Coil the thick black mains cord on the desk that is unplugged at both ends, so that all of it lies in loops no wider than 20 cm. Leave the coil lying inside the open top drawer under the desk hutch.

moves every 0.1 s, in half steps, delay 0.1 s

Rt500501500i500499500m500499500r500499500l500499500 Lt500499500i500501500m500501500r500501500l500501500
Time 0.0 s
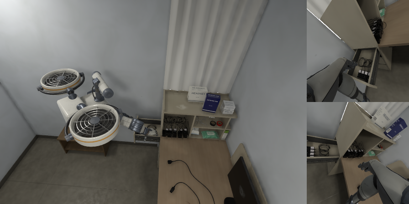C541 R500808486500600501575500566096t515488623i521606624m504606625r487607622l472604602e477706428 L457835543500600500425500434096t515512623i521394624m504394625r487393622l472396602e376799552

Rt500512501i500488501m500488500r500488500l500491505 L501498506499502497500t500489501i500512501m500512500r500512500l500509505
Rt500511501i500487501l500492504 L504494517499504494500i500513501l500508504
Rt500514501i500487501m500488500r500489500 L508488533499508490500t500485501i500513501m500512500r500512500
Rt500513500i500488500m500488500r500488500l501490504 L511482547500512486500t500487500i500512500m500512500r500512500l501510504
Rt500513500i500489500m500488500r500488500l500487502 L512474550497516479500t500487500i500511500m500512500r500512500l500513502
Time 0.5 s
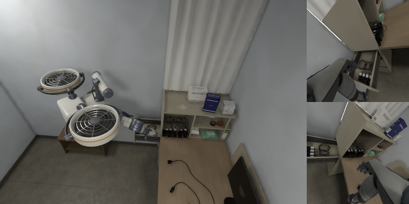C541 R500808486500600501575500566070t515504625i521589626m504591625r488592622l473592608e477706428 L459833549507600499421505439071t515496625i521411626m504409625r488409622l473408608e373798558

Rt500505500i500491500m500488500r500488500l500491501 L513468548494518475500t500495500i500509500m500511500r500511500l500509501
Rt500509500i500497500m500498500r500494500 L513464539493518474500t500490500i500503500m500502500r500506500
Rt500504500i500497500m500496500r500497500l500499499 L511458528490520475500t500496500i500503500m500504500r500503500l500501499
Rt500510499i500495499l500499500 L508452517488518474500t500490499i500505499l500501500
Rt501520496i500487498m500492498 L508446510485516472500t501481496i500513498m500508498r500501500
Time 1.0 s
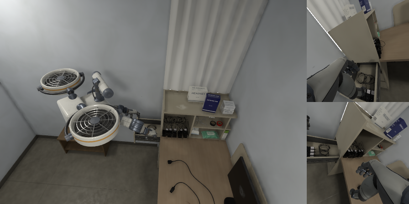C541 R500808486500600501575500566048t515516624i521579625m504580625r488580622l473582609e477706428 L463822558529595488415520452049t515484624i521421625m504420625r488419622l473418609e363792572

Rt500498500i500501500m500499500 L507444504484516473500t500502500i500499500m500501500
L507440504483514475500e477470540
Ri500507501 L508436505480510476500i500493501
L508432505477508476500
L510432504475508475500
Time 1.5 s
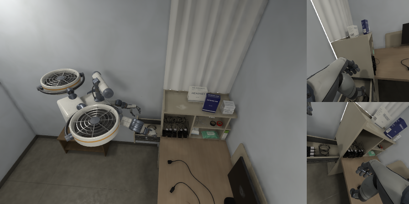C541 R500808486500600501575500566050t515514624i521579625m504579625r488580622l473582609e477706428 L466802559550579465416534457050t515485624i521421625m504421625r488420622l473418609e357785581

L512430503474508477500
L514430500473506479500
L515428498472504480500
L515432495470504484500
L516434493469506485500
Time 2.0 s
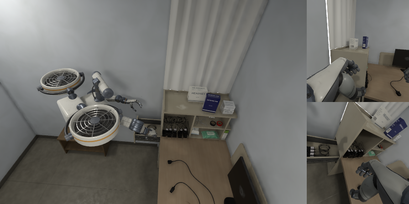C541 R500808486500600501575500566050t515514624i521579625m504579625r488580622l473582609e477706428 L471781557561556444421537452050t515486624i521421625m504421625r488420622l473418609e357781586

L515442491472506488500
L514450490476504490500
L511460490479504492500
L509472494485504493500
L505486496492502497500
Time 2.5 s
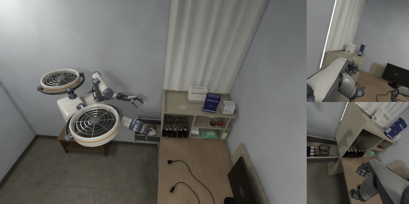C541 R500808486500600501575500566050t515514624i521579625m504579625r488580622l473582609e477706428 L474770555562541433422534448050t515486624i521421625m504421625r488420622l473418609e362780588

hold
L500498500
hold
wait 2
R503500499499496497500
R508500498497492493500
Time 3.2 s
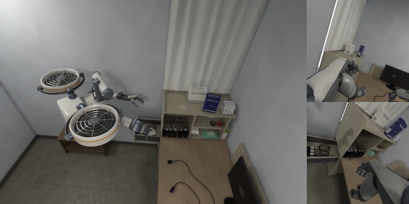C541 R500808486500600500574499567050t515514624i521579625m504579625r488580622l473582609e477706428 L474769554562540432422534448050t515486624i521421625m504421625r488420622l473418609e362780588

R515500495494488491500
R520502491491482488500e497504493
R525502490491476485500e495508490
R531500488488472481500e495508490
R536500484484466476500e495508492
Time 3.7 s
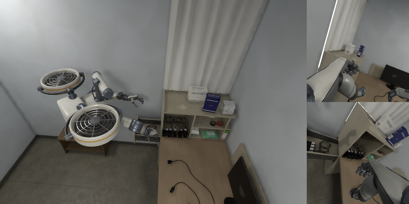C541 R506808484512599495562497578050t515514624i521579625m504579625r488580622l473582609e477707427 L474769554562540432422534448050t515486624i521421625m504421625r488420622l473418609e362780588

R539502482480462471500e496508491
R543500480477458469500e496510491 L500500500
R548500476473454467500e496512491
R551500471470452465500e494512487
R552500469467448463500e496514488
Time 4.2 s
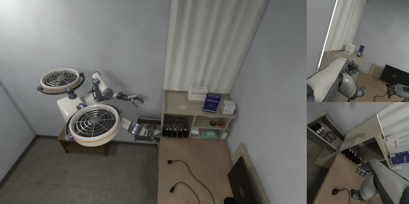C541 R519808478544589485527503596050t515514624i521579625m504579625r488580622l473582609e476710424 L474769554562540432422534448050t515486624i521421625m504421625r488420622l473418609e362780588

R556498467462444460500e498516492
R555498464457442459500e496516491
R558500460451438458500e494518487
R556498459448438458500e498518492
R552498457445436459500e496518491
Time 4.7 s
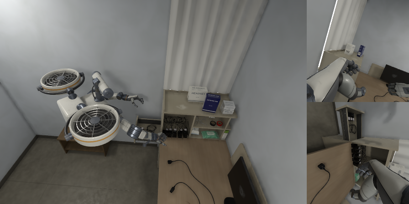C541 R537806467583555493477545586050t515514624i521579625m504579625r488580622l473582609e475715421 L474769554562540432422534448050t515486624i521421625m504421625r488420622l473418609e362780588

R552500455441434459500e496520491
R548502457440434460500
R543504454434432462500
R538506453432432465500
R534510453432432469500
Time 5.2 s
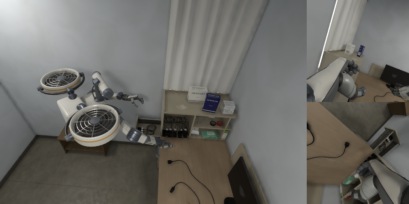C541 R549806457593528525465589530050t515514624i521579625m504579625r488580622l473582609e474721419 L474769554562540432422534448050t515486624i521421625m504421625r488420622l473418609e362780588

R531512451430432473500
R526516448428432476500
R520520444426434482500
R516520444429436486500
R513520442430438492500
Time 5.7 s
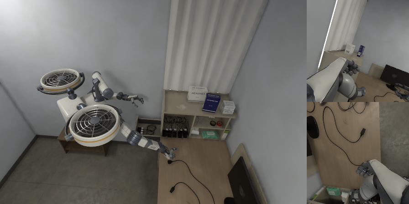C541 R556811445571538559493587452050t515514624i521579625m504579625r488580622l473582609e475726419 L474769554562540432422534448050t515486624i521421625m504421625r488420622l473418609e362780588

R509520440432440495500
R509520437433442498500
R506518438435446502500e504518500
R503516434437448506500e503518499
R503512438443454509500e503516502
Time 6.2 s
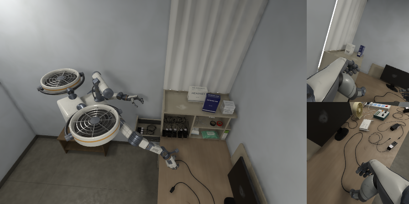C541 R557818426535578552538539416050t515514624i521579625m504579625r488580622l473582609e476730419 L474769554562540432422534448050t515486624i521421625m504421625r488420622l473418609e362780588

R500508439444458510500
R498506442449462510500
R499502445455466512500
R500500451459472512500
R499498457465476511500
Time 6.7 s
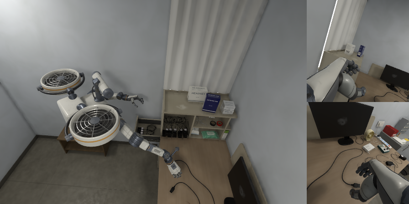C541 R556820410514596522563509423050t515514624i521579625m504579625r488580622l473582609e477733421 L474769554562540432422534448050t515486624i521421625m504421625r488420622l473418609e362780588

R499498464470480510500
R500496467476484509500
R499496476481488507500
R499498483487490506500
R499500490493494503500
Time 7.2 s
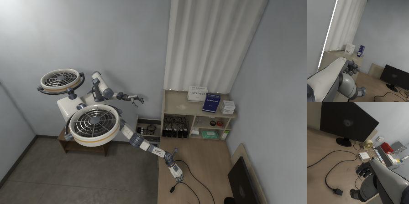C541 R555819401504600500574497433050t515514624i521579625m504579625r488580622l473582609e478734421 L474769554562540432422534448050t515486624i521421625m504421625r488420622l473418609e362780588

R500500496497498501500
hold
hold
E499499
E494484
E483455
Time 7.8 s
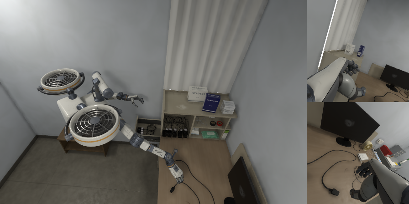C541 R555819400503600498576497435050t515514624i521579625m504579625r488580622l473582609e478735421 L474769554562540432422534448050t515486624i521421625m504421625r488420622l473418609e362780588

E470421
E461397
E458390
E463403
E475433
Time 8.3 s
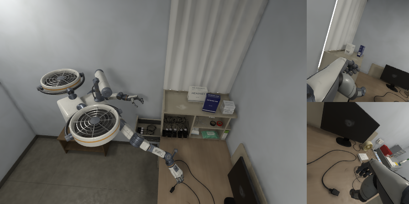C541 R555819400503600498576497435050t515514624i521579625m504579625r488580622l473582609e478735421 L474769554562540432422534448050t515486624i521421625m504421625r488420622l473418609e362780588

hold
hold
hold
hold
hold
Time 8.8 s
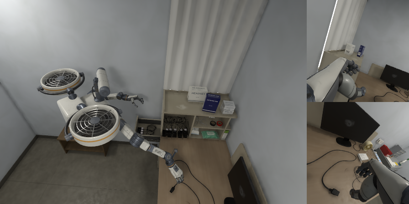C541 R555819400503600498576497435050t515514624i521579625m504579625r488580622l473582609e478735421 L474769554562540432422534448050t515486624i521421625m504421625r488420622l473418609e362780588

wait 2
R500504500 L500504500
R500512500e500512500 L500512500e501514498
R500524500e500526500 L500524500e501528498
R500534500e500536500 L500536500e500536500
R500544500e502542501 L500544500e498540499
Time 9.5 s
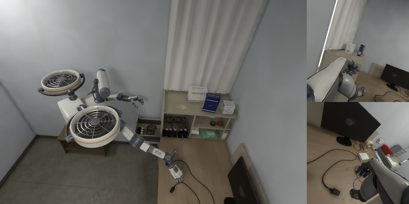C541 R555824400503600498576497435050t515514624i521579625m504579625r488580622l473582609e478740421 L474775554562540432422534448050t515486624i521421625m504421625r488420622l473418609e362785588

R499550502e503548503 L500550500e496542499
R500550500e503546503 L500548500e498542499
R501542498e502542501 L500542500e498540499
R500538500e500540500 L500540500e500540500
R502536501e500538500 L500538500e500540500
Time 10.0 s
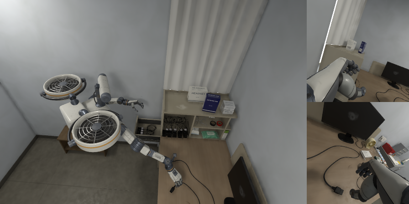C541 R555837400503600498576497435050t515514624i521579625m504579625r488580622l473582609e479752422 L474787554562540432422534448050t515486624i521421625m504421625r488420622l473418609e361797588

R500540500e500540500 L500540500e500540500
R500540500e500540500 L500540500e500540500
R500538500e500538500 L500540500e500538500
R500536500e500538500 L500538500e500538500
R500538500e500538500 L500538500e500540500
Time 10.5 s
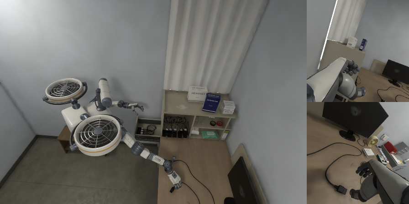C541 R555848400503600498576497435050t515514624i521579625m504579625r488580622l473582609e479763422 L474798554562540432422534448050t515486624i521421625m504421625r488420622l473418609e361807587

R500538500e500540500 L500538500e500540500
R498540499e500540500 L500538500e500540500
R500538500e500538500 L500538500e500538500
R500538500e500540500 L500538500e500538500
R500536500e500538500 L500538500e499538502
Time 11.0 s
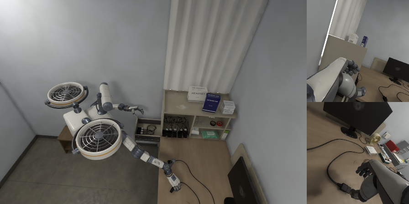C541 R555859400503600498576497435050t515514624i521579625m504579625r488580622l473582609e478773422 L474809554562540432422534448050t515486624i521421625m504421625r488420622l473418609e361818587

R500538500e500538500 L500538500e501540503
R500532500e499534497 L500530500e504540501
R500524500e497528497 L500522500e504534501
L500510500e502516501
Le500502500
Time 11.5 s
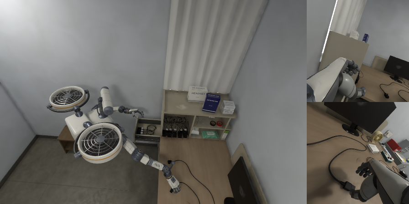C541 R555865400503600498576497435050t515514624i521579625m504579625r488580622l473582609e478781421 L474816554562540432422534448050t515486624i521421625m504421625r488420622l473418609e362827588

hold
hold
hold
R498512499
R496524501
R496536501
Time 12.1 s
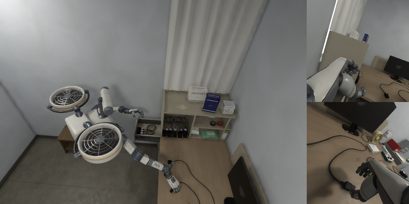C541 R555867400503600498576497435050t515514624i521579625m504579625r488580622l473582609e478782422 L474816554562540432422534448050t515486624i521421625m504421625r488420622l473418609e362827588

R496542499
R496550501500498500500
R496548501
R498540499
R498530499498500499500
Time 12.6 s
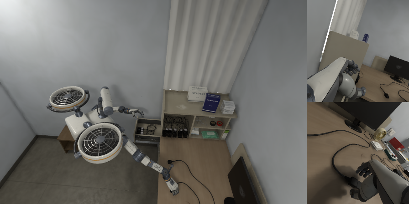C541 R553879400503600498576497435050t515514624i521579625m504579625r488580622l473582609e481790425 L474816554562540432422534448050t515486624i521421625m504421625r488420622l473418609e362827588

R500520500
R497520501t500501500
hold
R499520502
Rt500501501
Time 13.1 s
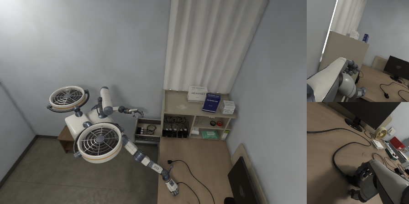C541 R553881400503600498576497435050t515514624i521579625m504579625r488580622l473582609e481792426 L473816555562540432422534448050t515486624i521421625m504421625r488420622l473418609e362827588

hold
Rt500505501i500495500m500495500r500495500l500495500
R499518502497498501500t500505500
Ri500495500m500495500r500495500
R502516501496498501500t500505500i500495500m500495500r500495500l500495500
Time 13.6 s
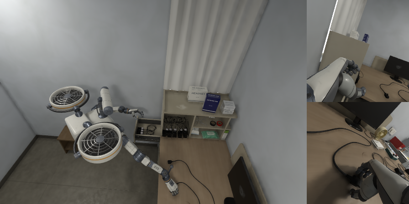C541 R553881400502600499576497435044t515515624i521575626m504575625r488576622l472577609e481791426 L473816555562540432422534448050t515486624i521421625m504421625r488420622l473418609e362827588

Ri500495500m500495500r500495500l500495500
Ri500495500m500495500r500495500l500495500
Rt500501500i500494500m500495500r500495500l500495500
Ri500494500m500495500r500495500l500495500
Ri500494500m500495500r500495500l500495500
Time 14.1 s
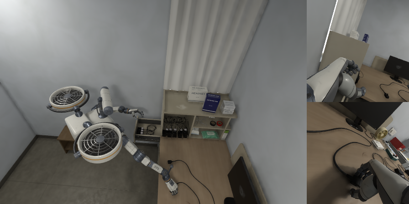C541 R553880400502600498577497436037t515515624i521567626m504567625r488569622l472570609e481791426 L473816555562540432422534448050t515486624i521421625m504421625r488420622l473418609e362827588

Rt500501500i500494500m500495500r500495500l500495500 L503500499
Ri500494500m500495500r500495500l500495500
Ri500494500m500495500r500494500l500495500
Ri500494500m500495500r500494500l500495500
Ri500494500m500494500r500494500l500495500
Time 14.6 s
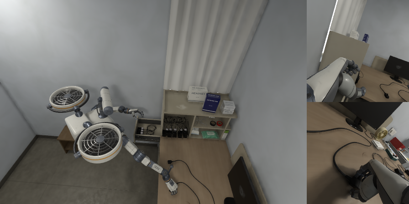C541 R553881400502600498577497436029t515515624i521558626m504560626r488560622l472562609e481791426 L474816555562540432422534448050t515486624i521421625m504421625r488420622l473418609e362827588

Ri500493500m500494500r500494500l500494500
Rm500494499r500494500l500494500
Rt500508500i500496498m500499499r500493500l501492500
Rt501517498i499493496m500499498
Rt501526495i499490495m500497498
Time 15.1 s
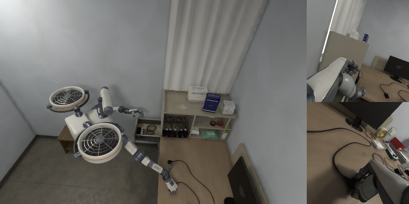C541 R553881400502600498577497436023t515514624i521552626m504553625r487551622l472553610e481791426 L474816555562540432422534448050t515486624i521421625m504421625r488420622l473418609e362827588

Rt502528494i499489494m500496498
R501514498t502529494i499486495m500494498r501496498l500498500 L503498499
R503506499r501495498e503500505 L503490499e500490500
R503492499i498485494m501494498e503488505 L503478499e500476500
R503474499i498484493e503472505 L503466499e500464500
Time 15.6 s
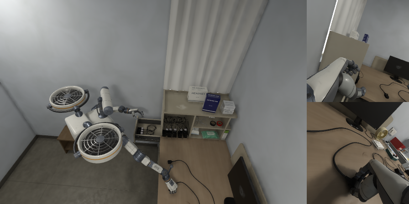C541 R553880400501600498577497436020t516518624i521553626m503553625r488550622l473549609e481790426 L474814554562540432422534448050t515486624i521421625m504421625r488420622l473418609e362824588

R501456498e500458500 L500456500e500458500
R502446501e499450496 L498450499e501456503
R501448498e499450496 L500448500e501456503
R501454498e501454498 L500456500e500458500
R500460500e500460500 L500462500e498460499
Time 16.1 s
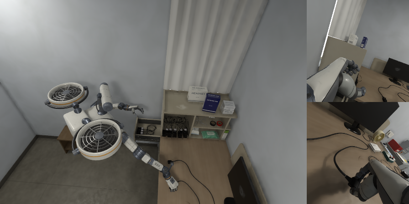C541 R553867400502600497577496436020t516518624i519554626m504552625r488549622l473549609e481777426 L474800554562540433422534448050t515486624i521421625m504421625r488420622l473418609e363813588

R500460500t499527493m500493497e500460500 L500462500e498460499
R500458500e500458500 L500458500e500458500
R500458500e500460500 L500460500e500460500
R500460500e500460500 L500460500e500460500
R500460500e500460500 L500460500e498460499
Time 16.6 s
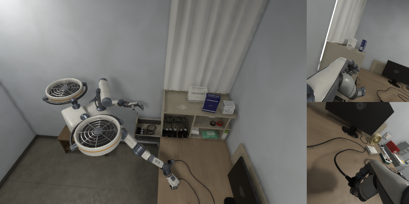C541 R553857400502600497577496436020t516518624i519554626m504552625r488549622l473549609e481766426 L474790554562540432422534448050t515486624i521421625m504421625r488420622l473418609e363801588

R499460502e500460500 L500460500e498460499
R500460500e500460500 L500462500e498458499
R500458500e502458501 L500460500e500458500
R500460500e502460501 L500460500e500458500
R500466500t498527493r500497499e501466503 L500466500e498460499
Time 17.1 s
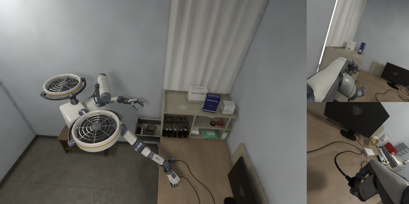C541 R553845400502600497577496436020t516518624i519554626m504552625r488549622l473549609e481755426 L474779554562540432422534448050t515486624i521421625m504421625r488420622l473418609e363790588

R500478500e503476505 L500476500e494466498
R500490500 Le496482499
R500498500
hold
hold
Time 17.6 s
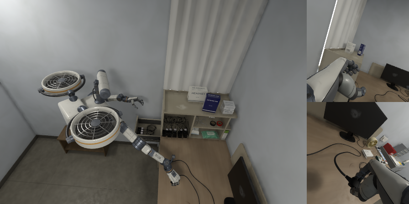C541 R553842400502600497577496436020t516518624i519554626m504553625r487549622l473549609e481752427 L474775554562540432422534448050t515486624i521421625m504421625r488420622l473418609e362785588

hold
R506484500497502501500
R515466501492504504500t497527494m501492496r501496498
R521444501489508507500
R527424500487512508500
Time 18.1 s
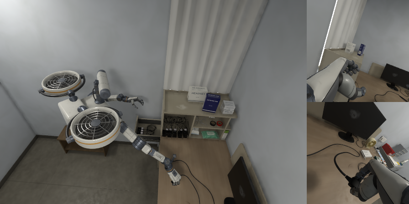C541 R555837400500600493575495434020t515518624i519554626m504552625r487549622l473549609e482749427 L474775554562540432422534448050t515486624i521421625m504421625r488420622l473418609e362785588

R528406503486514510500
R527392507488514511500
R521386513492512510500
R515384518499512508500
R510382522504508508500
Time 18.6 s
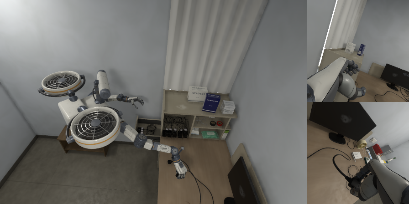C541 R562808402490598484567495426020t515518625i519553626m504552625r487549622l473549609e484744428 L474775554562540432422534448050t515486624i521421625m504421625r488420622l473418609e362786588

R506386525509504505500
R505386531513500500500
R501388536515496499500
R498386539516490495500
R499388542516484490500
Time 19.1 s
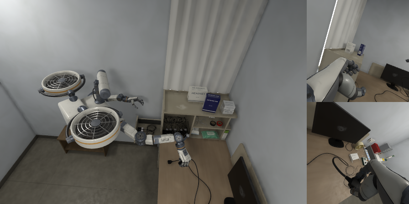C541 R563773411489599496568505427020t515518625i519553626m504552625r487549622l473549609e484738428 L474775554562540432422534448050t515486624i521421625m504421625r488420622l473418609e362786588

R496390543514480488500
R497394547514478483500
R495398549511474480500
R493402546509474480500
R491404547506472477500
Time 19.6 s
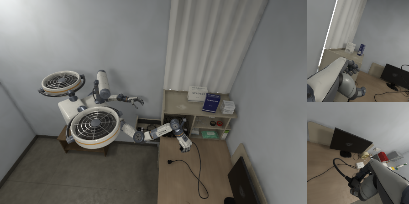C541 R562747422503600505581501441020t515518625i519553626m504552625r487549622l473549609e484735427 L474775554562540432422534448050t515486624i521421625m504421625r488420622l473418609e362785588

R490408549504472476500t498528493i500485494
R488416544502474475500
R485418546500474475500
R483420545499476472500
R481424546499476472500
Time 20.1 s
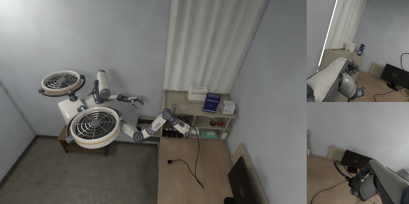C541 R559722435524597510591481463020t515518625i519554626m504552625r487549622l473549609e484733427 L474775554562540432422534448050t515486624i521421625m504421625r488420622l473418609e362785588

R479426546497476472500
R478426548495478469500
R476430547495480469500
R476432547497480470500
R474430546497480470500e499490502
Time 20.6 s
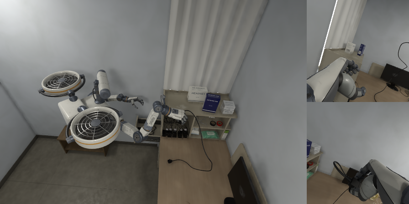C541 R554702448548587513587454483020t515518625i519554626m504552625r487549622l473549609e484732428 L474775554562540432422534448050t515486624i521421625m504421625r488420622l473418609e362785588

R474430546496480467500
R472432548496482467500
R472432548498482468500
R472432548500482466500
R471432549500482466500
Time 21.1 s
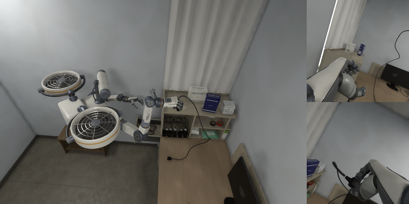C541 R547683461569569521571430499020t515518625i519553626m504552625r487549622l473549609e485730430 L474775554562540432422534448050t515486624i521421625m504421625r488420622l473418609e362785588

R470432547500484466500
R469430549503484465500
R469432549505484466500
R468432546504482468500
R466430546506482468500
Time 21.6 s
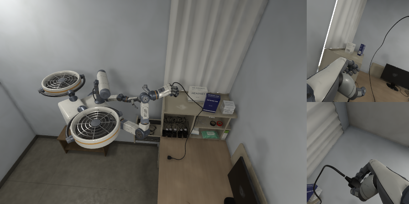C541 R539663475583544534545411507020t514518625i519553626m504552625r487550623l473549609e488727435 L474775554562540432422534448050t515486624i521421625m504421625r488420622l473418609e362785588

R466430546508482469500m500491495
R462430544509482467500
R460428544510482470500
R460428546511480472500
R460430546513478473500
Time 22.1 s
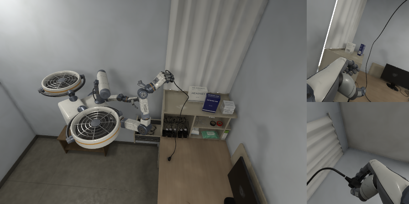C541 R529642488585517551516402506020t513518625i519553626m503552625r487550623l473549609e492722443 L474775554562540432422534448050t515486624i521421625m504421625r488420622l473418609e362785588

R464438541512480477500
R467448536511482480500
R474462527509486486500
R484476518505490491500t502528493m502492495
R493488508504494495500
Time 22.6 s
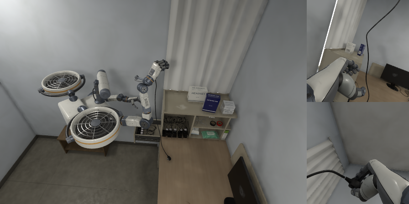C541 R520628498576498565498400498020t512517624i519552626m503552625r486551623l473549609e494718451 L474775554562540432422534448050t515486624i521421625m504421625r488420622l473418609e362785588

R497496501
R500500500i501487495m500491495
hold
hold
Rt504529493i500490496m501492496
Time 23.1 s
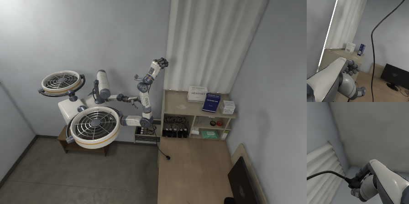C541 R519627499575496566497400497020t512517624i521552626m503552625r486551623l473549609e494718451 L474775554562540432422534448050t515486624i521421625m504421625r488420622l473418609e362785588

hold
hold
hold
hold
hold
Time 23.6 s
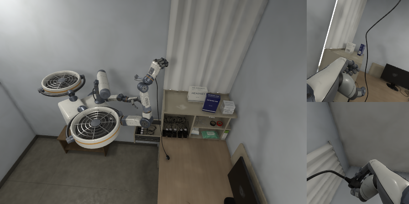C541 R519627499575496566497400497020t513517624i522552626m504553625r486551623l473549609e494718451 L474775554562540432422534448050t515486624i521421625m504421625r488420622l473418609e362785588

hold
Rt504529493i498490496
hold
hold
hold
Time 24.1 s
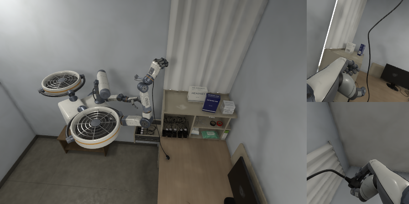C541 R519627499575496566497400497020t514517624i521553626m504553625r487550623l473549609e494718451 L474775554562540432422534448050t515486624i521421625m504421625r488420622l473418609e362785588

Ri499488495
hold
hold
hold
hold
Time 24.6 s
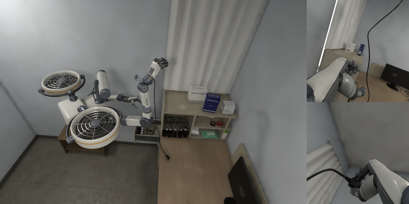C541 R519627499575496566497400497020t515517624i521553626m504553625r487550623l473549609e494718451 L474775554562540432422534448050t515486624i521421625m504421625r488420622l473418609e362785588

hold
hold
hold
hold
hold
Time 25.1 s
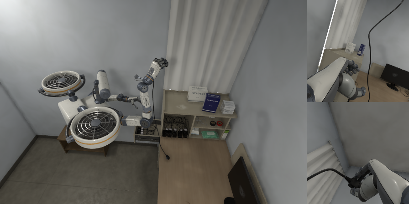C541 R519627499575496566497400497020t515517624i521553626m504553625r487550623l473549609e494718451 L474775554562540432422534448050t515486624i521421625m504421625r488420622l473418609e362785588

hold
hold
hold
hold
hold
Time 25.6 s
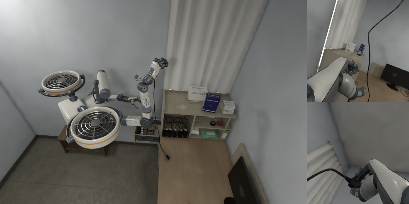C541 R519627499575496566497400497020t515517624i521553626m504553625r487550623l473549609e494718451 L474775554562540432422534448050t515486624i521421625m504421625r488420622l473418609e362785588

Rt504528493i499488496r502494497
hold
hold
hold
hold
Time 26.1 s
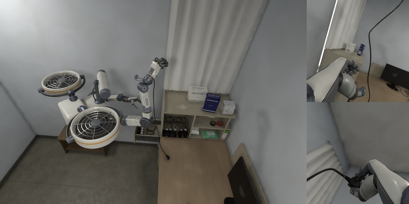C541 R519627499575496566497400497020t516518624i522553627m504552625r488549622l473549609e494718451 L474775554562540432422534448050t515486624i521421625m504421625r488420622l473418609e362785588

hold
hold
hold
hold
hold
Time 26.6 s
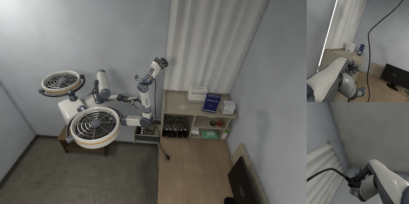C541 R519627499575496566497400497020t516518624i522553627m504552625r488549622l473549609e494718451 L474775554562540432422534448050t515486624i521421625m504421625r488420622l473418609e362785588

Rt501528494r500496498
hold
hold
hold
hold
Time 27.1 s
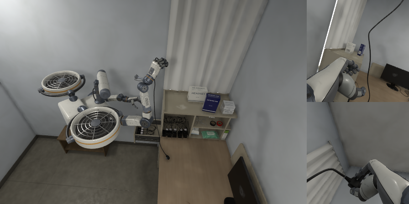C541 R519627499575496566497400497020t516517625i522553626m504552625r487549622l473549609e494718451 L474775554562540432422534448050t515486624i521421625m504421625r488420622l473418609e362785588

hold
hold
hold
hold
hold
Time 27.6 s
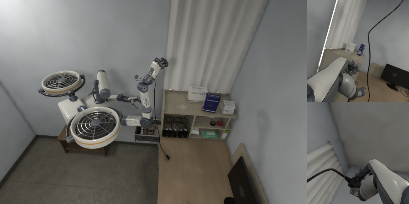C541 R519627499575496566497400497020t516517625i522553626m504552625r487549622l473549609e494718451 L474775554562540432422534448050t515486624i521421625m504421625r488420622l473418609e362785588

hold
hold
hold
hold
hold
hold
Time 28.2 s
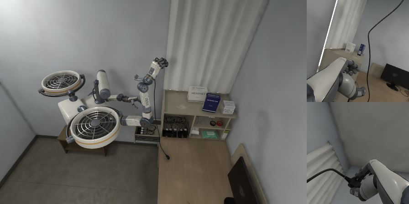C541 R519627499575496566497400497020t516517625i522553626m504552625r487549622l473549609e494718451 L474775554562540432422534448050t515486624i521421625m504421625r488420622l473418609e362785588

hold
hold
hold
hold
Rt501528493r502495498
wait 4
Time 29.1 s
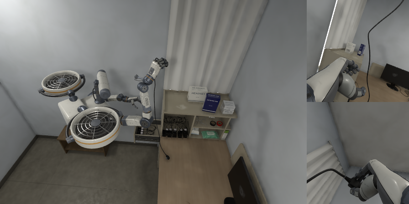C541 R519627499575496566497400497020t515517625i522553626m504552625r488550623l473549609e494718451 L474775554562540432422534448050t515486624i521421625m504421625r488420622l473418609e362785588

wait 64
Rm501491495r501494497
hold
hold
hold
hold
hold
hold
hold
hold
hold
hold
hold
hold
hold
hold
hold
hold
hold
hold
hold
hold
hold
hold
Ri498487495
hold
hold
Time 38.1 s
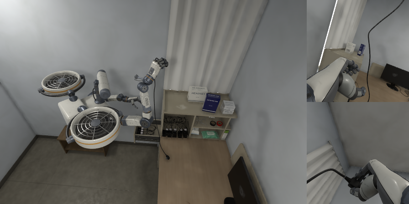C541 R519627499575496566497400497020t515517625i521553626m504552625r488549622l473549609e494718451 L474775554562540432422534448050t515486624i521421625m504421625r488420622l473418609e362785588

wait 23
Rt501529492i499488495r501496498
hold
hold
hold
hold
hold
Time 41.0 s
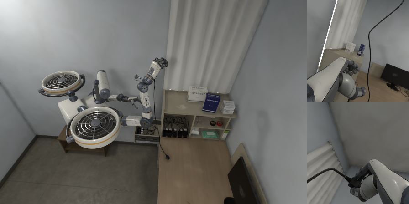C541 R519627499575496566497400497020t515518624i520553626m504552625r488550622l473549609e494718451 L474775554562540432422534448050t515486624i521421625m504421625r488420622l473418609e362785588

R500498500 L500498500
R500492500e500492500 L500492500e500494500
R500482500e500482500 L500482500e500482500
R501470498e501472498 L500472500e498470499
R501462498e500462500 L500462500e498462499
R500452500e499454504 L500452500e502458501
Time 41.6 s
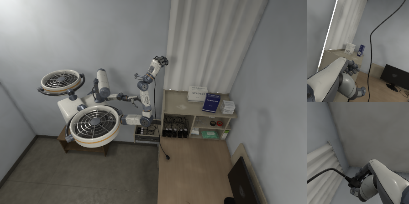C541 R519622499575496566497400497020t515518624i520553626m504552625r488550622l473549609e494712451 L474770554562540432422534448050t515486624i521421625m504421625r488420622l473418609e362779588

R500448500e499448508 L500446500e503458503
R498450499e499452504 L500450500e502458501
R498458499e500460500 L500460500e498458499
R500458500e500458500 L500460500e498458499
R500456500e499456502 L500456500e500456500
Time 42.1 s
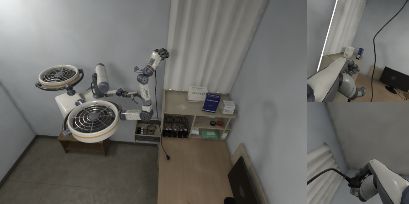C541 R519609499575496566497400498020t515518624i520553626m504552625r488550622l473549609e493699452 L474756554562540432422534448050t515486624i521421625m504421625r488420622l473418609e363768588

R500460500e500460500 L500460500e498460499
R500460500e500460500 L500460500e498458499
R500458500e501458498 L500460500e498458499
R500456500e500456500 L500458500e499458502
R500456500e499458502 L500456500e499458502
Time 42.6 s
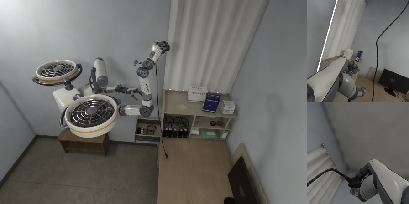C541 R519597499575496566497400498020t515518624i520553626m504552625r488550622l473549609e493687452 L474745554562540432422534448050t515486624i521421625m504421625r488420622l473418609e363756588

R500462500e500462500 L498462499e498460499
R500462500e501462498 L498462499e498460499
R500460500e500460500 L500460500e500460500
R498460499e499460502 L500460500e500460500
R498462499e500462500 L500462500e500462500
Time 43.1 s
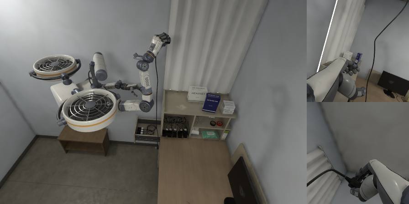C541 R519586499575496566497400498020t515517624i520553626m504552625r488550622l473549609e493677452 L474734554562540432422534448050t515486624i521421625m504421625r488420622l473418609e363745588

R500470500i500489496e501468496 L500470500e497462497
R500480500e502478492 L500482500e497470497
L500494500e498486499
hold
hold
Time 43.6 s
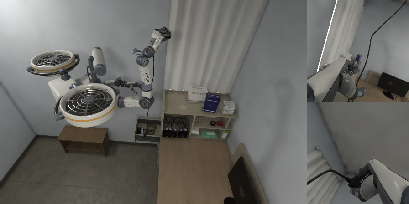C541 R519581499575496566497400498020t515517624i522553626m504553625r488551623l473549609e494672451 L474729554562540432422534448050t515486624i521421625m504421625r488420622l473418609e362739588

L500496500
hold
hold
hold
R501498503502498501500 L499498504497500503500
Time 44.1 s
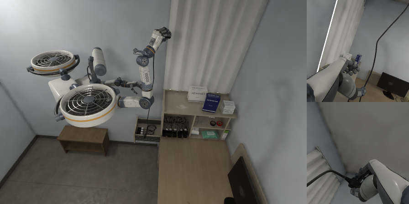C541 R519581499575496566497400498020t515517624i522553626m504553625r488551623l473549609e494672451 L474728554562540432422534448050t515486624i521421625m504421625r488420622l473418609e362739588

R500498506503496499500 L499496508494500506500
R501498511503494499500 L498492512490502511500
R501498515503490497500 L497488516486504517500
R502500520505488497500 L495486522485504520500
R503500522506486496500 L492482525482506524500
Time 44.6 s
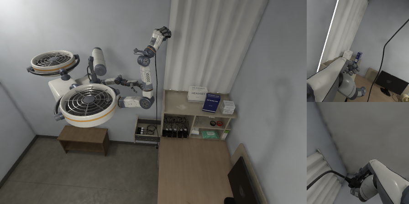C541 R519580502571493570495400495020t514517624i522553626m504553625r488551623l473549609e494673452 L473726557557540428418521447050t515486624i521421625m504421625r488420622l473418609e363734593

R502500526506482496500 L487476527479508525500
R504500527507482498500t503529493 L484470530480510523500
R503500528509482499500 L479464531481512521500
R501500530509480499500 L475460532479516518500
R501500528509480499500 L471456531482520511500
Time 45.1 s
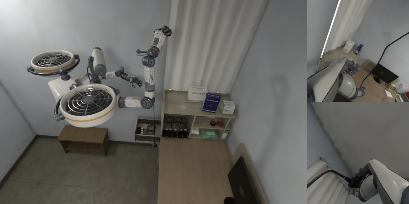C541 R520580511556486581494401488020t515517624i522553626m504553625r488551623l473549609e496676456 L467717566540534415411491455050t515486624i521421625m504421625r488420622l473418609e363723600

R502500526508480501500 L469452530482522505500
R502500526508478502500 L469452530482524496500
R502502526507478504500 L470454528484522491500
R502502526508480507500 L476462522485518487500
R500500525508482507500 L480468517488512486500
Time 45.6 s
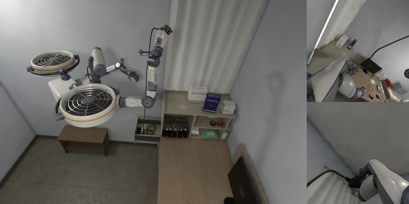C541 R519581517541482589498402481020t515517624i522553626m504553625r488551623l473549609e497678460 L459705573524521405404488473050t515486624i521421625m504421625r488420622l473418609e364722601

R501500523506482506500 L488478511491508489500
R499502521506482506500 L492486506494506494500
R501504521504482508500 L497492503495502496500
R502504520504484508500t504529493r501494497
R501502515502488507500
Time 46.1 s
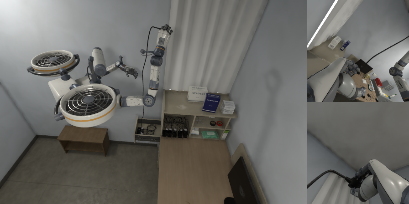C541 R519581524527480594508403477020t515517624i522553626m504553625r488551623l473549609e498679464 L457700575520513403402494479050t515486624i521421625m504421625r488420622l473418609e364724600

R502502513502490507500
R501500509
R502500507501496503500
hold
hold
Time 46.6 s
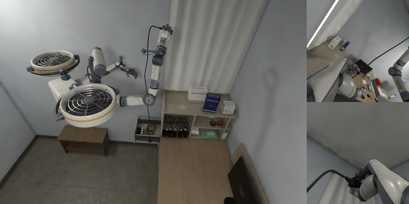C541 R519582527521479596513404476020t516517624i522553626m504553625r488550622l473549609e498679466 L457700575520513403402494479050t515486624i521421625m504421625r488420622l473418609e364724600

hold
hold
hold
R500500500
hold
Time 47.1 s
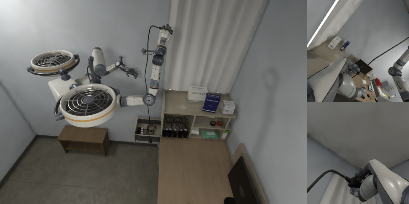C541 R519582527521479596513404476020t516517624i522553626m504552625r488550622l473549609e498679466 L457700575520513403402494479050t515486624i521421625m504421625r488420622l473418609e364724600

hold
hold
hold
hold
hold
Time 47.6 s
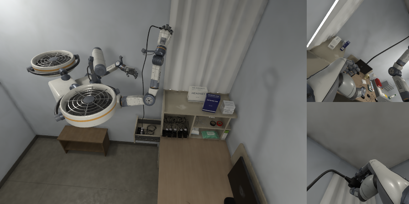C541 R519582527521479596513404476020t517517624i522553626m504552625r488550622l473549609e498679466 L457700575520513403402494479050t515486624i521421625m504421625r488420622l473418609e364724600

Rt501529493i498488495r500495498
hold
hold
hold
hold
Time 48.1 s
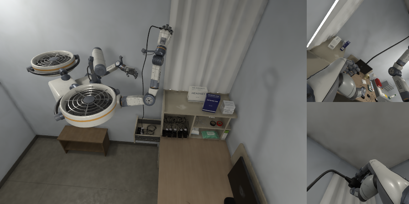C541 R519582527521479596513404476020t516517624i521553626m504553625r487550623l473549609e498679466 L457700575520513403402494479050t515486624i521421625m504421625r488420622l473418609e364724600

hold
Rt501529493i500489496r502494497
hold
hold
hold
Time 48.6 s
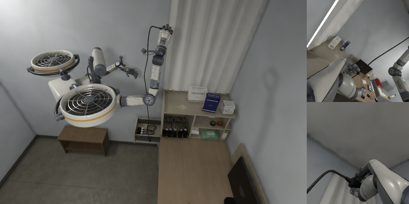C541 R519582527521479596513404476020t516517624i522552626m504553625r487551623l473549609e498679466 L457700575520513403402494479050t515486624i521421625m504421625r488420622l473418609e364724600

hold
hold
hold
hold
hold
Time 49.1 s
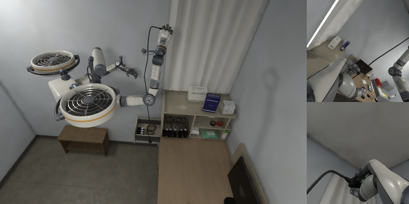C541 R519582527521479596513404476020t516517624i522552626m504553625r487551623l473549609e498679466 L457700575520513403402494479050t515486624i521421625m504421625r488420622l473418609e364724600

hold
hold
hold
hold
hold
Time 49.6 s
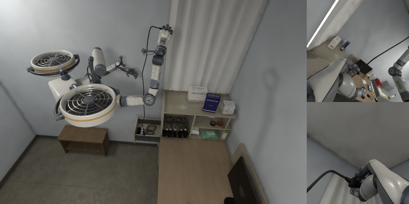C541 R519582527521479596513404476020t516517624i522552626m504553625r487551623l473549609e498679466 L457700575520513403402494479050t515486624i521421625m504421625r488420622l473418609e364724600

hold
hold
hold
hold
hold
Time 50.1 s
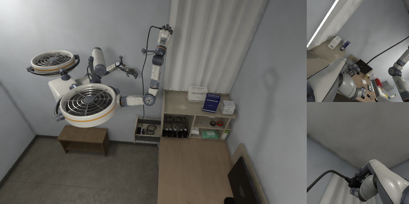C541 R519582527521479596513404476020t516517624i522552626m504553625r487551623l473549609e498679466 L457700575520513403402494479050t515486624i521421625m504421625r488420622l473418609e364724600

Ri498488495
hold
hold
hold
hold
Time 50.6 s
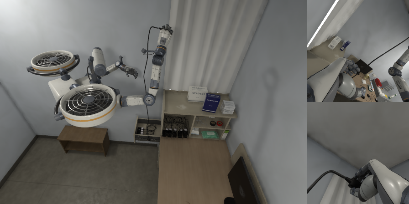C541 R519582527521479596513404476020t515517624i522552626m504552625r487551623l473549609e498679466 L457700575520513403402494479050t515486624i521421625m504421625r488420622l473418609e364724600

hold
hold
hold
hold
hold
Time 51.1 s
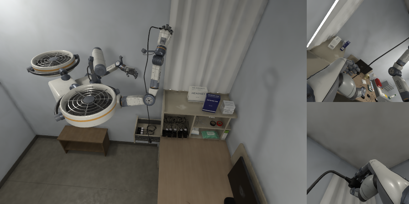C541 R519582527521479596513404476020t515517624i522552626m504552625r487551623l473549609e498679466 L457700575520513403402494479050t515486624i521421625m504421625r488420622l473418609e364724600

hold
hold
hold
hold
hold
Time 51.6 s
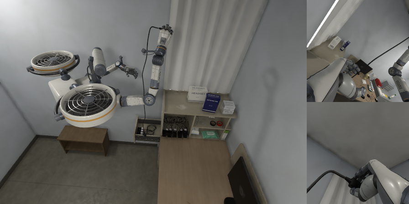C541 R519582527521479596513404476020t515517624i522552626m504552625r487551622l473549609e498679466 L457700575520513403402494479050t515486624i521421625m504421625r488420622l473418609e364724600

hold
hold
hold
hold
hold
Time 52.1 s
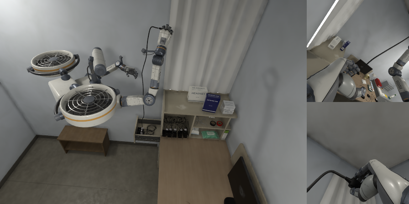C541 R519582527521479596513404476020t515517624i522552626m504552625r487551622l473549609e498679466 L457700575520513403402494479050t515486624i521421625m504421625r488420622l473418609e364724600

hold
hold
hold
hold
hold
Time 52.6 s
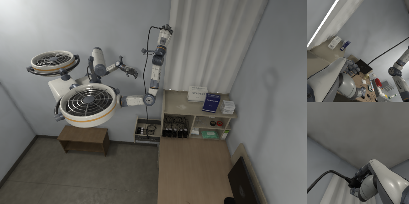C541 R519582527521479596513404476020t515517624i522552626m504552625r487551623l473549609e498679466 L457700575520513403402494479050t515486624i521421625m504421625r488420622l473418609e364724600

hold
hold
hold
hold
hold
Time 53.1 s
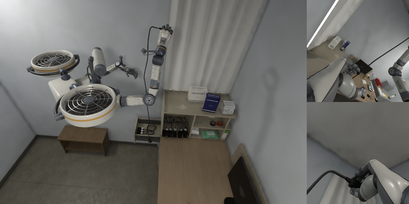C541 R519582527521479596513404476020t515517624i522552626m504552625r487551623l473549609e498679466 L457700575520513403402494479050t515486624i521421625m504421625r488420622l473418609e364724600

hold
hold
hold
hold
hold
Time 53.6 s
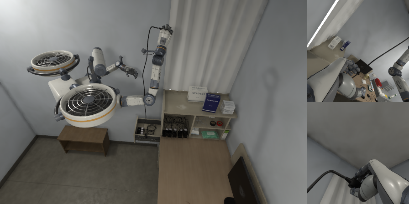C541 R519582527521479596513404476020t515517624i522552626m504552625r487551622l473549609e498679466 L457700575520513403402494479050t515486624i521421625m504421625r488420622l473418609e364724600

hold
hold
hold
hold
hold
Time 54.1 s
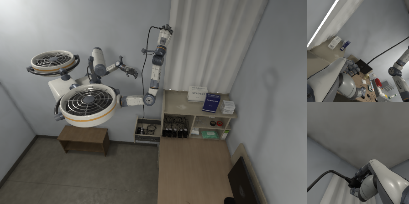C541 R519582527521479596513404476020t515517624i522552626m504552625r487551622l473549609e498679466 L457700575520513403402494479050t515486624i521421625m504421625r488420622l473418609e364724600

hold
hold
hold
hold
hold
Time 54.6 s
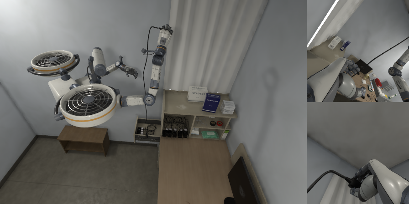C541 R519582527521479596513404476020t515517624i522552626m504552625r487551623l473549609e498679466 L457700575520513403402494479050t515486624i521421625m504421625r488420622l473418609e364724600

hold
hold
hold
hold
hold
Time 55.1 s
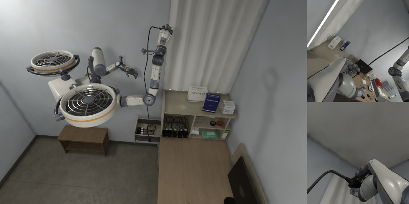C541 R519582527521479596513404476020t515517624i522552626m504552625r487551623l473549609e498679466 L457700575520513403402494479050t515486624i521421625m504421625r488420622l473418609e364724600

hold
hold
hold
hold
hold
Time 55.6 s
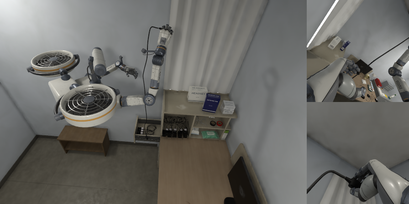C541 R519582527521479596513404476020t515517624i522552626m504552625r487551623l473549609e498679466 L457700575520513403402494479050t515486624i521421625m504421625r488420622l473418609e364724600

hold
hold
hold
hold
hold
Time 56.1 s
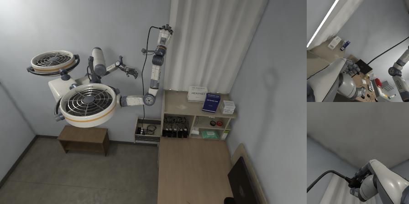C541 R519582527521479596513404476020t515517624i522552626m504552625r487551622l473549609e498679466 L457700575520513403402494479050t515486624i521421625m504421625r488420622l473418609e364724600

hold
hold
hold
Rt502529493i497487495r501493496
hold
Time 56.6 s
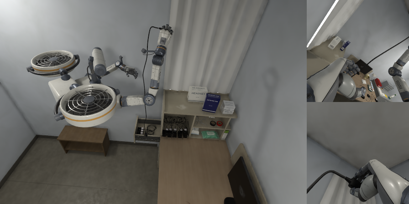C541 R519582527521479596513404476020t515517624i522552626m504552625r487551622l473549609e498679466 L457700575520513403402494479050t515486624i521421625m504421625r488420622l473418609e364724600

hold
Ri500488496
hold
hold
hold
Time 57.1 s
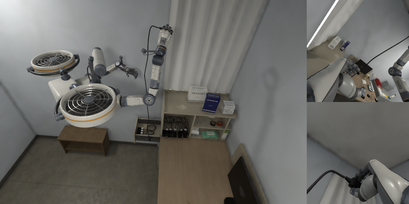C541 R519582527521479596513404476020t516517624i520552626m504552624r487550622l473549609e498679466 L457700575520513403402494479050t515486624i521421625m504421625r488420622l473418609e364724600

hold
hold
hold
hold
Rt500529493i499488495
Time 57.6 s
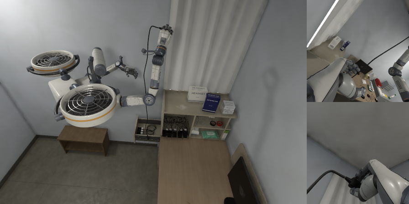C541 R519582527521479596513404476020t516517624i521552626m504552624r487550622l473549609e498679466 L457700575520513403402494479050t515486624i521421625m504421625r488420622l473418609e364724600

hold
hold
hold
hold
hold
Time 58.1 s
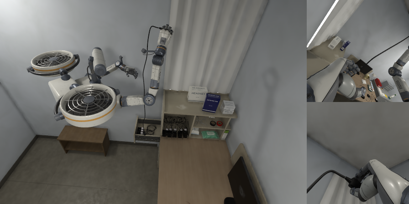C541 R519582527521479596513404476020t515517624i520552626m504552624r487550622l473549609e498679466 L457700575520513403402494479050t515486624i521421625m504421625r488420622l473418609e364724600

hold
hold
hold
hold
hold
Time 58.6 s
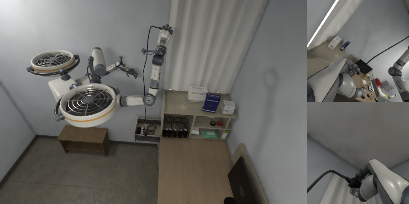C541 R519582527521479596513404476020t515517624i520552626m504552624r487550622l473549609e498679466 L457700575520513403402494479050t515486624i521421625m504421625r488420622l473418609e364724600

hold
hold
hold
hold
hold
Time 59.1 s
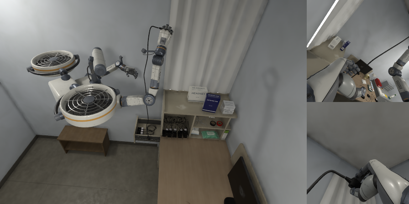C541 R519582527521479596513404476020t515517624i520552626m504552624r487550622l473549609e498679466 L457700575520513403402494479050t515486624i521421625m504421625r488420622l473418609e364724600

hold
hold
hold
hold
hold
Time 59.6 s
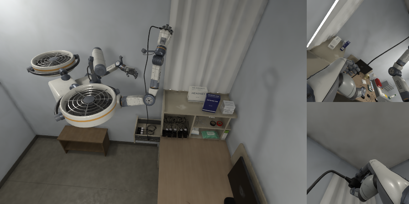C541 R519582527521479596513404476020t515517624i520552626m504552624r487550622l473549609e498679466 L457700575520513403402494479050t515486624i521421625m504421625r488420622l473418609e364724600

Rt499529493i500489496r502495498
hold
hold
hold
hold
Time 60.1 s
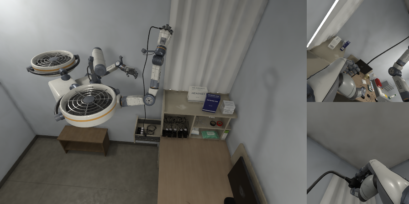C541 R519582527521479596513404476020t514517624i521552626m504553625r488551622l473549609e498679466 L457700575520513403402494479050t515486624i521421625m504421625r488420622l473418609e364724600

hold
hold
hold
hold
hold
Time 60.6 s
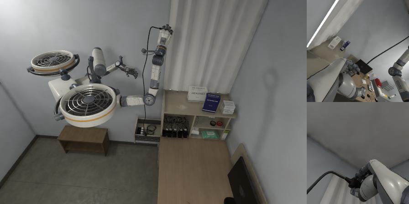C541 R519582527521479596513404476020t514517624i521552626m504553625r488551622l473549609e498679466 L457700575520513403402494479050t515486624i521421625m504421625r488420622l473418609e364724600

Rt501529493 L509504499499504497500
L521512499497508497500
L539522498495512496500
L551528498491516495500
L564534496489520494500
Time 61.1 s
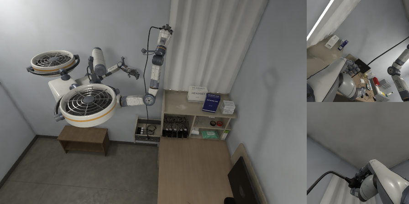C541 R519582527521479596513404476020t514517624i521552626m504552625r488551622l473549609e498679466 L462703574513509401401496486050t515486624i521421625m504421625r488420622l473418609e375727598

L572538492490524492500
L571536483489524490500
L565528475486524491500
Rt502529493 L557518462488526492500
L547510452490524492500
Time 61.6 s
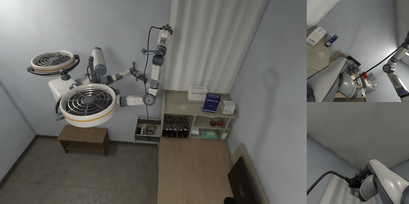C541 R519582527521479596513404476020t514517624i521552626m504552625r488551622l473549609e498679466 L481712569488496401401505512050t515486624i521421625m504421625r488420622l473418609e404726589

L536504447490522492500
L524498445489518494500
L514496450491514495500
L508494456495512496500
L504494461497510497500
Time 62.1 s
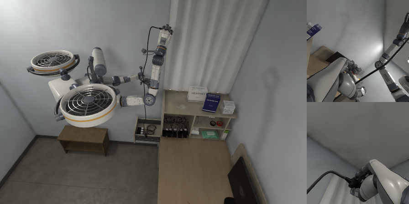C541 R519582527521479596513404476020t515517624i521552626m504552625r488551622l473549609e498679466 L487711555471489405405513528050t515486624i521421625m504421625r488420622l473418609e417722580

L500496468496506499500
L499498477496504499500
L501498485
L500498494500502500500
hold
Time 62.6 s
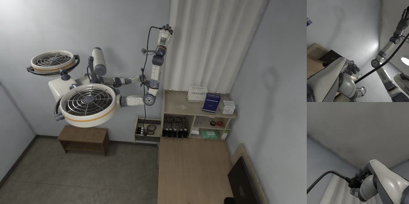C541 R519582527521479596513404476020t515517624i521552626m504552625r488551622l473549609e498679466 L487711549467487407406514531050t515486624i521421625m504421625r488420622l473418609e418723578

hold
Rt503529493r500494497
hold
hold
hold
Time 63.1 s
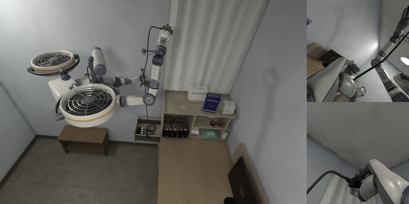C541 R519582527521479596513404476020t515517624i521552626m504552625r487550622l473549609e498679466 L487711549466488407406514532050t515486624i521421625m504421625r488420622l473418609e418723578

hold
hold
hold
hold
hold
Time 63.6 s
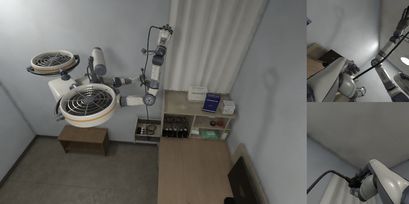C541 R519582527521479596513404476020t515517624i521552626m504552625r487550622l473549609e498679466 L487711549466488407406514532050t515486624i521421625m504421625r488420622l473418609e418723578

hold
hold
hold
hold
Lt500494500i500505500m500505500r500505500l500505500
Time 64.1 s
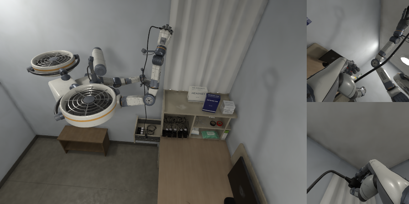C541 R519582527521479596513404476020t515517624i521552626m504552624r487550622l473549609e498679466 L487711549466488407406514532050t515486624i521421625m504421625r488420622l473418609e418723578

hold
Li500505500m500505500r500505500
Lt500496500i500505500m500505500r500505500l500505500
Lt500496500i500505500m500505500r500505500l500505500
Li500505500m500505500r500505500l500505500
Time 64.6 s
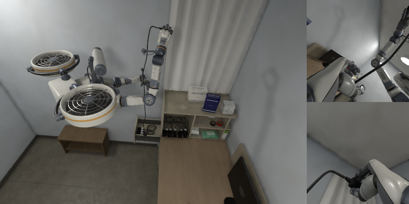C541 R519582527521479596513404476020t515517624i521552626m504552624r487550622l473549609e498679466 L487711549466488407406514532037t515479624i521428626m504428625r488427622l472425609e418723578

Lt500496500i500506500m500505500r500505500l500505500
Lt500496500i500506500m500505500r500505500l500505500
Lt500496500i500506500m500505500r500505500l500505500
Lt500496500i500506500m500505500r500505500l500505500
Rt501529492r502494497 Lt500495500i500506500m500505500r500505500l500505500
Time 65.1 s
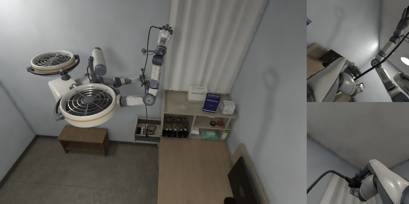C541 R519582527521479596513404476020t515517624i521552626m504552624r487550622l473549609e498679466 L487711549466488407406514532023t515474624i521437626m504436625r488435622l472433609e418723578

Lt500495500i500506500m500505500r500505500l500505500
Lt500495500i500506500m500505500r500505500l500505500
Lt499495500i500506500m500505500r500505500l500505500
Lt499495500i500506500m500506500r500505500l500506500
Lt500495500i500507499m500506500r500506500l500506500
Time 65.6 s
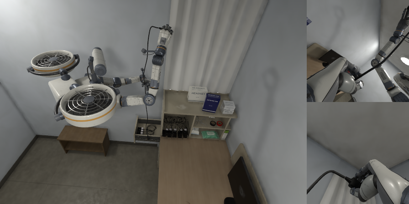C541 R519582527521479596513404476020t515517624i521552626m504552625r488551622l473549609e498679466 L487711549466488407406514532007t515466625i521445626m504443626r488443622l472441609e418723578

Lt500495500i500507499m500506500r500506500l501506500
Lt500494500m500506500r500506500l501506500
Lt500496499i500504499m500504499r500507499l501506500
Lt501486496i499509497m500504498
Lt503474490i498515494m501508496
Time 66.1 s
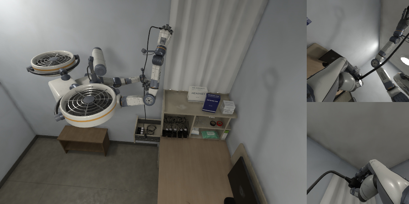C541 R519582527521479596513404476020t515517624i521552626m504552625r488551622l473549609e498679466 L486711549466488407406514532000t515465625i522449626m504450626r487451622l473451610e418723578

Lt504464483i497520490m501510494
Li497519491
Lt504466484
Lm500509495
hold
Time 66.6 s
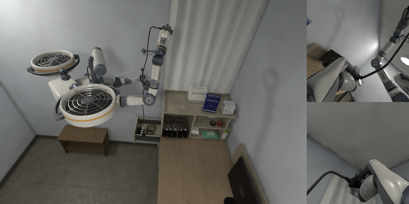C541 R519582527521479596513404476020t515517624i521552626m504552625r488551622l473549609e498679466 L486711549466488407406514532000t515462625i521451625m504450625r487452622l473452609e418723578

hold
hold
hold
hold
hold
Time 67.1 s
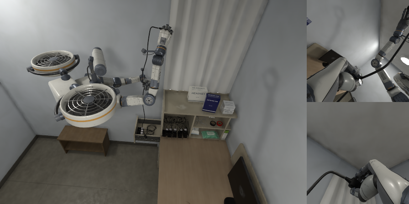C541 R519582527521479596513404476020t515517624i521552626m504552625r488551622l473549609e498679466 L486711549466488407406514532000t515462625i521451625m503451625r487452622l473452609e418723578

hold
hold
hold
hold
hold
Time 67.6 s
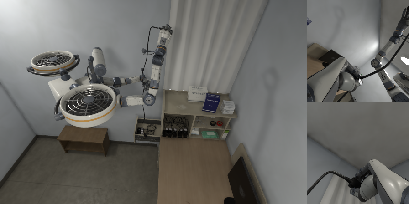C541 R519582527521479596513404476020t515517624i521552626m504552625r488551622l473549609e498679466 L486711549466488407406514532000t515461625i521451625m503451625r487452622l473452609e418723578

hold
hold
hold
hold
hold
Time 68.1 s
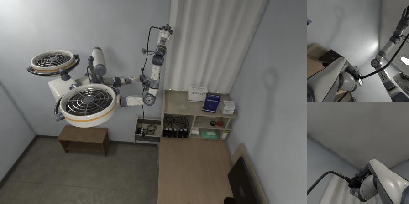C541 R519582527521479596513404476020t515517624i521552626m504552625r488551622l473549609e498679466 L486711549466488407406514532000t515461625i521451625m503451625r487453622l473452609e418723578

hold
hold
hold
hold
Rm501490495r500495497
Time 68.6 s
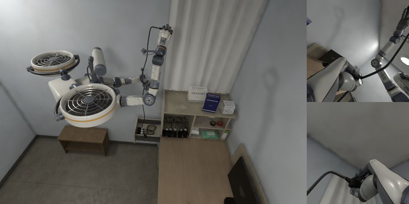C541 R519582527521479596513404476020t515517624i521552626m504552625r488551622l473549609e498679466 L487711549466488407406514532000t515461624i521451625m503451625r487453622l473452609e418723578

hold
hold
hold
hold
hold
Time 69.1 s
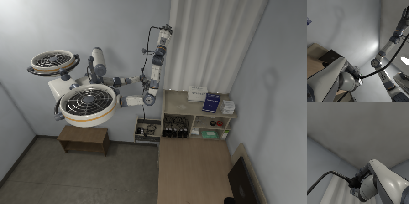C541 R519582527521479596513404476020t515517624i521552626m504553625r487551622l473549609e498679466 L487711549466488407406514532000t515461624i521451625m503451625r487453622l473452609e418723578

hold
hold
hold
hold
hold
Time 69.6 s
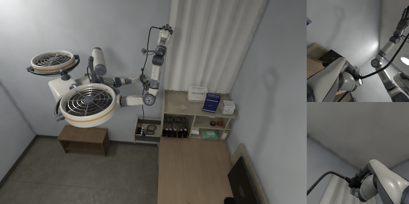C541 R519582527521479596513404476020t515517624i521552626m504553625r487551622l473549609e498679466 L487711549466488407406514532000t515461624i521451625m503451625r487453622l473452609e418723578

hold
hold
hold
hold
hold
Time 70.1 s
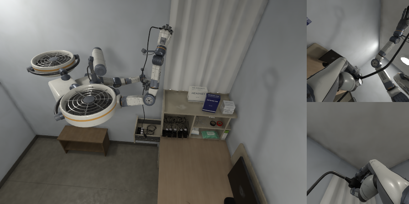C541 R519582527521479596513404476020t515517624i521552626m504553625r487551622l473549609e498679466 L487711549466488407406514532000t515461624i521451625m503451625r487453622l473452609e418723578

hold
hold
hold
hold
hold
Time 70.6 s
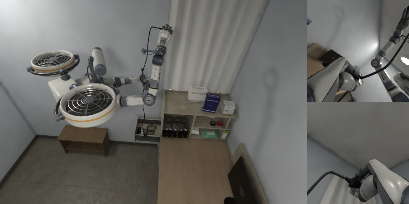C541 R519582527521479596513404476020t515517624i521552626m504553625r487551622l473549609e498679466 L487711549466488407406514532000t515461624i521451625m503451625r487453621l473452609e418723578

hold
hold
hold
hold
hold
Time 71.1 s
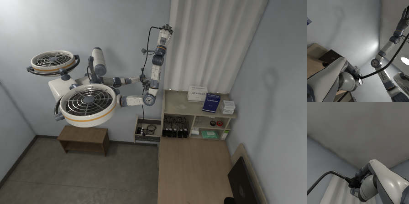C541 R519582527521479596513404476020t515517624i521552626m504553625r487551622l473549609e498679466 L487711549466488407406514532000t515461624i521451625m503451625r487453621l473452609e418723578

hold
hold
hold
hold
hold
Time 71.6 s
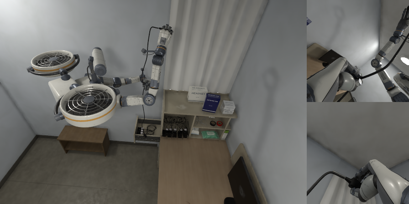C541 R519582527521479596513404476020t515517624i521552626m504553625r487551622l473549609e498679466 L487711549466488407406514532000t515461624i521451625m503451625r487453621l473452609e418723578

hold
hold
hold
hold
hold
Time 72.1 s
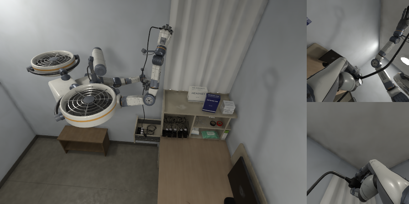C541 R519582527521479596513404476020t515517624i521552626m504553625r487551622l473549609e498679466 L487711549466488407406514532000t515461624i521451625m503451625r487453621l473452609e418723578

hold
hold
hold
hold
hold
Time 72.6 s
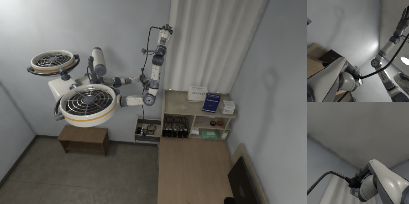C541 R519582527521479596513404476020t515517624i521552626m504553625r487551622l473549609e498679466 L487711549466488407406514532000t515461624i521451625m503451625r487453621l473452609e418723578

hold
hold
hold
Rt503529493m501490494
hold
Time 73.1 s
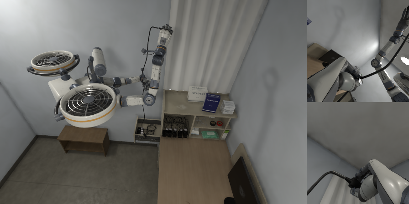C541 R519582527521479596513404476020t515517624i521552626m504553625r487551622l473549609e498679466 L487711549466488407406514532000t515461624i521451625m503451625r487453621l473452609e418723578

hold
hold
hold
hold
hold
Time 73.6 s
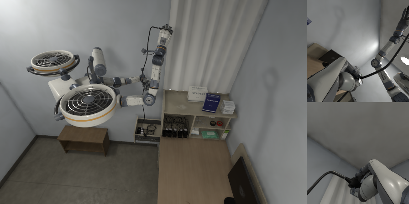C541 R519582527521479596513404476020t515517624i521552626m506552624r487551622l473549609e498679466 L486711549466488407406514532000t515461624i521451625m503451625r487453621l473452609e418723578

R506506508498496506500 L500498500
R511514516495494509500 L500494500
R518526529491490514500 L497490501
R523536539489486520500 L497486501
R529546547486484525500 L497478503
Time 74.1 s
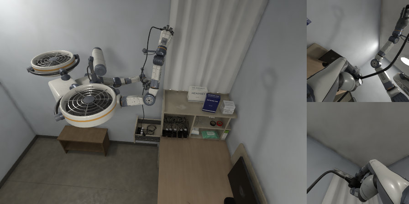C541 R522586532516485598522404482020t516517624i521552626m506552624r487550621l473549609e498680467 L486709549466488407406514532000t515461624i521451625m503451625r487453621l473452609e418723578

R531554552481484527500 L495468503e491494514
R529558552481484527500 L492460504
R526562549481486527500 L492454504
R527568545481486527500 L492448506
R526570542480488529500 L492444506
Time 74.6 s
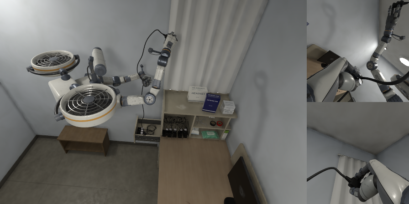C541 R529603546503506600547412504020t517517624i521553626m506552624r487549621l473549609e499682470 L485699550466488407406514532000t515461624i521451625m503451625r487453621l473452609e416721582

R523572539480488529500t499529493i499487495r501497499 L492440506
R520572534482490530500 L490438505
R522574530481490532500 L490438505499500504500
R519574525483492532500 L490440505496502505500
R515574524485492533500 L492444506493504508500
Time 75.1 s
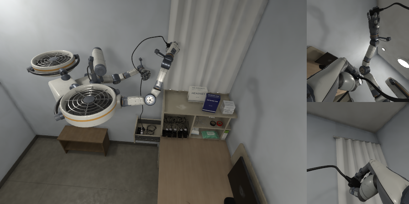C541 R535623555488522597568431524020t518518624i522553626m506552624r487549621l473549609e499685471 L482682552466486407406513532000t515461624i521451625m503451625r487453621l473452609e416717585

R514576521485492533500 L492448506492506512500
R511576518485494533500 L492456504491508516500e501480509
R508576515485496533500 L495462503487508519500e499484508
R504578512487496534500t498529493 L496468501486510523500
R503576511487496534500 L496476501484512524500
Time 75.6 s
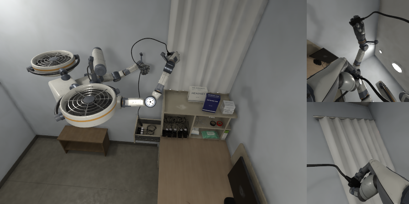C541 R537647560473529592585463537020t518518624i522553626m506552624r487549621l473549609e500691469 L480668553463471412408502538000t515461624i521451625m503451625r487453621l473452609e416712587

R499576510487496534500 L498484499482514528500
R498572508488498532500 L498492499482514530500
R495568503488498530500 L499498497482514530500
R493566502488498530500t497529493 L499500497480514529500
R492562499489500528500 L497502497481514527500
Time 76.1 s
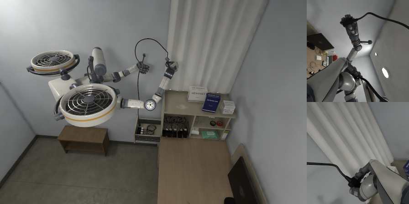C541 R536665562463529588591491541020t517518624i522553626m506552624r487549621l473549609e499696466 L479665553463448423414488550000t515460624i521451625m503452625r487453621l473452609e416716585

R490562499491500529500 L499504497482514530500
R489560496491500529500 L499504497482514530500
R486562498490502530500 L499502497482514530500
R485560495491502529500 L497502497482514528500
R484560493491502529500 L497502497480514529500
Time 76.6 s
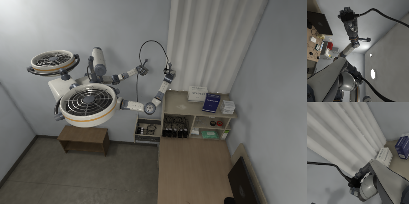C541 R532683561455525586589523539020t517518625i522553626m506552624r487550622l473549609e498701462 L479665553472425441428475565000t515460624i521451625m503452624r487453621l473452609e413722585

R482560492490502530500 L497504497480514529500e482520503
R478560491489502532500 L497502497482514528500
R477560488489504532500 L497502497482514528500
R473562485489504534500 L497502497482514528500e487530487
R471558484491504535500 L497500497484512524500
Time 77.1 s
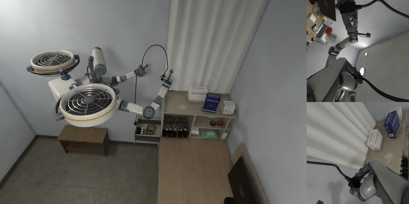C541 R527698559452519586580550534020t517518625i522553626m506552624r487550622l473549609e496705455 L479666553486411457444472578000t515460624i521451625m503453624r487453621l473452609e408728584

R470558484491504535500 L497500497486512523500
R468552483489504534500t496529493r501496498 L497500497487510521500
R464552482489504534500 L499500497487508519500e491520489
R462548481489506534500 L498500499491508516500
R462544481489506534500 L499500497492506512500
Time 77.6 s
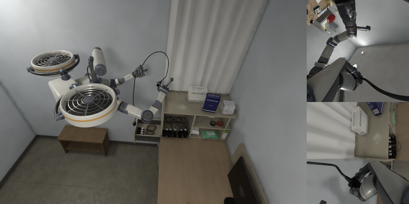C541 R518713554451511586560577524020t516517625i522553626m506552624r488550622l473549609e494708448 L479665553501405470457473586000t515460624i521451625m503453624r487453621l473452609e405733582

R460542481488504536500 L498500499493504508500
R459538478488504536500 L498500499496504507500
R456534479487504534500 L500500500498504506500
R454530479487506534500 L500500500499502504500
R454524479489506534500
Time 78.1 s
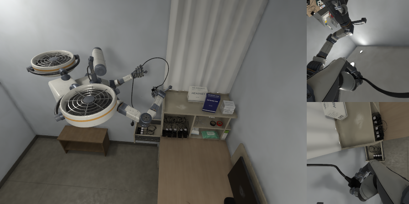C541 R507723548453505588532594512020t516517625i522553626m506552624r488550622l473549609e491708442 L479666553507404475463474589000t515460624i521451625m503453624r487453621l473452609e404734582

R452522478488504536500
R454518479487504534500
R452514478486504535500
R452510478487504534500
R452506480485504533500
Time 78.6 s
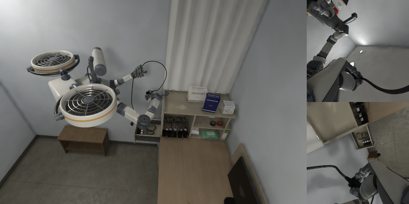C541 R493728542458500591496600498020t516517625i522553626m506552624r488550622l473549609e488706436 L479666553508404475463474589000t515460624i521451625m503453624r487453621l473452609e404734582

R454502481487504534500
R452498480486502535500
R452494480484502535500
R451490482485502533500
R451486482485504533500
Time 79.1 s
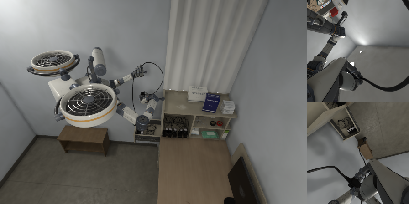C541 R481728537461500592467593486020t516517625i522553626m506552624r487550622l473549609e486703432 L479666553507404475463474589000t515460624i521451625m503454624r487453621l473452609e404734582

R453482483487502534500
R454478485486502535500
R454474487484502535500
R456470488485500533500
R458466488487500534500
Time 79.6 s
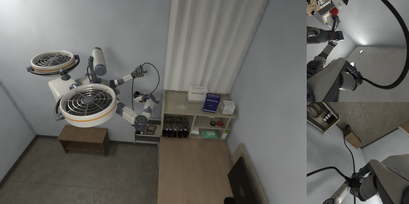C541 R468722533464501593439575475020t516517625i522553626m506552624r487550622l473549609e485700429 L479666553507404475463474589000t515460624i521451625m503454624r487453621l473452609e404734582

R461466489488500532500
R467470491489500526500
R477478494492500518500
R484486497496500513500
R492492498498500508500
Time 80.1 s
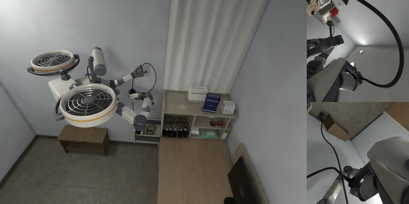C541 R459714530464502593423555469020t516517625i522553626m506552624r487550622l473549609e484698428 L479666553507404475463474589000t515460624i521451625m503454624r487453621l473452609e404734582

Rt498529492m499490495
hold
hold
hold
hold
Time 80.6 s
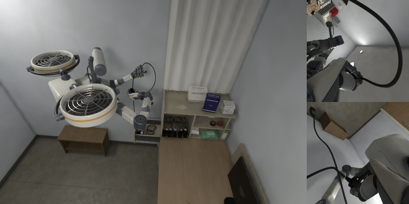C541 R459714530464502593422554469020t516518624i522553626m503552624r487550622l473549609e484698428 L479666553508404475463474589000t515460624i521451625m503454624r487453621l473452609e404734582

hold
hold
hold
hold
hold
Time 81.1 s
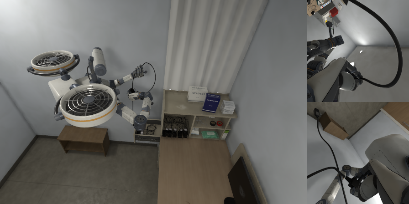C541 R459714530464502593422554469020t516518624i522553626m503552624r487550622l473549609e484698428 L479666553508404475463474589000t515460624i521451625m503454624r487453621l473452609e404734582

hold
hold
hold
Ri498486495r501497499
hold
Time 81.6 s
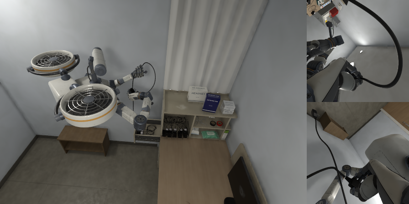C541 R459714530464502593422554469020t516518624i522553626m503552624r487550622l473549609e484698428 L479666553508404475463474589000t515460624i521451625m503454624r487453621l473452609e404734582

hold
hold
hold
hold
hold
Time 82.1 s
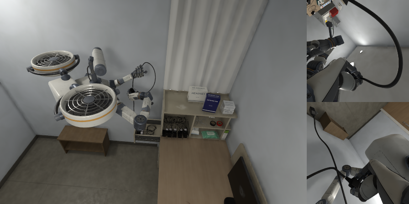C541 R459714530464502593422554469020t515518624i521553626m503553625r488551622l473549609e484698428 L479666553508404475463474589000t515460624i521451625m503454624r487453621l473452609e404734582

hold
hold
hold
hold
hold
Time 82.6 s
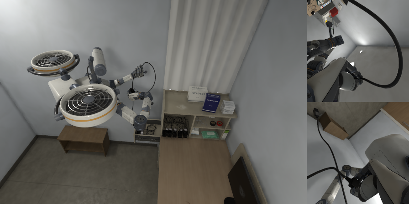C541 R459714530464502593422554469020t515518624i521553626m503553625r488551622l473549609e484698428 L479666553508404475463474589000t515460624i521451625m503454624r487453621l473452609e404734582

hold
hold
hold
hold
hold
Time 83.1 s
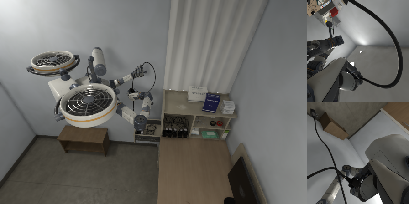C541 R459714530464502593422554469020t515518624i521553626m503553625r488551622l473549609e484698428 L479666553508404475463474589000t515460624i521451625m503454624r487453621l473452609e404734582

hold
hold
hold
hold
hold
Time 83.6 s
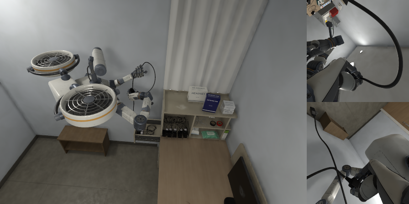C541 R459714530464502593422554469020t515518624i521553626m503553625r488551622l473549609e484698428 L479666553508404475463474589000t515460624i521451625m503454624r487453621l473452609e404734582

hold
hold
hold
hold
hold
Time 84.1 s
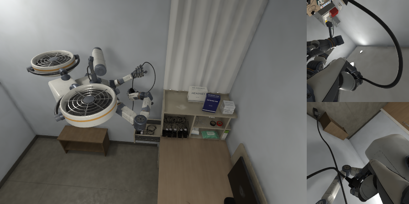C541 R459714530464502593422554469020t515518624i521553626m503553625r488551622l473549609e484698428 L479666553508404475463474589000t515460624i521451625m503454624r487453621l473452609e404734582

hold
R494494500498500506500 Lt504470486m501505498r500499501l499499500
R487484500496500511500 Lt502486495i500503499m500492502r499488503l495488503
R482474498494500517500 Lt500521503i501471504m498464505r497469505l494470502
R477464499493500523500 Lt500543501i500453501m499447502r499452501l498457497
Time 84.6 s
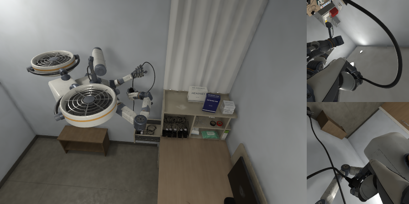C541 R456711530464502593418546467020t515518624i521553626m503553625r488551622l473549609e484698428 L479666553507404475463474589001t514460624i522446627m503444626r486441625l468439612e404734582

R475454500489500528500 Lt501548499i499455499m501457499r501459497l503464494
R470448501487500534500 Lt500533497m502478497l504479494
R472444501489500534500 Lt500516497i500488497m502491498r502489497l503490496
R475442505489498534500 Lt500507498i500495499l502494497
R479438508488498536500 Lt500502500
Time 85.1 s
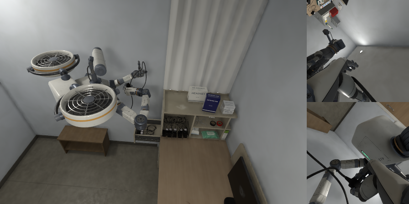C541 R450698530464502593409520464020t515518624i520553626m503552625r488551622l473549609e486699430 L479666553507404475463474589095t515509624i521399625m504399626r487399622l471401605e404734582

R482438511488500536500 Lt500499500
R485436514488500536500 Lt500498501i500501500
R489438515491500535500
R495440515490500537500
R504520495504500489500
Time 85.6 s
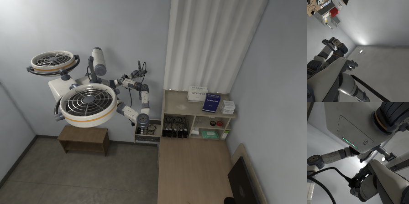C541 R446681533463500593408484463020t515518624i520553626m503552625r488551622l473549609e490702437 L479666553507404475463474589096t515509624i521399625m504398625r488398622l472399604e404734582

hold
hold
hold
hold
hold
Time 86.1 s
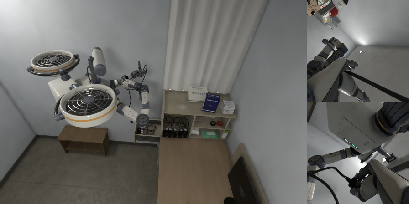C541 R446685532463501593407493463020t515518624i520553626m503552625r488551622l473549609e488701434 L479666553507404475463474589096t515509624i521398625m504398625r488398622l472399604e404734582

hold
hold
hold
hold
hold
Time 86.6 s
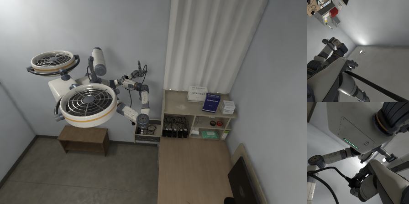C541 R446685532463501593407493463020t515518624i520553626m503552625r488551622l473549609e488701434 L479666553507404475463474589096t515509624i521398625m504398625r488398622l472399604e404734582

Ri499487495m502489494r500498499
hold
hold
L500500500
hold
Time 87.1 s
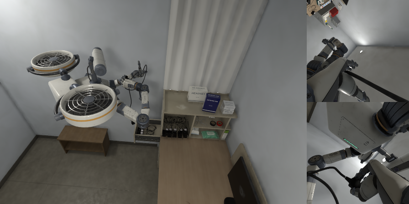C541 R446685532463501593407493463020t515518624i520553626m506553625r487551622l473549609e488701434 L479666553507404475463474589096t515509624i521398625m504398625r488398622l472399604e404734582

hold
hold
R499494502499500504500
R498484506497500510500
R497470510494500517500
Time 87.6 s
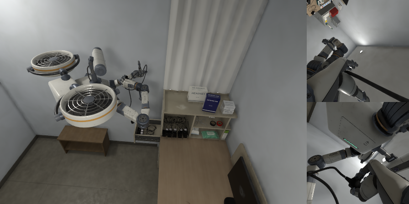C541 R446684533463501593408491463020t515518624i520553626m506553625r487551622l473549609e489702435 L479666553507404475463474589096t515509624i521398625m504398625r488398622l472399604e404734582

R498460514492500525500
R501452515491500529500
R505446518489500532500
R508444520489502534500
R512444521488502536500
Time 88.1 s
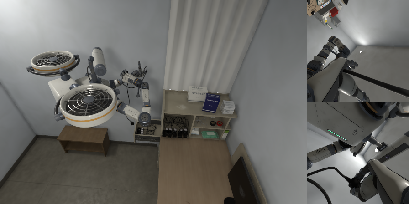C541 R446672537463500593413465465020t515518624i520553626m506553625r487551622l473549609e492703442 L479666553507404475463474589096t515509624i521398625m504398625r488398622l472399604e404734582

R518444521486500535500
R522448522487500534500
R526450523487502534500
R529452522487502534500t500528493i500488495r501496498
R533456521487502534500
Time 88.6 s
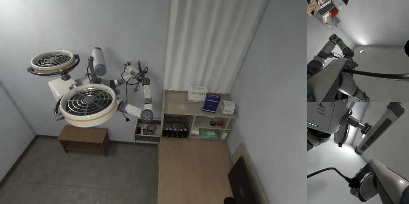C541 R452657543464501593429435473020t514518624i520553626m506553625r487551622l473549609e495702449 L479666553507404475463474589096t515509624i521398625m504398625r488398622l472399604e404734582

R539460523486502535500
R543464523487502534500
R547468524485502533500
R549476524485502533500
R549482522485502533500
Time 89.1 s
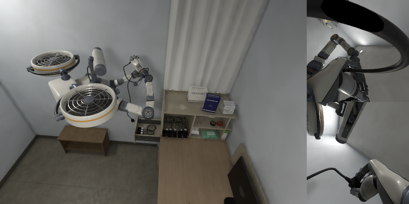C541 R464647549464503593453413485020t515517624i521553626m506553625r488551622l473549609e497700453 L479666553507404475463474589096t515509624i521398625m504398625r488398622l472399604e404734582

R551488523483502532500
R553494524483502532500t501528493i500489496r500497499
R555502524483502532500
R555508524484502530500
R555514524484502530500
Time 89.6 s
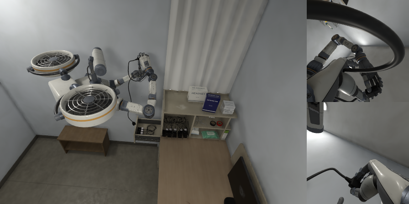C541 R480646557463508593485401502020t515517624i522553626m506553625r487552623l473549609e497698455 L479666553507404475463474589096t515509624i521398625m504398625r488398622l472399604e404734582

R555520524483502532500r501495498
R556524522481502532500
R554528522481502532500
R553534519481502532500
R549538518481500532500
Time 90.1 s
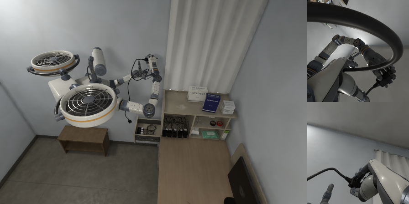C541 R494654563461513591514403520020t515517624i522553626m506553625r488551623l473549609e498697456 L479666553507404475463474589096t515509624i521398625m504398625r488398622l472399604e404734582

R547542517481500532500t502529493
R541542517484500530500
R537546514483500532500
R534548513481498532500
R530548510481498532500
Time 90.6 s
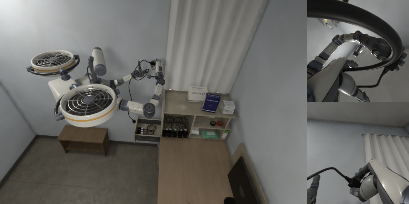C541 R505666567455516588542417536020t516517624i522553626m506553625r488551622l473549609e498696456 L479666553507404475463474589096t515509624i521398625m504398625r488398622l472399604e404734582

R527548509483498532500
R523550507483498532500
R519550506485498533500
R513550504485496533500
R510550503485496533500
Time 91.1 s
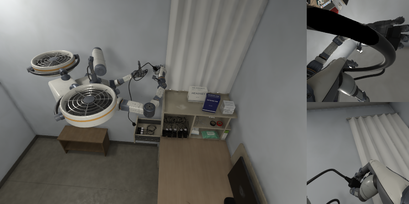C541 R511678569449514585561437548020t516517624i522553626m506553625r488551622l473549609e498696456 L479666553507404475463474589096t515509624i521398625m504398625r488398622l472399604e404734582

R508548502485496533500
R504548501485496533500
R500548500485496533500
R496546499487496534500
R494546498486496535500
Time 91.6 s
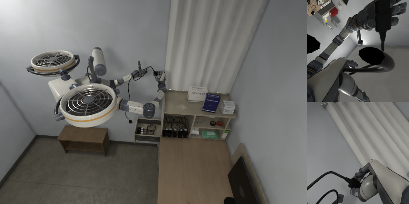C541 R511691569441508581574465558020t515517624i522552626m506553625r488552623l473549609e498696455 L479666553507404475463474589096t515509624i521398625m504398625r488398622l472399604e404734582

R490546497486494535500
R489544496487494534500t504529493i498491497r501494497
R487540496488496532500
R487536496488496530500
R489532496489496526500
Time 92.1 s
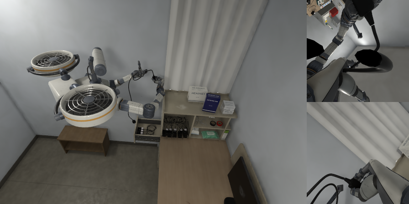C541 R508704568436497577577499564020t514517625i521552626m506552625r488552622l473549609e497696453 L479666553507404475463474589096t515509624i521398625m504398625r488398622l472399604e404734582

R490522497493496521500t505530493r501495498
R494516498495498515500
hold
hold
hold
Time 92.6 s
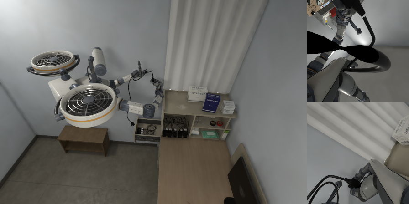C541 R506707568435493576575510565020t515516625i521552626m506552625r488552622l473549609e497696453 L479666553507404475463474589096t515509624i521398625m504398625r488398622l472399604e404734582

hold
hold
Rt506530492
hold
R498500499
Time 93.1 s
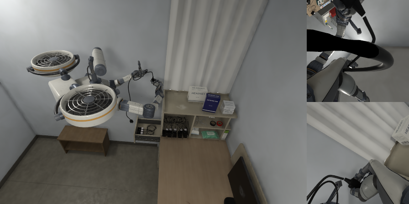C541 R506707568435494576575510565020t515516625i521552626m506552625r488552622l473549609e497696453 L479666553507404475463474589096t515509624i521398625m504398625r488398622l472399604e404734582

hold
hold
hold
hold
hold
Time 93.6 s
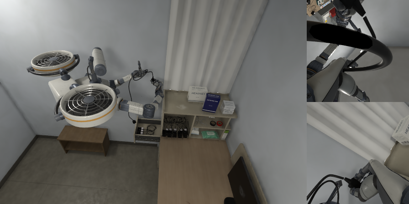C541 R506707567435494576575510565020t516517624i521552626m506552625r488551622l473549609e497696453 L479666553507404475463474589096t515509624i521398625m504398625r488398622l472399604e404734582

hold
hold
hold
hold
hold
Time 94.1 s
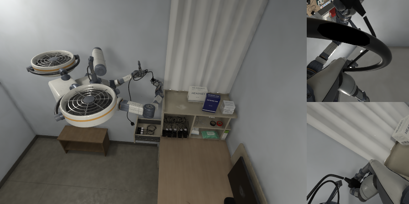C541 R506707567435494576575510565020t516517624i521552626m506552625r488551622l473549609e497696453 L479666553507404475463474589096t515509624i521398625m504398625r488398622l472399604e404734582

hold
hold
hold
hold
hold
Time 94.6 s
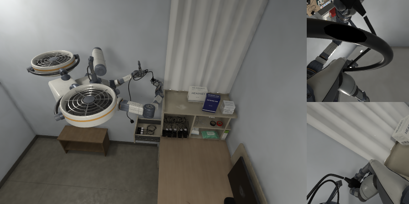C541 R506707567435494576575510565020t516517624i521552626m506552625r488551622l473549609e497696453 L479666553507404475463474589096t515509624i521398625m504398625r488398622l472399604e404734582

hold
hold
hold
hold
hold
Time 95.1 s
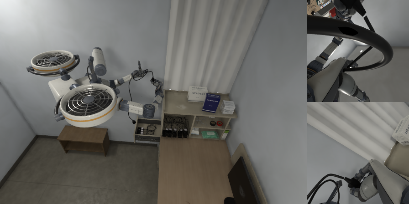C541 R506707567435494576575510565020t516517624i521552626m506552625r488551622l473549609e497696453 L479666553507404475463474589096t515509624i521398625m504398625r488398622l472399604e404734582

hold
Rm499490495r500496498
hold
hold
hold
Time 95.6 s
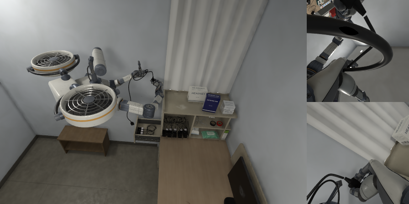C541 R506707567435494576575510565020t516517624i521552626m505552625r487551622l473549609e497696453 L479666553507404475463474589096t515509624i521398625m504398625r488398622l472399604e404734582

Ri499490496m500491495
hold
hold
hold
hold
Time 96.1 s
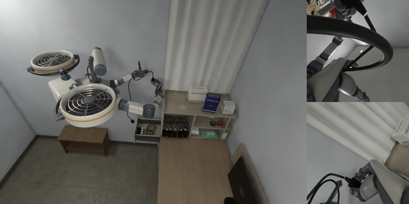C541 R506707567435494576575510565020t517517624i522553626m504552625r487551622l473549609e497696453 L479666553507404475463474589096t515509624i521398625m504398625r488398622l472399604e404734582

hold
hold
hold
hold
hold
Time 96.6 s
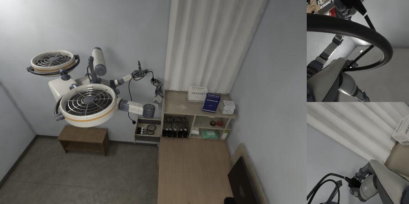C541 R506707567435494576575510565020t517517624i522553626m504552625r487551622l473549609e497696453 L479666553507404475463474589096t515509624i521398625m504398625r488398622l472399604e404734582

hold
Rt503529493m501492496
hold
hold
hold
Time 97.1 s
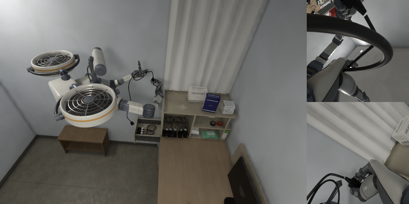C541 R506707567435494576575510565020t516517624i522553626m504553625r487551622l473549609e497696453 L479666553507404475463474589096t515509624i521398625m504398625r488398622l472399604e404734582

hold
hold
hold
hold
hold
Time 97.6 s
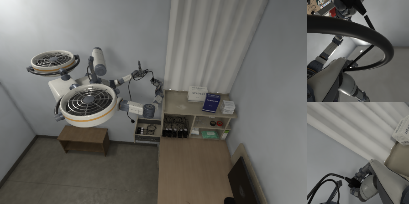C541 R506707567435494576575510565020t516517624i522553626m504553625r487551622l473549609e497696453 L479666553507404475463474589096t515509624i521398625m504398625r488398622l472399604e404734582

hold
Rt502529493m501491495
hold
hold
hold
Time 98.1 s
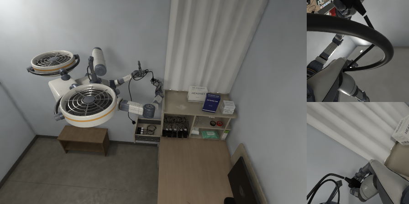C541 R506707567435494576575510565020t516517624i522553626m505553625r487551622l473549609e497696453 L479666553507404475463474589096t515509624i521398625m504398625r488398622l472399604e404734582

hold
hold
hold
hold
hold
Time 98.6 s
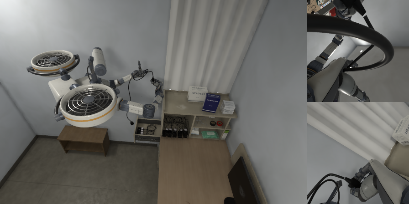C541 R506707567435494576575510565020t515517624i522553626m505553625r487551622l473549609e497696453 L479666553507404475463474589096t515509624i521398625m504398625r488398622l472399604e404734582

hold
hold
hold
hold
hold
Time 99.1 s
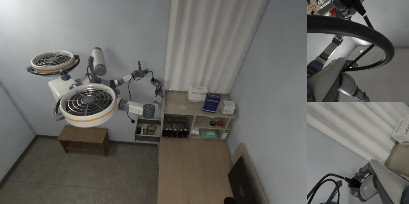C541 R506707567435494576575510565020t515517624i522552626m505553625r487551622l473549609e497696453 L479666553507404475463474589096t515509624i521398625m504398625r488398622l472399604e404734582

hold
hold
hold
hold
hold
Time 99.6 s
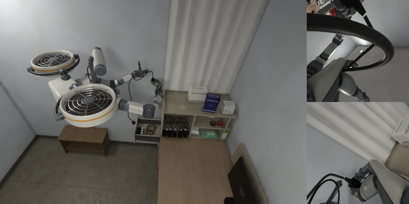C541 R506707567435494576575510565020t515517624i522552626m505553625r487551622l473549609e497696453 L479666553507404475463474589096t515509624i521398625m504398625r488398622l472399604e404734582

hold
hold
hold
hold
Rm500490494
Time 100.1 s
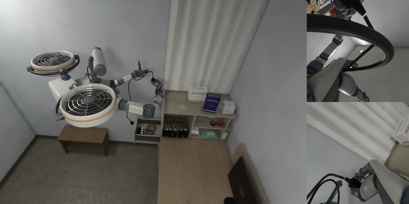C541 R506707567435494576575510565020t515517624i522552626m505553625r487551622l473549609e497696453 L479666553507404475463474589096t515509624i521398625m504398625r488398622l472399604e404734582

hold
hold
hold
hold
Rm501491495
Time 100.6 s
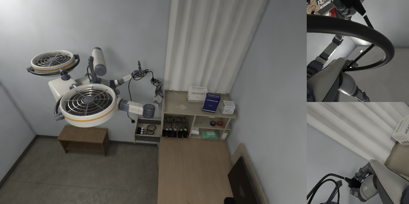C541 R506707567435494576575510565020t515517624i522552626m503553624r487551622l473549609e497696453 L479666553507404475463474589096t515509624i521398625m504398625r488398622l472399604e404734582

hold
hold
hold
hold
hold
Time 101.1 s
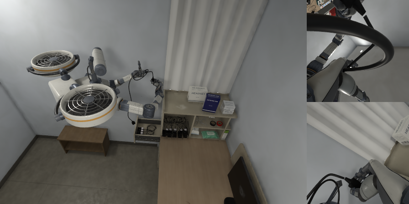C541 R506707567435494576575510565020t515517624i522552626m503553624r487551622l473549609e497696453 L479666553507404475463474589096t515509624i521398625m504398625r488398622l472399604e404734582

hold
hold
hold
hold
hold
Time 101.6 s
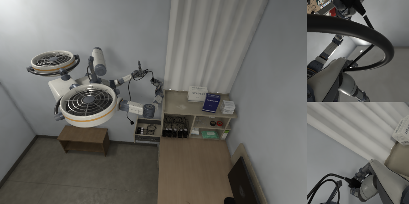C541 R506707567435494576575510565020t515517624i522552626m503553624r487551622l473549609e497696453 L479666553507404475463474589096t515509624i521398625m504398625r488398622l472399604e404734582

hold
hold
hold
hold
hold
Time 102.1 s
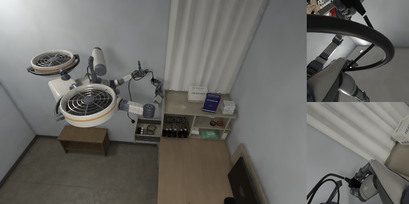C541 R506707567435494576575510565020t515517624i522552626m503553624r487551622l473549609e497696453 L479666553507404475463474589096t515509624i521398625m504398625r488398622l472399604e404734582

hold
hold
hold
hold
hold
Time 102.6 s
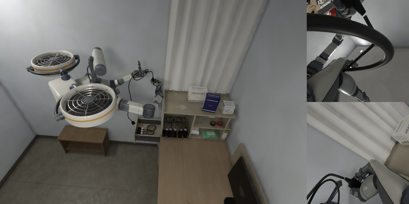C541 R506707567435494576575510565020t515517624i522552626m503553624r487551622l473549609e497696453 L479666553507404475463474589096t515509624i521398625m504398625r488398622l472399604e404734582

Rt503522496i499492497m501493497r501497499
Rt501508499i499497499m500498499r500499500
Rt500499500i500501500m500501500r500501500l500501500
Rt501497500i500504501m500503500r500503500l500504500
Rt501497499i501507500m500505499r500503499l499505500
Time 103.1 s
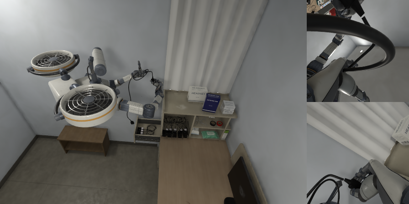C541 R506707567435493576575510565024t514514624i522553626m503554625r487553623l473549609e497696453 L479666553507404475463474589096t515509624i521398625m504398625r488398622l472399604e404734582

Rt501492499i500523499m500522500r500523499l499525500
R500500500500498500500t501481498i499529499m500530500r499536498l500530501
Rt500478500i499537499m500537501r502545496l500536498
Rt500487500i499524499m501524500r501526499l500525496
Rt500500501r501509500l501515496
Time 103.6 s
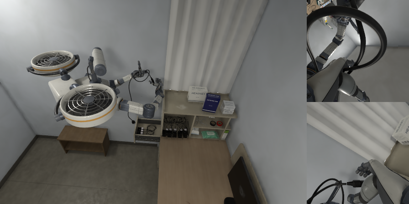C541 R506707567435493575575510566088t515491624i521594626m503594625r488599620l471591609e497696453 L479666553507404475463474589096t515509624i521398625m504398625r488398622l472399604e404734582

Rt500506501l501507497
hold
hold
hold
R500502500
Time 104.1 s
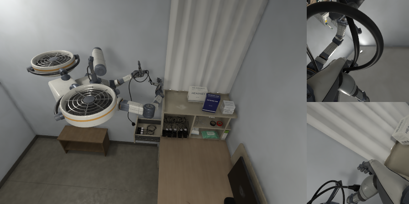C541 R506707567435493576575510566085t515497625i521597625m504597625r488598621l473595607e497696453 L479666553507404475463474589096t515509624i521398625m504398625r488398622l472399604e404734582

R501510496 L500496500
R502522492 L502494501
R507536485 L502490501
R507548477502502501500 L504486501
R506560468503502499500 L504480501
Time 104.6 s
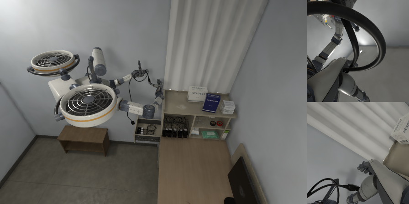C541 R507713565435493576575510565085t515497625i521597625m504597625r488598621l473594607e497700452 L479664553507404475463474589096t515509624i521398625m504398625r488398622l472399604e405733582

R506568462503500497500 L506476502
R504566457506500496500 L508474502
R498566453504500493500 L508472502
R493568449505500491500 L508470502
R491564451508500490500 L508466502
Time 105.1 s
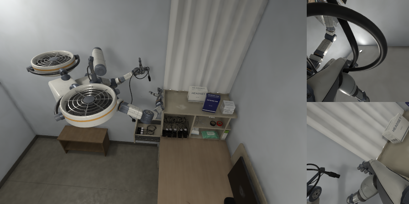C541 R508733552435493576576503565085t515497625i521597625m504597625r488598621l473594607e493708447 L481657554507404475463474589096t515509624i521398625m504398625r488398622l472399604e408729584

R486564453508502488500 L510464503e521484494
R481564456509502486500 L511464504
R476568458509502486500e490526499 L510462503
R473568462509504486500 L510460503
R469568467507506484500 L509462505
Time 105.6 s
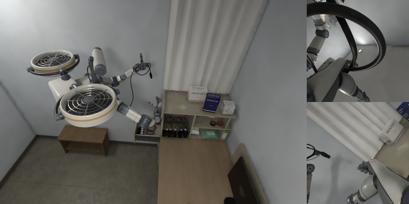C541 R502751540437495577577488562085t515497625i521597625m504597625r488598621l473594607e490716446 L484646555507403475463474589096t515509624i521398625m504398625r488398622l472399604e414723583

R464568469507506484500 L509462505
R460566474507508485500 L510462503
R458566480507508485500 L510462503
R452568484507510484500 L510464503
R449564488507512485500 L510466503
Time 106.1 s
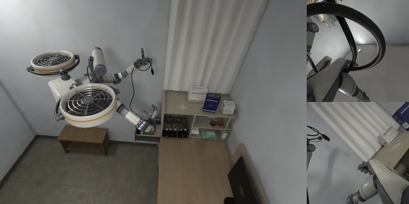C541 R493768534442498581579473555085t515497625i521597625m504597625r488598621l473594607e484728447 L487637556507403475463474589096t515509624i521398625m504398625r488398622l472399604e418715584

R446562493507514485500 L508468502
R446560497506514487500 L508470502
R449552500504514489500 L508474502
R453544502503514490500 L506476502
R466530501502510492500 L504480501e510486495
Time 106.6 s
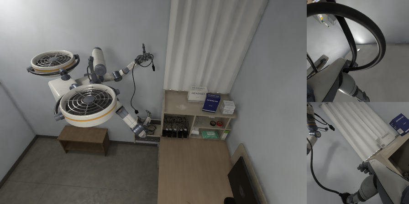C541 R479785533455500589582460541085t515497625i521597625m504597625r488598621l473594607e473741450 L489629557507403475463474589096t515509624i521398625m504398625r488398622l472399604e421708584

R474520502502506494500 L504482501e511490491
R489510501 L504488501
hold
L500496500
L500498500
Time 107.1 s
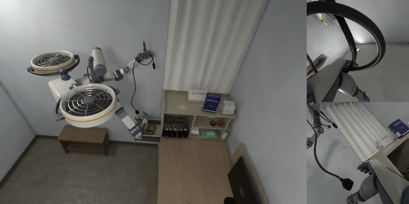C541 R475788533457500590582457538085t515497625i521597625m504597625r488598621l473594607e471744452 L490626557507403475463474589096t515509624i521398625m504398625r488398622l472399604e422707582

hold
hold
hold
hold
hold
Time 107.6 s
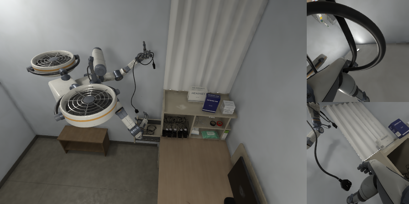C541 R475788533457500590582458539085t515497625i521597625m504597625r488598621l473594607e471744452 L490626557507403475463474589096t515509624i521398625m504398625r488398622l472399604e423707582

hold
hold
hold
hold
hold
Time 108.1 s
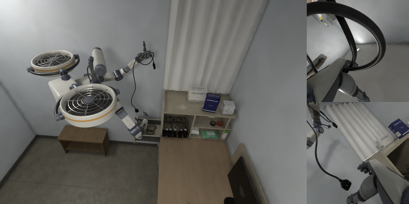C541 R475788533457500590582458539085t515497625i521597625m504597625r488598621l473594607e471744452 L490626557507403475463474589096t515509624i521398625m504398625r488398622l472399604e423707582

hold
hold
hold
hold
hold
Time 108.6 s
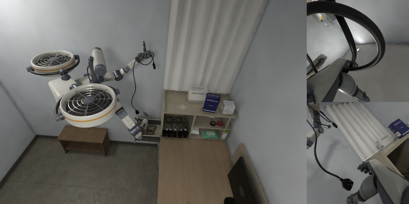C541 R475788533457500590582458539085t515497625i521597625m504597625r488598621l473594607e471744452 L490626557507403475463474589096t515509624i521398625m504398625r488398622l472399604e423707582

R496500505499502502500t500503499i500494500m500495500r500494500l499494502
R492500510497504501500t500510499i500487500m500487500r500487500
R488500517497508503500t500510499i500487500r500487500l500494501
R484500522497510503500t500511500i500494500m500495500r500494500l500498500
R481500525494510504500t499506500i500497500m500496500r500496500l499501499
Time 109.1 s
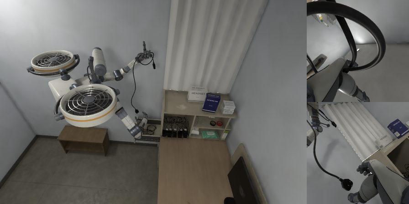C541 R474788536461501592584460536063t516506624i521584625m504586625r488585621l473584611e470745451 L490626557507403475463474589096t515509624i521398625m504398625r488398622l472399604e423707582

R480500529494512504500t500504500i500498500m500499500l499501498e495504503
R481500527495512503500t500509500i500493500m500496500e492506504
R483500526495510503500t500503500i500498500m500499500
R488500517497508503500t500499500i500501500m500499500
R492500512497504501500l500501500
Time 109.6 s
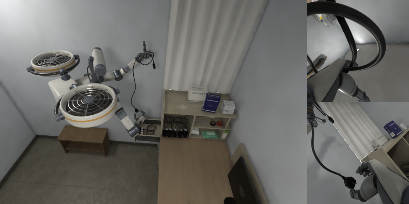C541 R469788544471504596589464529051t515515624i521580625m504583625r488583621l473584609e467746452 L490626557507403475463474589096t515509624i521398625m504398625r488398622l472399604e423707582

R496500507497502501500
hold
hold
hold
hold
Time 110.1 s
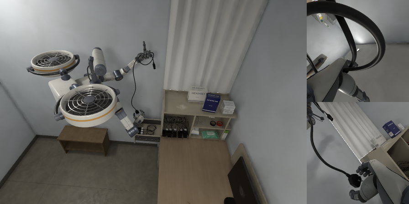C541 R469788545472505596590465528055t515512624i521582625m504583625r488583621l473585609e467747451 L490626557507403475463474589096t515509624i521398625m504398625r488398622l472399604e423707582

Rt500506500i500495500m500495500r500495500l500494500
hold
Ri500495500m500495500r500495500l500494500
Rt500504500i500495500m500495500r500495500l500494500
Rt500503500i500495500m500495500r500495500l500494500
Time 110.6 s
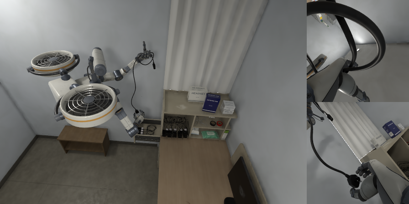C541 R469788545472505596590465528044t515518624i521576625m504577625r488577621l473577609e467747451 L490626557507403475463474589096t515509624i521398625m504398625r488398622l472399604e422707582

Rt500503500i500495500m500495500r500495500l500495500
Rt500503500i500495500m500495500r500495500l500495500
Rt500504500i500496500m500495500r500496500l500495500
Ri500496500m500495500r500496500l500495500
Rt500504500i500496500m500495500r500496500l500495500
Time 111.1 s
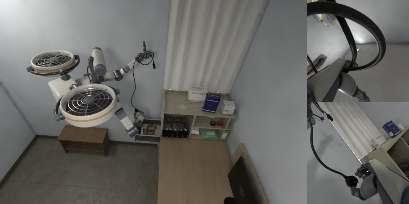C541 R469788545472505596590465528032t515522624i521569625m504569625r488570621l473570609e467747451 L490626557507403475463474589096t515509624i521398625m504398625r488398622l472399604e422707582

Rt500504500i500496500m500495500r500496500l500495500
Rt500504500i500495500m500495500r500496500l500495500
Rt500504500i500495500m500495500r500496500l500495500
Rt500504500i500495500m500495500r500496500l500495500
Rt499504500i500495500m500495500r500496500l500495500
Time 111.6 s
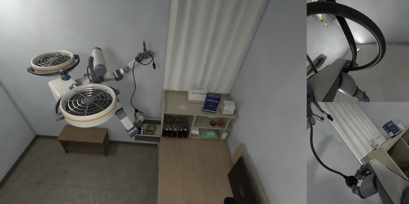C541 R469788545472505596590465528020t516527624i521562625m504562625r488564621l472562609e467747451 L490626557507403475463474589096t515509624i521398625m504398625r488398622l472399604e422707582

Rt499504500i500495500m500495500r500496500l500495500
Rt500505500i500495500m500495500r500496500l500495500
Rt501500500i500500499m500495500r500496500l500495500
Rt500499500i500500499m500495500r500496500
Rt500504499i500496499m499500500r500492500
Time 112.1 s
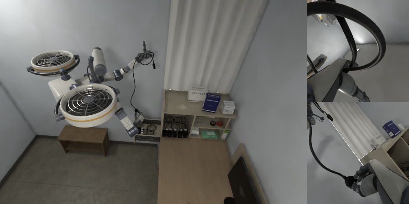C541 R469788545472505596590465528012t515530625i521559626m504554625r488558621l472554609e467747451 L490626557507403475463474589096t515509624i521398625m504398625r488398622l472399604e422707582

Rt501516496i500490498m500499499l500499500
Rt502526491i499485495m500497497
Rt504529488i499483493m501494496l500499500
Rt503519491i499488495r500499500
Rt501507498i500491497m500499500l500499500
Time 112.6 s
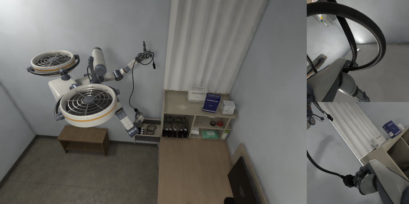C541 R469788545472505596590465528000t515545621i521554625m505550623r488550621l472552609e467747451 L490626557507403475463474589096t515509624i521398625m504398625r488398622l472399604e422707582

Rt500500501i500493498m499501501
hold
Rt501504499i499492497m500499500r500498500l500498500
Rt501507498i499493498m500498500
Ri499494498
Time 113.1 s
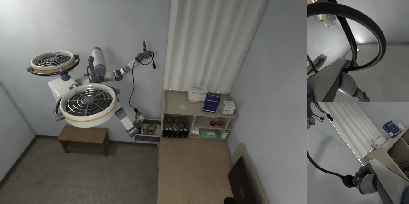C541 R469788545472505596590465528000t515541623i521553625m504551623r488549622l472551609e467747451 L490626557507403475463474589096t515509624i521398625m504398625r488398622l472399604e422707582

hold
Ri499492497r500499500l500499500
Rm500499500
hold
Rt501505498i500495498
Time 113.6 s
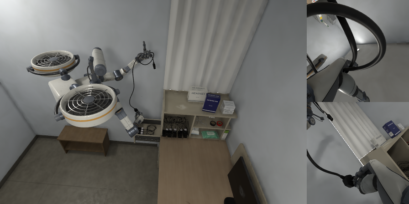C541 R469788545472505596590465528000t515542623i521553625m504549624r488547622l472549609e467747451 L490626557507403475463474589096t515509624i521398625m504398625r488398622l472399604e422707582

R501500498t500501500i500499500
R501500496t500499500i500502500m500502500r500502500l500502500
R502500492t500496500i500504500m500504500r500505500l500504500
R501498492t500493500i500510500m500510500r500511501l500508500
R501498492t500478501i500523500m500516501r500525501l500522500
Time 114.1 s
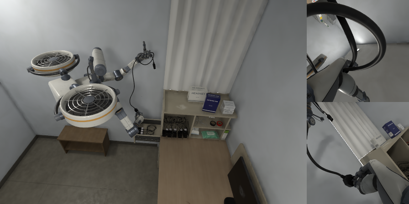C541 R469788544472505596590465528000t515539623i521556625m504552624r488550621l472552609e467746451 L490626557507403475463474589096t515509624i521398625m504398625r488398622l472399604e422707582

R503500490t500477501i500517500m500520501r500527500l500528500
R503500490i500515500l500522500
R502500488m500514501l501512499
R502498488i500504500r500503500
R502494488
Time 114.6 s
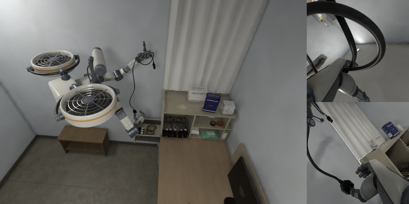C541 R469788541472505596590465528047t515515624i521579626m504576625r488579622l472581609e467745449 L490626557507403475463474589096t515509624i521398625m504398625r488398622l472399604e422707582

R501486485
R497478482
R493468483
R490462486
R487460489
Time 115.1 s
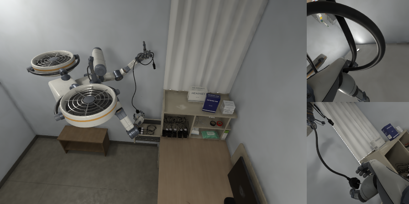C541 R469782537472505596590465528049t515515624i521579626m504579626r488580622l473582609e469740442 L490626557507403475463474589096t515509624i521398625m504398625r488398622l472399604e422707582

R487464494
R490472497
R492478499
R496488501
R498496499
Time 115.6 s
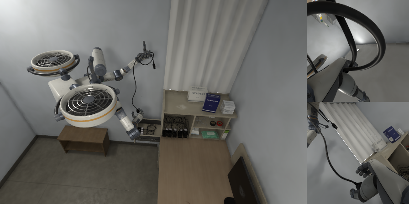C541 R466774536472505596590465528049t515515624i521579626m504579626r488580622l473582609e470737438 L490626557507403475463474589096t515509624i521398625m504398625r488398622l472399604e423707582

hold
hold
hold
hold
hold
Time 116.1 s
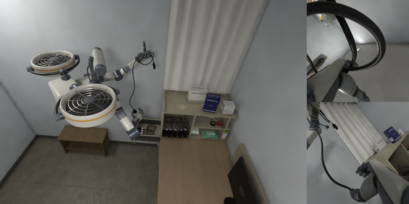C541 R466774535472505596590465528049t515515624i521579626m504579626r488580622l473582609e470737438 L490626557507403475463474589096t515509624i521398625m504398625r488398622l472399604e423707582

hold
hold
hold
hold
hold
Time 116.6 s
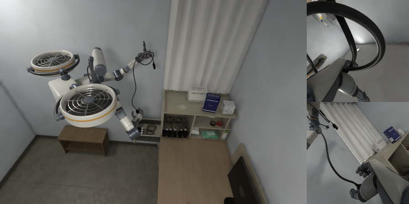C541 R466774536472505596590465528049t515515624i521579626m504579626r488580622l473582609e470737438 L490626557507403475463474589096t515509624i521398625m504398625r488398622l472399604e423707582

hold
hold
hold
hold
hold
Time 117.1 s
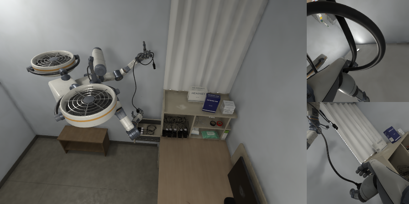C541 R466774536472505596590465528049t515515624i521579626m504579626r488580622l473582609e470737438 L490626557507403475463474589096t515509624i521398625m504398625r488398622l472399604e423707582

hold
hold
hold
hold
hold
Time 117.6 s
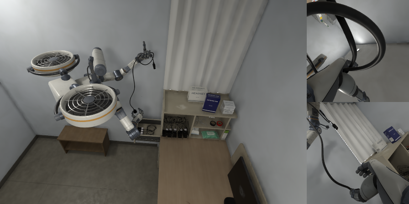C541 R466774536472505596590465528049t515515624i521579626m504579626r488580622l473582609e470737438 L490626557507403475463474589096t515509624i521398625m504398625r488398622l472399604e423707582

hold
hold
hold
hold
hold
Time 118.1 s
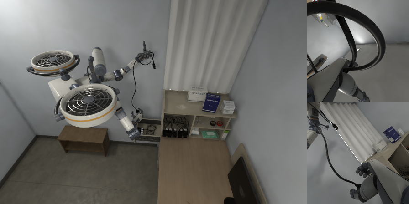C541 R466774536472505596590465528049t515515624i521579626m504579626r488580622l473582609e470737438 L490626557507403475463474589096t515509624i521398625m504398625r488398622l472399604e423707582

hold
hold
hold
hold
hold
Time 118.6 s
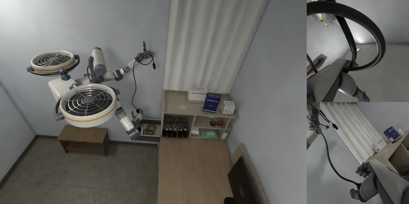C541 R466774536472505596590465528049t515515624i521579626m504579626r488580622l473582609e470737438 L490626557507403475463474589096t515509624i521398625m504398625r488398622l472399604e423707582

hold
hold
hold
hold
hold
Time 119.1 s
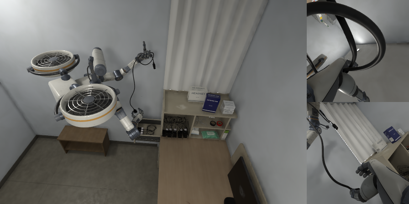C541 R466774536472505596590465528049t515515624i521579626m504579626r488580622l473582609e470737438 L490626557507403475463474589096t515509624i521398625m504398625r488398622l472399604e423707582

hold
hold
hold
hold
hold
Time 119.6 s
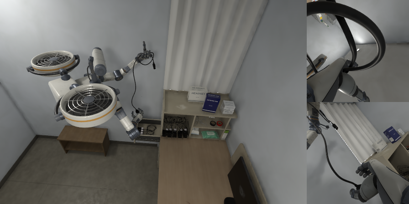C541 R466774536472505596590465528049t515515624i521579626m504579626r488580622l473582609e470737438 L490626557507403475463474589096t515509624i521398625m504398625r488398622l472399604e423707582

hold
hold
hold
hold
hold
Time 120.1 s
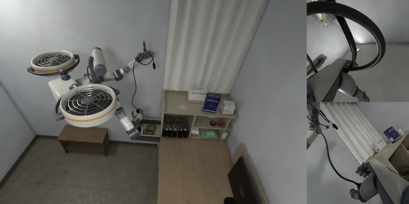C541 R466774536472505596590465528049t515515624i521579626m504579626r488580622l473582609e470737438 L490626557507403475463474589096t515509624i521398625m504398625r488398622l472399604e423707582

hold
hold
hold
hold
hold
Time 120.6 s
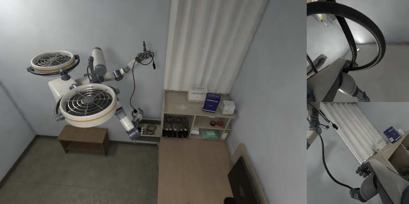C541 R466774536472505596590465528049t515515624i521579626m504579626r488580622l473582609e470737438 L490626557507403475463474589096t515509624i521398625m504398625r488398622l472399604e423707582

hold
hold
hold
hold
hold
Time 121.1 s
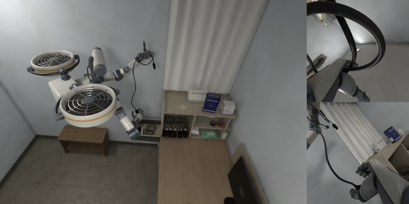C541 R466774536472505596590465528049t515515624i521579626m504579626r488580622l473582609e470737438 L490626557507403475463474589096t515509624i521398625m504398625r488398622l472399604e423707582

hold
R496498505
R495498509
R491498514
R489498520
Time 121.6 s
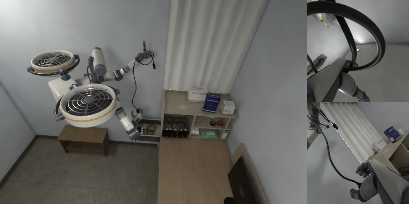C541 R465773537472505596590465528049t515515624i521579626m504579626r488580622l473582609e470738439 L490626557507403475463474589096t515509624i521398625m504398625r488398622l472399604e423707582

R486498525
R484498529e498512518
R485496527
R486498523
R491498516
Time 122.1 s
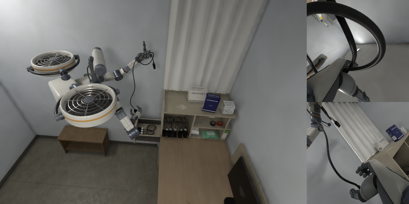C541 R461772544472505596590465528049t515515624i521579626m504579626r488580622l473582609e469741443 L490626557507403475463474589096t515509624i521398625m504398625r488398622l472399604e422707582

R494500511
hold
hold
hold
Rt500504501i500496500m500496500r500496500l500495500
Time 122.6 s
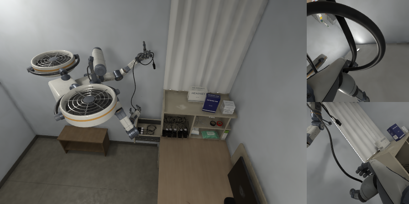C541 R460772546472505596590465528049t515515624i521579626m504579626r488580622l473582609e468742444 L490626557507403475463474589096t515509624i521398625m504398625r488398622l472399604e422707582

Rt500506501i500495500m500494500r500495500l500493500
Ri500494500r500495500l500493500
Rt500505500i500494500m500494500r500494500l500494500
Rt500505500i500494500m500494500r500494500l500494500
Rt500505500i500494500m500494500r500494500l500494500
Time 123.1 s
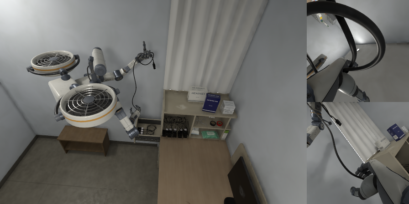C541 R460772546472505596590465528035t515521625i521572626m504572626r488572622l472573609e468742444 L490626557507403475463474589096t515509624i521398625m504398625r488398622l472399604e422707582

Rt500505500i500494500m500494500r500494500l500495500
Rt500505500i500494500m500494500r500494500l500495500
Rt500506500i500494500m500494500r500494500l500495500
Rt500506500i500494500m500494500r500494500l500495500
Rt499506500i500494500m500494500r500494500l500496500
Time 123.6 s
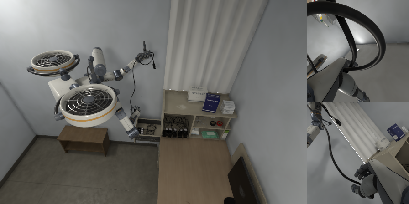C541 R460772546472505596590465528018t516529625i521562626m504562626r488563622l472565609e468742444 L490626557507403475463474589096t515509624i521398625m504398625r488398622l472399604e422707582

Rt499506500i500494500m500494500r500494500l500496500
Rt500506500i500493500m500494500r500494500l500496500
Rt500506499i500493499m500494499r500494499l500496500
Rt500507499i500493499m500494499r500494499l500496500
Rt500507499i500494499m500494499r500500499l500496500
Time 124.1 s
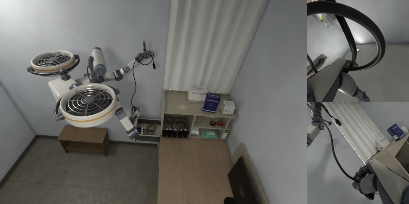C541 R460772546472505596590465528002t515536625i521553626m504554626r488554622l472558609e468742444 L490626557507403475463474589096t515509624i521398625m504398625r488398622l472399604e422707582

Rt500502500i500494499m500494500r500501500l500496500
Rt500505499r499500500l500495500
Rt501517495i499492497m501494497r500499500l500494500
Rt503529489i498486494m501492495r500497499
Rt504538482i497481491m502489493r501496498
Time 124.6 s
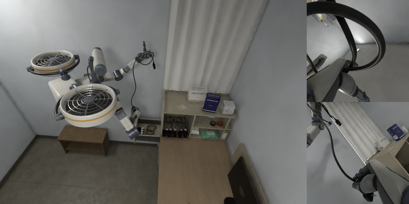C541 R460772546472505596590465528000t515537625i521550626m503553627r487553621l472550609e468742444 L490626557507403475463474589096t515509624i521398625m504398625r488398622l472399604e422707582

hold
hold
Rt503528487i497485493m499490494r500499500
Rt502521492i497489495m498492496r500500501
R500498500t501516495i498491497m499493497r500501500
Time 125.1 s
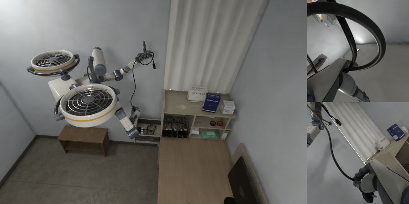C541 R460772546472505596590465528000t515540624i522549625m505553626r488552621l472549609e468742444 L490626557507403475463474589096t515509624i521398625m504398625r488398622l472399604e422707582

R504494501501498496500r500499500
R510490501501494492500t502517494
R518484502500490487500r500499500 L500500500
R527476502499486483500 L500502500
R532468504497484478500r500499499 L500504500
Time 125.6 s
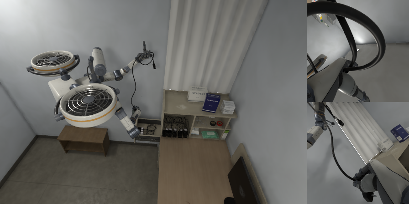C541 R463770546467507594585459533000t515539625i522550626m505553627r488552621l472549609e473738443 L490626557507403475463474589096t515509624i521398625m504398625r488398622l472399604e422707582

R536462505498482474500 L500506500
R541462505499482470500 L500506500
R541462503497484470500 L500508500t500499500
R541462503495486469500t501513496i498493498m500494497r500500501 L500510500
R541464503495488469500t501510497i498494498 L500512500
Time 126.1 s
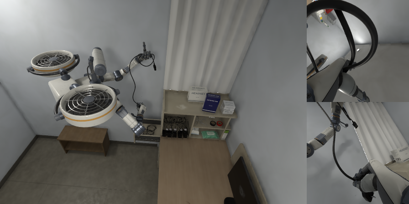C541 R473760547456520587565439547000t515539625i522550626m505553627r487552621l472549609e482727442 L490628557507403475463474589096t515509624i521398625m504398625r488398622l472399604e422708582

R543466504496490467500t501511497 L500514500
R543468504497490465500t501512496r500498499 L498514499
R542470505497492465500t501514496i499493498 L498516499
R542472505498494468500t501515495i499492497m500493497 L500518500
R542472505499494466500t501512496i499493498m500494497 L500520500t500500499
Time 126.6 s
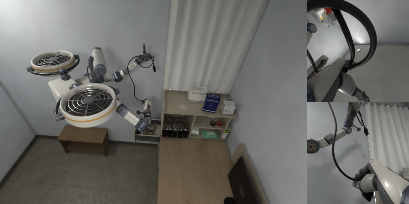C541 R485751548458539582535424554000t515538625i521551626m504553627r487552621l472549609e487718442 L490633557507403475463474589094t515507624i521398625m504398625r488398622l472399604e421712582

R542472505499494464500 L500522500
R544474506499496466500 L500522500t500501499
R544474506501496465500t501514496 L500522500
R542476505501494465500t501515496i500493498m500494497 L500524500t500501500
R542476507500496466500t501516495 L498526499
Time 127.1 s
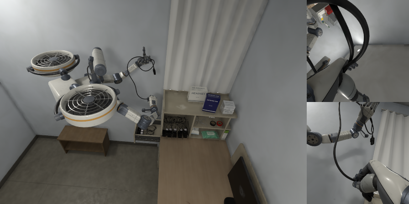C541 R496746549468551580508417555000t515537626i521550625m504553627r487552621l472549609e491712444 L490638557507403475463474589095t515508623i521398625m504398625r488398622l472399604e420716581

R544476508503496465500t501517495i499492497m500493497 L498526499
R544476508503496465500t501517494 L500526500
R542476507503496465500t501512496i499493497m501494497 L502528501
R542474507503496465500 L500528500
R544474508503496465500 L500528500
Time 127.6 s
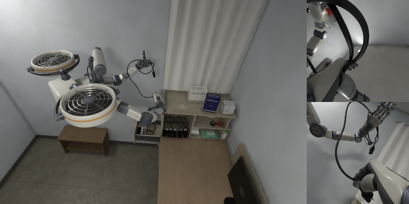C541 R509739552483557580478418553000t515538625i521551626m504553627r487552621l472549609e494709449 L490646557507403475463474589095t515508623i521398625m504398625r488398622l472399604e418721580

R544474508505496464500t501513496m500494497 L500528500
R540472507505498464500t501514496i499492497 L500528500
R540470507505498464500t501515495i499491497 L501526498t500499500
R539468509507498466500t501516495m501493497 L499524497t500498501
R537468508506498468500i500490496 L500526500
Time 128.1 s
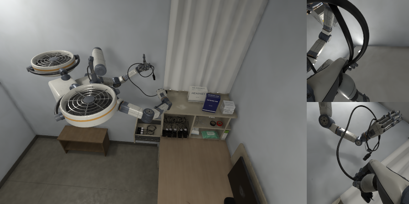C541 R522731554502555583448429548000t515538625i521551626m504553627r487552621l472549609e496706454 L490654557507403475463474589095t515508624i521398625m504398625r488398622l472399604e417725579

R532470506506500470500t501512496i500493497m500494497 L499522502t500498500
R525474506506500475500i499493498 L500518500t500498500
R520480504504500480500 L498512499t500497500
R514486502502500486500e504490508 L500508500
R506492500502500492500t501514496i500492497e503490503 L500504500t500499500
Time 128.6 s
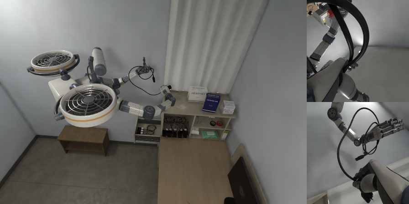C541 R529725555512550586434440545000t515537625i521551626m503552627r487551621l472549609e497703458 L489659557507403475463474589092t515504624i521398625m504398625r488398622l472399604e415727578

R502498501t501512497i500493498
R500500500500500500500t501514496i500493497
Rt501515495i499492497m501494497
Rt501516495i499491497 L500500500
Rt501517495
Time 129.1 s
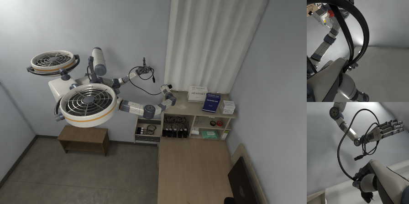C541 R529724556513549586433441544000t515538625i522551626m503553627r487551621l472549609e497703458 L490659557507403475463474589091t515504624i521398625m504398625r488398622l472399604e415727578

Rt501518494i499490496m501493496
Rt500512496i499493497m501495497
Rm501494497
hold
Lt501500500
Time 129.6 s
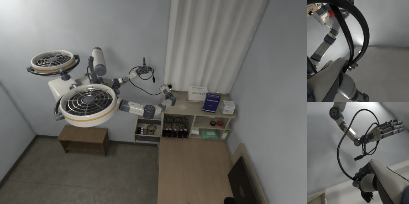C541 R529724556513549586433441544000t515538625i522551626m504553627r487552621l472549609e497703458 L490659557507403475463474589091t515504624i521398625m504398625r488398622l472399604e415727578

hold
hold
hold
hold
Lt499500500
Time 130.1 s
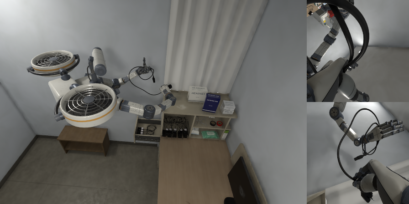C541 R529724556513549586433441544000t515538625i522551626m504553627r487552621l472549609e497703458 L490659557507403475463474589091t516504624i521398625m504398625r488398622l472399604e415727578

hold
hold
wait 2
R504494499501500496500 L500502500t500502499i500497499m500498500r500498500l500498499
R509488499503500490500 L500504500
R515478501506500483500 L500510500i500498500r500498500
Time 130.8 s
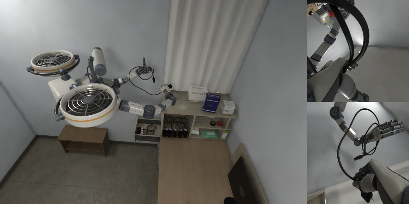C541 R531723555516547587430443543000t515538625i522551626m504553627r487551621l472549609e498702458 L490660557507403475463474589094t516505623i521396624m504396625r488396622l472397603e415727578

R521470501507500477500 L500512500
R523462499509500471500 L500514500t500501500
R523456499511502468500 L500514500
R521452501511500466500 L498514499
R519448500511500466500 L498512499
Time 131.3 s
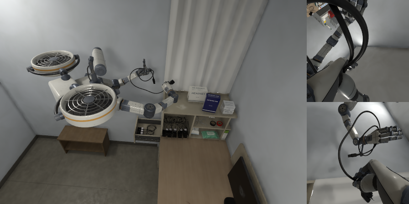C541 R537712556526534590417460539000t515538625i522551626m504553627r487552621l472549609e498700459 L490663557508403475463474589095t516506623i521396625m504396625r488395622l472397603e415729577

R512448502511498468500 L500510500
R508444502511498466500 L500508500
R503444505513496466500 L500506500
R499442504513496466500
R494442504513496466500 L500502500
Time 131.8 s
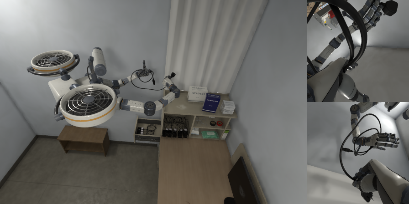C541 R539696557532514594407483534000t516538625i522551626m504553627r487552621l472549609e499696460 L490666557508403475463474589096t516506623i521396625m504396625r488395622l472397603e414730576

R492440506513496466500
R487444506512496468500
R483444507512494468500
R481444506513494466500 L500500500
R479444508511494466500 L500502500
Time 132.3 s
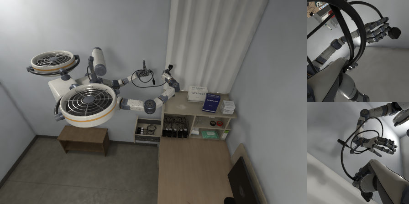C541 R535680558528493596405510529000t516538625i522551626m504553627r487552621l472549609e499692461 L490666557507403475463474589096t516506623i521396625m504396625r488395622l472397603e414730576

R474448508511494466500 L500504500
R472452510511494466500 L500504500
R469454511509494465500 L502506501
R467456512509494467500 L502508501
R463460511507494466500 L502508501
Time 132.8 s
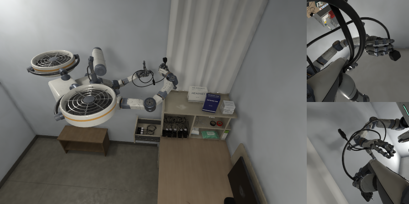C541 R525665561516475595412540526000t516538625i522551626m504553627r487552621l472549609e499688462 L490668557507403475463474589096t516506623i521396625m504396625r488395622l472397603e414731576

R460464512505494466500e498478499 L502508501
R456468511505494466500 L503510499
R455472510505494466500 L503512499
R453474508503494465500 L502514501
R451476507503494465500 L502512501
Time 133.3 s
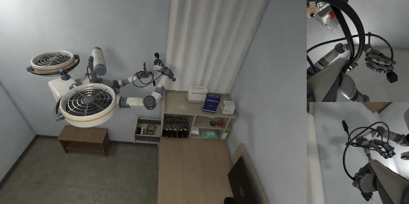C541 R514657564503468595427564524000t516538625i522551626m504553627r487552621l472549609e499683461 L491671557508403475463474589096t516506623i521396625m504396625r488395622l472397603e414731575

R451482507503494465500 L502512501
R448486504503496465500 L502514501
R448490500503496465500 L504514501
R448496498503496465500i499493498 L504514501
R453500497504496470500 L502512501
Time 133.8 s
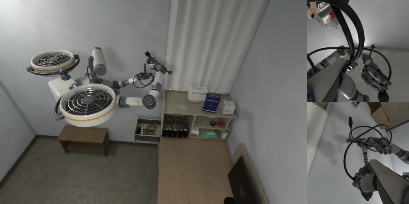C541 R499654565488467594451584524000t516538625i522551626m504553627r487552621l472549609e498680459 L491674558508403475463474589096t516506623i521396625m504396625r488395622l472397603e414732574

R459502497504496476500 L502510501
R470502496504496480500 L502508501
R480502498502498486500 L502506501
R490502499
hold
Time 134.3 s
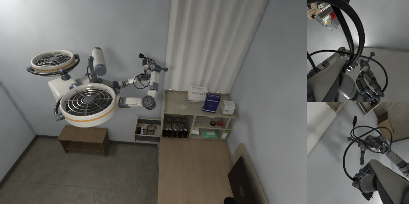C541 R492655564481467592464590525000t516537626i522551626m504553627r487552621l472549609e497680456 L492677558508403475463474589096t516506623i521396625m504396625r488395622l472397603e414732574

hold
hold
hold
hold
hold
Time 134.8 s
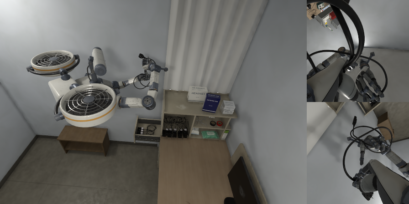C541 R492655564481467592464590525000t516537626i522551626m504553627r487552621l472549609e497680456 L492676558508403475463474589096t516506623i521396625m504396625r488395622l472397603e414732574

L500500500
hold
hold
hold
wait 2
Lt501500500
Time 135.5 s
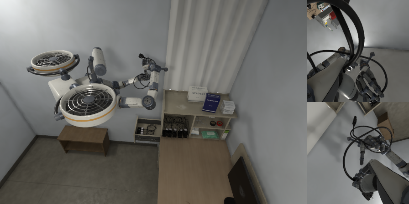C541 R492655564481467592464590525000t516537626i522551626m504553627r487552621l472549609e497680456 L492676558508404475463474589096t516506623i521396625m504396625r488395622l472397603e414732574

hold
hold
hold
hold
hold
Lt499500500
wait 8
Lt501500500
hold
hold
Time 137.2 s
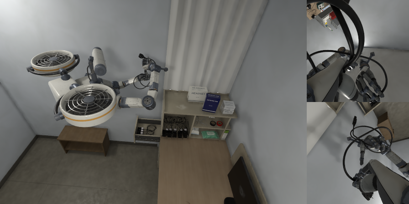C541 R492655564481467592464590525000t516537626i522551626m504553627r487552621l472549609e497680456 L492676558508404475463474589095t516506623i521396625m504396625r488395622l472397603e414732574

hold
hold
hold
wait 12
Lt499500500
hold
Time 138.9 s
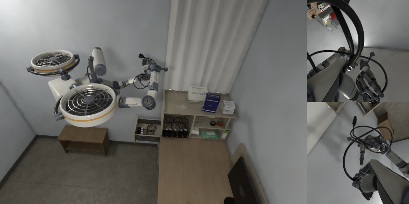C541 R492655564481467592464590525000t516537626i522551626m504553627r487552621l472549609e497680456 L492676558508404475463474589096t516506623i521396625m504396625r488395622l472397603e414732574

hold
hold
hold
R492502498503498497500 L500502500
R482506496505498491500 L500504500
R471512493509496484500 L502508501
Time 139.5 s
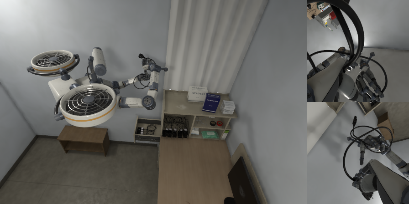C541 R490655563479466591467591526000t516537626i522551626m504553627r487552621l472549609e497681455 L492677558508404475463474589096t515506623i521396625m504396625r488395622l472397603e414732574

R459516489513494481500 L502512501t501500500
R452522486518492478500 L504514501
R446528484521490475500 L504514501
R445534482523488476500 L504514501
R447542483525488476500 L502516501
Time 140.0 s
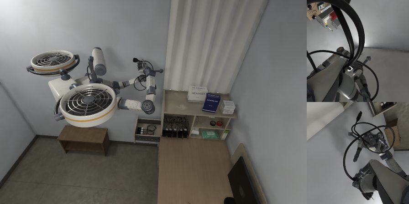C541 R478661560466458584482591538000t516537626i522551626m504553627r487552621l472549609e496687448 L493680558508404475463474589096t516506623i521396625m504396625r488395622l472397603e415732573

R451550484526486479500 L502516501
R452558484526486479500e490538473 L504514501
R459564484526486479500e489540482 L504514499
R463572486526486477500 L504514499
R471570486526490477500 L502512501
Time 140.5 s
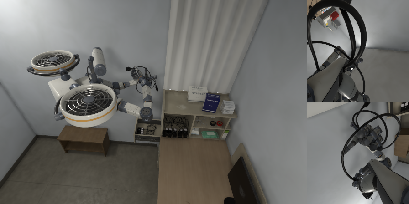C541 R464676555446448566493581558000t516537626i521551626m504553627r487552621l472549609e493699442 L493685558508404475463474589095t516506623i521396625m504396625r488395622l472397603e415733572

R477564488525494475500 L502508501
R481562487524496472500 L502508501
R487558489522498471500 L502506501e500496506
R491556489521500469500 L502506501e499494508
R497550491519504468500 L501506503e500496506
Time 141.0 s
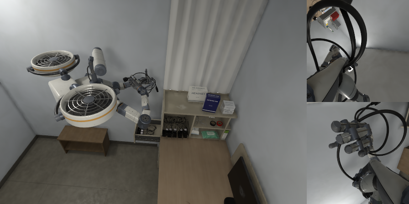C541 R458693551431449552508565575000t516537626i521551626m504553627r487552621l472549609e488712439 L494687559508404475463474589095t516506623i521396625m504396625r488395622l472397603e415732573

R501544492518506470500 Le501498504
R501542492517506468500 L500502500
R502538492515506467500 Lt499500500
R504536495515508467500
R504538495513508466500
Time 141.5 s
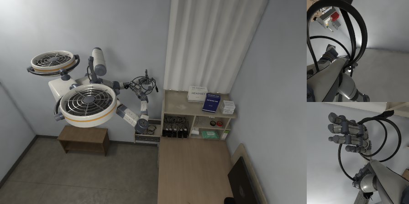C541 R459706548420465549532544584000t516537626i521551626m504553627r487552621l472549609e484718437 L494688559508404475463474589096t516506623i521396625m504396625r488395622l472397603e415732573

R506536496511508466500 L500500500
R506538496509508465500
R507540498507508466500
R508540501507508466500
R510540501505508466500 L500500500
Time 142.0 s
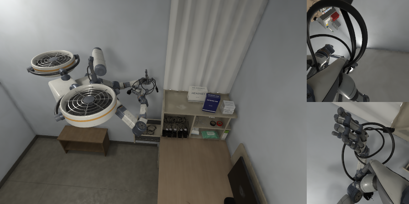C541 R461717548416488553549523584000t516537626i521551626m504553627r487552621l472549609e481722435 L494688559508404475463474589096t515506623i521396625m504396625r488395622l472397603e415732573

R516540503503508465500
R520540502504510463500e487516500 Lt501500500
R522536503501510465500e485520499
R523532506500508466500e494510500
R525526506499508470500e497506503
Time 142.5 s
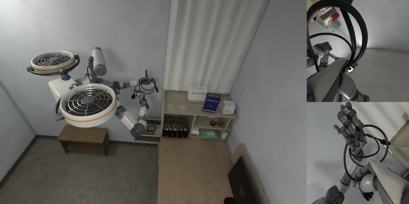C541 R466729549421514560561503579000t516537626i521551626m504553627r487552621l472549609e478725435 L494688559508404475463474589096t516506623i521396625m504396625r488395622l472397603e415732573

R526522504500508475500e496508501
R520516502500506481500e497504501
R512510502500504487500
R506504502500502494500 Li501501500
hold
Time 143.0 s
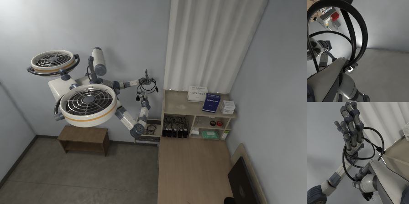C541 R471733550427526564564493576000t516537626i521551626m504553627r487552621l472549609e478726435 L494688559508404475463474589095t516506623i521396625m504396625r488395622l472397603e415732573

hold
Li500501500
Li500502501
Li499503501
Li499504501
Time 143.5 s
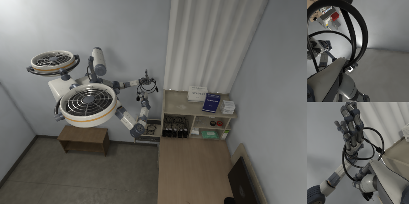C541 R471733550427526564564493576000t516537626i521551626m504553627r487552621l472549609e478726435 L494688559508404475463474589094t516506623i522398625m504396625r488395622l472397603e415731573

Lt499500500
Li500502500
Li500501500
Li500501500
Li500501501
Li500502501
hold
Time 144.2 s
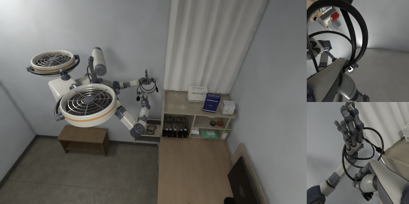C541 R471733550427526564564493576000t516537626i521551626m504553627r487552621l472549609e478726435 L494688559508404475463474589092t515506623i521403627m504396625r488395622l472397603e415731573

Lt501500500
Li500499499
hold
Li500498499
hold
Li500500501
Li500501501
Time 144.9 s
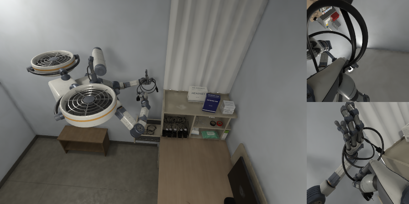C541 R471733550427526564564493576000t516537626i521551626m504553627r487552621l472549609e478726435 L494688559508404475463474589092t516506623i521403626m504396625r488395622l472397603e415731573

hold
hold
Li501499499
Li501498499
Li501497499
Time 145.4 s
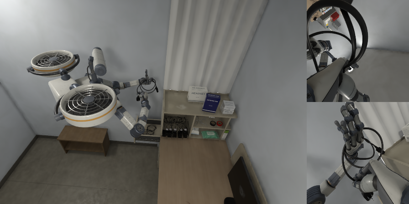C541 R471733550427526564564493576000t516537626i521551626m504553627r487552621l472549609e478726435 L494688559508404475463474589092t516506623i521403626m504396625r488395622l472397603e415731573

hold
Li500499500
Li499501500
hold
Li499502500
Lt501500500
Li500502501
Li500503501
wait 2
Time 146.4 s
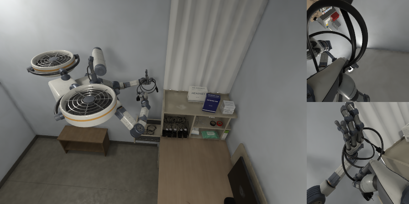C541 R471733550427526564564493576000t516537626i521551626m504553627r487552621l472549609e478726435 L494688559508404475463474589090t517506623i520406627m504396625r488395622l472397603e415731573

Li501500500
Li501499500
hold
Lt499500500
Li500499500
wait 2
Li500499499
hold
Li499498499
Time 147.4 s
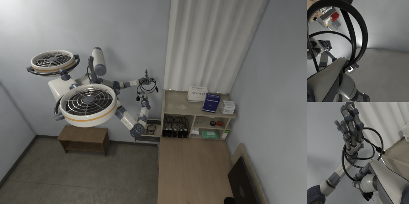C541 R471733550427526564564493576000t516537626i521551626m504553627r487552621l472549609e478726435 L494688559508404475463474589091t517506623i521403626m504396625r488395622l472397603e415731573

Li499499500
Li499501501
hold
Li500502500
Li501501500
Li501499499
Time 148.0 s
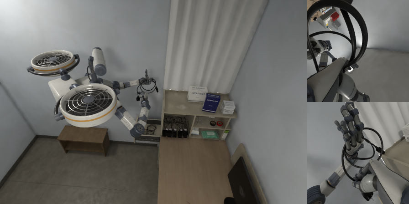C541 R471733550427526564564493576000t516537626i521551626m504553627r487552621l472549609e478726435 L494688559508404475463474589091t517506623i520404627m504396625r488395622l472397603e415731573

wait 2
Li500501501
Li500502501
hold
Li500501500
Lt501501500
Li500499500
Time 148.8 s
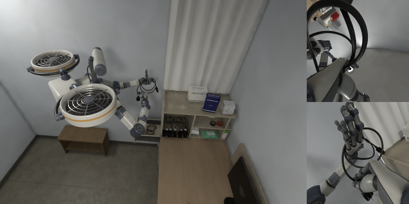C541 R471733550427526564564493576000t516537626i521551626m504553627r487552621l472549609e478726435 L494688559508404475463474589092t517507623i521404627m504396625r488395622l472397603e415731573

hold
hold
Li500499500
hold
Li500499499
Lt499500500i500499499
Li500498499
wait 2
Li500501500
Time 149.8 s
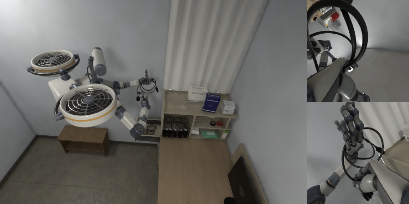C541 R471733550427526564564493576000t516537626i521551626m504553627r487552621l472549609e478726435 L494688559508404475463474589092t517506624i521402626m504396625r488395622l472397603e415731573

hold
Li500502501
Li500503501
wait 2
Lt500499501m500501500r500501500l500501500
Rt499507498i500499500m500501499r500505502l498505502 Lt499490502i500501500m500505500r500504500l500503502
Rt498485502i501521504m500517502r498521504l495522504 Lt498491501i500500499l500502501
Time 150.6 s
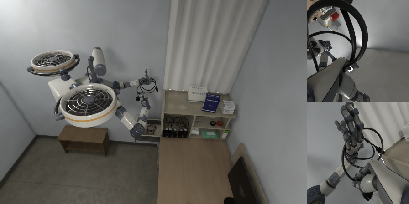C541 R471733550427526564564493576000t516537626i521551626m504553627r487552621l472550609e478726435 L494688559508404475463474589088t516505624i521406627m504398625r488397622l472398604e415731573

Rt498464500i500543501m500535500r498537503l498539500 Lt499495500i500499499m500505500r500504500
Rt499459498i499545498m500538499r500541499l501539495 Lt499498499i500499499m500505500r500505500
Rt500470497i499529496m501530496r502528497l503524495 Lt500497499i500502499m500505500
Ri499513497m501524495r502514497l503514495 Lt500496500m500505500r500505500
Ri500506498m500509498l502507497 Lt500494500i500504500m500505500r500505500
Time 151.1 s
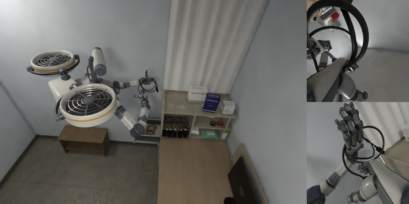C541 R471733550427526564564493576087t515495625i521598625m504598625r487598622l470595607e478726435 L494688559507404475463474589075t515496624i521407625m504406625r488404622l472399604e415731573

Lt500494500i500505500m500505500r500505500
Ri500501500l501502499 Li500505500m500505500r500505500
Ri500499501m500498501 Lt500496500i500504500m500505500r500505500l500497498
Rm500498501 Lt500496500i500505500m500505500r500505500
Lt500496500i500505500m499505500r500505500l500497498
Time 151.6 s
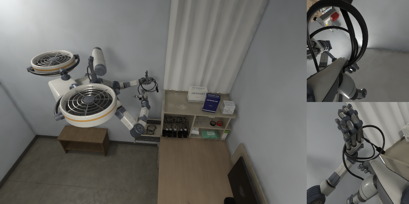C541 R471733550427526564564493576091t515494624i521600625m504600625r487600622l472600605e478726435 L494688559507404475463474589061t515489624i521414625m505414625r488412622l472397603e415731573

Li500505500m499505500r500505500
Lt500497500i500505500m500505500r500505500
Lt500497500i500505500m500505500r500505500
Lt500497500i500505500m500505500r500505500
Lt500497500i500505500m500505500r500505500
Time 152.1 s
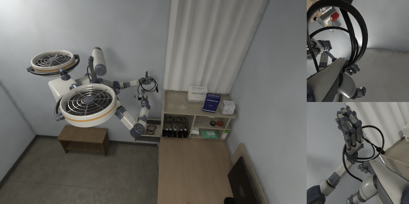C541 R471733550427526564564493576090t515494624i521599626m504599625r487600622l472600605e478726435 L494688559507404475463474589049t515485624i521422625m504421625r488419622l472396602e415731573

Lt500497500i500505500m500505500r500505500
Li501505500m500505500r500505500
Lt500503500i501505500m500505500r500505500
Li500505500m500505500r500505500
Li500505500m500505500r500505500
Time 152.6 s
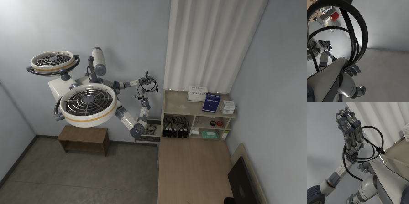C541 R471733550427526564564493576090t515494624i521599626m504599625r487600622l472600605e478726435 L494688559507404475463474589041t515485624i521430625m504429625r488427622l472396602e415731573

Li500505500m500505500r500505500
Li500505500m500505500r500505500
Li500505500m500505500r500505500
Li500505500m500505500r500505500
Li500505500m500505500r500505500
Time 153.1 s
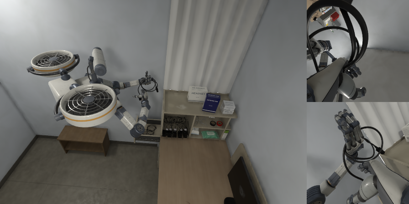C541 R471733550427526564564493576090t515494624i521599626m504599625r487600622l472600605e478726435 L494688559507404475463474589035t515486624i521437626m504437625r488435622l472396602e415731573

Li500505500m500505500r500505500
Li500506500m500505500r500505500
Li500506500m500505500r500505500
Li500506500m500505500r500505500
Li500506500m500506500r500505500
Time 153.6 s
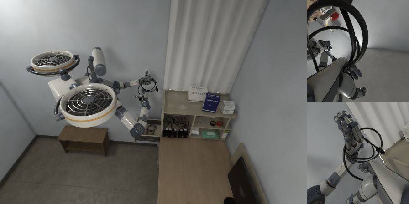C541 R471733550427526564564493576090t515494624i521599626m504599625r487600622l472600605e478726435 L494688559507404475463474589027t515486624i521446626m504444626r488443622l472396602e415731573

Li500506499m500506500r500505500
Li500506498m500506499r500505500
Lt500497500i500502499m500501499r500507500
Lt500484498i499506498m500502498
Lt501473494i498511495m501505497l500501501
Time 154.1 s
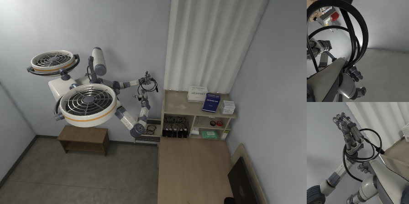C541 R471733550427526564564493576090t515494624i521599626m504599625r487600622l472600605e478726435 L494688559507404475463474589016t515482624i521452625m504451624r488451622l472396602e415731573

Lt502468491i498516492m501508496
Lt502476492i499513493m501508497
Lt503482494i500511494
Lt503482494m500504499
Lt503481494
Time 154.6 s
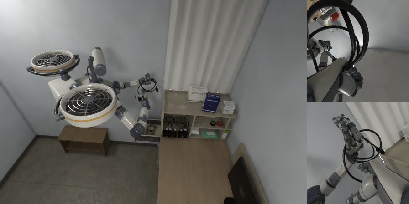C541 R471733550427526564564493576090t515494624i521599626m504599625r487600622l472600605e478726435 L494688559507404475463474589000t515465621i520457623m505458622r488453622l472397603e415731573

R504500495499502502500 Lt503481493
R506502487498502506500 Lt503481493
R514504477494502511500 Lt503481492
R522508465493504516500e480500477
R526508458493504523500e473506474
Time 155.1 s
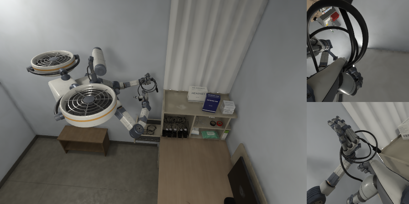C541 R474734546427522565566501575090t515494624i521599626m504599625r487600622l472600605e475725431 L494688559507404475463474589000t515464621i521456623m505458622r488453622l472397603e415732573

R527510456491504529500e473502474
R528508461488506530500e484490478
R525508468486506531500e494482481
R522506478486506531500
R522506484485506533500
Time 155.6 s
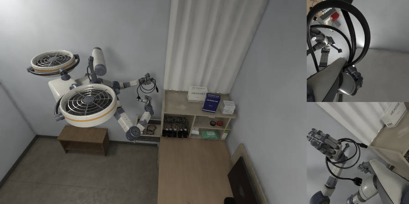C541 R481735536426509567566528569090t515494624i521599626m504599625r487600622l472600605e472722426 L494688559508404475463474589000t515464621i521456623m505458622r488453622l472397603e415731573

R521506488483506532500
R521506488483506532500
R519504487483506532500
R518506489483506532500
R520506490483506532500
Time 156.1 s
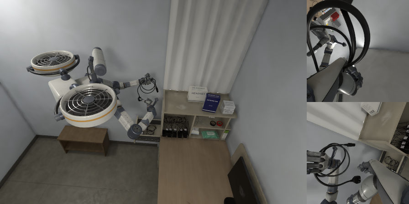C541 R487737533430496571555561558090t515494624i521599626m504599625r487600622l472600605e475715425 L494688559508404475463474589000t515464621i521456623m505458622r488453622l472397603e415731573

R520504492485506533500
R518504495484508530500
R519504500482510530500
R518504504482510530500
R518504508482512530500
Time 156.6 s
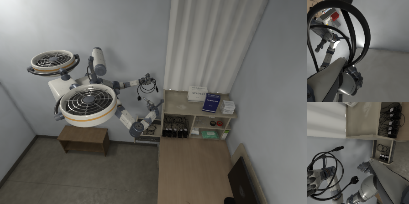C541 R493737533438488578537583542090t515494624i521599626m504599625r487600622l472600605e479712426 L494688559508404475463474589000t515464621i521456623m505458622r488453622l472397603e415731573

R517504512482512530500
R517502514480512529500
R517502514481512527500
R518502514481514527500
R518504514480514529500
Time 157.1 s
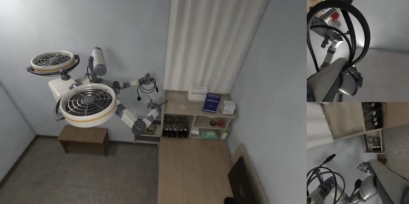C541 R498738536450488586519595524090t515494624i521599626m504599625r487600622l472600605e482712430 L494688559508404475463474589000t515464621i521456623m505458622r488453622l472397603e415731573

R518502514482514530500
R499500497503498497500 L500500500
hold
hold
hold
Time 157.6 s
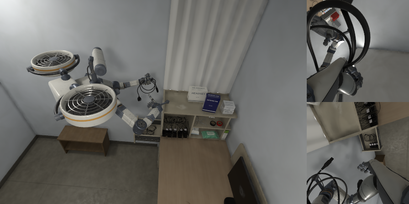C541 R499738537452489587515597521090t515494624i521599626m504599625r487600622l472600605e483713431 L494688559508404475463474589000t515464621i521456623m505458622r488453622l472397603e415731573

R499500502
hold
hold
hold
hold
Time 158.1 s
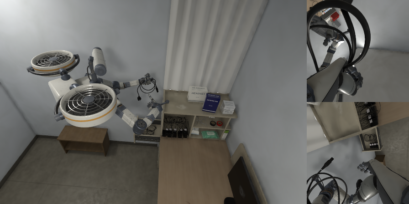C541 R499738537452489587515597521090t515494624i521599626m504599625r487600622l472600605e483713431 L494688559508404475463474589000t515464621i521456623m505458622r488453622l472397603e415731573

hold
hold
hold
R500500506497502501500
R503500518496502507500
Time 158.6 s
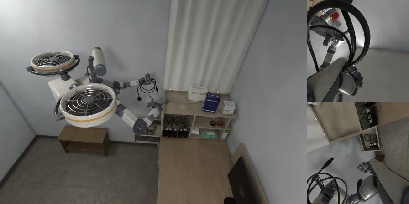C541 R499738537452489587515597520090t515494624i521599626m504599625r487600622l472600605e483713431 L494688559508404475463474589000t515464621i521456623m505458622r488453622l472397603e415731573

R503498530492504512500
R504498539489506515500
R503498547488506517500
R500498551488506517500
R494498551491506514500
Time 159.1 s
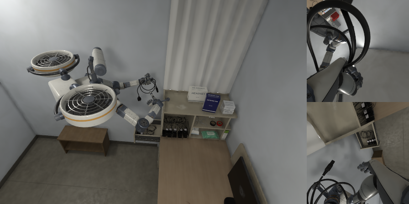C541 R500738549458491590502599511090t515494624i521599626m504599625r487600622l472600605e487718442 L494688559508404475463474589000t515464621i521456623m505458622r488453622l472397603e415731573

R488498549493506508500
R484498549496504505500
R482496549496504505500
R477498545498504506500
R472502539501504504500
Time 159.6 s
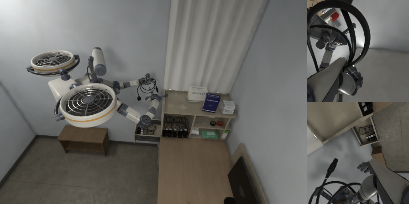C541 R495737562462492592496600507090t515494624i521599626m504599625r487600622l472600605e490721453 L494688559508403475463474589000t515464621i521456623m505458622r488453622l472397603e415731573

R465510524503502505500
R454514512506502506500
R447520502510502508500
R444524497511502510500
R445524495510502509500
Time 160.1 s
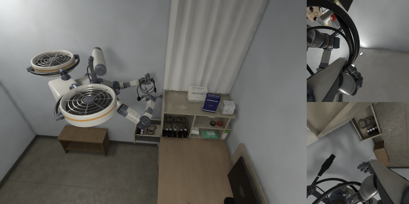C541 R483741565465483592489598514090t515494624i521599626m504599625r487600622l472600605e487726452 L494688559508404475463474589000t515464621i521456623m505458622r488453622l472397603e415732573

R444524492510502508500
R444524492510502508500
R446524493508500507500
R454524493506500506500 L500498500506498500500t500501503i500497501m499496503l500502501
R463526496505500504500t497504501 L501498498512494502500
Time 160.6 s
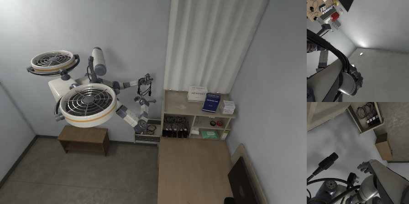C541 R470746564468473591483596522094t518490623i521599626m504599625r487600622l472600605e482731448 L494690559509404474463472588000t515464622i521455623m505457623r488453622l472397603e415732573

R480524502503500503500 L501498498518490504500t500503502i500497501m499496502l500502501
R496522507t495508502 L503500499523488506500t501489497i499505498m500502499l501511505
R508520509t494510503 L503500499529486509500t503477491i499511495m501506497l501522505
R508518507t493512503 L503498499525488508500t504471487i498515493m501508496l501532504
R504514501502500501500t493513503 L502494501513496504500i498514493m501506496l501535501
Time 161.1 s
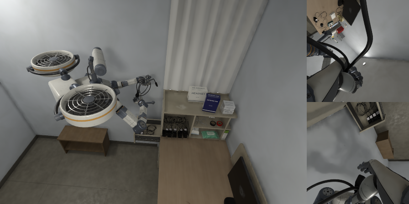C541 R469749566468472591481596523096t517488623i521599626m504599625r487600622l472600605e481733450 L495693557519412458456454577000t515460622i523454624m505456624r488453622l471422610e409733579

Rt493514503 L502488501t503476489l502530499
Rt494514502 Li497515492
R500500500 L500500500500500500500
Rt495513501 Li498516492l503502500
Lt504476489
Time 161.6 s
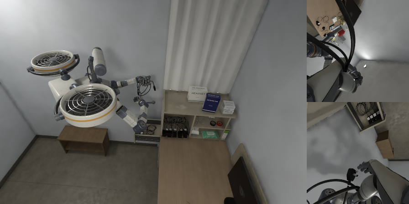C541 R470748567469471591481595523085t513499625i521599626m504599625r487600622l472600605e481733450 L495694557519412457456453577000t515459622i521453625m505456624r488453622l471452609e408734579

hold
Rt498504501
Rt498502501
Rt498502501
Rt498502500
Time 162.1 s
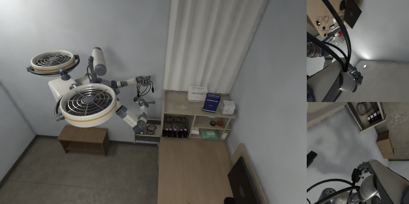C541 R470748567469471590481595524087t513497625i521599626m504599625r487600622l472600605e481734450 L495694557520412457456453576000t515459622i522452625m505455624r488453622l471452609e408734579

Rt499503500
Rt499503500
Rt499502501
Rt499502501
hold
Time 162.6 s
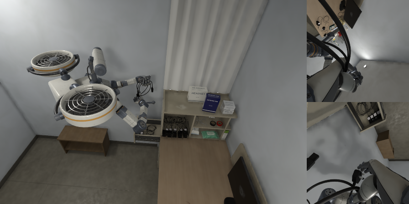C541 R470748567469471590481595524091t514493624i521599626m504599625r487600622l472600605e481734450 L495694557520412457456453576000t515459622i522452625m505455624r488453622l471452609e408733579

hold
hold
hold
hold
hold
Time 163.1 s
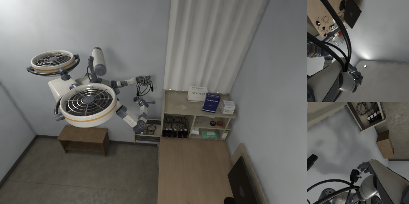C541 R470748567469471590481595524091t515493624i521599626m504599625r487600622l472600605e481734450 L495694558520412457456453576000t515459622i522452625m505455624r488453622l471452609e408733579

Rt499505500
Rt499506500
hold
hold
Rt498503501
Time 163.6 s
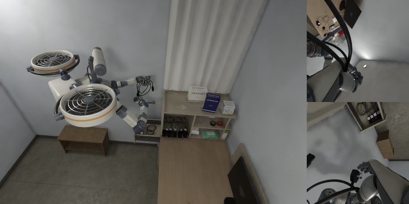C541 R470748567469471590481595524088t515496624i521599626m504599625r487600622l472600605e481734450 L495694557520412457456453576000t515459622i522452625m505455624r488453622l471452609e408733579

hold
hold
hold
hold
Rt498503501
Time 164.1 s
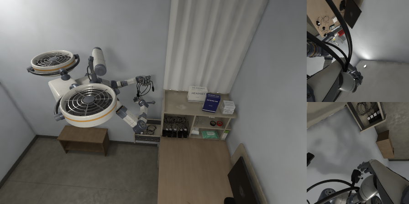C541 R470748567469471590481595524090t515494624i521599626m504599625r487600622l472600605e481734450 L495694557520412457456453576000t515459622i522452625m505455624r488453622l471452609e408733579

hold
hold
hold
Rt498505501
hold
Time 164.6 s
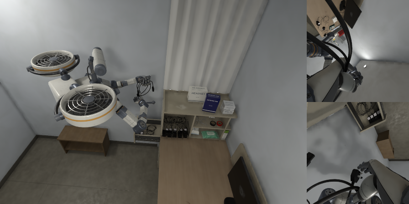C541 R470748567469471590481595524091t515493624i521599626m504599625r487600622l472600605e481734450 L495694557520412457456453576000t515459622i522452625m505455624r488453622l471452609e408733579

hold
hold
hold
hold
Rt497505501
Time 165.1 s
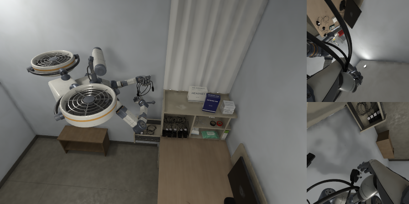C541 R470748567469471590481595524091t515493624i521599626m504599625r487600622l472600605e481734450 L495694557520412457456453576000t515459622i522452625m505455624r488453622l471452609e408733579

hold
hold
hold
hold
Rt498505500
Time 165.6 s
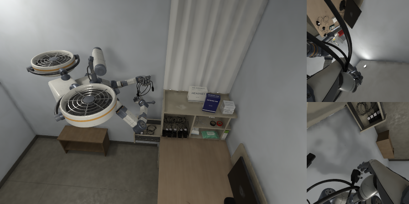C541 R470748567469471590481595524090t515494625i521599626m504599625r487600622l472600605e481734450 L495694557520412457456453576000t515459622i522452625m505455624r488453622l471452609e408733579

hold
Rt498505500
hold
hold
Rt498503501
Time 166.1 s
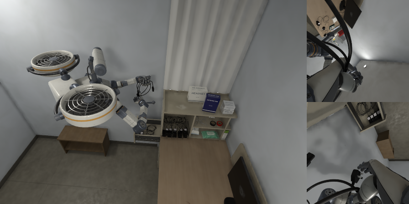C541 R470748567469471590481595524089t515496624i521599626m504599625r487600622l472600605e481734450 L495694557520412457456453576000t515459622i522452625m505455624r488453622l471452609e408733579

hold
Rt498503501
hold
hold
R502506501 L499492502506498502500
R504510501 L499486502511496504500
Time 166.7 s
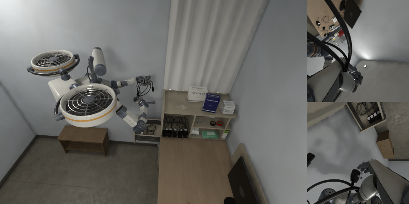C541 R470748567469471590481595524090t515494624i521599626m504599625r487600622l472600605e481734450 L495694557520412457456453576000t515459622i522452625m505455624r488453622l471452609e408733579

R507514504t498504501 L499490502518494508500
R509520505 L500498500523492512500
R511524504 L502502501529490516500
R511526504t498509502 L502500501530488516500
R515526505t498511503 L500500500530488518500
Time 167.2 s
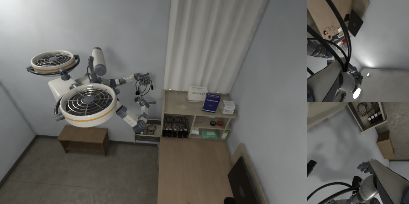C541 R473750568469471590481595524095t515489623i521599626m504599625r487600622l472600605e480735453 L495695557531424443455436562000t515459622i522452625m505455624r488453622l471452609e403731586

R517526506t498512503 L499498502531488521500
R517526506t498515503 L499498502532488523500
R520524504t499517504 L497496503530486524500
R524522504501500503500t499518504 L496498505531484527500
R526524504t500519504 L494496504531484529500
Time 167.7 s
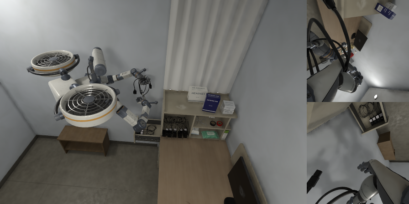C541 R478752572468471590482595524096t512487622i521599626m504599625r487600622l472600605e480737457 L495699558550448431459416534000t515458622i522452625m505455624r488453622l470452609e396724595

R526526504t502520504 L494492504529486533500
R526526504t504521504 L494490504529486535500
R525524502t506522504 L494492506525486531500
R523528499t508524505 L494488506522488530500e500428525
R518528495t510526505 L495484503515492526500
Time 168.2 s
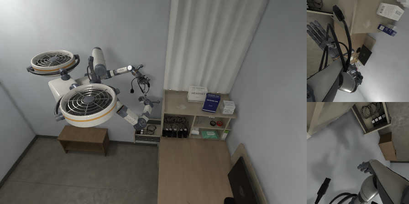C541 R482753575468471590482595524096t508487622i521599626m504599625r487600622l472600605e481737461 L495701559565468431468406513000t515458622i522452625m505455624r488453622l470452609e391713602

R500500500500500500500t511528505 L500500500500500500500
Rt513529505
Rt510523503
Rt508514502
Rt507512502
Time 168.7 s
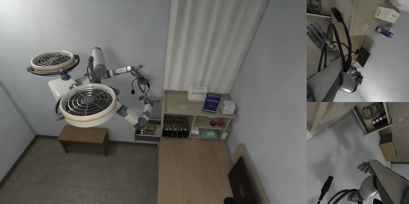C541 R482751575468471590483595525082t515502626i521599626m504599625r487600622l472600605e482737460 L495702560564466431464407513000t515458622i522452625m505455624r488453622l472452609e391716601

Rt507511501
Rt506510501
Rt505509501
Rt505508501
Rt505508501
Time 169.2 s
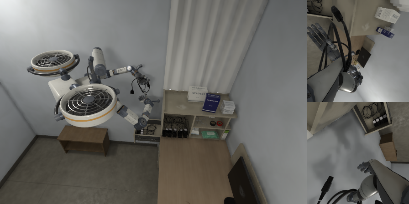C541 R482751575468471590483595525085t516499626i521599626m504599625r487600622l472600605e481737460 L495701559564466431465407513000t515458622i522452625m505455624r488453622l472452609e391715601

Rt505507501
Rt504507501
hold
Rt504508502
hold
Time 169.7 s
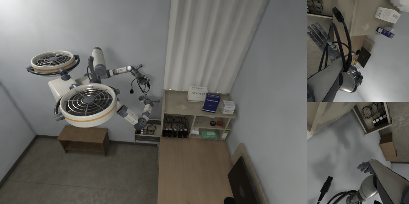C541 R482752575468471590483595525089t516495625i521599626m504599625r487600622l472600605e481737460 L495701559564467431465407513000t515458622i522452625m505455624r488453622l472452609e391715601

Rt503509502
hold
hold
hold
hold
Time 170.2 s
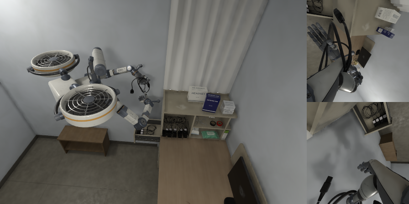C541 R482752575468471590483595525090t515494625i521599626m504599625r487600622l472600605e481737460 L495701559564467431465407513000t515458622i522452625m505455624r488453622l472452609e391715601

hold
hold
Rt504509501
hold
hold
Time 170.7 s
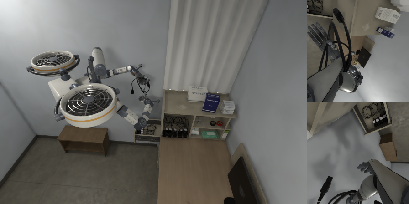C541 R482752575468471590483595525090t515494624i521599626m504599625r487600622l472600605e481737460 L495701559564467431465407513000t515458622i522452625m505455624r488453622l472452609e391715601

Rt503509502
hold
hold
hold
hold
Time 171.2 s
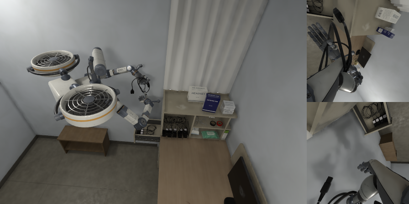C541 R482752575468471590483595525091t515494624i521599626m504599625r487600622l472600605e481737460 L495701559564467431466407513000t515458622i522452625m505455624r488453622l472452609e391715601

hold
Rt504510502
hold
hold
hold
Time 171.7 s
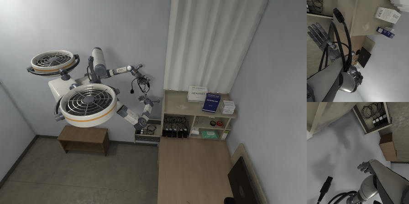C541 R482752575468471590483595525090t515494624i521599626m504599625r487600622l472600605e481737460 L495701559564467431466407513000t515458622i522452625m505455624r488453622l472452609e391715601

hold
hold
Rt504511502
hold
hold
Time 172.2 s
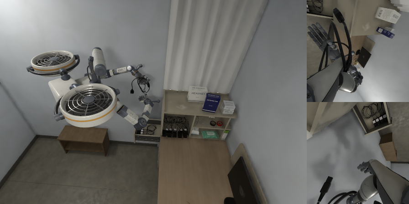C541 R482752575468471590483595525090t515494624i521599626m504599625r487600622l472600605e481737460 L495701559564467431466407513000t515458622i522452625m505455624r488453622l472452609e391715601

hold
hold
Rt504510502
hold
R503506497 L498498499504500512500
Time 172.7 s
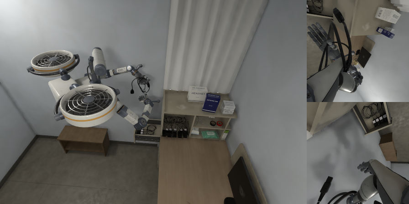C541 R482752575468471590483595525090t515494624i521599626m504599625r487600622l472600605e481737460 L495701559564467431466407513000t515458622i522452625m505455624r488453622l472452609e391715601

R503502497 L499498497508498515500
R503498497 L501498498513498519500
R502492494t504509502 L501498498519498525500
R502486494499498502500 L501496498525498531500
R502484494 L499498497527496534500
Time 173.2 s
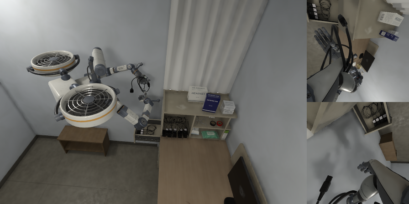C541 R481748575468471590483595525089t515495624i521599626m504599625r487600622l472600605e482735460 L495701558567483428477403501000t515458622i522452625m505455624r488453622l472451609e394707603

R502484494 L501498498529496535500
R500484494501500504500 L500498500529496535500
R502488492 L500500500527496534500
R504494493499498502500 L500500500527494534500
R506500494 L499498502527494534500
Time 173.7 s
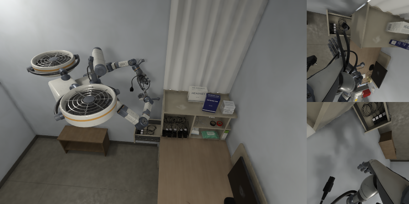C541 R480742574468471590482595524090t515494624i521599626m504599625r487600622l472600605e484733458 L496702557570515430500402479000t515458622i522452625m505455624r488453622l473451609e401694601

R506504494 L497498503525494531500
R506508494 L497496503524492531500
R506510494 L495494503520494530500
Rt504512503 L495494503515496524500
R508514494t504514503 L495494503511496518500
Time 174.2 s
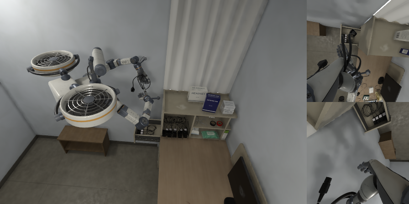C541 R480741573467471590482595524093t514491624i521599626m504599625r487600622l472600605e485732458 L496704557567537436517408465000t515458622i522452625m505455624r488453622l473451609e408685597

Rt505515503
hold
Rt505515503
hold
Rt505515503
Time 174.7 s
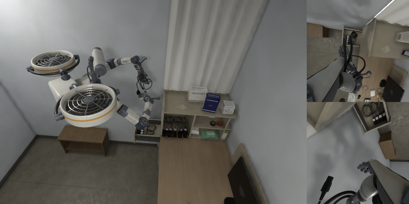C541 R481741573467471590482595525091t514493624i521599626m504599625r487600622l472600605e484732457 L496703557567539437519409464000t515458622i522452625m505455624r488453622l473451609e408684597

hold
Rt505515503
Rt505515503
hold
Rt505516503
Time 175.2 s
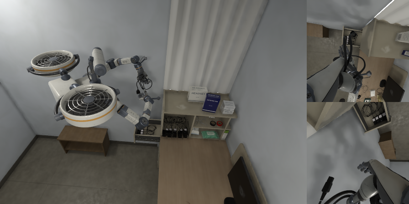C541 R481741573467471590482595525091t514493624i521599626m504599625r487600622l472600605e484732457 L496703557567539437519409463000t515458622i522452625m505455624r488453622l473451609e408684597

hold
hold
Rt506516502
hold
Rt506515502
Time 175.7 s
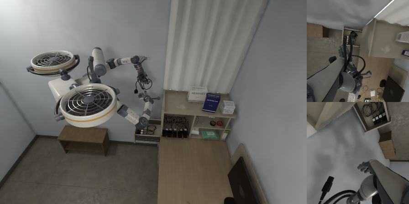C541 R481741573467471590482595525089t515495625i521599626m504599625r487600622l472600605e484732457 L496703557567539437519409463000t515458622i522452625m505455624r488453622l473451609e408684597

Rt505513502
hold
hold
hold
hold
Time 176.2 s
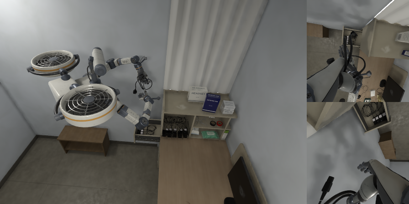C541 R481741573467471590482595525089t515495624i521599626m504599625r487600622l472600605e484732457 L496703557567539437519409463000t515458622i522452625m505455624r488453622l473451609e408684597

hold
hold
hold
hold
hold
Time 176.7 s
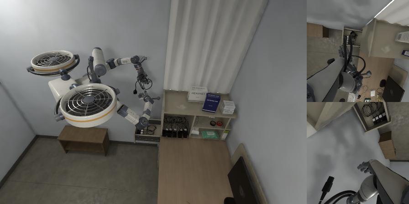C541 R481741573467471590482595525089t515495624i521599626m504599625r487600622l472600605e484732457 L496703557567539437519409463000t515458622i522452625m505455624r488453622l473451609e408684597

hold
hold
hold
hold
hold
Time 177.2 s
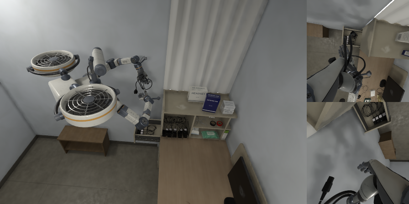C541 R481741573467471590482595525089t515495624i521599626m504599625r487600622l472600605e484732457 L496703557567539437519409463000t515458622i522452625m505455624r488453622l473451609e408684597

hold
hold
hold
hold
hold
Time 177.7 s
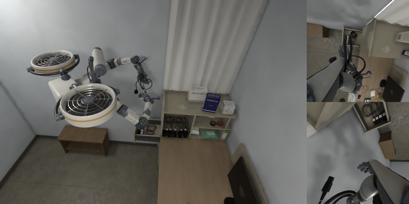C541 R481741573467471590482595525089t515495624i521599626m504599625r487600622l472600605e484732457 L496703557567539437519409463000t515458622i522452625m505455624r488453622l473451609e408684597

hold
hold
hold
hold
hold
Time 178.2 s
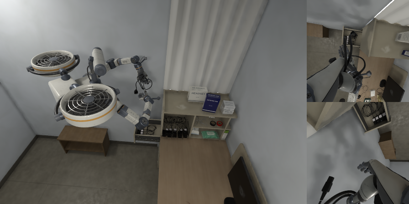C541 R481741573467471590482595525089t515495624i521599626m504599625r487600622l472600605e484732457 L496703557567539437519409463000t515458622i522452625m505455624r488453622l473451609e408684597

hold
hold
Rt506513503
hold
hold
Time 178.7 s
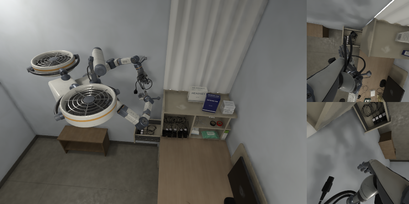C541 R481741573467471590482595525091t515493624i521599626m504599625r487600622l472600605e484732457 L496703557567539437519409463000t515458622i522452625m505455624r488453622l473451609e408684597

Rt505515503
hold
Rt505516503
hold
hold
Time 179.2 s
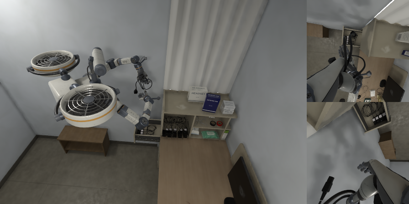C541 R481741573467471590482595525091t515493625i521599626m504599625r487600622l472600605e484732457 L496704557567539437519409463000t515458622i522452625m505455624r488453622l473451609e408684597

Rt505516502
hold
hold
hold
R506516494496500501500t504514502
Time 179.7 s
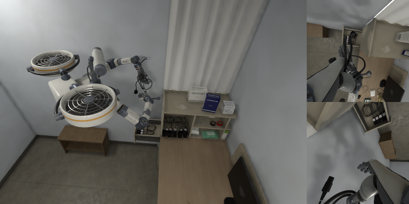C541 R481741573467471590482595525089t515495624i521599626m504599625r487600622l472600605e484732457 L496703557567539437519409463000t515458622i522452625m505455624r488453622l473451609e408684597

R507518492492500499500
R500500500500500500500 L500500500500500500500
hold
Rt504512502 Ll500501499
Rt503507501
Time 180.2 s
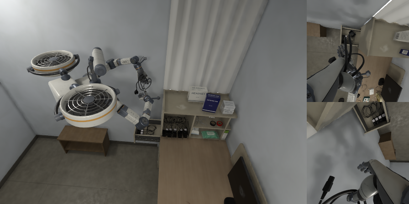C541 R480741573467471590483596524083t517501626i521599626m504599625r487600622l472600605e485732457 L496703557568537436516408464000t515458622i522452625m505455624r488453622l473450609e408685598

Rt502505501
Rt501504501 Ll499500500
Rt501503501
Rt500503500
Rt500502500
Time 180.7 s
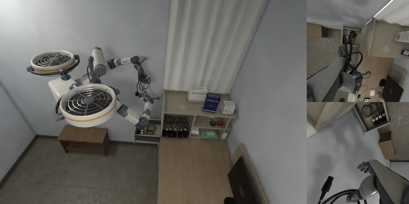C541 R480741573467471590482595524086t517499626i521599626m504599625r487600622l472600605e485732457 L496704557568538437518409464000t515458622i522452625m505455624r488453622l473450609e408685597

Rt500502500
Rt500501500
hold
Rt500501500
hold
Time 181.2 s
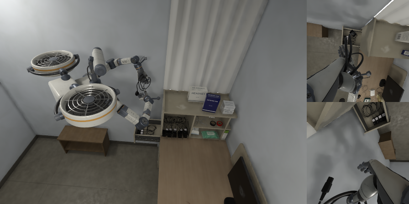C541 R481741573467471590482595524089t515495625i521599626m504599625r487600622l472600605e485732457 L496704557567538437518409464000t515458622i522452625m505455624r488453622l473450609e408685597

hold
hold
Rt500502501
hold
hold
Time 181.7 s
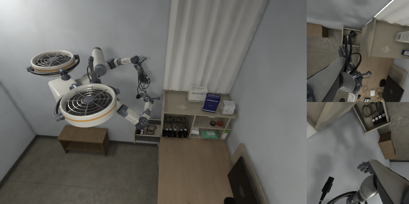C541 R481741573467471590482595524090t515494625i521599626m504599625r487600622l472600605e485732457 L496704557567539437518409464000t515458622i522452625m505455624r488453622l473450609e408685597

R501502498496500499500
R501504496492500498500
R504506493489500496500t501504500
R505510491485500495500
R506510489484500493500
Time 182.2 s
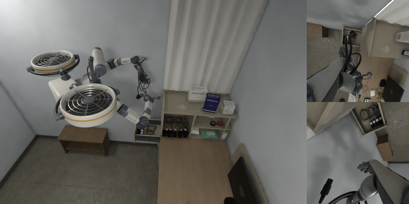C541 R482743571467480592485598516091t515493624i521599626m504599625r487600622l472600605e487729457 L496704557567538437518409464000t515458622i522452625m505455624r488453622l473450609e408685597

R504512489482500492500
R506512489483500494500
R506514487483500494500t501506502
R507516485487500496500
R507518484489500496500t502509502
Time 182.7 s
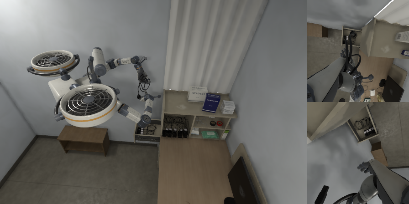C541 R483746568466495594491600502095t514489623i521599626m504599625r487600622l472600605e489725456 L496704557567538437518409464000t515458622i522452625m505455624r488453622l473450609e408685597

R507522484489500496500t502511503
R507522484490500497500t503513503
R508522482490500497500t504515503
R508524482489498496500t504517504
R507524484490500499500t505519504
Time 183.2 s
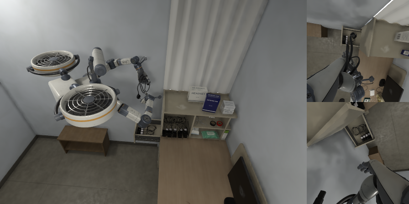C541 R485750564466504594496600494096t513487622i521599626m504599625r487600622l472600605e490723454 L496704557568538437517408464000t515458622i522452625m505455624r488453622l474449609e408686597

R506522487492500499500t505520504
R503518490494500500500t505522504
Rt506523504
Rt506524504
Rt506524504
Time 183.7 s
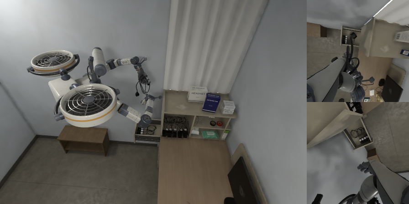C541 R486751563466507594497600491094t513490623i521599626m504599625r487600622l472600605e490722454 L496705557568537437516408464000t515458622i522452625m505455624r488453622l474449609e408686598

Rt506524504
Rt507525504
hold
R501516496t507525504
hold
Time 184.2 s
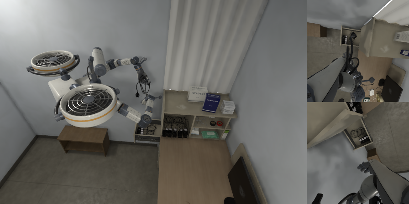C541 R486751563466507594497600492092t514492624i521599626m504599625r487600622l472600605e490722454 L496705557568537437516408464000t515458622i522452625m505455624r488453622l474448609e408686598

hold
Rt506523503 Ll499502499
Rt506523502
hold
Ll499502500
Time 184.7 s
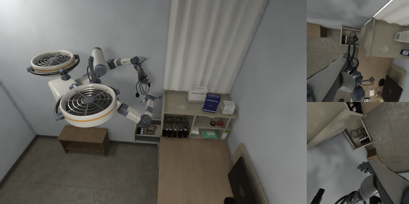C541 R486751563466507594497600492088t515496625i521599626m504599625r487600622l472600605e490722453 L496705557568537437516408464000t515458622i522452625m505455624r488453622l474447609e408686598

Rt506521502 Ll499502500
Rt506520502
hold
Rt506519502
hold
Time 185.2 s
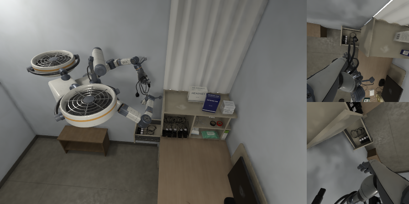C541 R486751563466507594497600492088t515496625i521599626m504599625r487600622l472600605e490722453 L496705557568537437516408464000t515458622i522452625m505455624r488453622l474446610e408686598

hold
Rt506519502
Rt506518502
hold
hold
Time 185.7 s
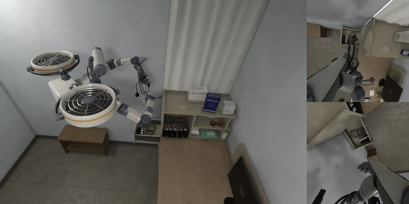C541 R486751563466507594497600491089t516495625i521599626m504599625r487600622l472600605e490722453 L496705557568537437516408464000t515458622i522452625m505455624r488453622l474446610e408686598

hold
hold
Rt505518502
hold
hold
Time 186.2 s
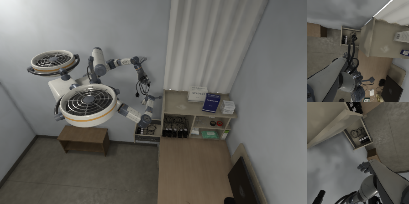C541 R486751563466507594497600491090t515494624i521599626m504599625r487600622l472600605e490722453 L496705557568537437516408464000t515458622i522452625m505455624r488453622l474446610e408686598

hold
hold
hold
hold
hold
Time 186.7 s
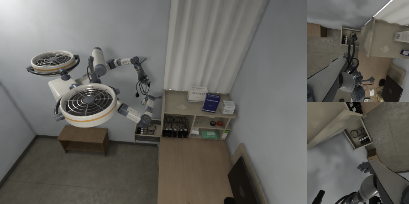C541 R486751563466507594497600491090t515494624i521599626m504599625r487600622l472600605e490722453 L496705557568537437516408464000t515458622i522452625m505455624r488453622l474446610e408686598

hold
Rt505519503
hold
Rt504519503
hold
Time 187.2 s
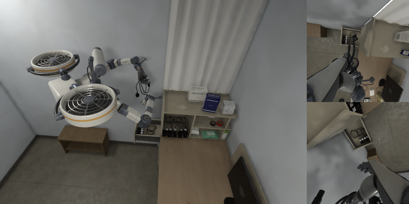C541 R486751563466507594497600491091t515493624i521599626m504599625r487600622l472600605e490722453 L496705557568537437516408464000t515458622i522452625m505455624r488453622l474446610e408686598

hold
Rt505520503
hold
hold
Rt505521503
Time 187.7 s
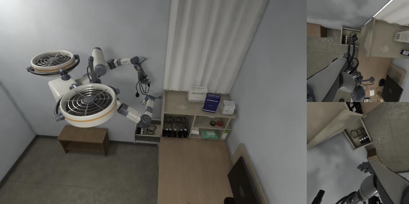C541 R486751563466507594497600491091t515494624i521599626m504599625r487600622l472600605e490722453 L496705557568537437516408464000t515458622i522452625m505455624r488453622l474446610e408686598

Rt505521502
hold
hold
hold
hold
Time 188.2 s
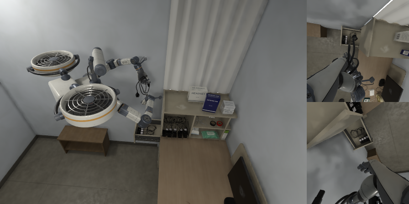C541 R486751563466507594497600491089t515495624i521599626m504599625r487600622l472600605e490722453 L496705557568537437516408464000t515458622i522452625m505455624r488453622l474446610e408686598

hold
hold
Rt506519502
R499512497e491520503
Re481536506
Re476542509
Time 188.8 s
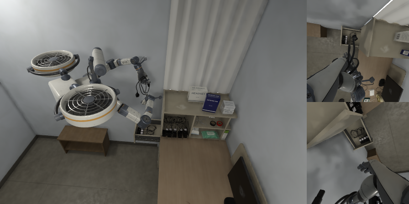C541 R486751563466507594497600491089t515495624i521599626m504599625r487600622l472600605e488726454 L496705557568537437516408464000t515458622i522452625m505455624r488453622l474446610e408686598

Re475540511
R499514497t505518503e472542514
Re472542516
Re468544519
R501510498e475532517
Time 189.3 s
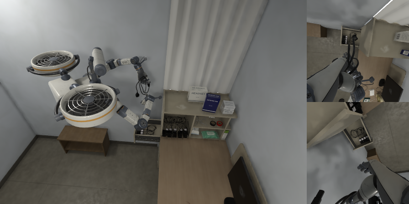C541 R486751563466507594497600491090t515494625i521599626m504599625r487600622l472600605e481737457 L496705557568537437516408464000t515458622i522452625m505455624r488453622l474446610e408686598

R501504498e489514509
R502496494496500501500t505519502
R502486492
R504480487497500503500
R508478475497500503500t504512501
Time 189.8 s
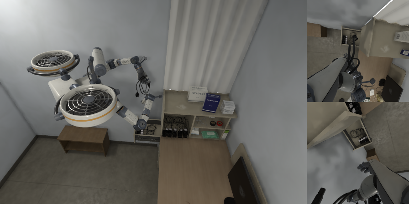C541 R487747561466509594496599490082t517502626i521599626m504599625r487600622l472600605e481737458 L496704557568537437517408464000t515458622i522452625m505455624r488453622l474447609e408685597

R515480461t503509501
R519486447t501505500
R524492434t500501500
R529496423t500498500
R529496417t499498500 L499498502504500501500
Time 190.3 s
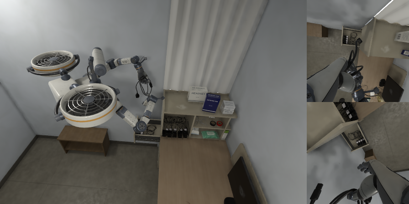C541 R492744546466510594496599488083t517501626i521599626m504599625r487600622l472600605e481731445 L496704557568538437518408464000t515458622i522452625m505455624r488453622l473449609e408685597

R527494416502502501500t499499500e479470430 L498496506507498498500
R521488416504506501500t499502500e471468429 L497494510510498495500l499501500
R514478418506508502500t499505501e463466427 L496492518515498492500
R506468430510508501500t499504501 L496494520524504491500
R498466442512510502500 L496492524531510489500l500501500
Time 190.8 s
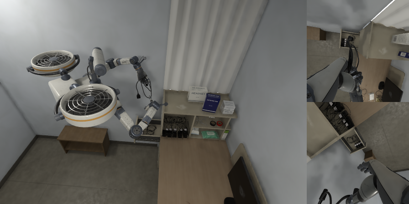C541 R497739525471506596495600492087t516497625i521599626m504599625r487600622l472600605e473722427 L496703559570541441512412454000t515458622i522452625m505455624r488453622l473450609e407683598

R494464460512510502500t499499500 L496496520533522490500
R490466478510510501500t499496499 L496496518536534493500
R487470487511508499500 L496498518539540496500l500501500
R485474493511506499500 L496498518539542498500
R486474498510506501500 L496496518539546498500
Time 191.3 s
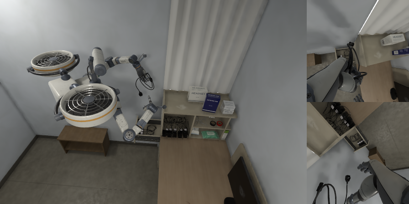C541 R495730519480497598494600502090t515494625i521599626m504599625r487600622l472600605e464725421 L494702564554557438488433427000t515458622i522452625m505455624r488453622l473451609e405681598

R486474498508506501500 L496496518540546499500l500501500
R488478498508506501500 L495496515540546499500
R488480498508506501500 L495496515539546498500
R490482499506504500500 L496496518539548498500l500501499e494486500
R492488498504502499500 L496498518537548497500
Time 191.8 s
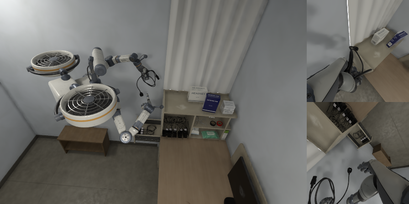C541 R492723518485490598494599509090t515494624i521599626m504599625r487600622l472600605e459728421 L492702569529579445452462421000t515458622i522452625m505455624r488453622l473452609e405678598

R496492499502502501500 L494498519535548497500
L493498521535548497500
L493496521535550497500l499499501
L494496519535550497500
L496496520535550497500
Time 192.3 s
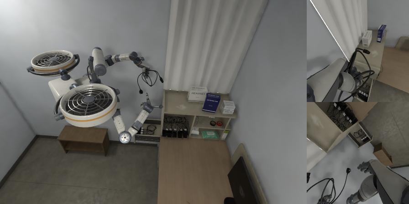C541 R491722518486489598494599510090t515494624i521599626m504599625r487600622l472600605e458729421 L489702575510593465419488443000t515458622i522452625m505455624r488453622l473451609e403677599

L495498522535550497500l500501500
L494498523537550495500
L496498524537548497500e491494503
L496496524537548497500
L496496524535548497500
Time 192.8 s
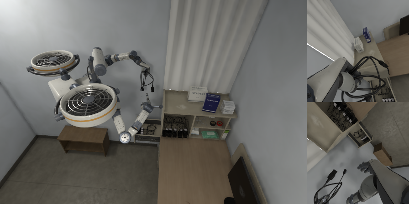C541 R491722518486489598494599510090t515494624i521599626m504599625r487600622l472600605e459729421 L488702583504600496401503484000t515458622i522452625m505455624r488453622l473452609e401677600

L496498524535546497500
L495498522530540497500
L497496516523532499500
L499498510517522499500
L498500506511512499500
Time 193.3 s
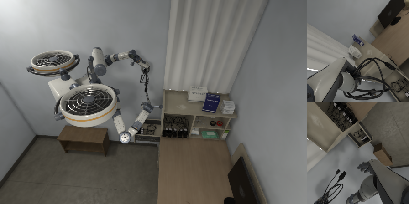C541 R491722518486489598494599510090t515494624i521599626m504599625r487600622l472600605e459729421 L487701589508598519402504519000t515458622i522452625m505455624r488453622l473452609e399678601

L499500502504506499500
hold
hold
hold
hold
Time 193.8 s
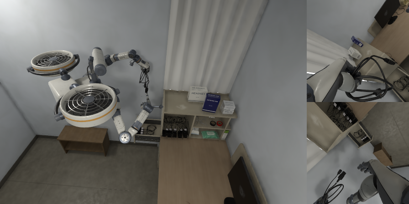C541 R491722518486489598494599510090t515494624i521599626m504599625r487600622l472600605e458729421 L487702589509597521402504521000t515458622i522452625m505455624r488453622l473452609e399678601

hold
hold
hold
hold
hold
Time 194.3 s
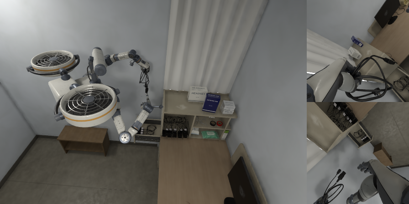C541 R491722518486489598494599510090t515494624i521599626m504599625r487600622l472600605e458729421 L487702589509597521402504521000t515458622i522452625m505455624r488453622l473452609e399678601

hold
hold
hold
hold
hold
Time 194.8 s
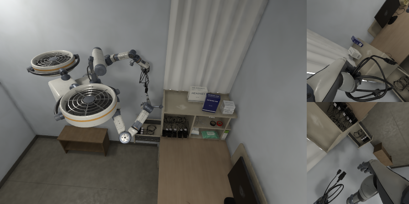C541 R491722518486489598494599510090t515494624i521599626m504599625r487600622l472600605e458729421 L487702589509597521402504521000t515458622i522452625m505455624r488453622l473452609e399678601

hold
hold
hold
hold
hold
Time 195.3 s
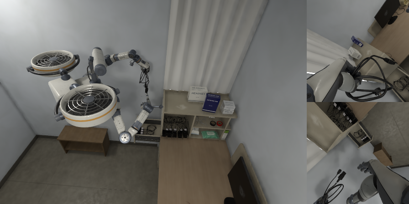C541 R491722518486489598494599510090t515494624i521599626m504599625r487600622l472600605e458729421 L487702589509597521402504521000t515458622i522452625m505455624r488453622l473452609e399678601

hold
hold
hold
hold
hold
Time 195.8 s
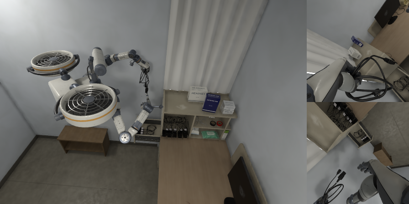C541 R491722518486489598494599510090t515494624i521599626m504599625r487600622l472600605e458729421 L487702589509597521402504521000t515458622i522452625m505455624r488453622l473452609e399678601

hold
hold
hold
hold
hold
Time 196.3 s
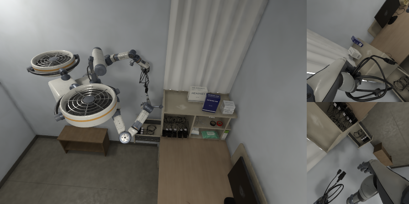C541 R491722518486489598494599510090t515494624i521599626m504599625r487600622l472600605e458729421 L487702589509597521402504521000t515458622i522452625m505455624r488453622l473452609e399678601

hold
hold
hold
hold
hold
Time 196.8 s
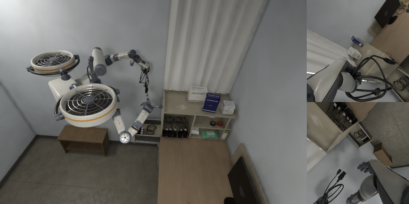C541 R491722518486489598494599510090t515494624i521599626m504599625r487600622l472600605e458729421 L487702589509597521402504521000t515458622i522452625m505455624r488453622l473452609e399678601

hold
hold
hold
hold
hold
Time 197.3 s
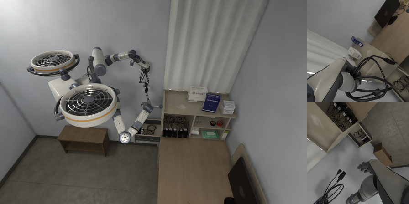C541 R491722518486489598494599510090t515494624i521599626m504599625r487600622l472600605e458729421 L487702589509597521402504521000t515458622i522452625m505455624r488453622l473452609e399678601

hold
R498502499 L500500500
R498506499e497510501 L500506500e498502499
R500514500e500518500 L498514499e498510499
R500520500e500522500 L498520499e498520499
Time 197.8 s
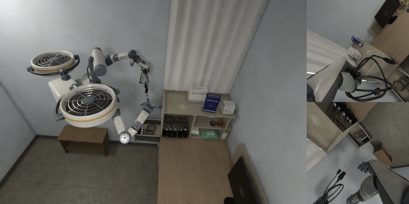C541 R491724518486489598494599510090t515494624i521599626m504599625r487600622l472600605e458731421 L487703589509597521402504521000t515458622i522452625m505455624r488453622l473452609e399679601

R500526500e500526500 L500524500e500526500
R500532500e500534500 L500530500e500532500
R500538500e500540500 L500538500e500538500
R500544500e498540499 L500544500e500542500
R500550500e494542498 L500550500e499546502
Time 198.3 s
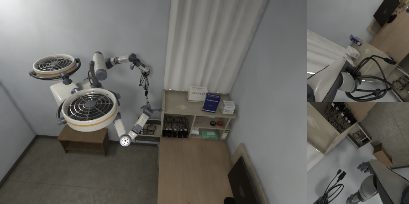C541 R491734518486489598494599510090t515494624i521599626m504599625r487600622l472600605e458740421 L487713589509597521402504521000t515458622i522452625m505455624r488453622l473452609e399689601

R500546500e496542499 L500544500e499542502
R500538500e500540500 L500538500e500538500
R500538500e500540500 L500538500e500538500
R500540500e498538499 L500538500e500540500
R500538500e499536497 L500536500e500536500
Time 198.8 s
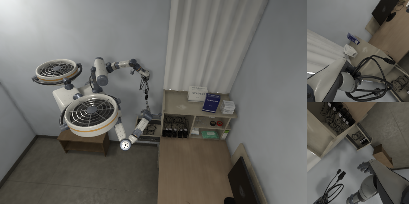C541 R491747518486489598494599510090t515494624i521599626m504599625r487600622l472600605e457751421 L487726589509597521402504521000t515458622i522452625m505455624r488453622l473452609e399700601

R500536500e501538498 L500534500e500536500
R500536500e500540500 L500536500e500538500
R500536500e500538500 L498536499e500538500
R500536500e501536498 L498536499e500536500
R500538500e501538498 L500536500e500538500
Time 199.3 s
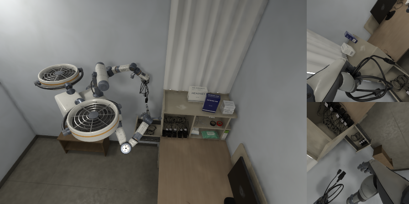C541 R491756518486489598494599510090t515494624i521599626m504599625r487600622l472600605e458761421 L487735589509597521402504521000t515458622i522452625m505455624r488453622l473452609e399710601

R500540500e498540499 L500540500e500538500
R500538500e498538499 L500538500e500538500
R500536500e498536499 L500536500e500536500
R500534500e501536498 L500534500e501534498
R500534500e501538498 L500534500e501536498
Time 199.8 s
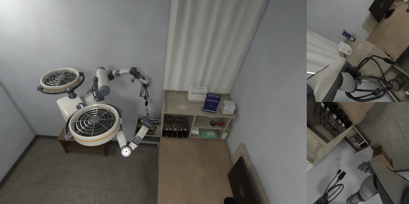C541 R491767518486489598494599510090t515494624i521599626m504599625r487600622l472600605e458772421 L487746589509597521402504521000t515458622i522452625m505455624r488453622l473452609e399721601

R500536500e501538498 L500534500e501538498
R500544500e498542499 L500542500e500542500
R500544500e498542499 L500542500e500540500
R500540500e498540499 L500540500e500540500
R500534500e501536498 L500532500e500536500
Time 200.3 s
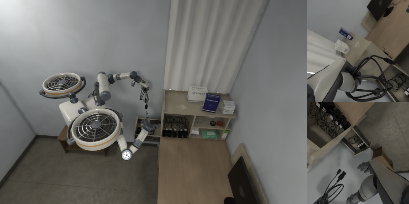C541 R491777518486489598494599510090t515494624i521599626m504599625r487600622l472600605e458782421 L487756589509597521402504521000t515458622i522452625m505455624r488453622l473452609e399731601

R500534500e501538498 L499536497e501536498
R500540500e498540499 L501540498e500540500
R500538500e498538499 L500536500e500536500
R500536500e498536499 L500534500e500534500
R500536500e499536497 L500534500e500536500
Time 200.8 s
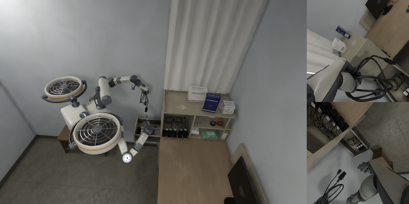C541 R491788518486489598494599510090t515494624i521599626m504599625r487600622l472600605e458793421 L487767589509597521402504521000t515458622i522452625m505455624r488453622l473452609e399742601

R500536500e499536497 L500536500e500536500
R500536500e501538498 L500536500e500536500
R500538500e500540500 L500536500e500538500
R500536500e500538500 L500536500e500538500
R500536500e498536499 L500536500e500536500
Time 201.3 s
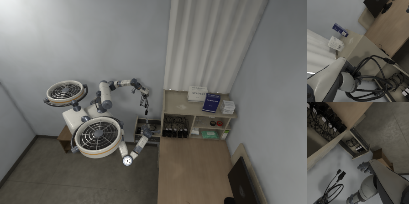C541 R491798518486489598494599510090t515494624i521599626m504599625r487600622l472600605e458803421 L487777589509597521402504521000t515458622i522452625m505455624r488453622l473452609e399752601

R500536500e499536497 L500536500e500536500
R500534500e499536497 L498534499e500536500
R500536500e501536498 L498534499e500536500
R500538500e498538499 L500536500e500536500
R500536500e498538499 L500536500e500534500
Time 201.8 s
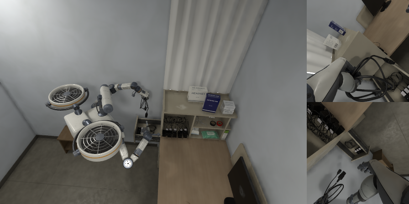C541 R491808518486489598494599510090t515494624i521599626m504599625r487600622l472600605e458813421 L487787589509597521402504521000t515458622i522452625m505455624r488453622l473452609e399762601

R500534500e500536500 L500534500e500534500
R500536500e499536497 L500534500e500536500
R500534500e499536497 L500534500e501536498
R500534500e501536498 L500534500e500534500
R500532500e501538498 L500532500e501534498
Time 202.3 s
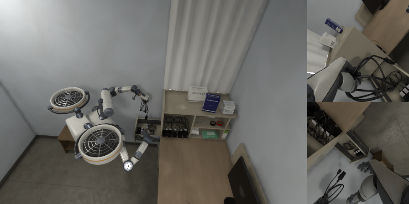C541 R491817518486489598494599510090t515494624i521599626m504599625r487600622l472600605e458823421 L487796589509597521402504521000t515458622i522452625m505455624r488453622l473452609e399772601

R500528500e503534499 L500526500e501532498
R500520500e503528499 L500520500e501526498
R498514499e501518498 L500514500e501516498
R500508500e499508497 Le499508497
R500504500e499502497 L499502497
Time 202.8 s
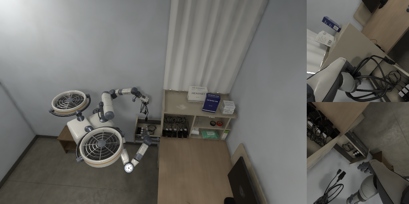C541 R491822518486489598494599510090t515494624i521599626m504599625r487600622l472600605e459829421 L487801589509597521402504521000t515458622i522452625m505455624r488453622l473452609e399777601

hold
hold
hold
hold
R500504500 L500504500
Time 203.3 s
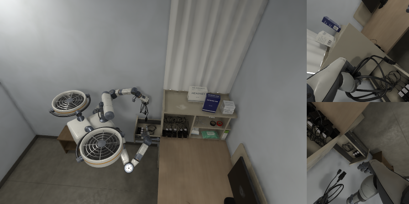C541 R491822518486489598494599510090t515494624i521599626m504599625r487600622l472600605e458829421 L487801589509597521402504521000t515458622i522452625m505455624r488453622l473452609e399778601

R500514500e498514499 L500512500e500512500
R500526500e498528499 L500524500e500526500
R500536500e498538499 L500536500e500536500
R500544500e496542499 L500544500e500540500
R500552500e494546500 L500552500e499546502
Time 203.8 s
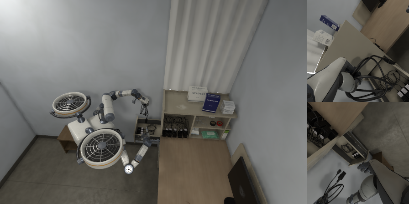C541 R491830518486489598494599510090t515494624i521599626m504599625r487600622l472600605e458836421 L487809589509597521402504521000t515458622i522452625m505455624r488453622l473452609e399785601

R500544500e496540499 L500542500e500542500
R500536500e501536498 L500534500e500536500
R500538500e500538500 L500536500e500536500
R500538500e500538500 L500538500e500538500
R500536500e501538498 L500538500e500538500
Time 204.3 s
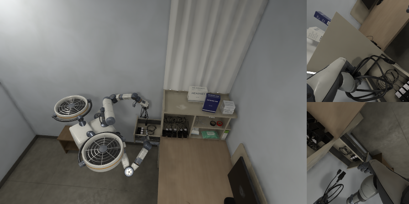C541 R491843518486489598494599510090t515494624i521599626m504599625r487600622l472600605e457847421 L487822589509597521402504521000t515458622i522452625m505455624r488453622l473452609e399796601

R500536500e501538498 L500536500e500538500
R500542500e498542499 L500540500e500540500
R500538500e498540499 L500538500e500538500
R500538500e498540499 L500540500e500538500
R500536500e501538498 L500536500e500536500
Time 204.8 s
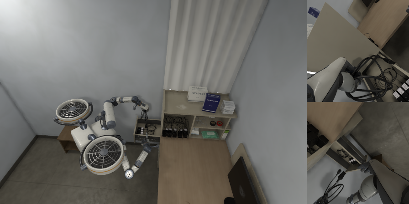C541 R491853518486489598494599510090t515494624i521599626m504599625r487600622l472600605e457858421 L487833589509597521402504521000t515458622i522452625m505455624r488453622l473452609e399807601

R500538500e501538498 L500536500e500538500
R500540500e498540499 L500538500e500540500
R500538500e498538499 L500536500e500538500
R500536500e501538498 L500536500e500536500
R500534500e503538499 L500534500e501536498
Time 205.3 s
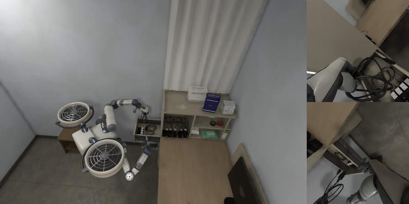C541 R491863518486489598494599510090t515494624i521599626m504599625r487600622l472600605e458868421 L487842589509597521402504521000t515458622i522452625m505455624r488453622l473452609e399817601

R500530500e504536499 L500528500e501534498
R500518500e504526499 L500516500e501524498
Re503510499
hold
hold
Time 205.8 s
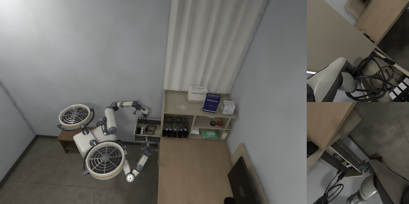C541 R491867518486489598494599510090t515494624i521599626m504599625r487600622l472600605e459873421 L487846589509597521402504521000t515458622i522452625m505455624r488453622l473452609e399822601

hold
hold
hold
hold
hold
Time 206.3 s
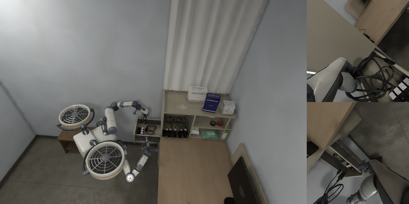C541 R491867518486489598494599510090t515494624i521599626m504599625r487600622l472600605e458873421 L487846589509597521402504521000t515458622i522452625m505455624r488453622l473452609e399822601

L504506499496496499500
L509512499494492500500
L517520499490486499500
L523526501484482497500
L527532500480478496500
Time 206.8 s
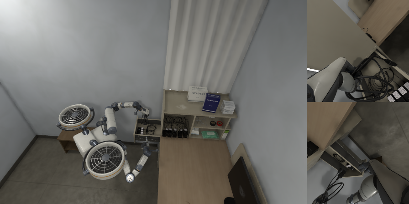C541 R491867518486489598494599510090t515494624i521599626m504599625r487600622l472600605e458873421 L492851589508599512401507509000t515458622i522452625m505455624r488453622l473452609e401825600

L527532500480478496500
L527532500482478496500
L527534500480478496500
L527534500480478496500
L525532502480478496500
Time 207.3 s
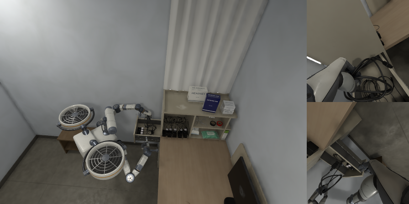C541 R491867518486489598494599510090t515494624i521599626m504599625r487600622l472600605e458873421 L498860589511599497401510489000t515458622i522452625m505455624r488453622l473452609e405830599

L516532509484482497500
L505532518487488500500
L487530534493494502500
L473528544499502504500
L465528550501506504500e471510518
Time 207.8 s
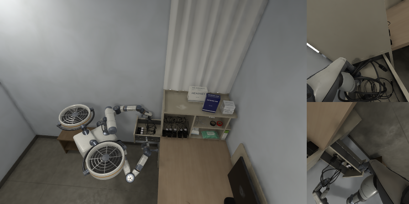C541 R491867518486489598494599510090t515494624i521599626m504599625r487600622l472600605e458873421 L498868595511599489403508479000t515458622i522452625m505455624r488453622l473452609e403836601

L461528555503508505500e467508517
L459528556502510507500
L459528554502510507500
L464528547504510506500
L467528542504510506500
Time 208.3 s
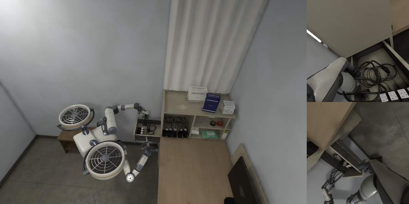C541 R491867518486489598494599510090t515494624i521599626m504599625r487600622l472600605e459874421 L486877611504600491401503489000t515458622i522452625m505455624r488453622l473452609e395839604

L480518523
L493504508
L500500500502500501500
hold
hold
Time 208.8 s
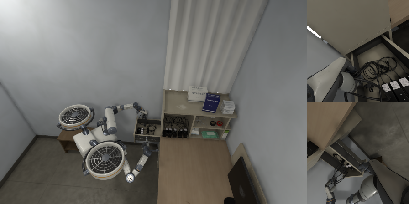C541 R491867518486489598494599510090t515494624i521599626m504599625r487600622l472600605e459874421 L484878613503600492401502490000t515458622i522452625m505455624r488453622l473452609e393840605

hold
hold
L503502499
L504506495500502500500
L507514492501504503500
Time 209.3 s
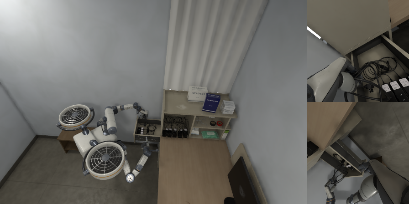C541 R491867518486489598494599510090t515494624i521599626m504599625r487600622l472600605e459874421 L484879612503600492400502491000t515458622i522452625m505455624r488453622l473452609e394840604

L508518488
L509520486504504501500
L511522485504504501500
L511522485503504503500
L511522485501506503500
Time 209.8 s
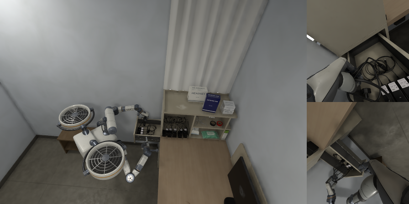C541 R491867518486489598494599510090t515494624i521599626m504599625r487600622l472600605e459874421 L487885609500600495400500494000t515458622i522452625m505455624r488453622l473452609e397842603

L511522480502506501500
L509520480504506501500
L508520475503508503500
L509522473503508505500
L507522473503508505500
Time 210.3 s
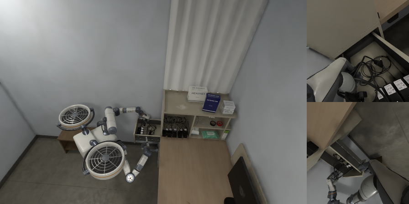C541 R491867518486489598494599510090t515494624i521599626m504599625r487600622l472600605e459874421 L490890603497600497400497501000t515458622i522452625m505455624r488453622l473452609e401845601

L507522473503508503500e508500494
L507522473504506501500
L507522473503504499500
L504524474501502496500
L504526476501498492500
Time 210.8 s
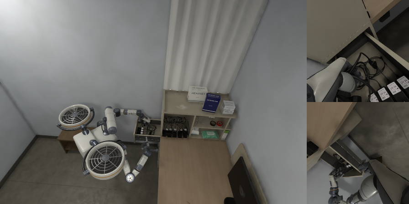C541 R491867518486489598494599510090t515494624i521599626m504599625r487600622l472600605e458873421 L491896595497600500400497506000t515458622i522452625m505455624r488453622l473452609e402846600

L502526475499496489500
L501528477499496489500
L501526477499496489500
L503526478499496491500
L506524481502496492500
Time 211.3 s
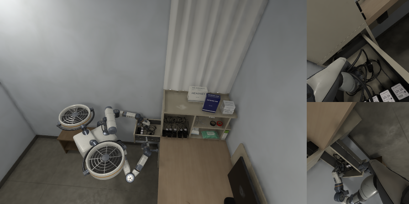C541 R491867518486489598494599510090t515494624i521599626m504599625r487600622l472600605e458873421 L493903589507600500400507503000t515458622i522452625m505455624r488453622l473452609e399851600

L510522482504498493500
L513518485506500496500
L514516488508500496500
L516516489509498497500
L519514487509498497500
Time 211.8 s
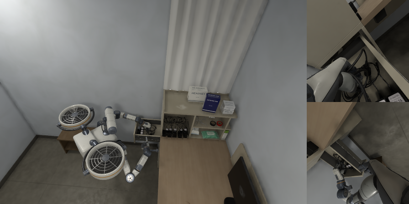C541 R491867518486489598494599510090t515494624i521599626m504599625r487600622l472600605e458873421 L497907585511599508401511503000t515458622i522452625m505455624r488453622l473452609e402854598

L516512490508498496500
L513508494506500496500
L507504498
hold
hold
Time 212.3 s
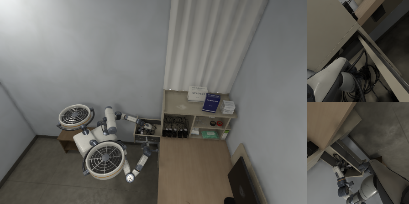C541 R491867518486489598494599510090t515494624i521599626m504599625r487600622l472600605e458873421 L499908583513598512401512503000t515458622i522452625m505455624r488453622l473452609e405855597

L500502500
hold
L497496503
L491488508497498501500
L481474513495498503500e484478516
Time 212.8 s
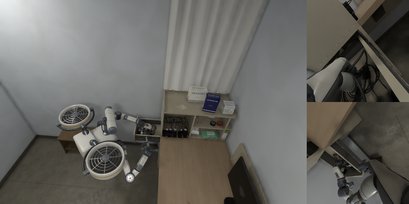C541 R491867518486489598494599510090t515494624i521599626m504599625r487600622l472600605e458873421 L499907584512599512401512503000t515458622i522452625m505455624r488453622l473452609e404854597

L475464519494500504500
L470460522492500504500
L470456522492498504500
L472450522492498506500
L476448522492498506500
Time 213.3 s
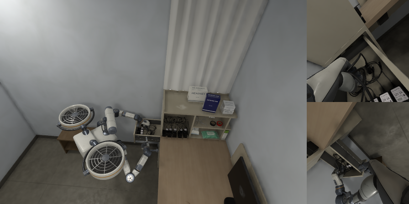C541 R491867518486489598494599510090t515494624i521599626m504599625r487600622l472600605e458873421 L491896589508600506400508501000t515458622i522452625m505455624r488453622l473452609e397847602

L478444522492496506500
L478444522492494506500
L481444521492496504500
L486444518492496504500
L492446510494496504500
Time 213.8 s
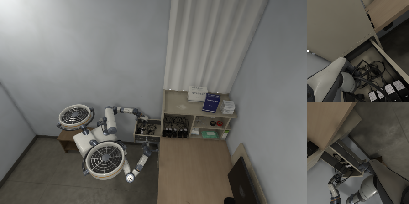C541 R491867518486489598494599510090t515494624i521599626m504599625r487600622l472600605e459873421 L485880595504600498400504497000t515458622i522452625m505455624r488453622l473452609e393841605

L499448502495496503500
L504450493497496501500e511472499
L511454487497496501500e515474494
L516460484e520476492
L518466485498498499500
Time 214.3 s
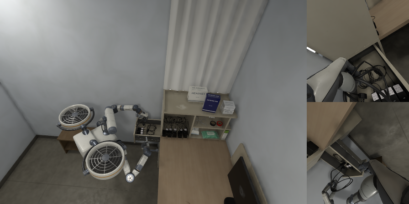C541 R491867518486489598494599510090t515494624i521599626m504599625r487600622l472600605e458873421 L487868592503600495400503494000t515458622i522452625m505455624r488453622l473452609e396834604

L520476483
L523484480
L523488482
L522490484
L517492487
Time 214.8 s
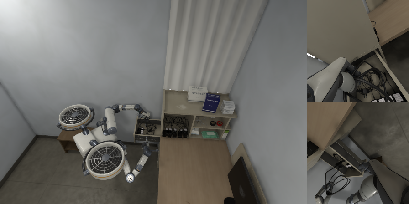C541 R491867518486489598494599510090t515494624i521599626m504599625r487600622l472600605e459874421 L493863588503600494400503493000t515458622i522452625m505455624r488453622l473452609e402831601

L511496491
L506498496
hold
hold
hold
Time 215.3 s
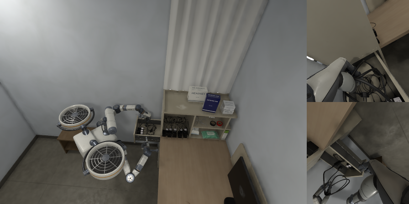C541 R491867518486489598494599510090t515494624i521599626m504599625r487600622l472600605e459874421 L494862586503600495400503493000t515458622i522452625m505455624r488453622l473452609e404831600

hold
hold
hold
hold
hold
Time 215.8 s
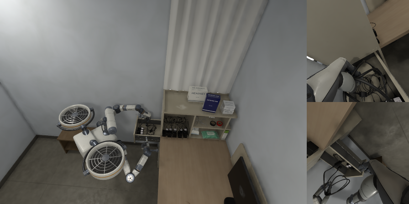C541 R491867518486489598494599510090t515494624i521599626m504599625r487600622l472600605e459874421 L494863586503600495400503493000t515458622i522452625m505455624r488453622l473452609e404831600

hold
hold
hold
hold
hold
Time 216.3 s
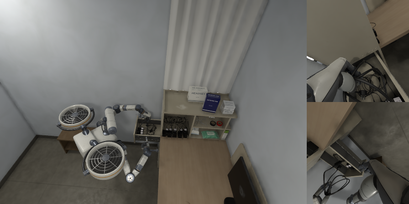C541 R491867518486489598494599510090t515494624i521599626m504599625r487600622l472600605e459874421 L494863586503600495400503493000t515458622i522452625m505455624r488453622l473452609e404831600

hold
hold
hold
hold
hold
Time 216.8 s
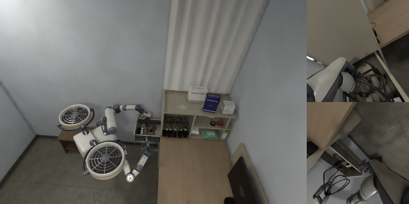C541 R491867518486489598494599510090t515494624i521599626m504599625r487600622l472600605e459874421 L494863586503600495400503493000t515458622i522452625m505455624r488453622l473452609e404831600

hold
hold
hold
hold
hold
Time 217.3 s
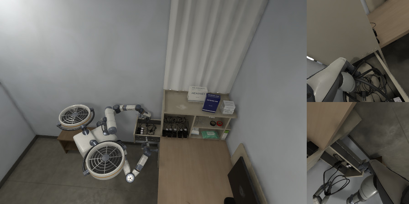C541 R491867518486489598494599510090t515494624i521599626m504599625r487600622l472600605e459874421 L494863586503600495400503493000t515458622i522452625m505455624r488453622l473452609e404831600

hold
hold
hold
hold
hold
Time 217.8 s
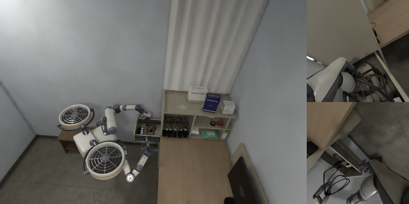C541 R491867518486489598494599510090t515494624i521599626m504599625r487600622l472600605e459874421 L494863586503600495400503493000t515458622i522452625m505455624r488453622l473452609e404831600

hold
hold
hold
hold
hold
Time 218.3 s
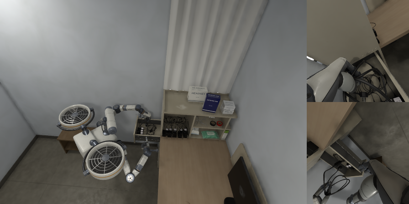C541 R491867518486489598494599510090t515494624i521599626m504599625r487600622l472600605e459874421 L494863586503600495400503493000t515458622i522452625m505455624r488453622l473452609e404831600

hold
hold
hold
hold
hold
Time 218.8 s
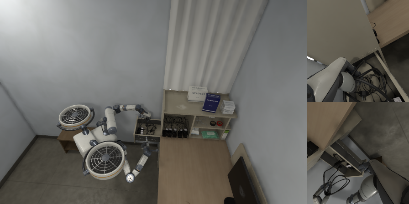C541 R491867518486489598494599510090t515494624i521599626m504599625r487600622l472600605e459874421 L494863586503600495400503493000t515458622i522452625m505455624r488453622l473452609e404831600

hold
hold
hold
hold
hold
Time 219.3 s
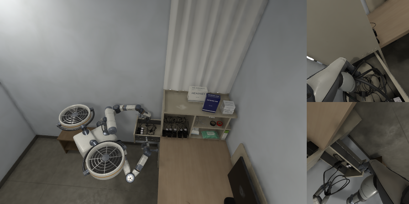C541 R491867518486489598494599510090t515494624i521599626m504599625r487600622l472600605e459874421 L494863586503600495400503493000t515458622i522452625m505455624r488453622l473452609e404831600

L498506499502502501500
L494516498501504503500
L491528495503506505500
L490532491503508505500
L487532483504510506500
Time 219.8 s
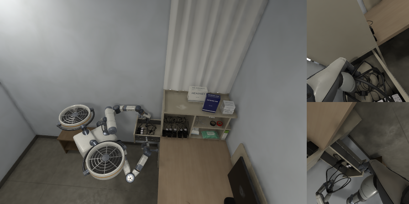C541 R491867518486489598494599510090t515494624i521599626m504599625r487600622l472600605e459874421 L492869585500600497400500498000t515458622i522452625m505455624r488453622l473452609e404833600

L483530474504512506500
L481520460504512508500
L480512451506512508500e508492496
L483508448506514508500e506488496
L485510455504512508500
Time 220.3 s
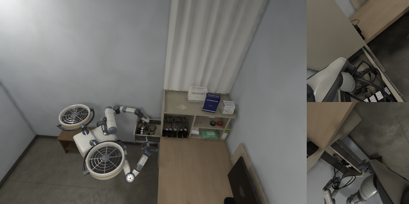C541 R491867518486489598494599510090t515494624i521599626m504599625r487600622l472600605e459874421 L488873575494600502401494509000t515458622i522452625m505455624r488453622l473452609e404833600

L500518475502508507500
L518526497503504505500
L536540524501500503500
L553546545500494500500
L561552558498492499500
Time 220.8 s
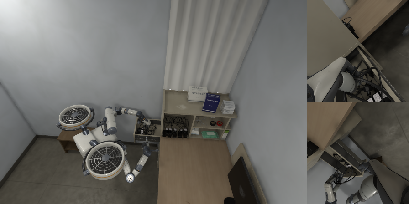C541 R491867518486489598494599510090t515494624i521599626m504599625r487600622l472600605e459874421 L494882577490599503401490511000t515458622i522452625m505455624r488453622l473452609e411837596

L561552558499492497500
L554548553499490491500
L547546549500490487500
L539542542502492482500
L532538536502492475500
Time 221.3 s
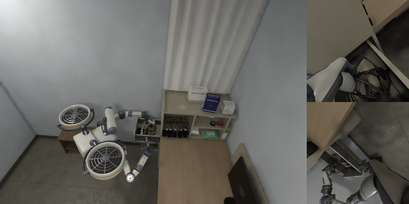C541 R491867518486489598494599510090t515494624i521599626m504599625r487600622l472600605e459874421 L508895590498600501400498503000t515458622i522452625m505455624r488453622l473452609e418846589

L530534531502490473500
L527534528504490474500e487524502
L522532509503494478500
L515526492504498482500
L511522472506502489500
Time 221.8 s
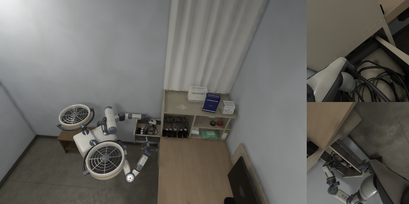C541 R491867518486489598494599510090t515494624i521599626m504599625r487600622l472600605e458873421 L515904595518598505402519497000t515458622i522452625m505455624r488453622l473452609e416853589

L505518458506504496500
L504516451505504497500
L501516452504504499500
L502514456504506499500
L500510468
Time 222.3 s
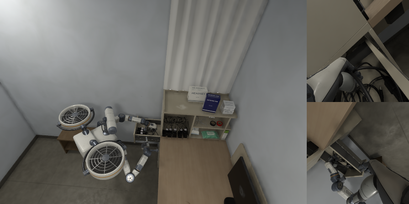C541 R491867518486489598494599510090t515494624i521599626m504599625r487600622l472600605e458873421 L516908583521597509402521502000t515458622i522452625m505455624r488453622l473452609e417855587

L499506483
hold
hold
hold
L497502503500498500500
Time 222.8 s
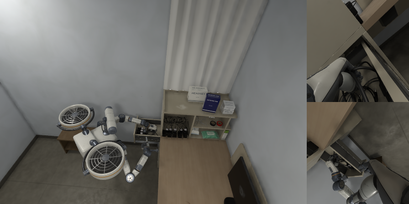C541 R491867518486489598494599510090t515494624i521599626m504599625r487600622l472600605e458873421 L516909581521597509402521503000t515458622i522452625m505455624r488453622l472452609e417856587

L492502506498496499500
L485502508494492498500
L479502508492488498500
L475504511494486500500
L475504513492486499500e477502518
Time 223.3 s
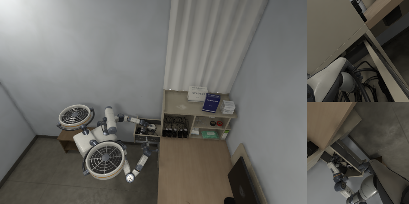C541 R491867518486489598494599510090t515494624i521599626m504599625r487600622l472600605e458873421 L512909583521598506403522494000t515458622i522452625m505455624r488453622l472452609e412857590

L478502516492486499500
L481502519492486499500
L484504522492488499500
L487504525492488499500
L489506526491488501500
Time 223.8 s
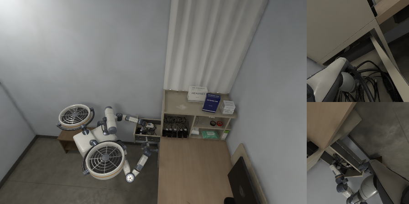C541 R491867518486489598494599510090t515494624i521599626m504599625r487600622l472600605e458873421 L507909588522598500404521481000t515458622i522452625m505455624r488453622l472452609e407858594

L494506525493490502500
L500506525493492502500
L505504525495494503500
L508502521495494503500
L508502520496494501500
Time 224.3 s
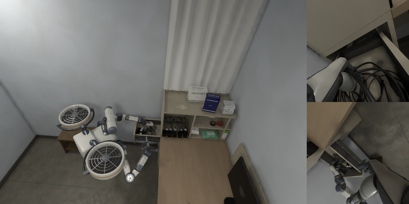C541 R491867518486489598494599510090t515494624i521599626m504599625r487600622l472600605e458873421 L507910594519598496405517473000t515458622i522452625m505455624r488453622l472452609e408857593

L506500515497496501500
L503500509
L503500505
hold
L502500501498498499500
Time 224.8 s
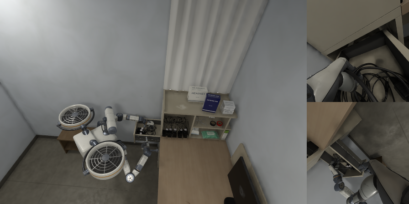C541 R491867518486489598494599510090t515494624i521599626m504599625r487600622l472600605e458873421 L508910597519598495406516471000t515458622i522452625m505455624r488453622l473452609e409857593

hold
L500500500
hold
hold
hold
L501500498502498501500
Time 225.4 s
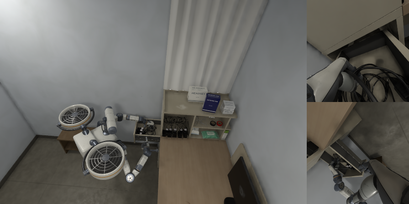C541 R491867518486489598494599510090t515494624i521599626m504599625r487600622l472600605e458873421 L508910597519598495406516470000t515458622i522452625m505455624r488453622l473452609e409857593

L503500497504494499500
L504500493506492500500
L506502489506490502500
L508502488506486502500
L508502488508484501500
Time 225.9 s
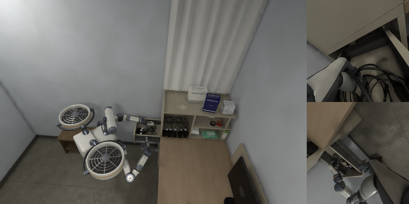C541 R491867518486489598494599510090t515494624i521599626m504599625r487600622l472600605e458873421 L510910595518598501409517463000t515458622i522452625m505455624r488453622l473452609e411858591

L508502488508486501500
L508502488508486501500
L510502489508484502500
L510500489508484502500
L508500490508486502500
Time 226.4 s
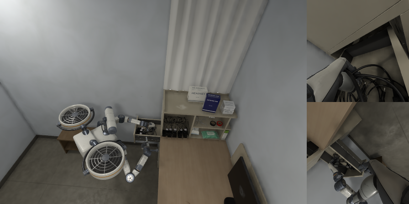C541 R491867518486489598494599510090t515494624i521599626m504599625r487600622l472600605e458873421 L512911592516598511414519452000t515458622i522452625m505455624r488453622l473452609e416858586

L508500490508488502500e521494482
L507500492506490502500e518492485
L504500495504492501500
R500500500
hold
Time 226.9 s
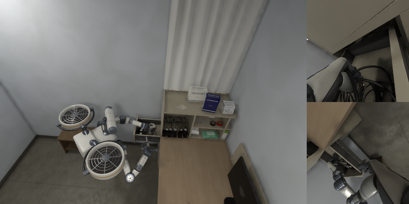C541 R491867518486489598494599510090t515494624i521599626m504599625r487600622l472600605e458873421 L513911591513598517418520447000t515458622i522452625m505455624r488453622l473452609e420858583

hold
L500500500498500499500t503484493i498512495m499503498r499496501l498496501
Lt500509503i501487503m499481504r498479504l495479503
L497500501496498499500t500536505i502460504m499456504r498459503l498460500
L497498503494498498500t499546503i500453502m499446501r499453499l501454494
L498498506494498498500t501545498i499457497m500462497r502467496l504465490
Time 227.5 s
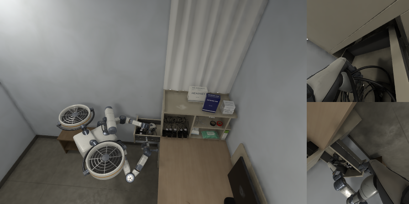C541 R491867518486489598494599510090t515494624i521599626m504599625r487600622l472600605e458873421 L513911591514598514418519446054t514486627i524419629m504416629r486415626l469414610e419858584

L498498506494498500500t501534492i497479496l503486494
L498498506494498500500t502523492m500495498r501494498l501495497
L498496506494498500500t501514494r500497499
L496496505492498499500t500505498m500499500l500499500
L496498505t500499501l500501501
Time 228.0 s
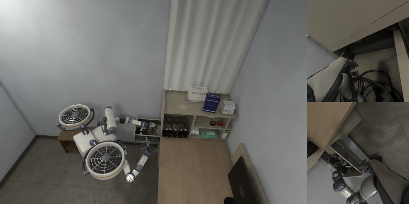C541 R491867518486489598494599510090t515494624i521599626m504599625r487600622l472600605e458873421 L512910592514599508419516444096t516523618i521398625m504399625r487398622l472398603e418857585

L498500506494500500500t500495503
L498498506492500499500t500492503l500501500
L498496506494498500500t500491503
L496498505494498500500t500492503
L498498506494498500500t500493502
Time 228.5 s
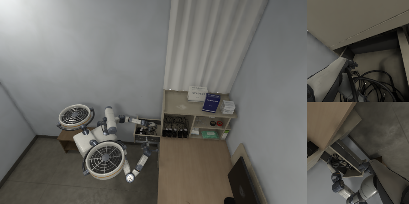C541 R491867518486489598494599510090t515494624i521599626m504599625r487600622l472600605e458873421 L512910593515599503419513442096t515514622i521398625m504398625r487398621l473402605e417857586

L498500506496498501500t500494502
L499498504496498499500l499496498
Lt499497501
hold
hold
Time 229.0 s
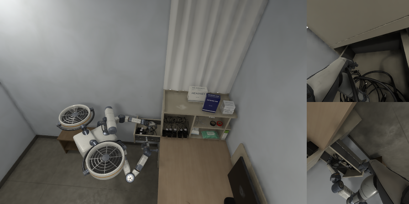C541 R491867518486489598494599510090t515494624i521599626m504599625r487600622l472600605e458873421 L511909594515599499420512441094t515507625i521398625m504398625r487398621l472401605e416857587

L501496498499502502500
L504490495t500501499
L506482494500504500500
L507476492500504500500t501502499
L508472490500504500500
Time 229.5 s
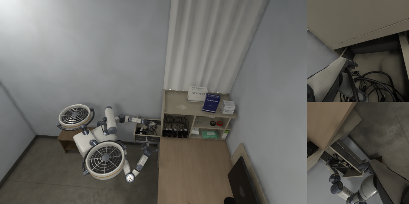C541 R491867518486489598494599510090t515494624i521599626m504599625r487600622l472600605e458873421 L512906593515599499419511443094t514507624i521398625m504398625r487398621l472400605e417856587

L511470487500506500500
L510472489500506500500
L507478492500504500500
L502488494t501499500
hold
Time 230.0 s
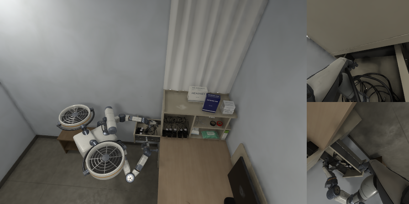C541 R491867518486489598494599510090t515494624i521599626m504599625r487600622l472600605e458873421 L514900590515599498416512446095t515508624i521398625m504398625r487398621l472400605e418853586

Lt501498500
Lt500501501
hold
Lt499502500
hold
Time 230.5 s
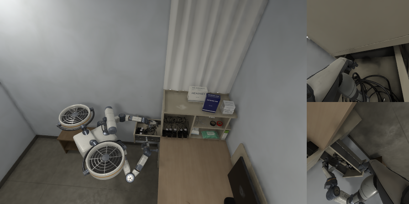C541 R491867518486489598494599510090t515494624i521599626m504599625r487600622l472600605e458873421 L514900590515599498417512446095t516508624i521398625m504398625r487398621l472400604e418853586

L500500500500504500500t500488500i500511500m500511500r500511500l500509504
L501496498500512500500t500487500i500512500m500512500r500512500l500511504
L499492496502522501500t500488500i500510499m500512500r500512500l500511504
L498488493504536501500t500489500i500510500m500512500r500512500l500513501
L496484492506546502500t500487500i500512500m500512500r500512500
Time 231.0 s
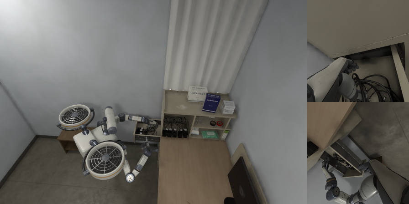C541 R491867518486489598494599510090t515494624i521599626m504599625r487600622l472600605e458873421 L514899589514599497410512458069t515495624i521411625m504411625r487411621l473414610e417853588

L496482492506550502500t500488500i500512500m500512500r500512500l499506499
L497482491506552502500t500490500i500511500m500512500r500512500l499508499
L496484492506552500500t500491500i500505500m500505500r500505500l500504500
L497484491506548500500t500498500i500505500m500505500r500505500l500504500
L496486492504542499500t500497500i500504500m500503500r500503500l500502500
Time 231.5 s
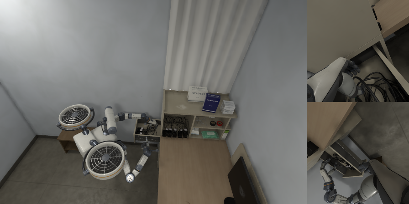C541 R491867518486489598494599510090t515494624i521599626m504599625r487600622l472600605e458873421 L513894587512599497401512504037t515478625i521427626m504427625r487427622l472426609e417851589

L498490493504530499500i500503500m500501500
L499496497503514499500t501489498i500506499m500503499
Lt500497500i500502500m500501500
Lt499500500i501500500
Li500498500
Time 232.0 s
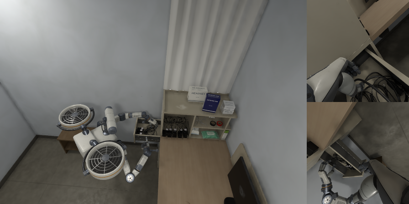C541 R491867518486489598494599510090t515494624i521599626m504599625r487600622l472600605e458873421 L513892586512599497403512522028t515474624i521432625m504430625r487430622l472428609e418850588

Lt500502500
Lt500496500i500505500m500505500r500505500l500505500
Li500504500
Li500504500m500505500r500505500l500505500
Lt500496500i500505500m500505500r500505500l500505500
Lt500496500m500505500r500505500l500505500
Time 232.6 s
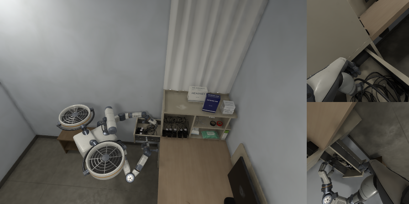C541 R491867518486489598494599510090t515494624i521599626m504599625r487600622l472600605e458873421 L513892586512599497403512522020t515470624i521436625m504436625r487436622l472434609e418850588

Lt500496500i500505500m500505500r500505500l500505500
Lt500496500i500505500m500505500r500505500l500505500
Lt500496500i500505500m500505500r500505500l500505500
Lt500495500i500505500m500506500r500505500l500506500
Lt500494500i500505500m500507499r500505500l500506500
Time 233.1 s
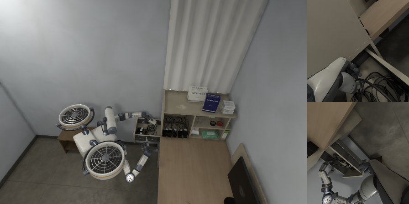C541 R491867518486489598494599510090t515494624i521599626m504599625r487600622l472600605e458873421 L513892586512599497403512522010t515467625i521443625m504442626r487443622l472441609e418850588

Lt500493500i500505500m500507499r500505500l500506500
Lt499492499i500506499m500508498r500505500l500506500
L500500500499500502500i500506499m501503498r500506500l500505500
Lt499496499i500505499
Lt499489497i499503499m501505498
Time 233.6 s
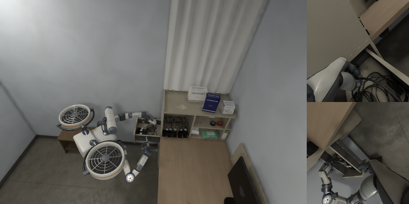C541 R491867518486489598494599510090t515494624i521599626m504599625r487600622l472600605e458873421 L512892586511599497403512522003t516465626i521449626m504445627r487451622l472450610e418850587

Lt500483495i499505498m500506498
Lt501478493i499507497m500507498
L498498499t501477492m500507497
Li499507497
L497498501t501477492m501507497
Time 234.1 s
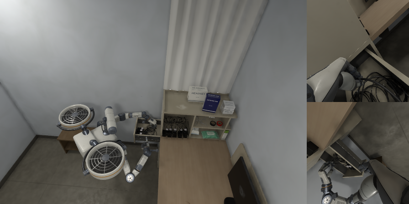C541 R491867518486489598494599510090t515494624i521599626m504599625r487600622l472600605e458873421 L512892586511599497403512522001t516465626i521451625m503447626r487452622l472451609e418850588

hold
L499498502
hold
hold
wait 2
L503504499499492502500
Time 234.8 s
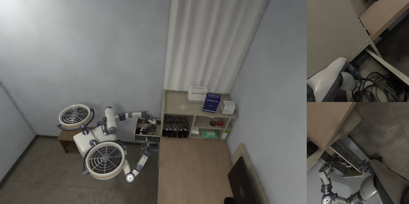C541 R491867518486489598494599510090t515494624i521599626m504599625r487600622l472600605e458873421 L512891586511599497403512521001t515465626i520451625m504447626r487453622l472451609e418850588

L504508499497482503500e499494502
L508514502492470504500e502494501
L511520506490458505500
L513526504487452506500
L511526504487452506500
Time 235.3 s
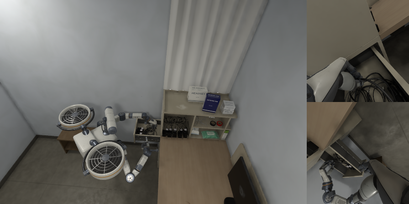C541 R491867518486489598494599510090t515494624i521599626m504599625r487600622l472600605e458873421 L515896587508599492401507486001t515465626i520451625m504447627r487452622l472451609e419849587

L510526503490456505500
L507524504492466504500
L503524503494478500500
L500526506
L498524508501498498500
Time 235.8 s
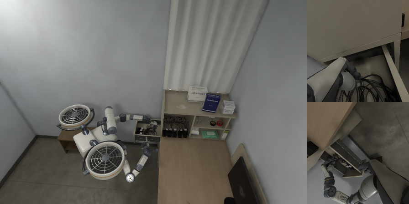C541 R491867518486489598494599510090t515494624i521599626m504599625r487600622l472600605e458873421 L516903588509599488406505465001t515465626i520451625m504447627r487452622l472451609e421852584

L497524503501500496500
L497522503503504497500
L499518502504506495500
L499516496504508495500
L502512492506512494500
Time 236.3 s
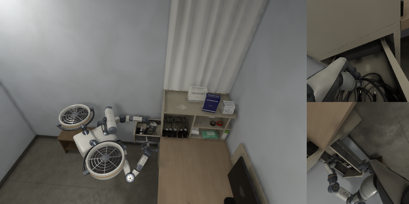C541 R491867518486489598494599510090t515494624i521599626m504599625r487600622l472600605e458873421 L516908588513599491405510471001t515465626i520451625m504447627r487452622l472451609e419855585

L505508491507512492500
L503508490506512494500
L502508492504512493500
L504504495504510495500
hold
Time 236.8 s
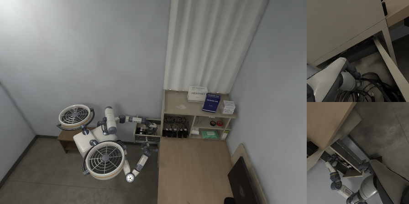C541 R491867518486489598494599510090t515494624i521599626m504599625r487600622l472600605e458873421 L517910586518598495403516481001t515465626i520451625m504447627r487453622l472451609e418858585

hold
hold
hold
Lt501480494i500503499m500505497r500498500l500498500
L503498499t500492496i501492501m500497498r499490501l499493501
Lt500506498i501484501m500487499r500485501l499482501
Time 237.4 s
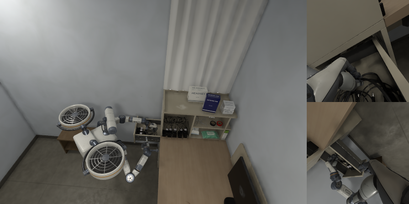C541 R491867518486489598494599510090t515494624i521599626m504599625r487600622l472600605e458873421 L517909586518598495403516482002t515465626i520450625m504446626r487451621l472448610e418857585

L504496501500498500500t500511498i500482501m500489498r500483500l500480500
L504494501t501514499i500484499m500487499r501486500l501486499
L504492499500496500500t500508500i500491499m500493500r501490499
L506494500m500496500r500494500l500498499
L506494502r500497500
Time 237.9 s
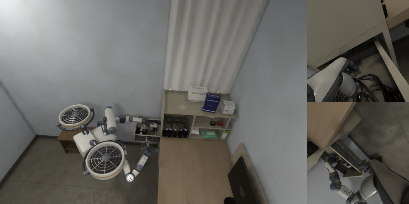C541 R491867518486489598494599510090t515494624i521599626m504599625r487600622l472600605e458873421 L518908586518598495404516479031t515476624i521430626m504430625r488430621l472429609e419857584

L504494501501498498500m500501500l500499500
L502496501
hold
Lt500499500
hold
hold
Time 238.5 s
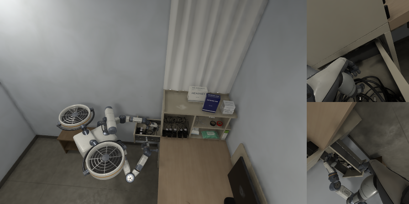C541 R491867518486489598494599510090t515494624i521599626m504599625r487600622l472600605e458873421 L519907587519598496404517478030t515476624i521430626m504431625r488430621l472428609e419856584

Lt500512500i500488500m500487500r500488500l500487500
L497498501t500525500i500476500m500476500r500477500l499478498
L494496500t500527500i500475500m500477501r500478501l499476496
L493496502t500520500i500483500m500481500r500483500l500485496
L491494501i500492500r500490500l501493497
L491490503t500503500e491490514
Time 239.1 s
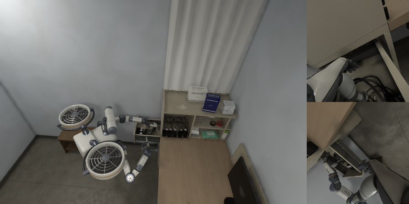C541 R491867518486489598494599510090t515494624i521599626m504599625r487600622l472600605e458873421 L518907587519598496404517479087t515504624i521403626m504403626r488404622l472402606e418856586

L491482501
L491474501
L491464503i500500499
L491456503
L484448505
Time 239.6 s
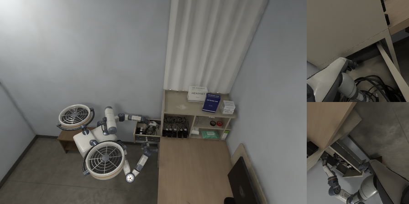C541 R491867518486489598494599510090t515494624i521599626m504599625r487600622l472600605e458873421 L515899587519598496404517478090t515506624i521402626m504400625r488400622l473402606e415852590

L476442509499500502500i500499500
L468434513499498502500
L466430514
L463432515e468464527
L463432515e471462524
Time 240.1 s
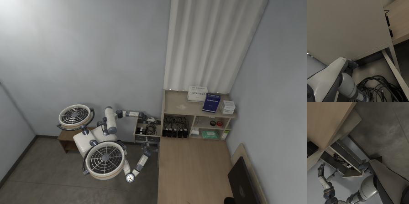C541 R491867518486489598494599510090t515494624i521599626m504599625r487600622l472600605e458873421 L507882590518598496404517477091t515506624i521400625m504400625r488400622l473402606e407844597

L466434514497498501500e470468520
L468440513e476472515
L475454511
L485470508
L493488502
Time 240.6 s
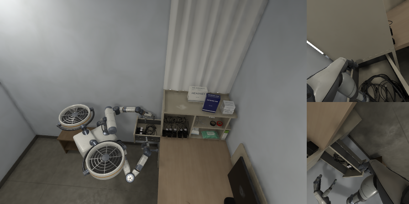C541 R491867518486489598494599510090t515494624i521599626m504599625r487600622l472600605e458873421 L499866593518598495404517477091t515506624i521400625m504400625r488400622l473402606e401838601

L498494499
hold
hold
L502510501t500495500i500505500m500505500r500504500l500505502
L502522501498500499500
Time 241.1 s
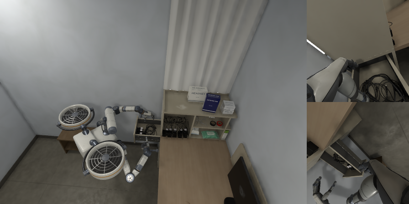C541 R491867518486489598494599510090t515494624i521599626m504599625r487600622l472600605e458873421 L499865594518598495404516477090t515506624i521401625m504400625r488400622l473402606e401838601

L502536501496502499500i500505500m500505500l499505502
L504548501496502499500t500496500i500504500m500505500r500504500l499506501
L506554502494502498500t500496500i500505500m500505500l499505501
L504558501494502498500t500496500i500505500m500505500r500504500l499502500
L504560501494502498500t500496500i500505500m500505500r500504500l499499499
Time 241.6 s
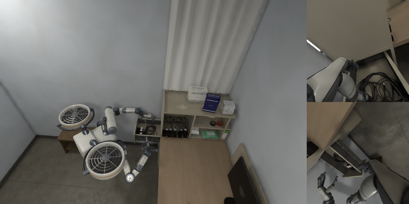C541 R491867518486489598494599510090t515494624i521599626m504599625r487600622l472600605e458873421 L500877594519598491404517477074t515498625i521409625m504409625r488407622l473417611e400845601

L504558501494502498500t500496500i500505500m500505500r500504500l499497498
L504552499t500496500i500505500m500505500r500504500l499497498
L503540499496500499500t500496500i500505500m500505500r500504500l499493498
L502520501t500496500i500505500m500505500r500504500l499492498
L499508502t500496500i500505500m500505500r500504500
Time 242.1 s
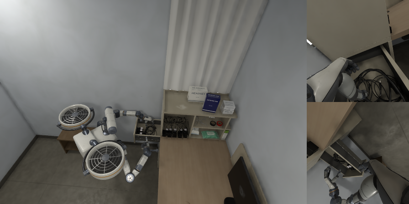C541 R491867518486489598494599510090t515494624i521599626m504599625r487600622l472600605e458873421 L501890594520597486404517478061t515492625i521417625m504417625r488413622l473416611e400851600

Lt500496500i500505500m500505500r500504500
Lt500496500i500505500m500505500r500505500
Lt500496500i500505500m500505500r500505500
Lt500496500i500505500m500505500r500505500
Lt500496500i500505500m500505500r500505500
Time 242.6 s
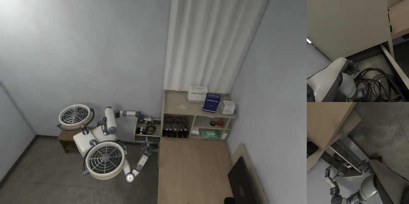C541 R491867518486489598494599510090t515494624i521599626m504599625r487600622l472600605e458873421 L501891594520597486404517478047t515487625i521425625m504424625r488420622l472410609e400852600

Lt500496500i500505500m500505500r500505500
Lt500496500i500505500m500505500r500505500
Lt500496500i500505500m500505500r500506500
Lt500496500i500505500m500505500r500506500
Lt500496500i500505500m500505500r500506500
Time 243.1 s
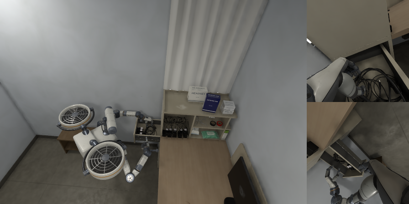C541 R491867518486489598494599510090t515494624i521599626m504599625r487600622l472600605e458873421 L500891594520597486404517478032t515480625i521433626m504433626r488429622l472410609e400852600

Lt500495500i500506500m500505500r500506500
Lt500495500i500506500m500505500r500506500
Lt500495500i500506500m500506500r500506500
Lt500495500i500506500m500506500r500506500
Lt500495500i500506500m500506500r500506500
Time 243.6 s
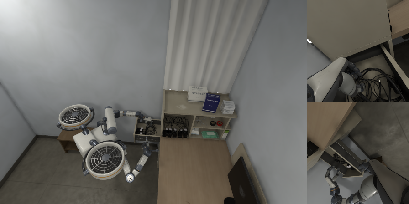C541 R491867518486489598494599510090t515494624i521599626m504599625r487600622l472600605e458873421 L500891594520597486404517478019t515474625i521441626m504440626r488437622l472410609e400852600

Lt499495500i500506500m500506500r500506500
Lt499495500i500506500m500506500r499506499
Lt500495500r499506499
Lt500495499r500505500
L500502500t500495500
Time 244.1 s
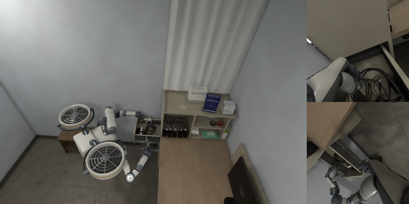C541 R491867518486489598494599510090t515494624i521599626m504599625r487600622l472600605e458873421 L500891594520597486404517478003t515467625i521449626m504449626r487446621l472410609e400852600

L500508500t500495500r500502500
L500516500
L500528500t500495500e503506499
L500536500l501499500
L502536501t500495498i500503499m500502499
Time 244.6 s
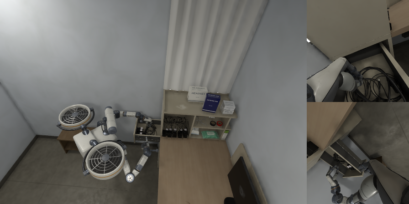C541 R491867518486489598494599510090t515494624i521599626m504599625r487600622l472600605e458873421 L501895594520597487404517478000t515461625i521449626m504449626r487449622l472410609e400853600

L500538500t501492497i500505498l501500500
L500540500500502500500t501492497m500502499
L504534499t501496499i500503499m500501500
L511528499
L515518501i499503499
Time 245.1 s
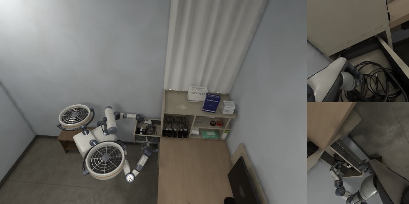C541 R491867518486489598494599510090t515494624i521599626m504599625r487600622l472600605e458873421 L501905594520597486404517478000t515459624i522449626m504450625r487449621l472410609e401858597

L518516502
L520512502
L521510501t501492497i499508497m500503499r500504500
L520506502500500500500t501487495i499511496m500504498
L520506502t502486495m500504498
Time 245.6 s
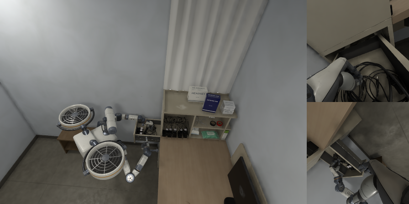C541 R491867518486489598494599510090t515494624i521599626m504599625r487600622l472600605e458873421 L506909594520597486404517478000t515459624i521450626m504451625r487451621l472410609e407859593

L518504504t502487495
L518504504
L516498503
L508492502
L501486503
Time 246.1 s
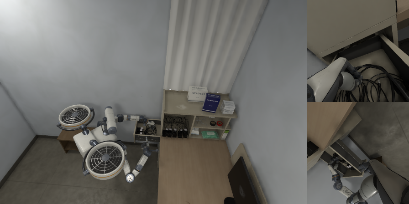C541 R491867518486489598494599510090t515494624i521599626m504599625r487600622l472600605e458873421 L511909595520597486404517478000t514458624i521451625m504452625r488454621l472410609e412859590

L497480501
L496470499
L496458499
L498448499
L499442502e496466513
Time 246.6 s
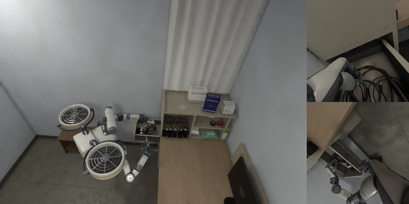C541 R491867518486489598494599510090t515494624i521599626m504599625r487600622l472600605e458873421 L510900595520597486404517478000t514458624i521451625m504452625r488454621l472410609e410855593

L500442500
L500448500
L500464500t502492497i499504498m501500499r500495500
L500484500t501499499i500500499m500498500
L500496500m500499500r500496500
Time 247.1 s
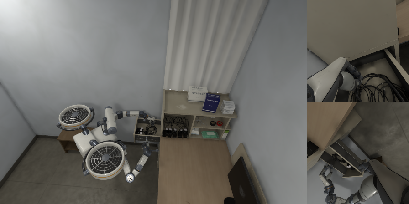C541 R491867518486489598494599510090t515494624i521599626m504599625r487600622l472600605e458873421 L510888595520597486404517478000t514459624i521451625m504451625r488450621l472410609e410848595

hold
hold
L499506504501502498500
L496514505503502497500
L491526510506502494500
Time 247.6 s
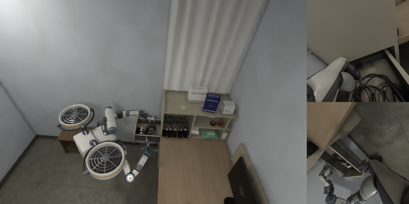C541 R491867518486489598494599510090t515494624i521599626m504599625r487600622l472600605e458873421 L510889596521597487404518479000t514461624i521452625m504451625r488449621l472410609e409849595

L489536513509502492500
L489542513507502492500
L491544510507502492500
L496544507t501497499i501499500
L499544504503500499500
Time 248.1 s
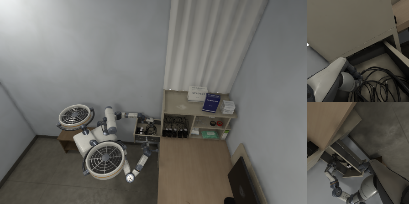C541 R491867518486489598494599510090t515494624i521599626m504599625r487600622l472600605e458873421 L508900599527596493405526482000t514461624i521452625m504451625r488449621l472410609e405856596

L504538501
L506532502501496498500i500498500
L513520504501492498500
L520512504500490500500t501492497i499504498m500503499r500504500
L523506506500490500500t502486495i499507497m501504499
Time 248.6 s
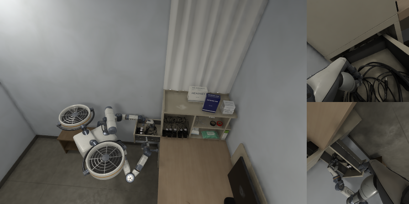C541 R491867518486489598494599510090t515494624i521599626m504599625r487600622l472600605e458873421 L511908600528596495406526477000t514461624i521453624m504452625r488451621l472410609e408860593

L523506507500488500500t502486495i499507497
L521506507500488500500
L520506504500488500500
L518506504500488500500t503485496i499506498
L516506503501490498500
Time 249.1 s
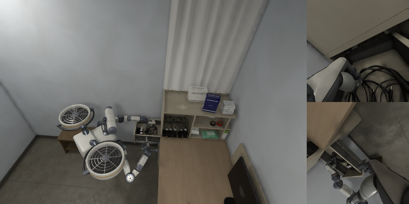C541 R491867518486489598494599510090t515494624i521599626m504599625r487600622l472600605e458873421 L516910602528596498409526467000t513459624i522453625m505452625r488453621l472410609e414860588

L514504502501490498500
L510500501500492500500t503486495i498508497m500503498
L504490499502496501500i498509496m500504498
L498482499502498501500
L494474500e491484516
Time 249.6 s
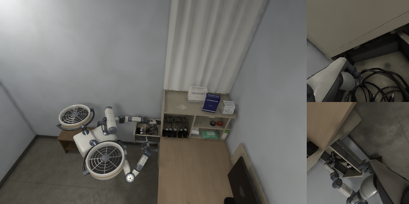C541 R491867518486489598494599510090t515494624i521599626m504599625r487600622l472600605e458873421 L518908602528596500411526463000t513459624i521453624m504452625r488453621l472410609e416859586

L494466500e489480520
L492454499
L490446499
L490440499
L490448497
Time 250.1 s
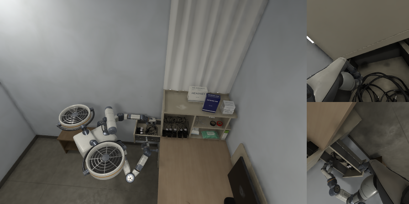C541 R491867518486489598494599510090t515494624i521599626m504599625r487600622l472600605e459874421 L515895602529596500411526463000t513459624i521453624m504452625r488453621l472410609e412853592

L494470498t502496498i499499500m500499499r500496500
Lt502499500i500497501m499498500
Lt501498499
Lt502496499i501499500
Li501499500m500501500
Lt501497499
hold
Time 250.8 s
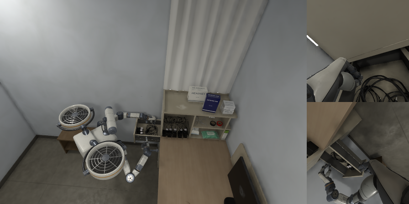C541 R491867518486489598494599510090t515494624i521599626m504599625r487600622l472600605e459874421 L515891601528596500411526463000t513460624i522452625m504451625r488450621l472410609e411852593

hold
hold
hold
hold
hold
hold
hold
hold
hold
Li500498500
hold
hold
hold
hold
hold
hold
hold
hold
hold
hold
hold
hold
hold
Li501498500
hold
hold
Li500497500
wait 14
Lt501498498
hold
L497498501t501498499i501495501m501500500r500499501
L494490500t500509502i503483504m500488502r499493502l500497499
L488478498499502502500t500531503i502464504m499468503r497472504l500493497
L478462495499504502500t500544501i501450500m500458501r499457501l501494498
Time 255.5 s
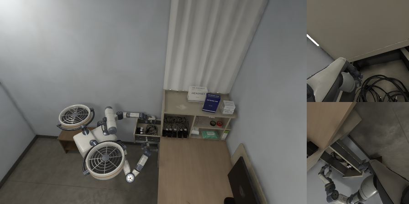C541 R491867518486489598494599510090t515494624i521599626m504599625r487600622l472600605e459874421 L513889601528596499411526463018t513470625i524438629m504438627r487441624l472407608e410851594

L468448494499506502500t501537499i500465498m500463498
L462438494499506504500i498482497r501481498l501497498
L460436493498506506500i498493498r501493499l500496498e469462524
L454432491498508506500r501493498
L450432492498510506500i499497499l500499500
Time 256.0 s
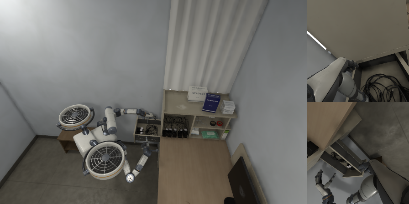C541 R491867518486489598494599510090t515494624i521599626m504599625r487600622l472600605e459874421 L503873599525597497408523468091t514507624i522400626m504401626r487404623l472401605e402843601

L450434492498510506500t501499500l499500500
L450438492498508506500i500501500m500499500r500499500l499500500
L458450493498506506500i500501500l500499500
L470462494499506504500l500498499
L486480498
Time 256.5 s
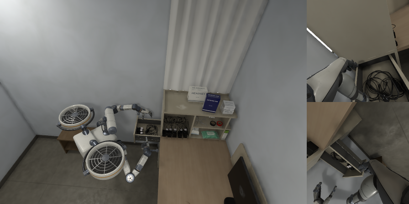C541 R491867518486489598494599510090t515494624i521599626m504599625r487600622l472600605e458874421 L491858597521598494405519475090t515506624i521401626m504401626r488400622l472401605e394836604

hold
hold
L500500500
hold
hold
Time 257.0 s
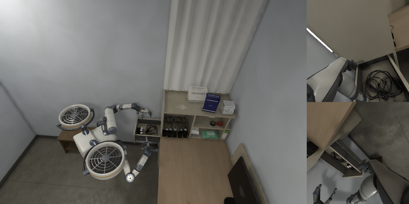C541 R491867518486489598494599510090t515494624i521599626m504599625r487600622l472600605e459874421 L490857597520598494405518475090t515506624i521401626m504401626r488400622l472401605e394836605

hold
hold
hold
hold
hold
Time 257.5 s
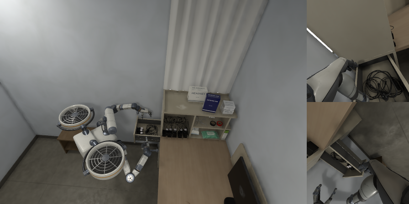C541 R491867518486489598494599510090t515494624i521599626m504599625r487600622l472600605e459874421 L490857597520598494405518475090t515506624i521401626m504401626r488400622l472401605e394836605

done
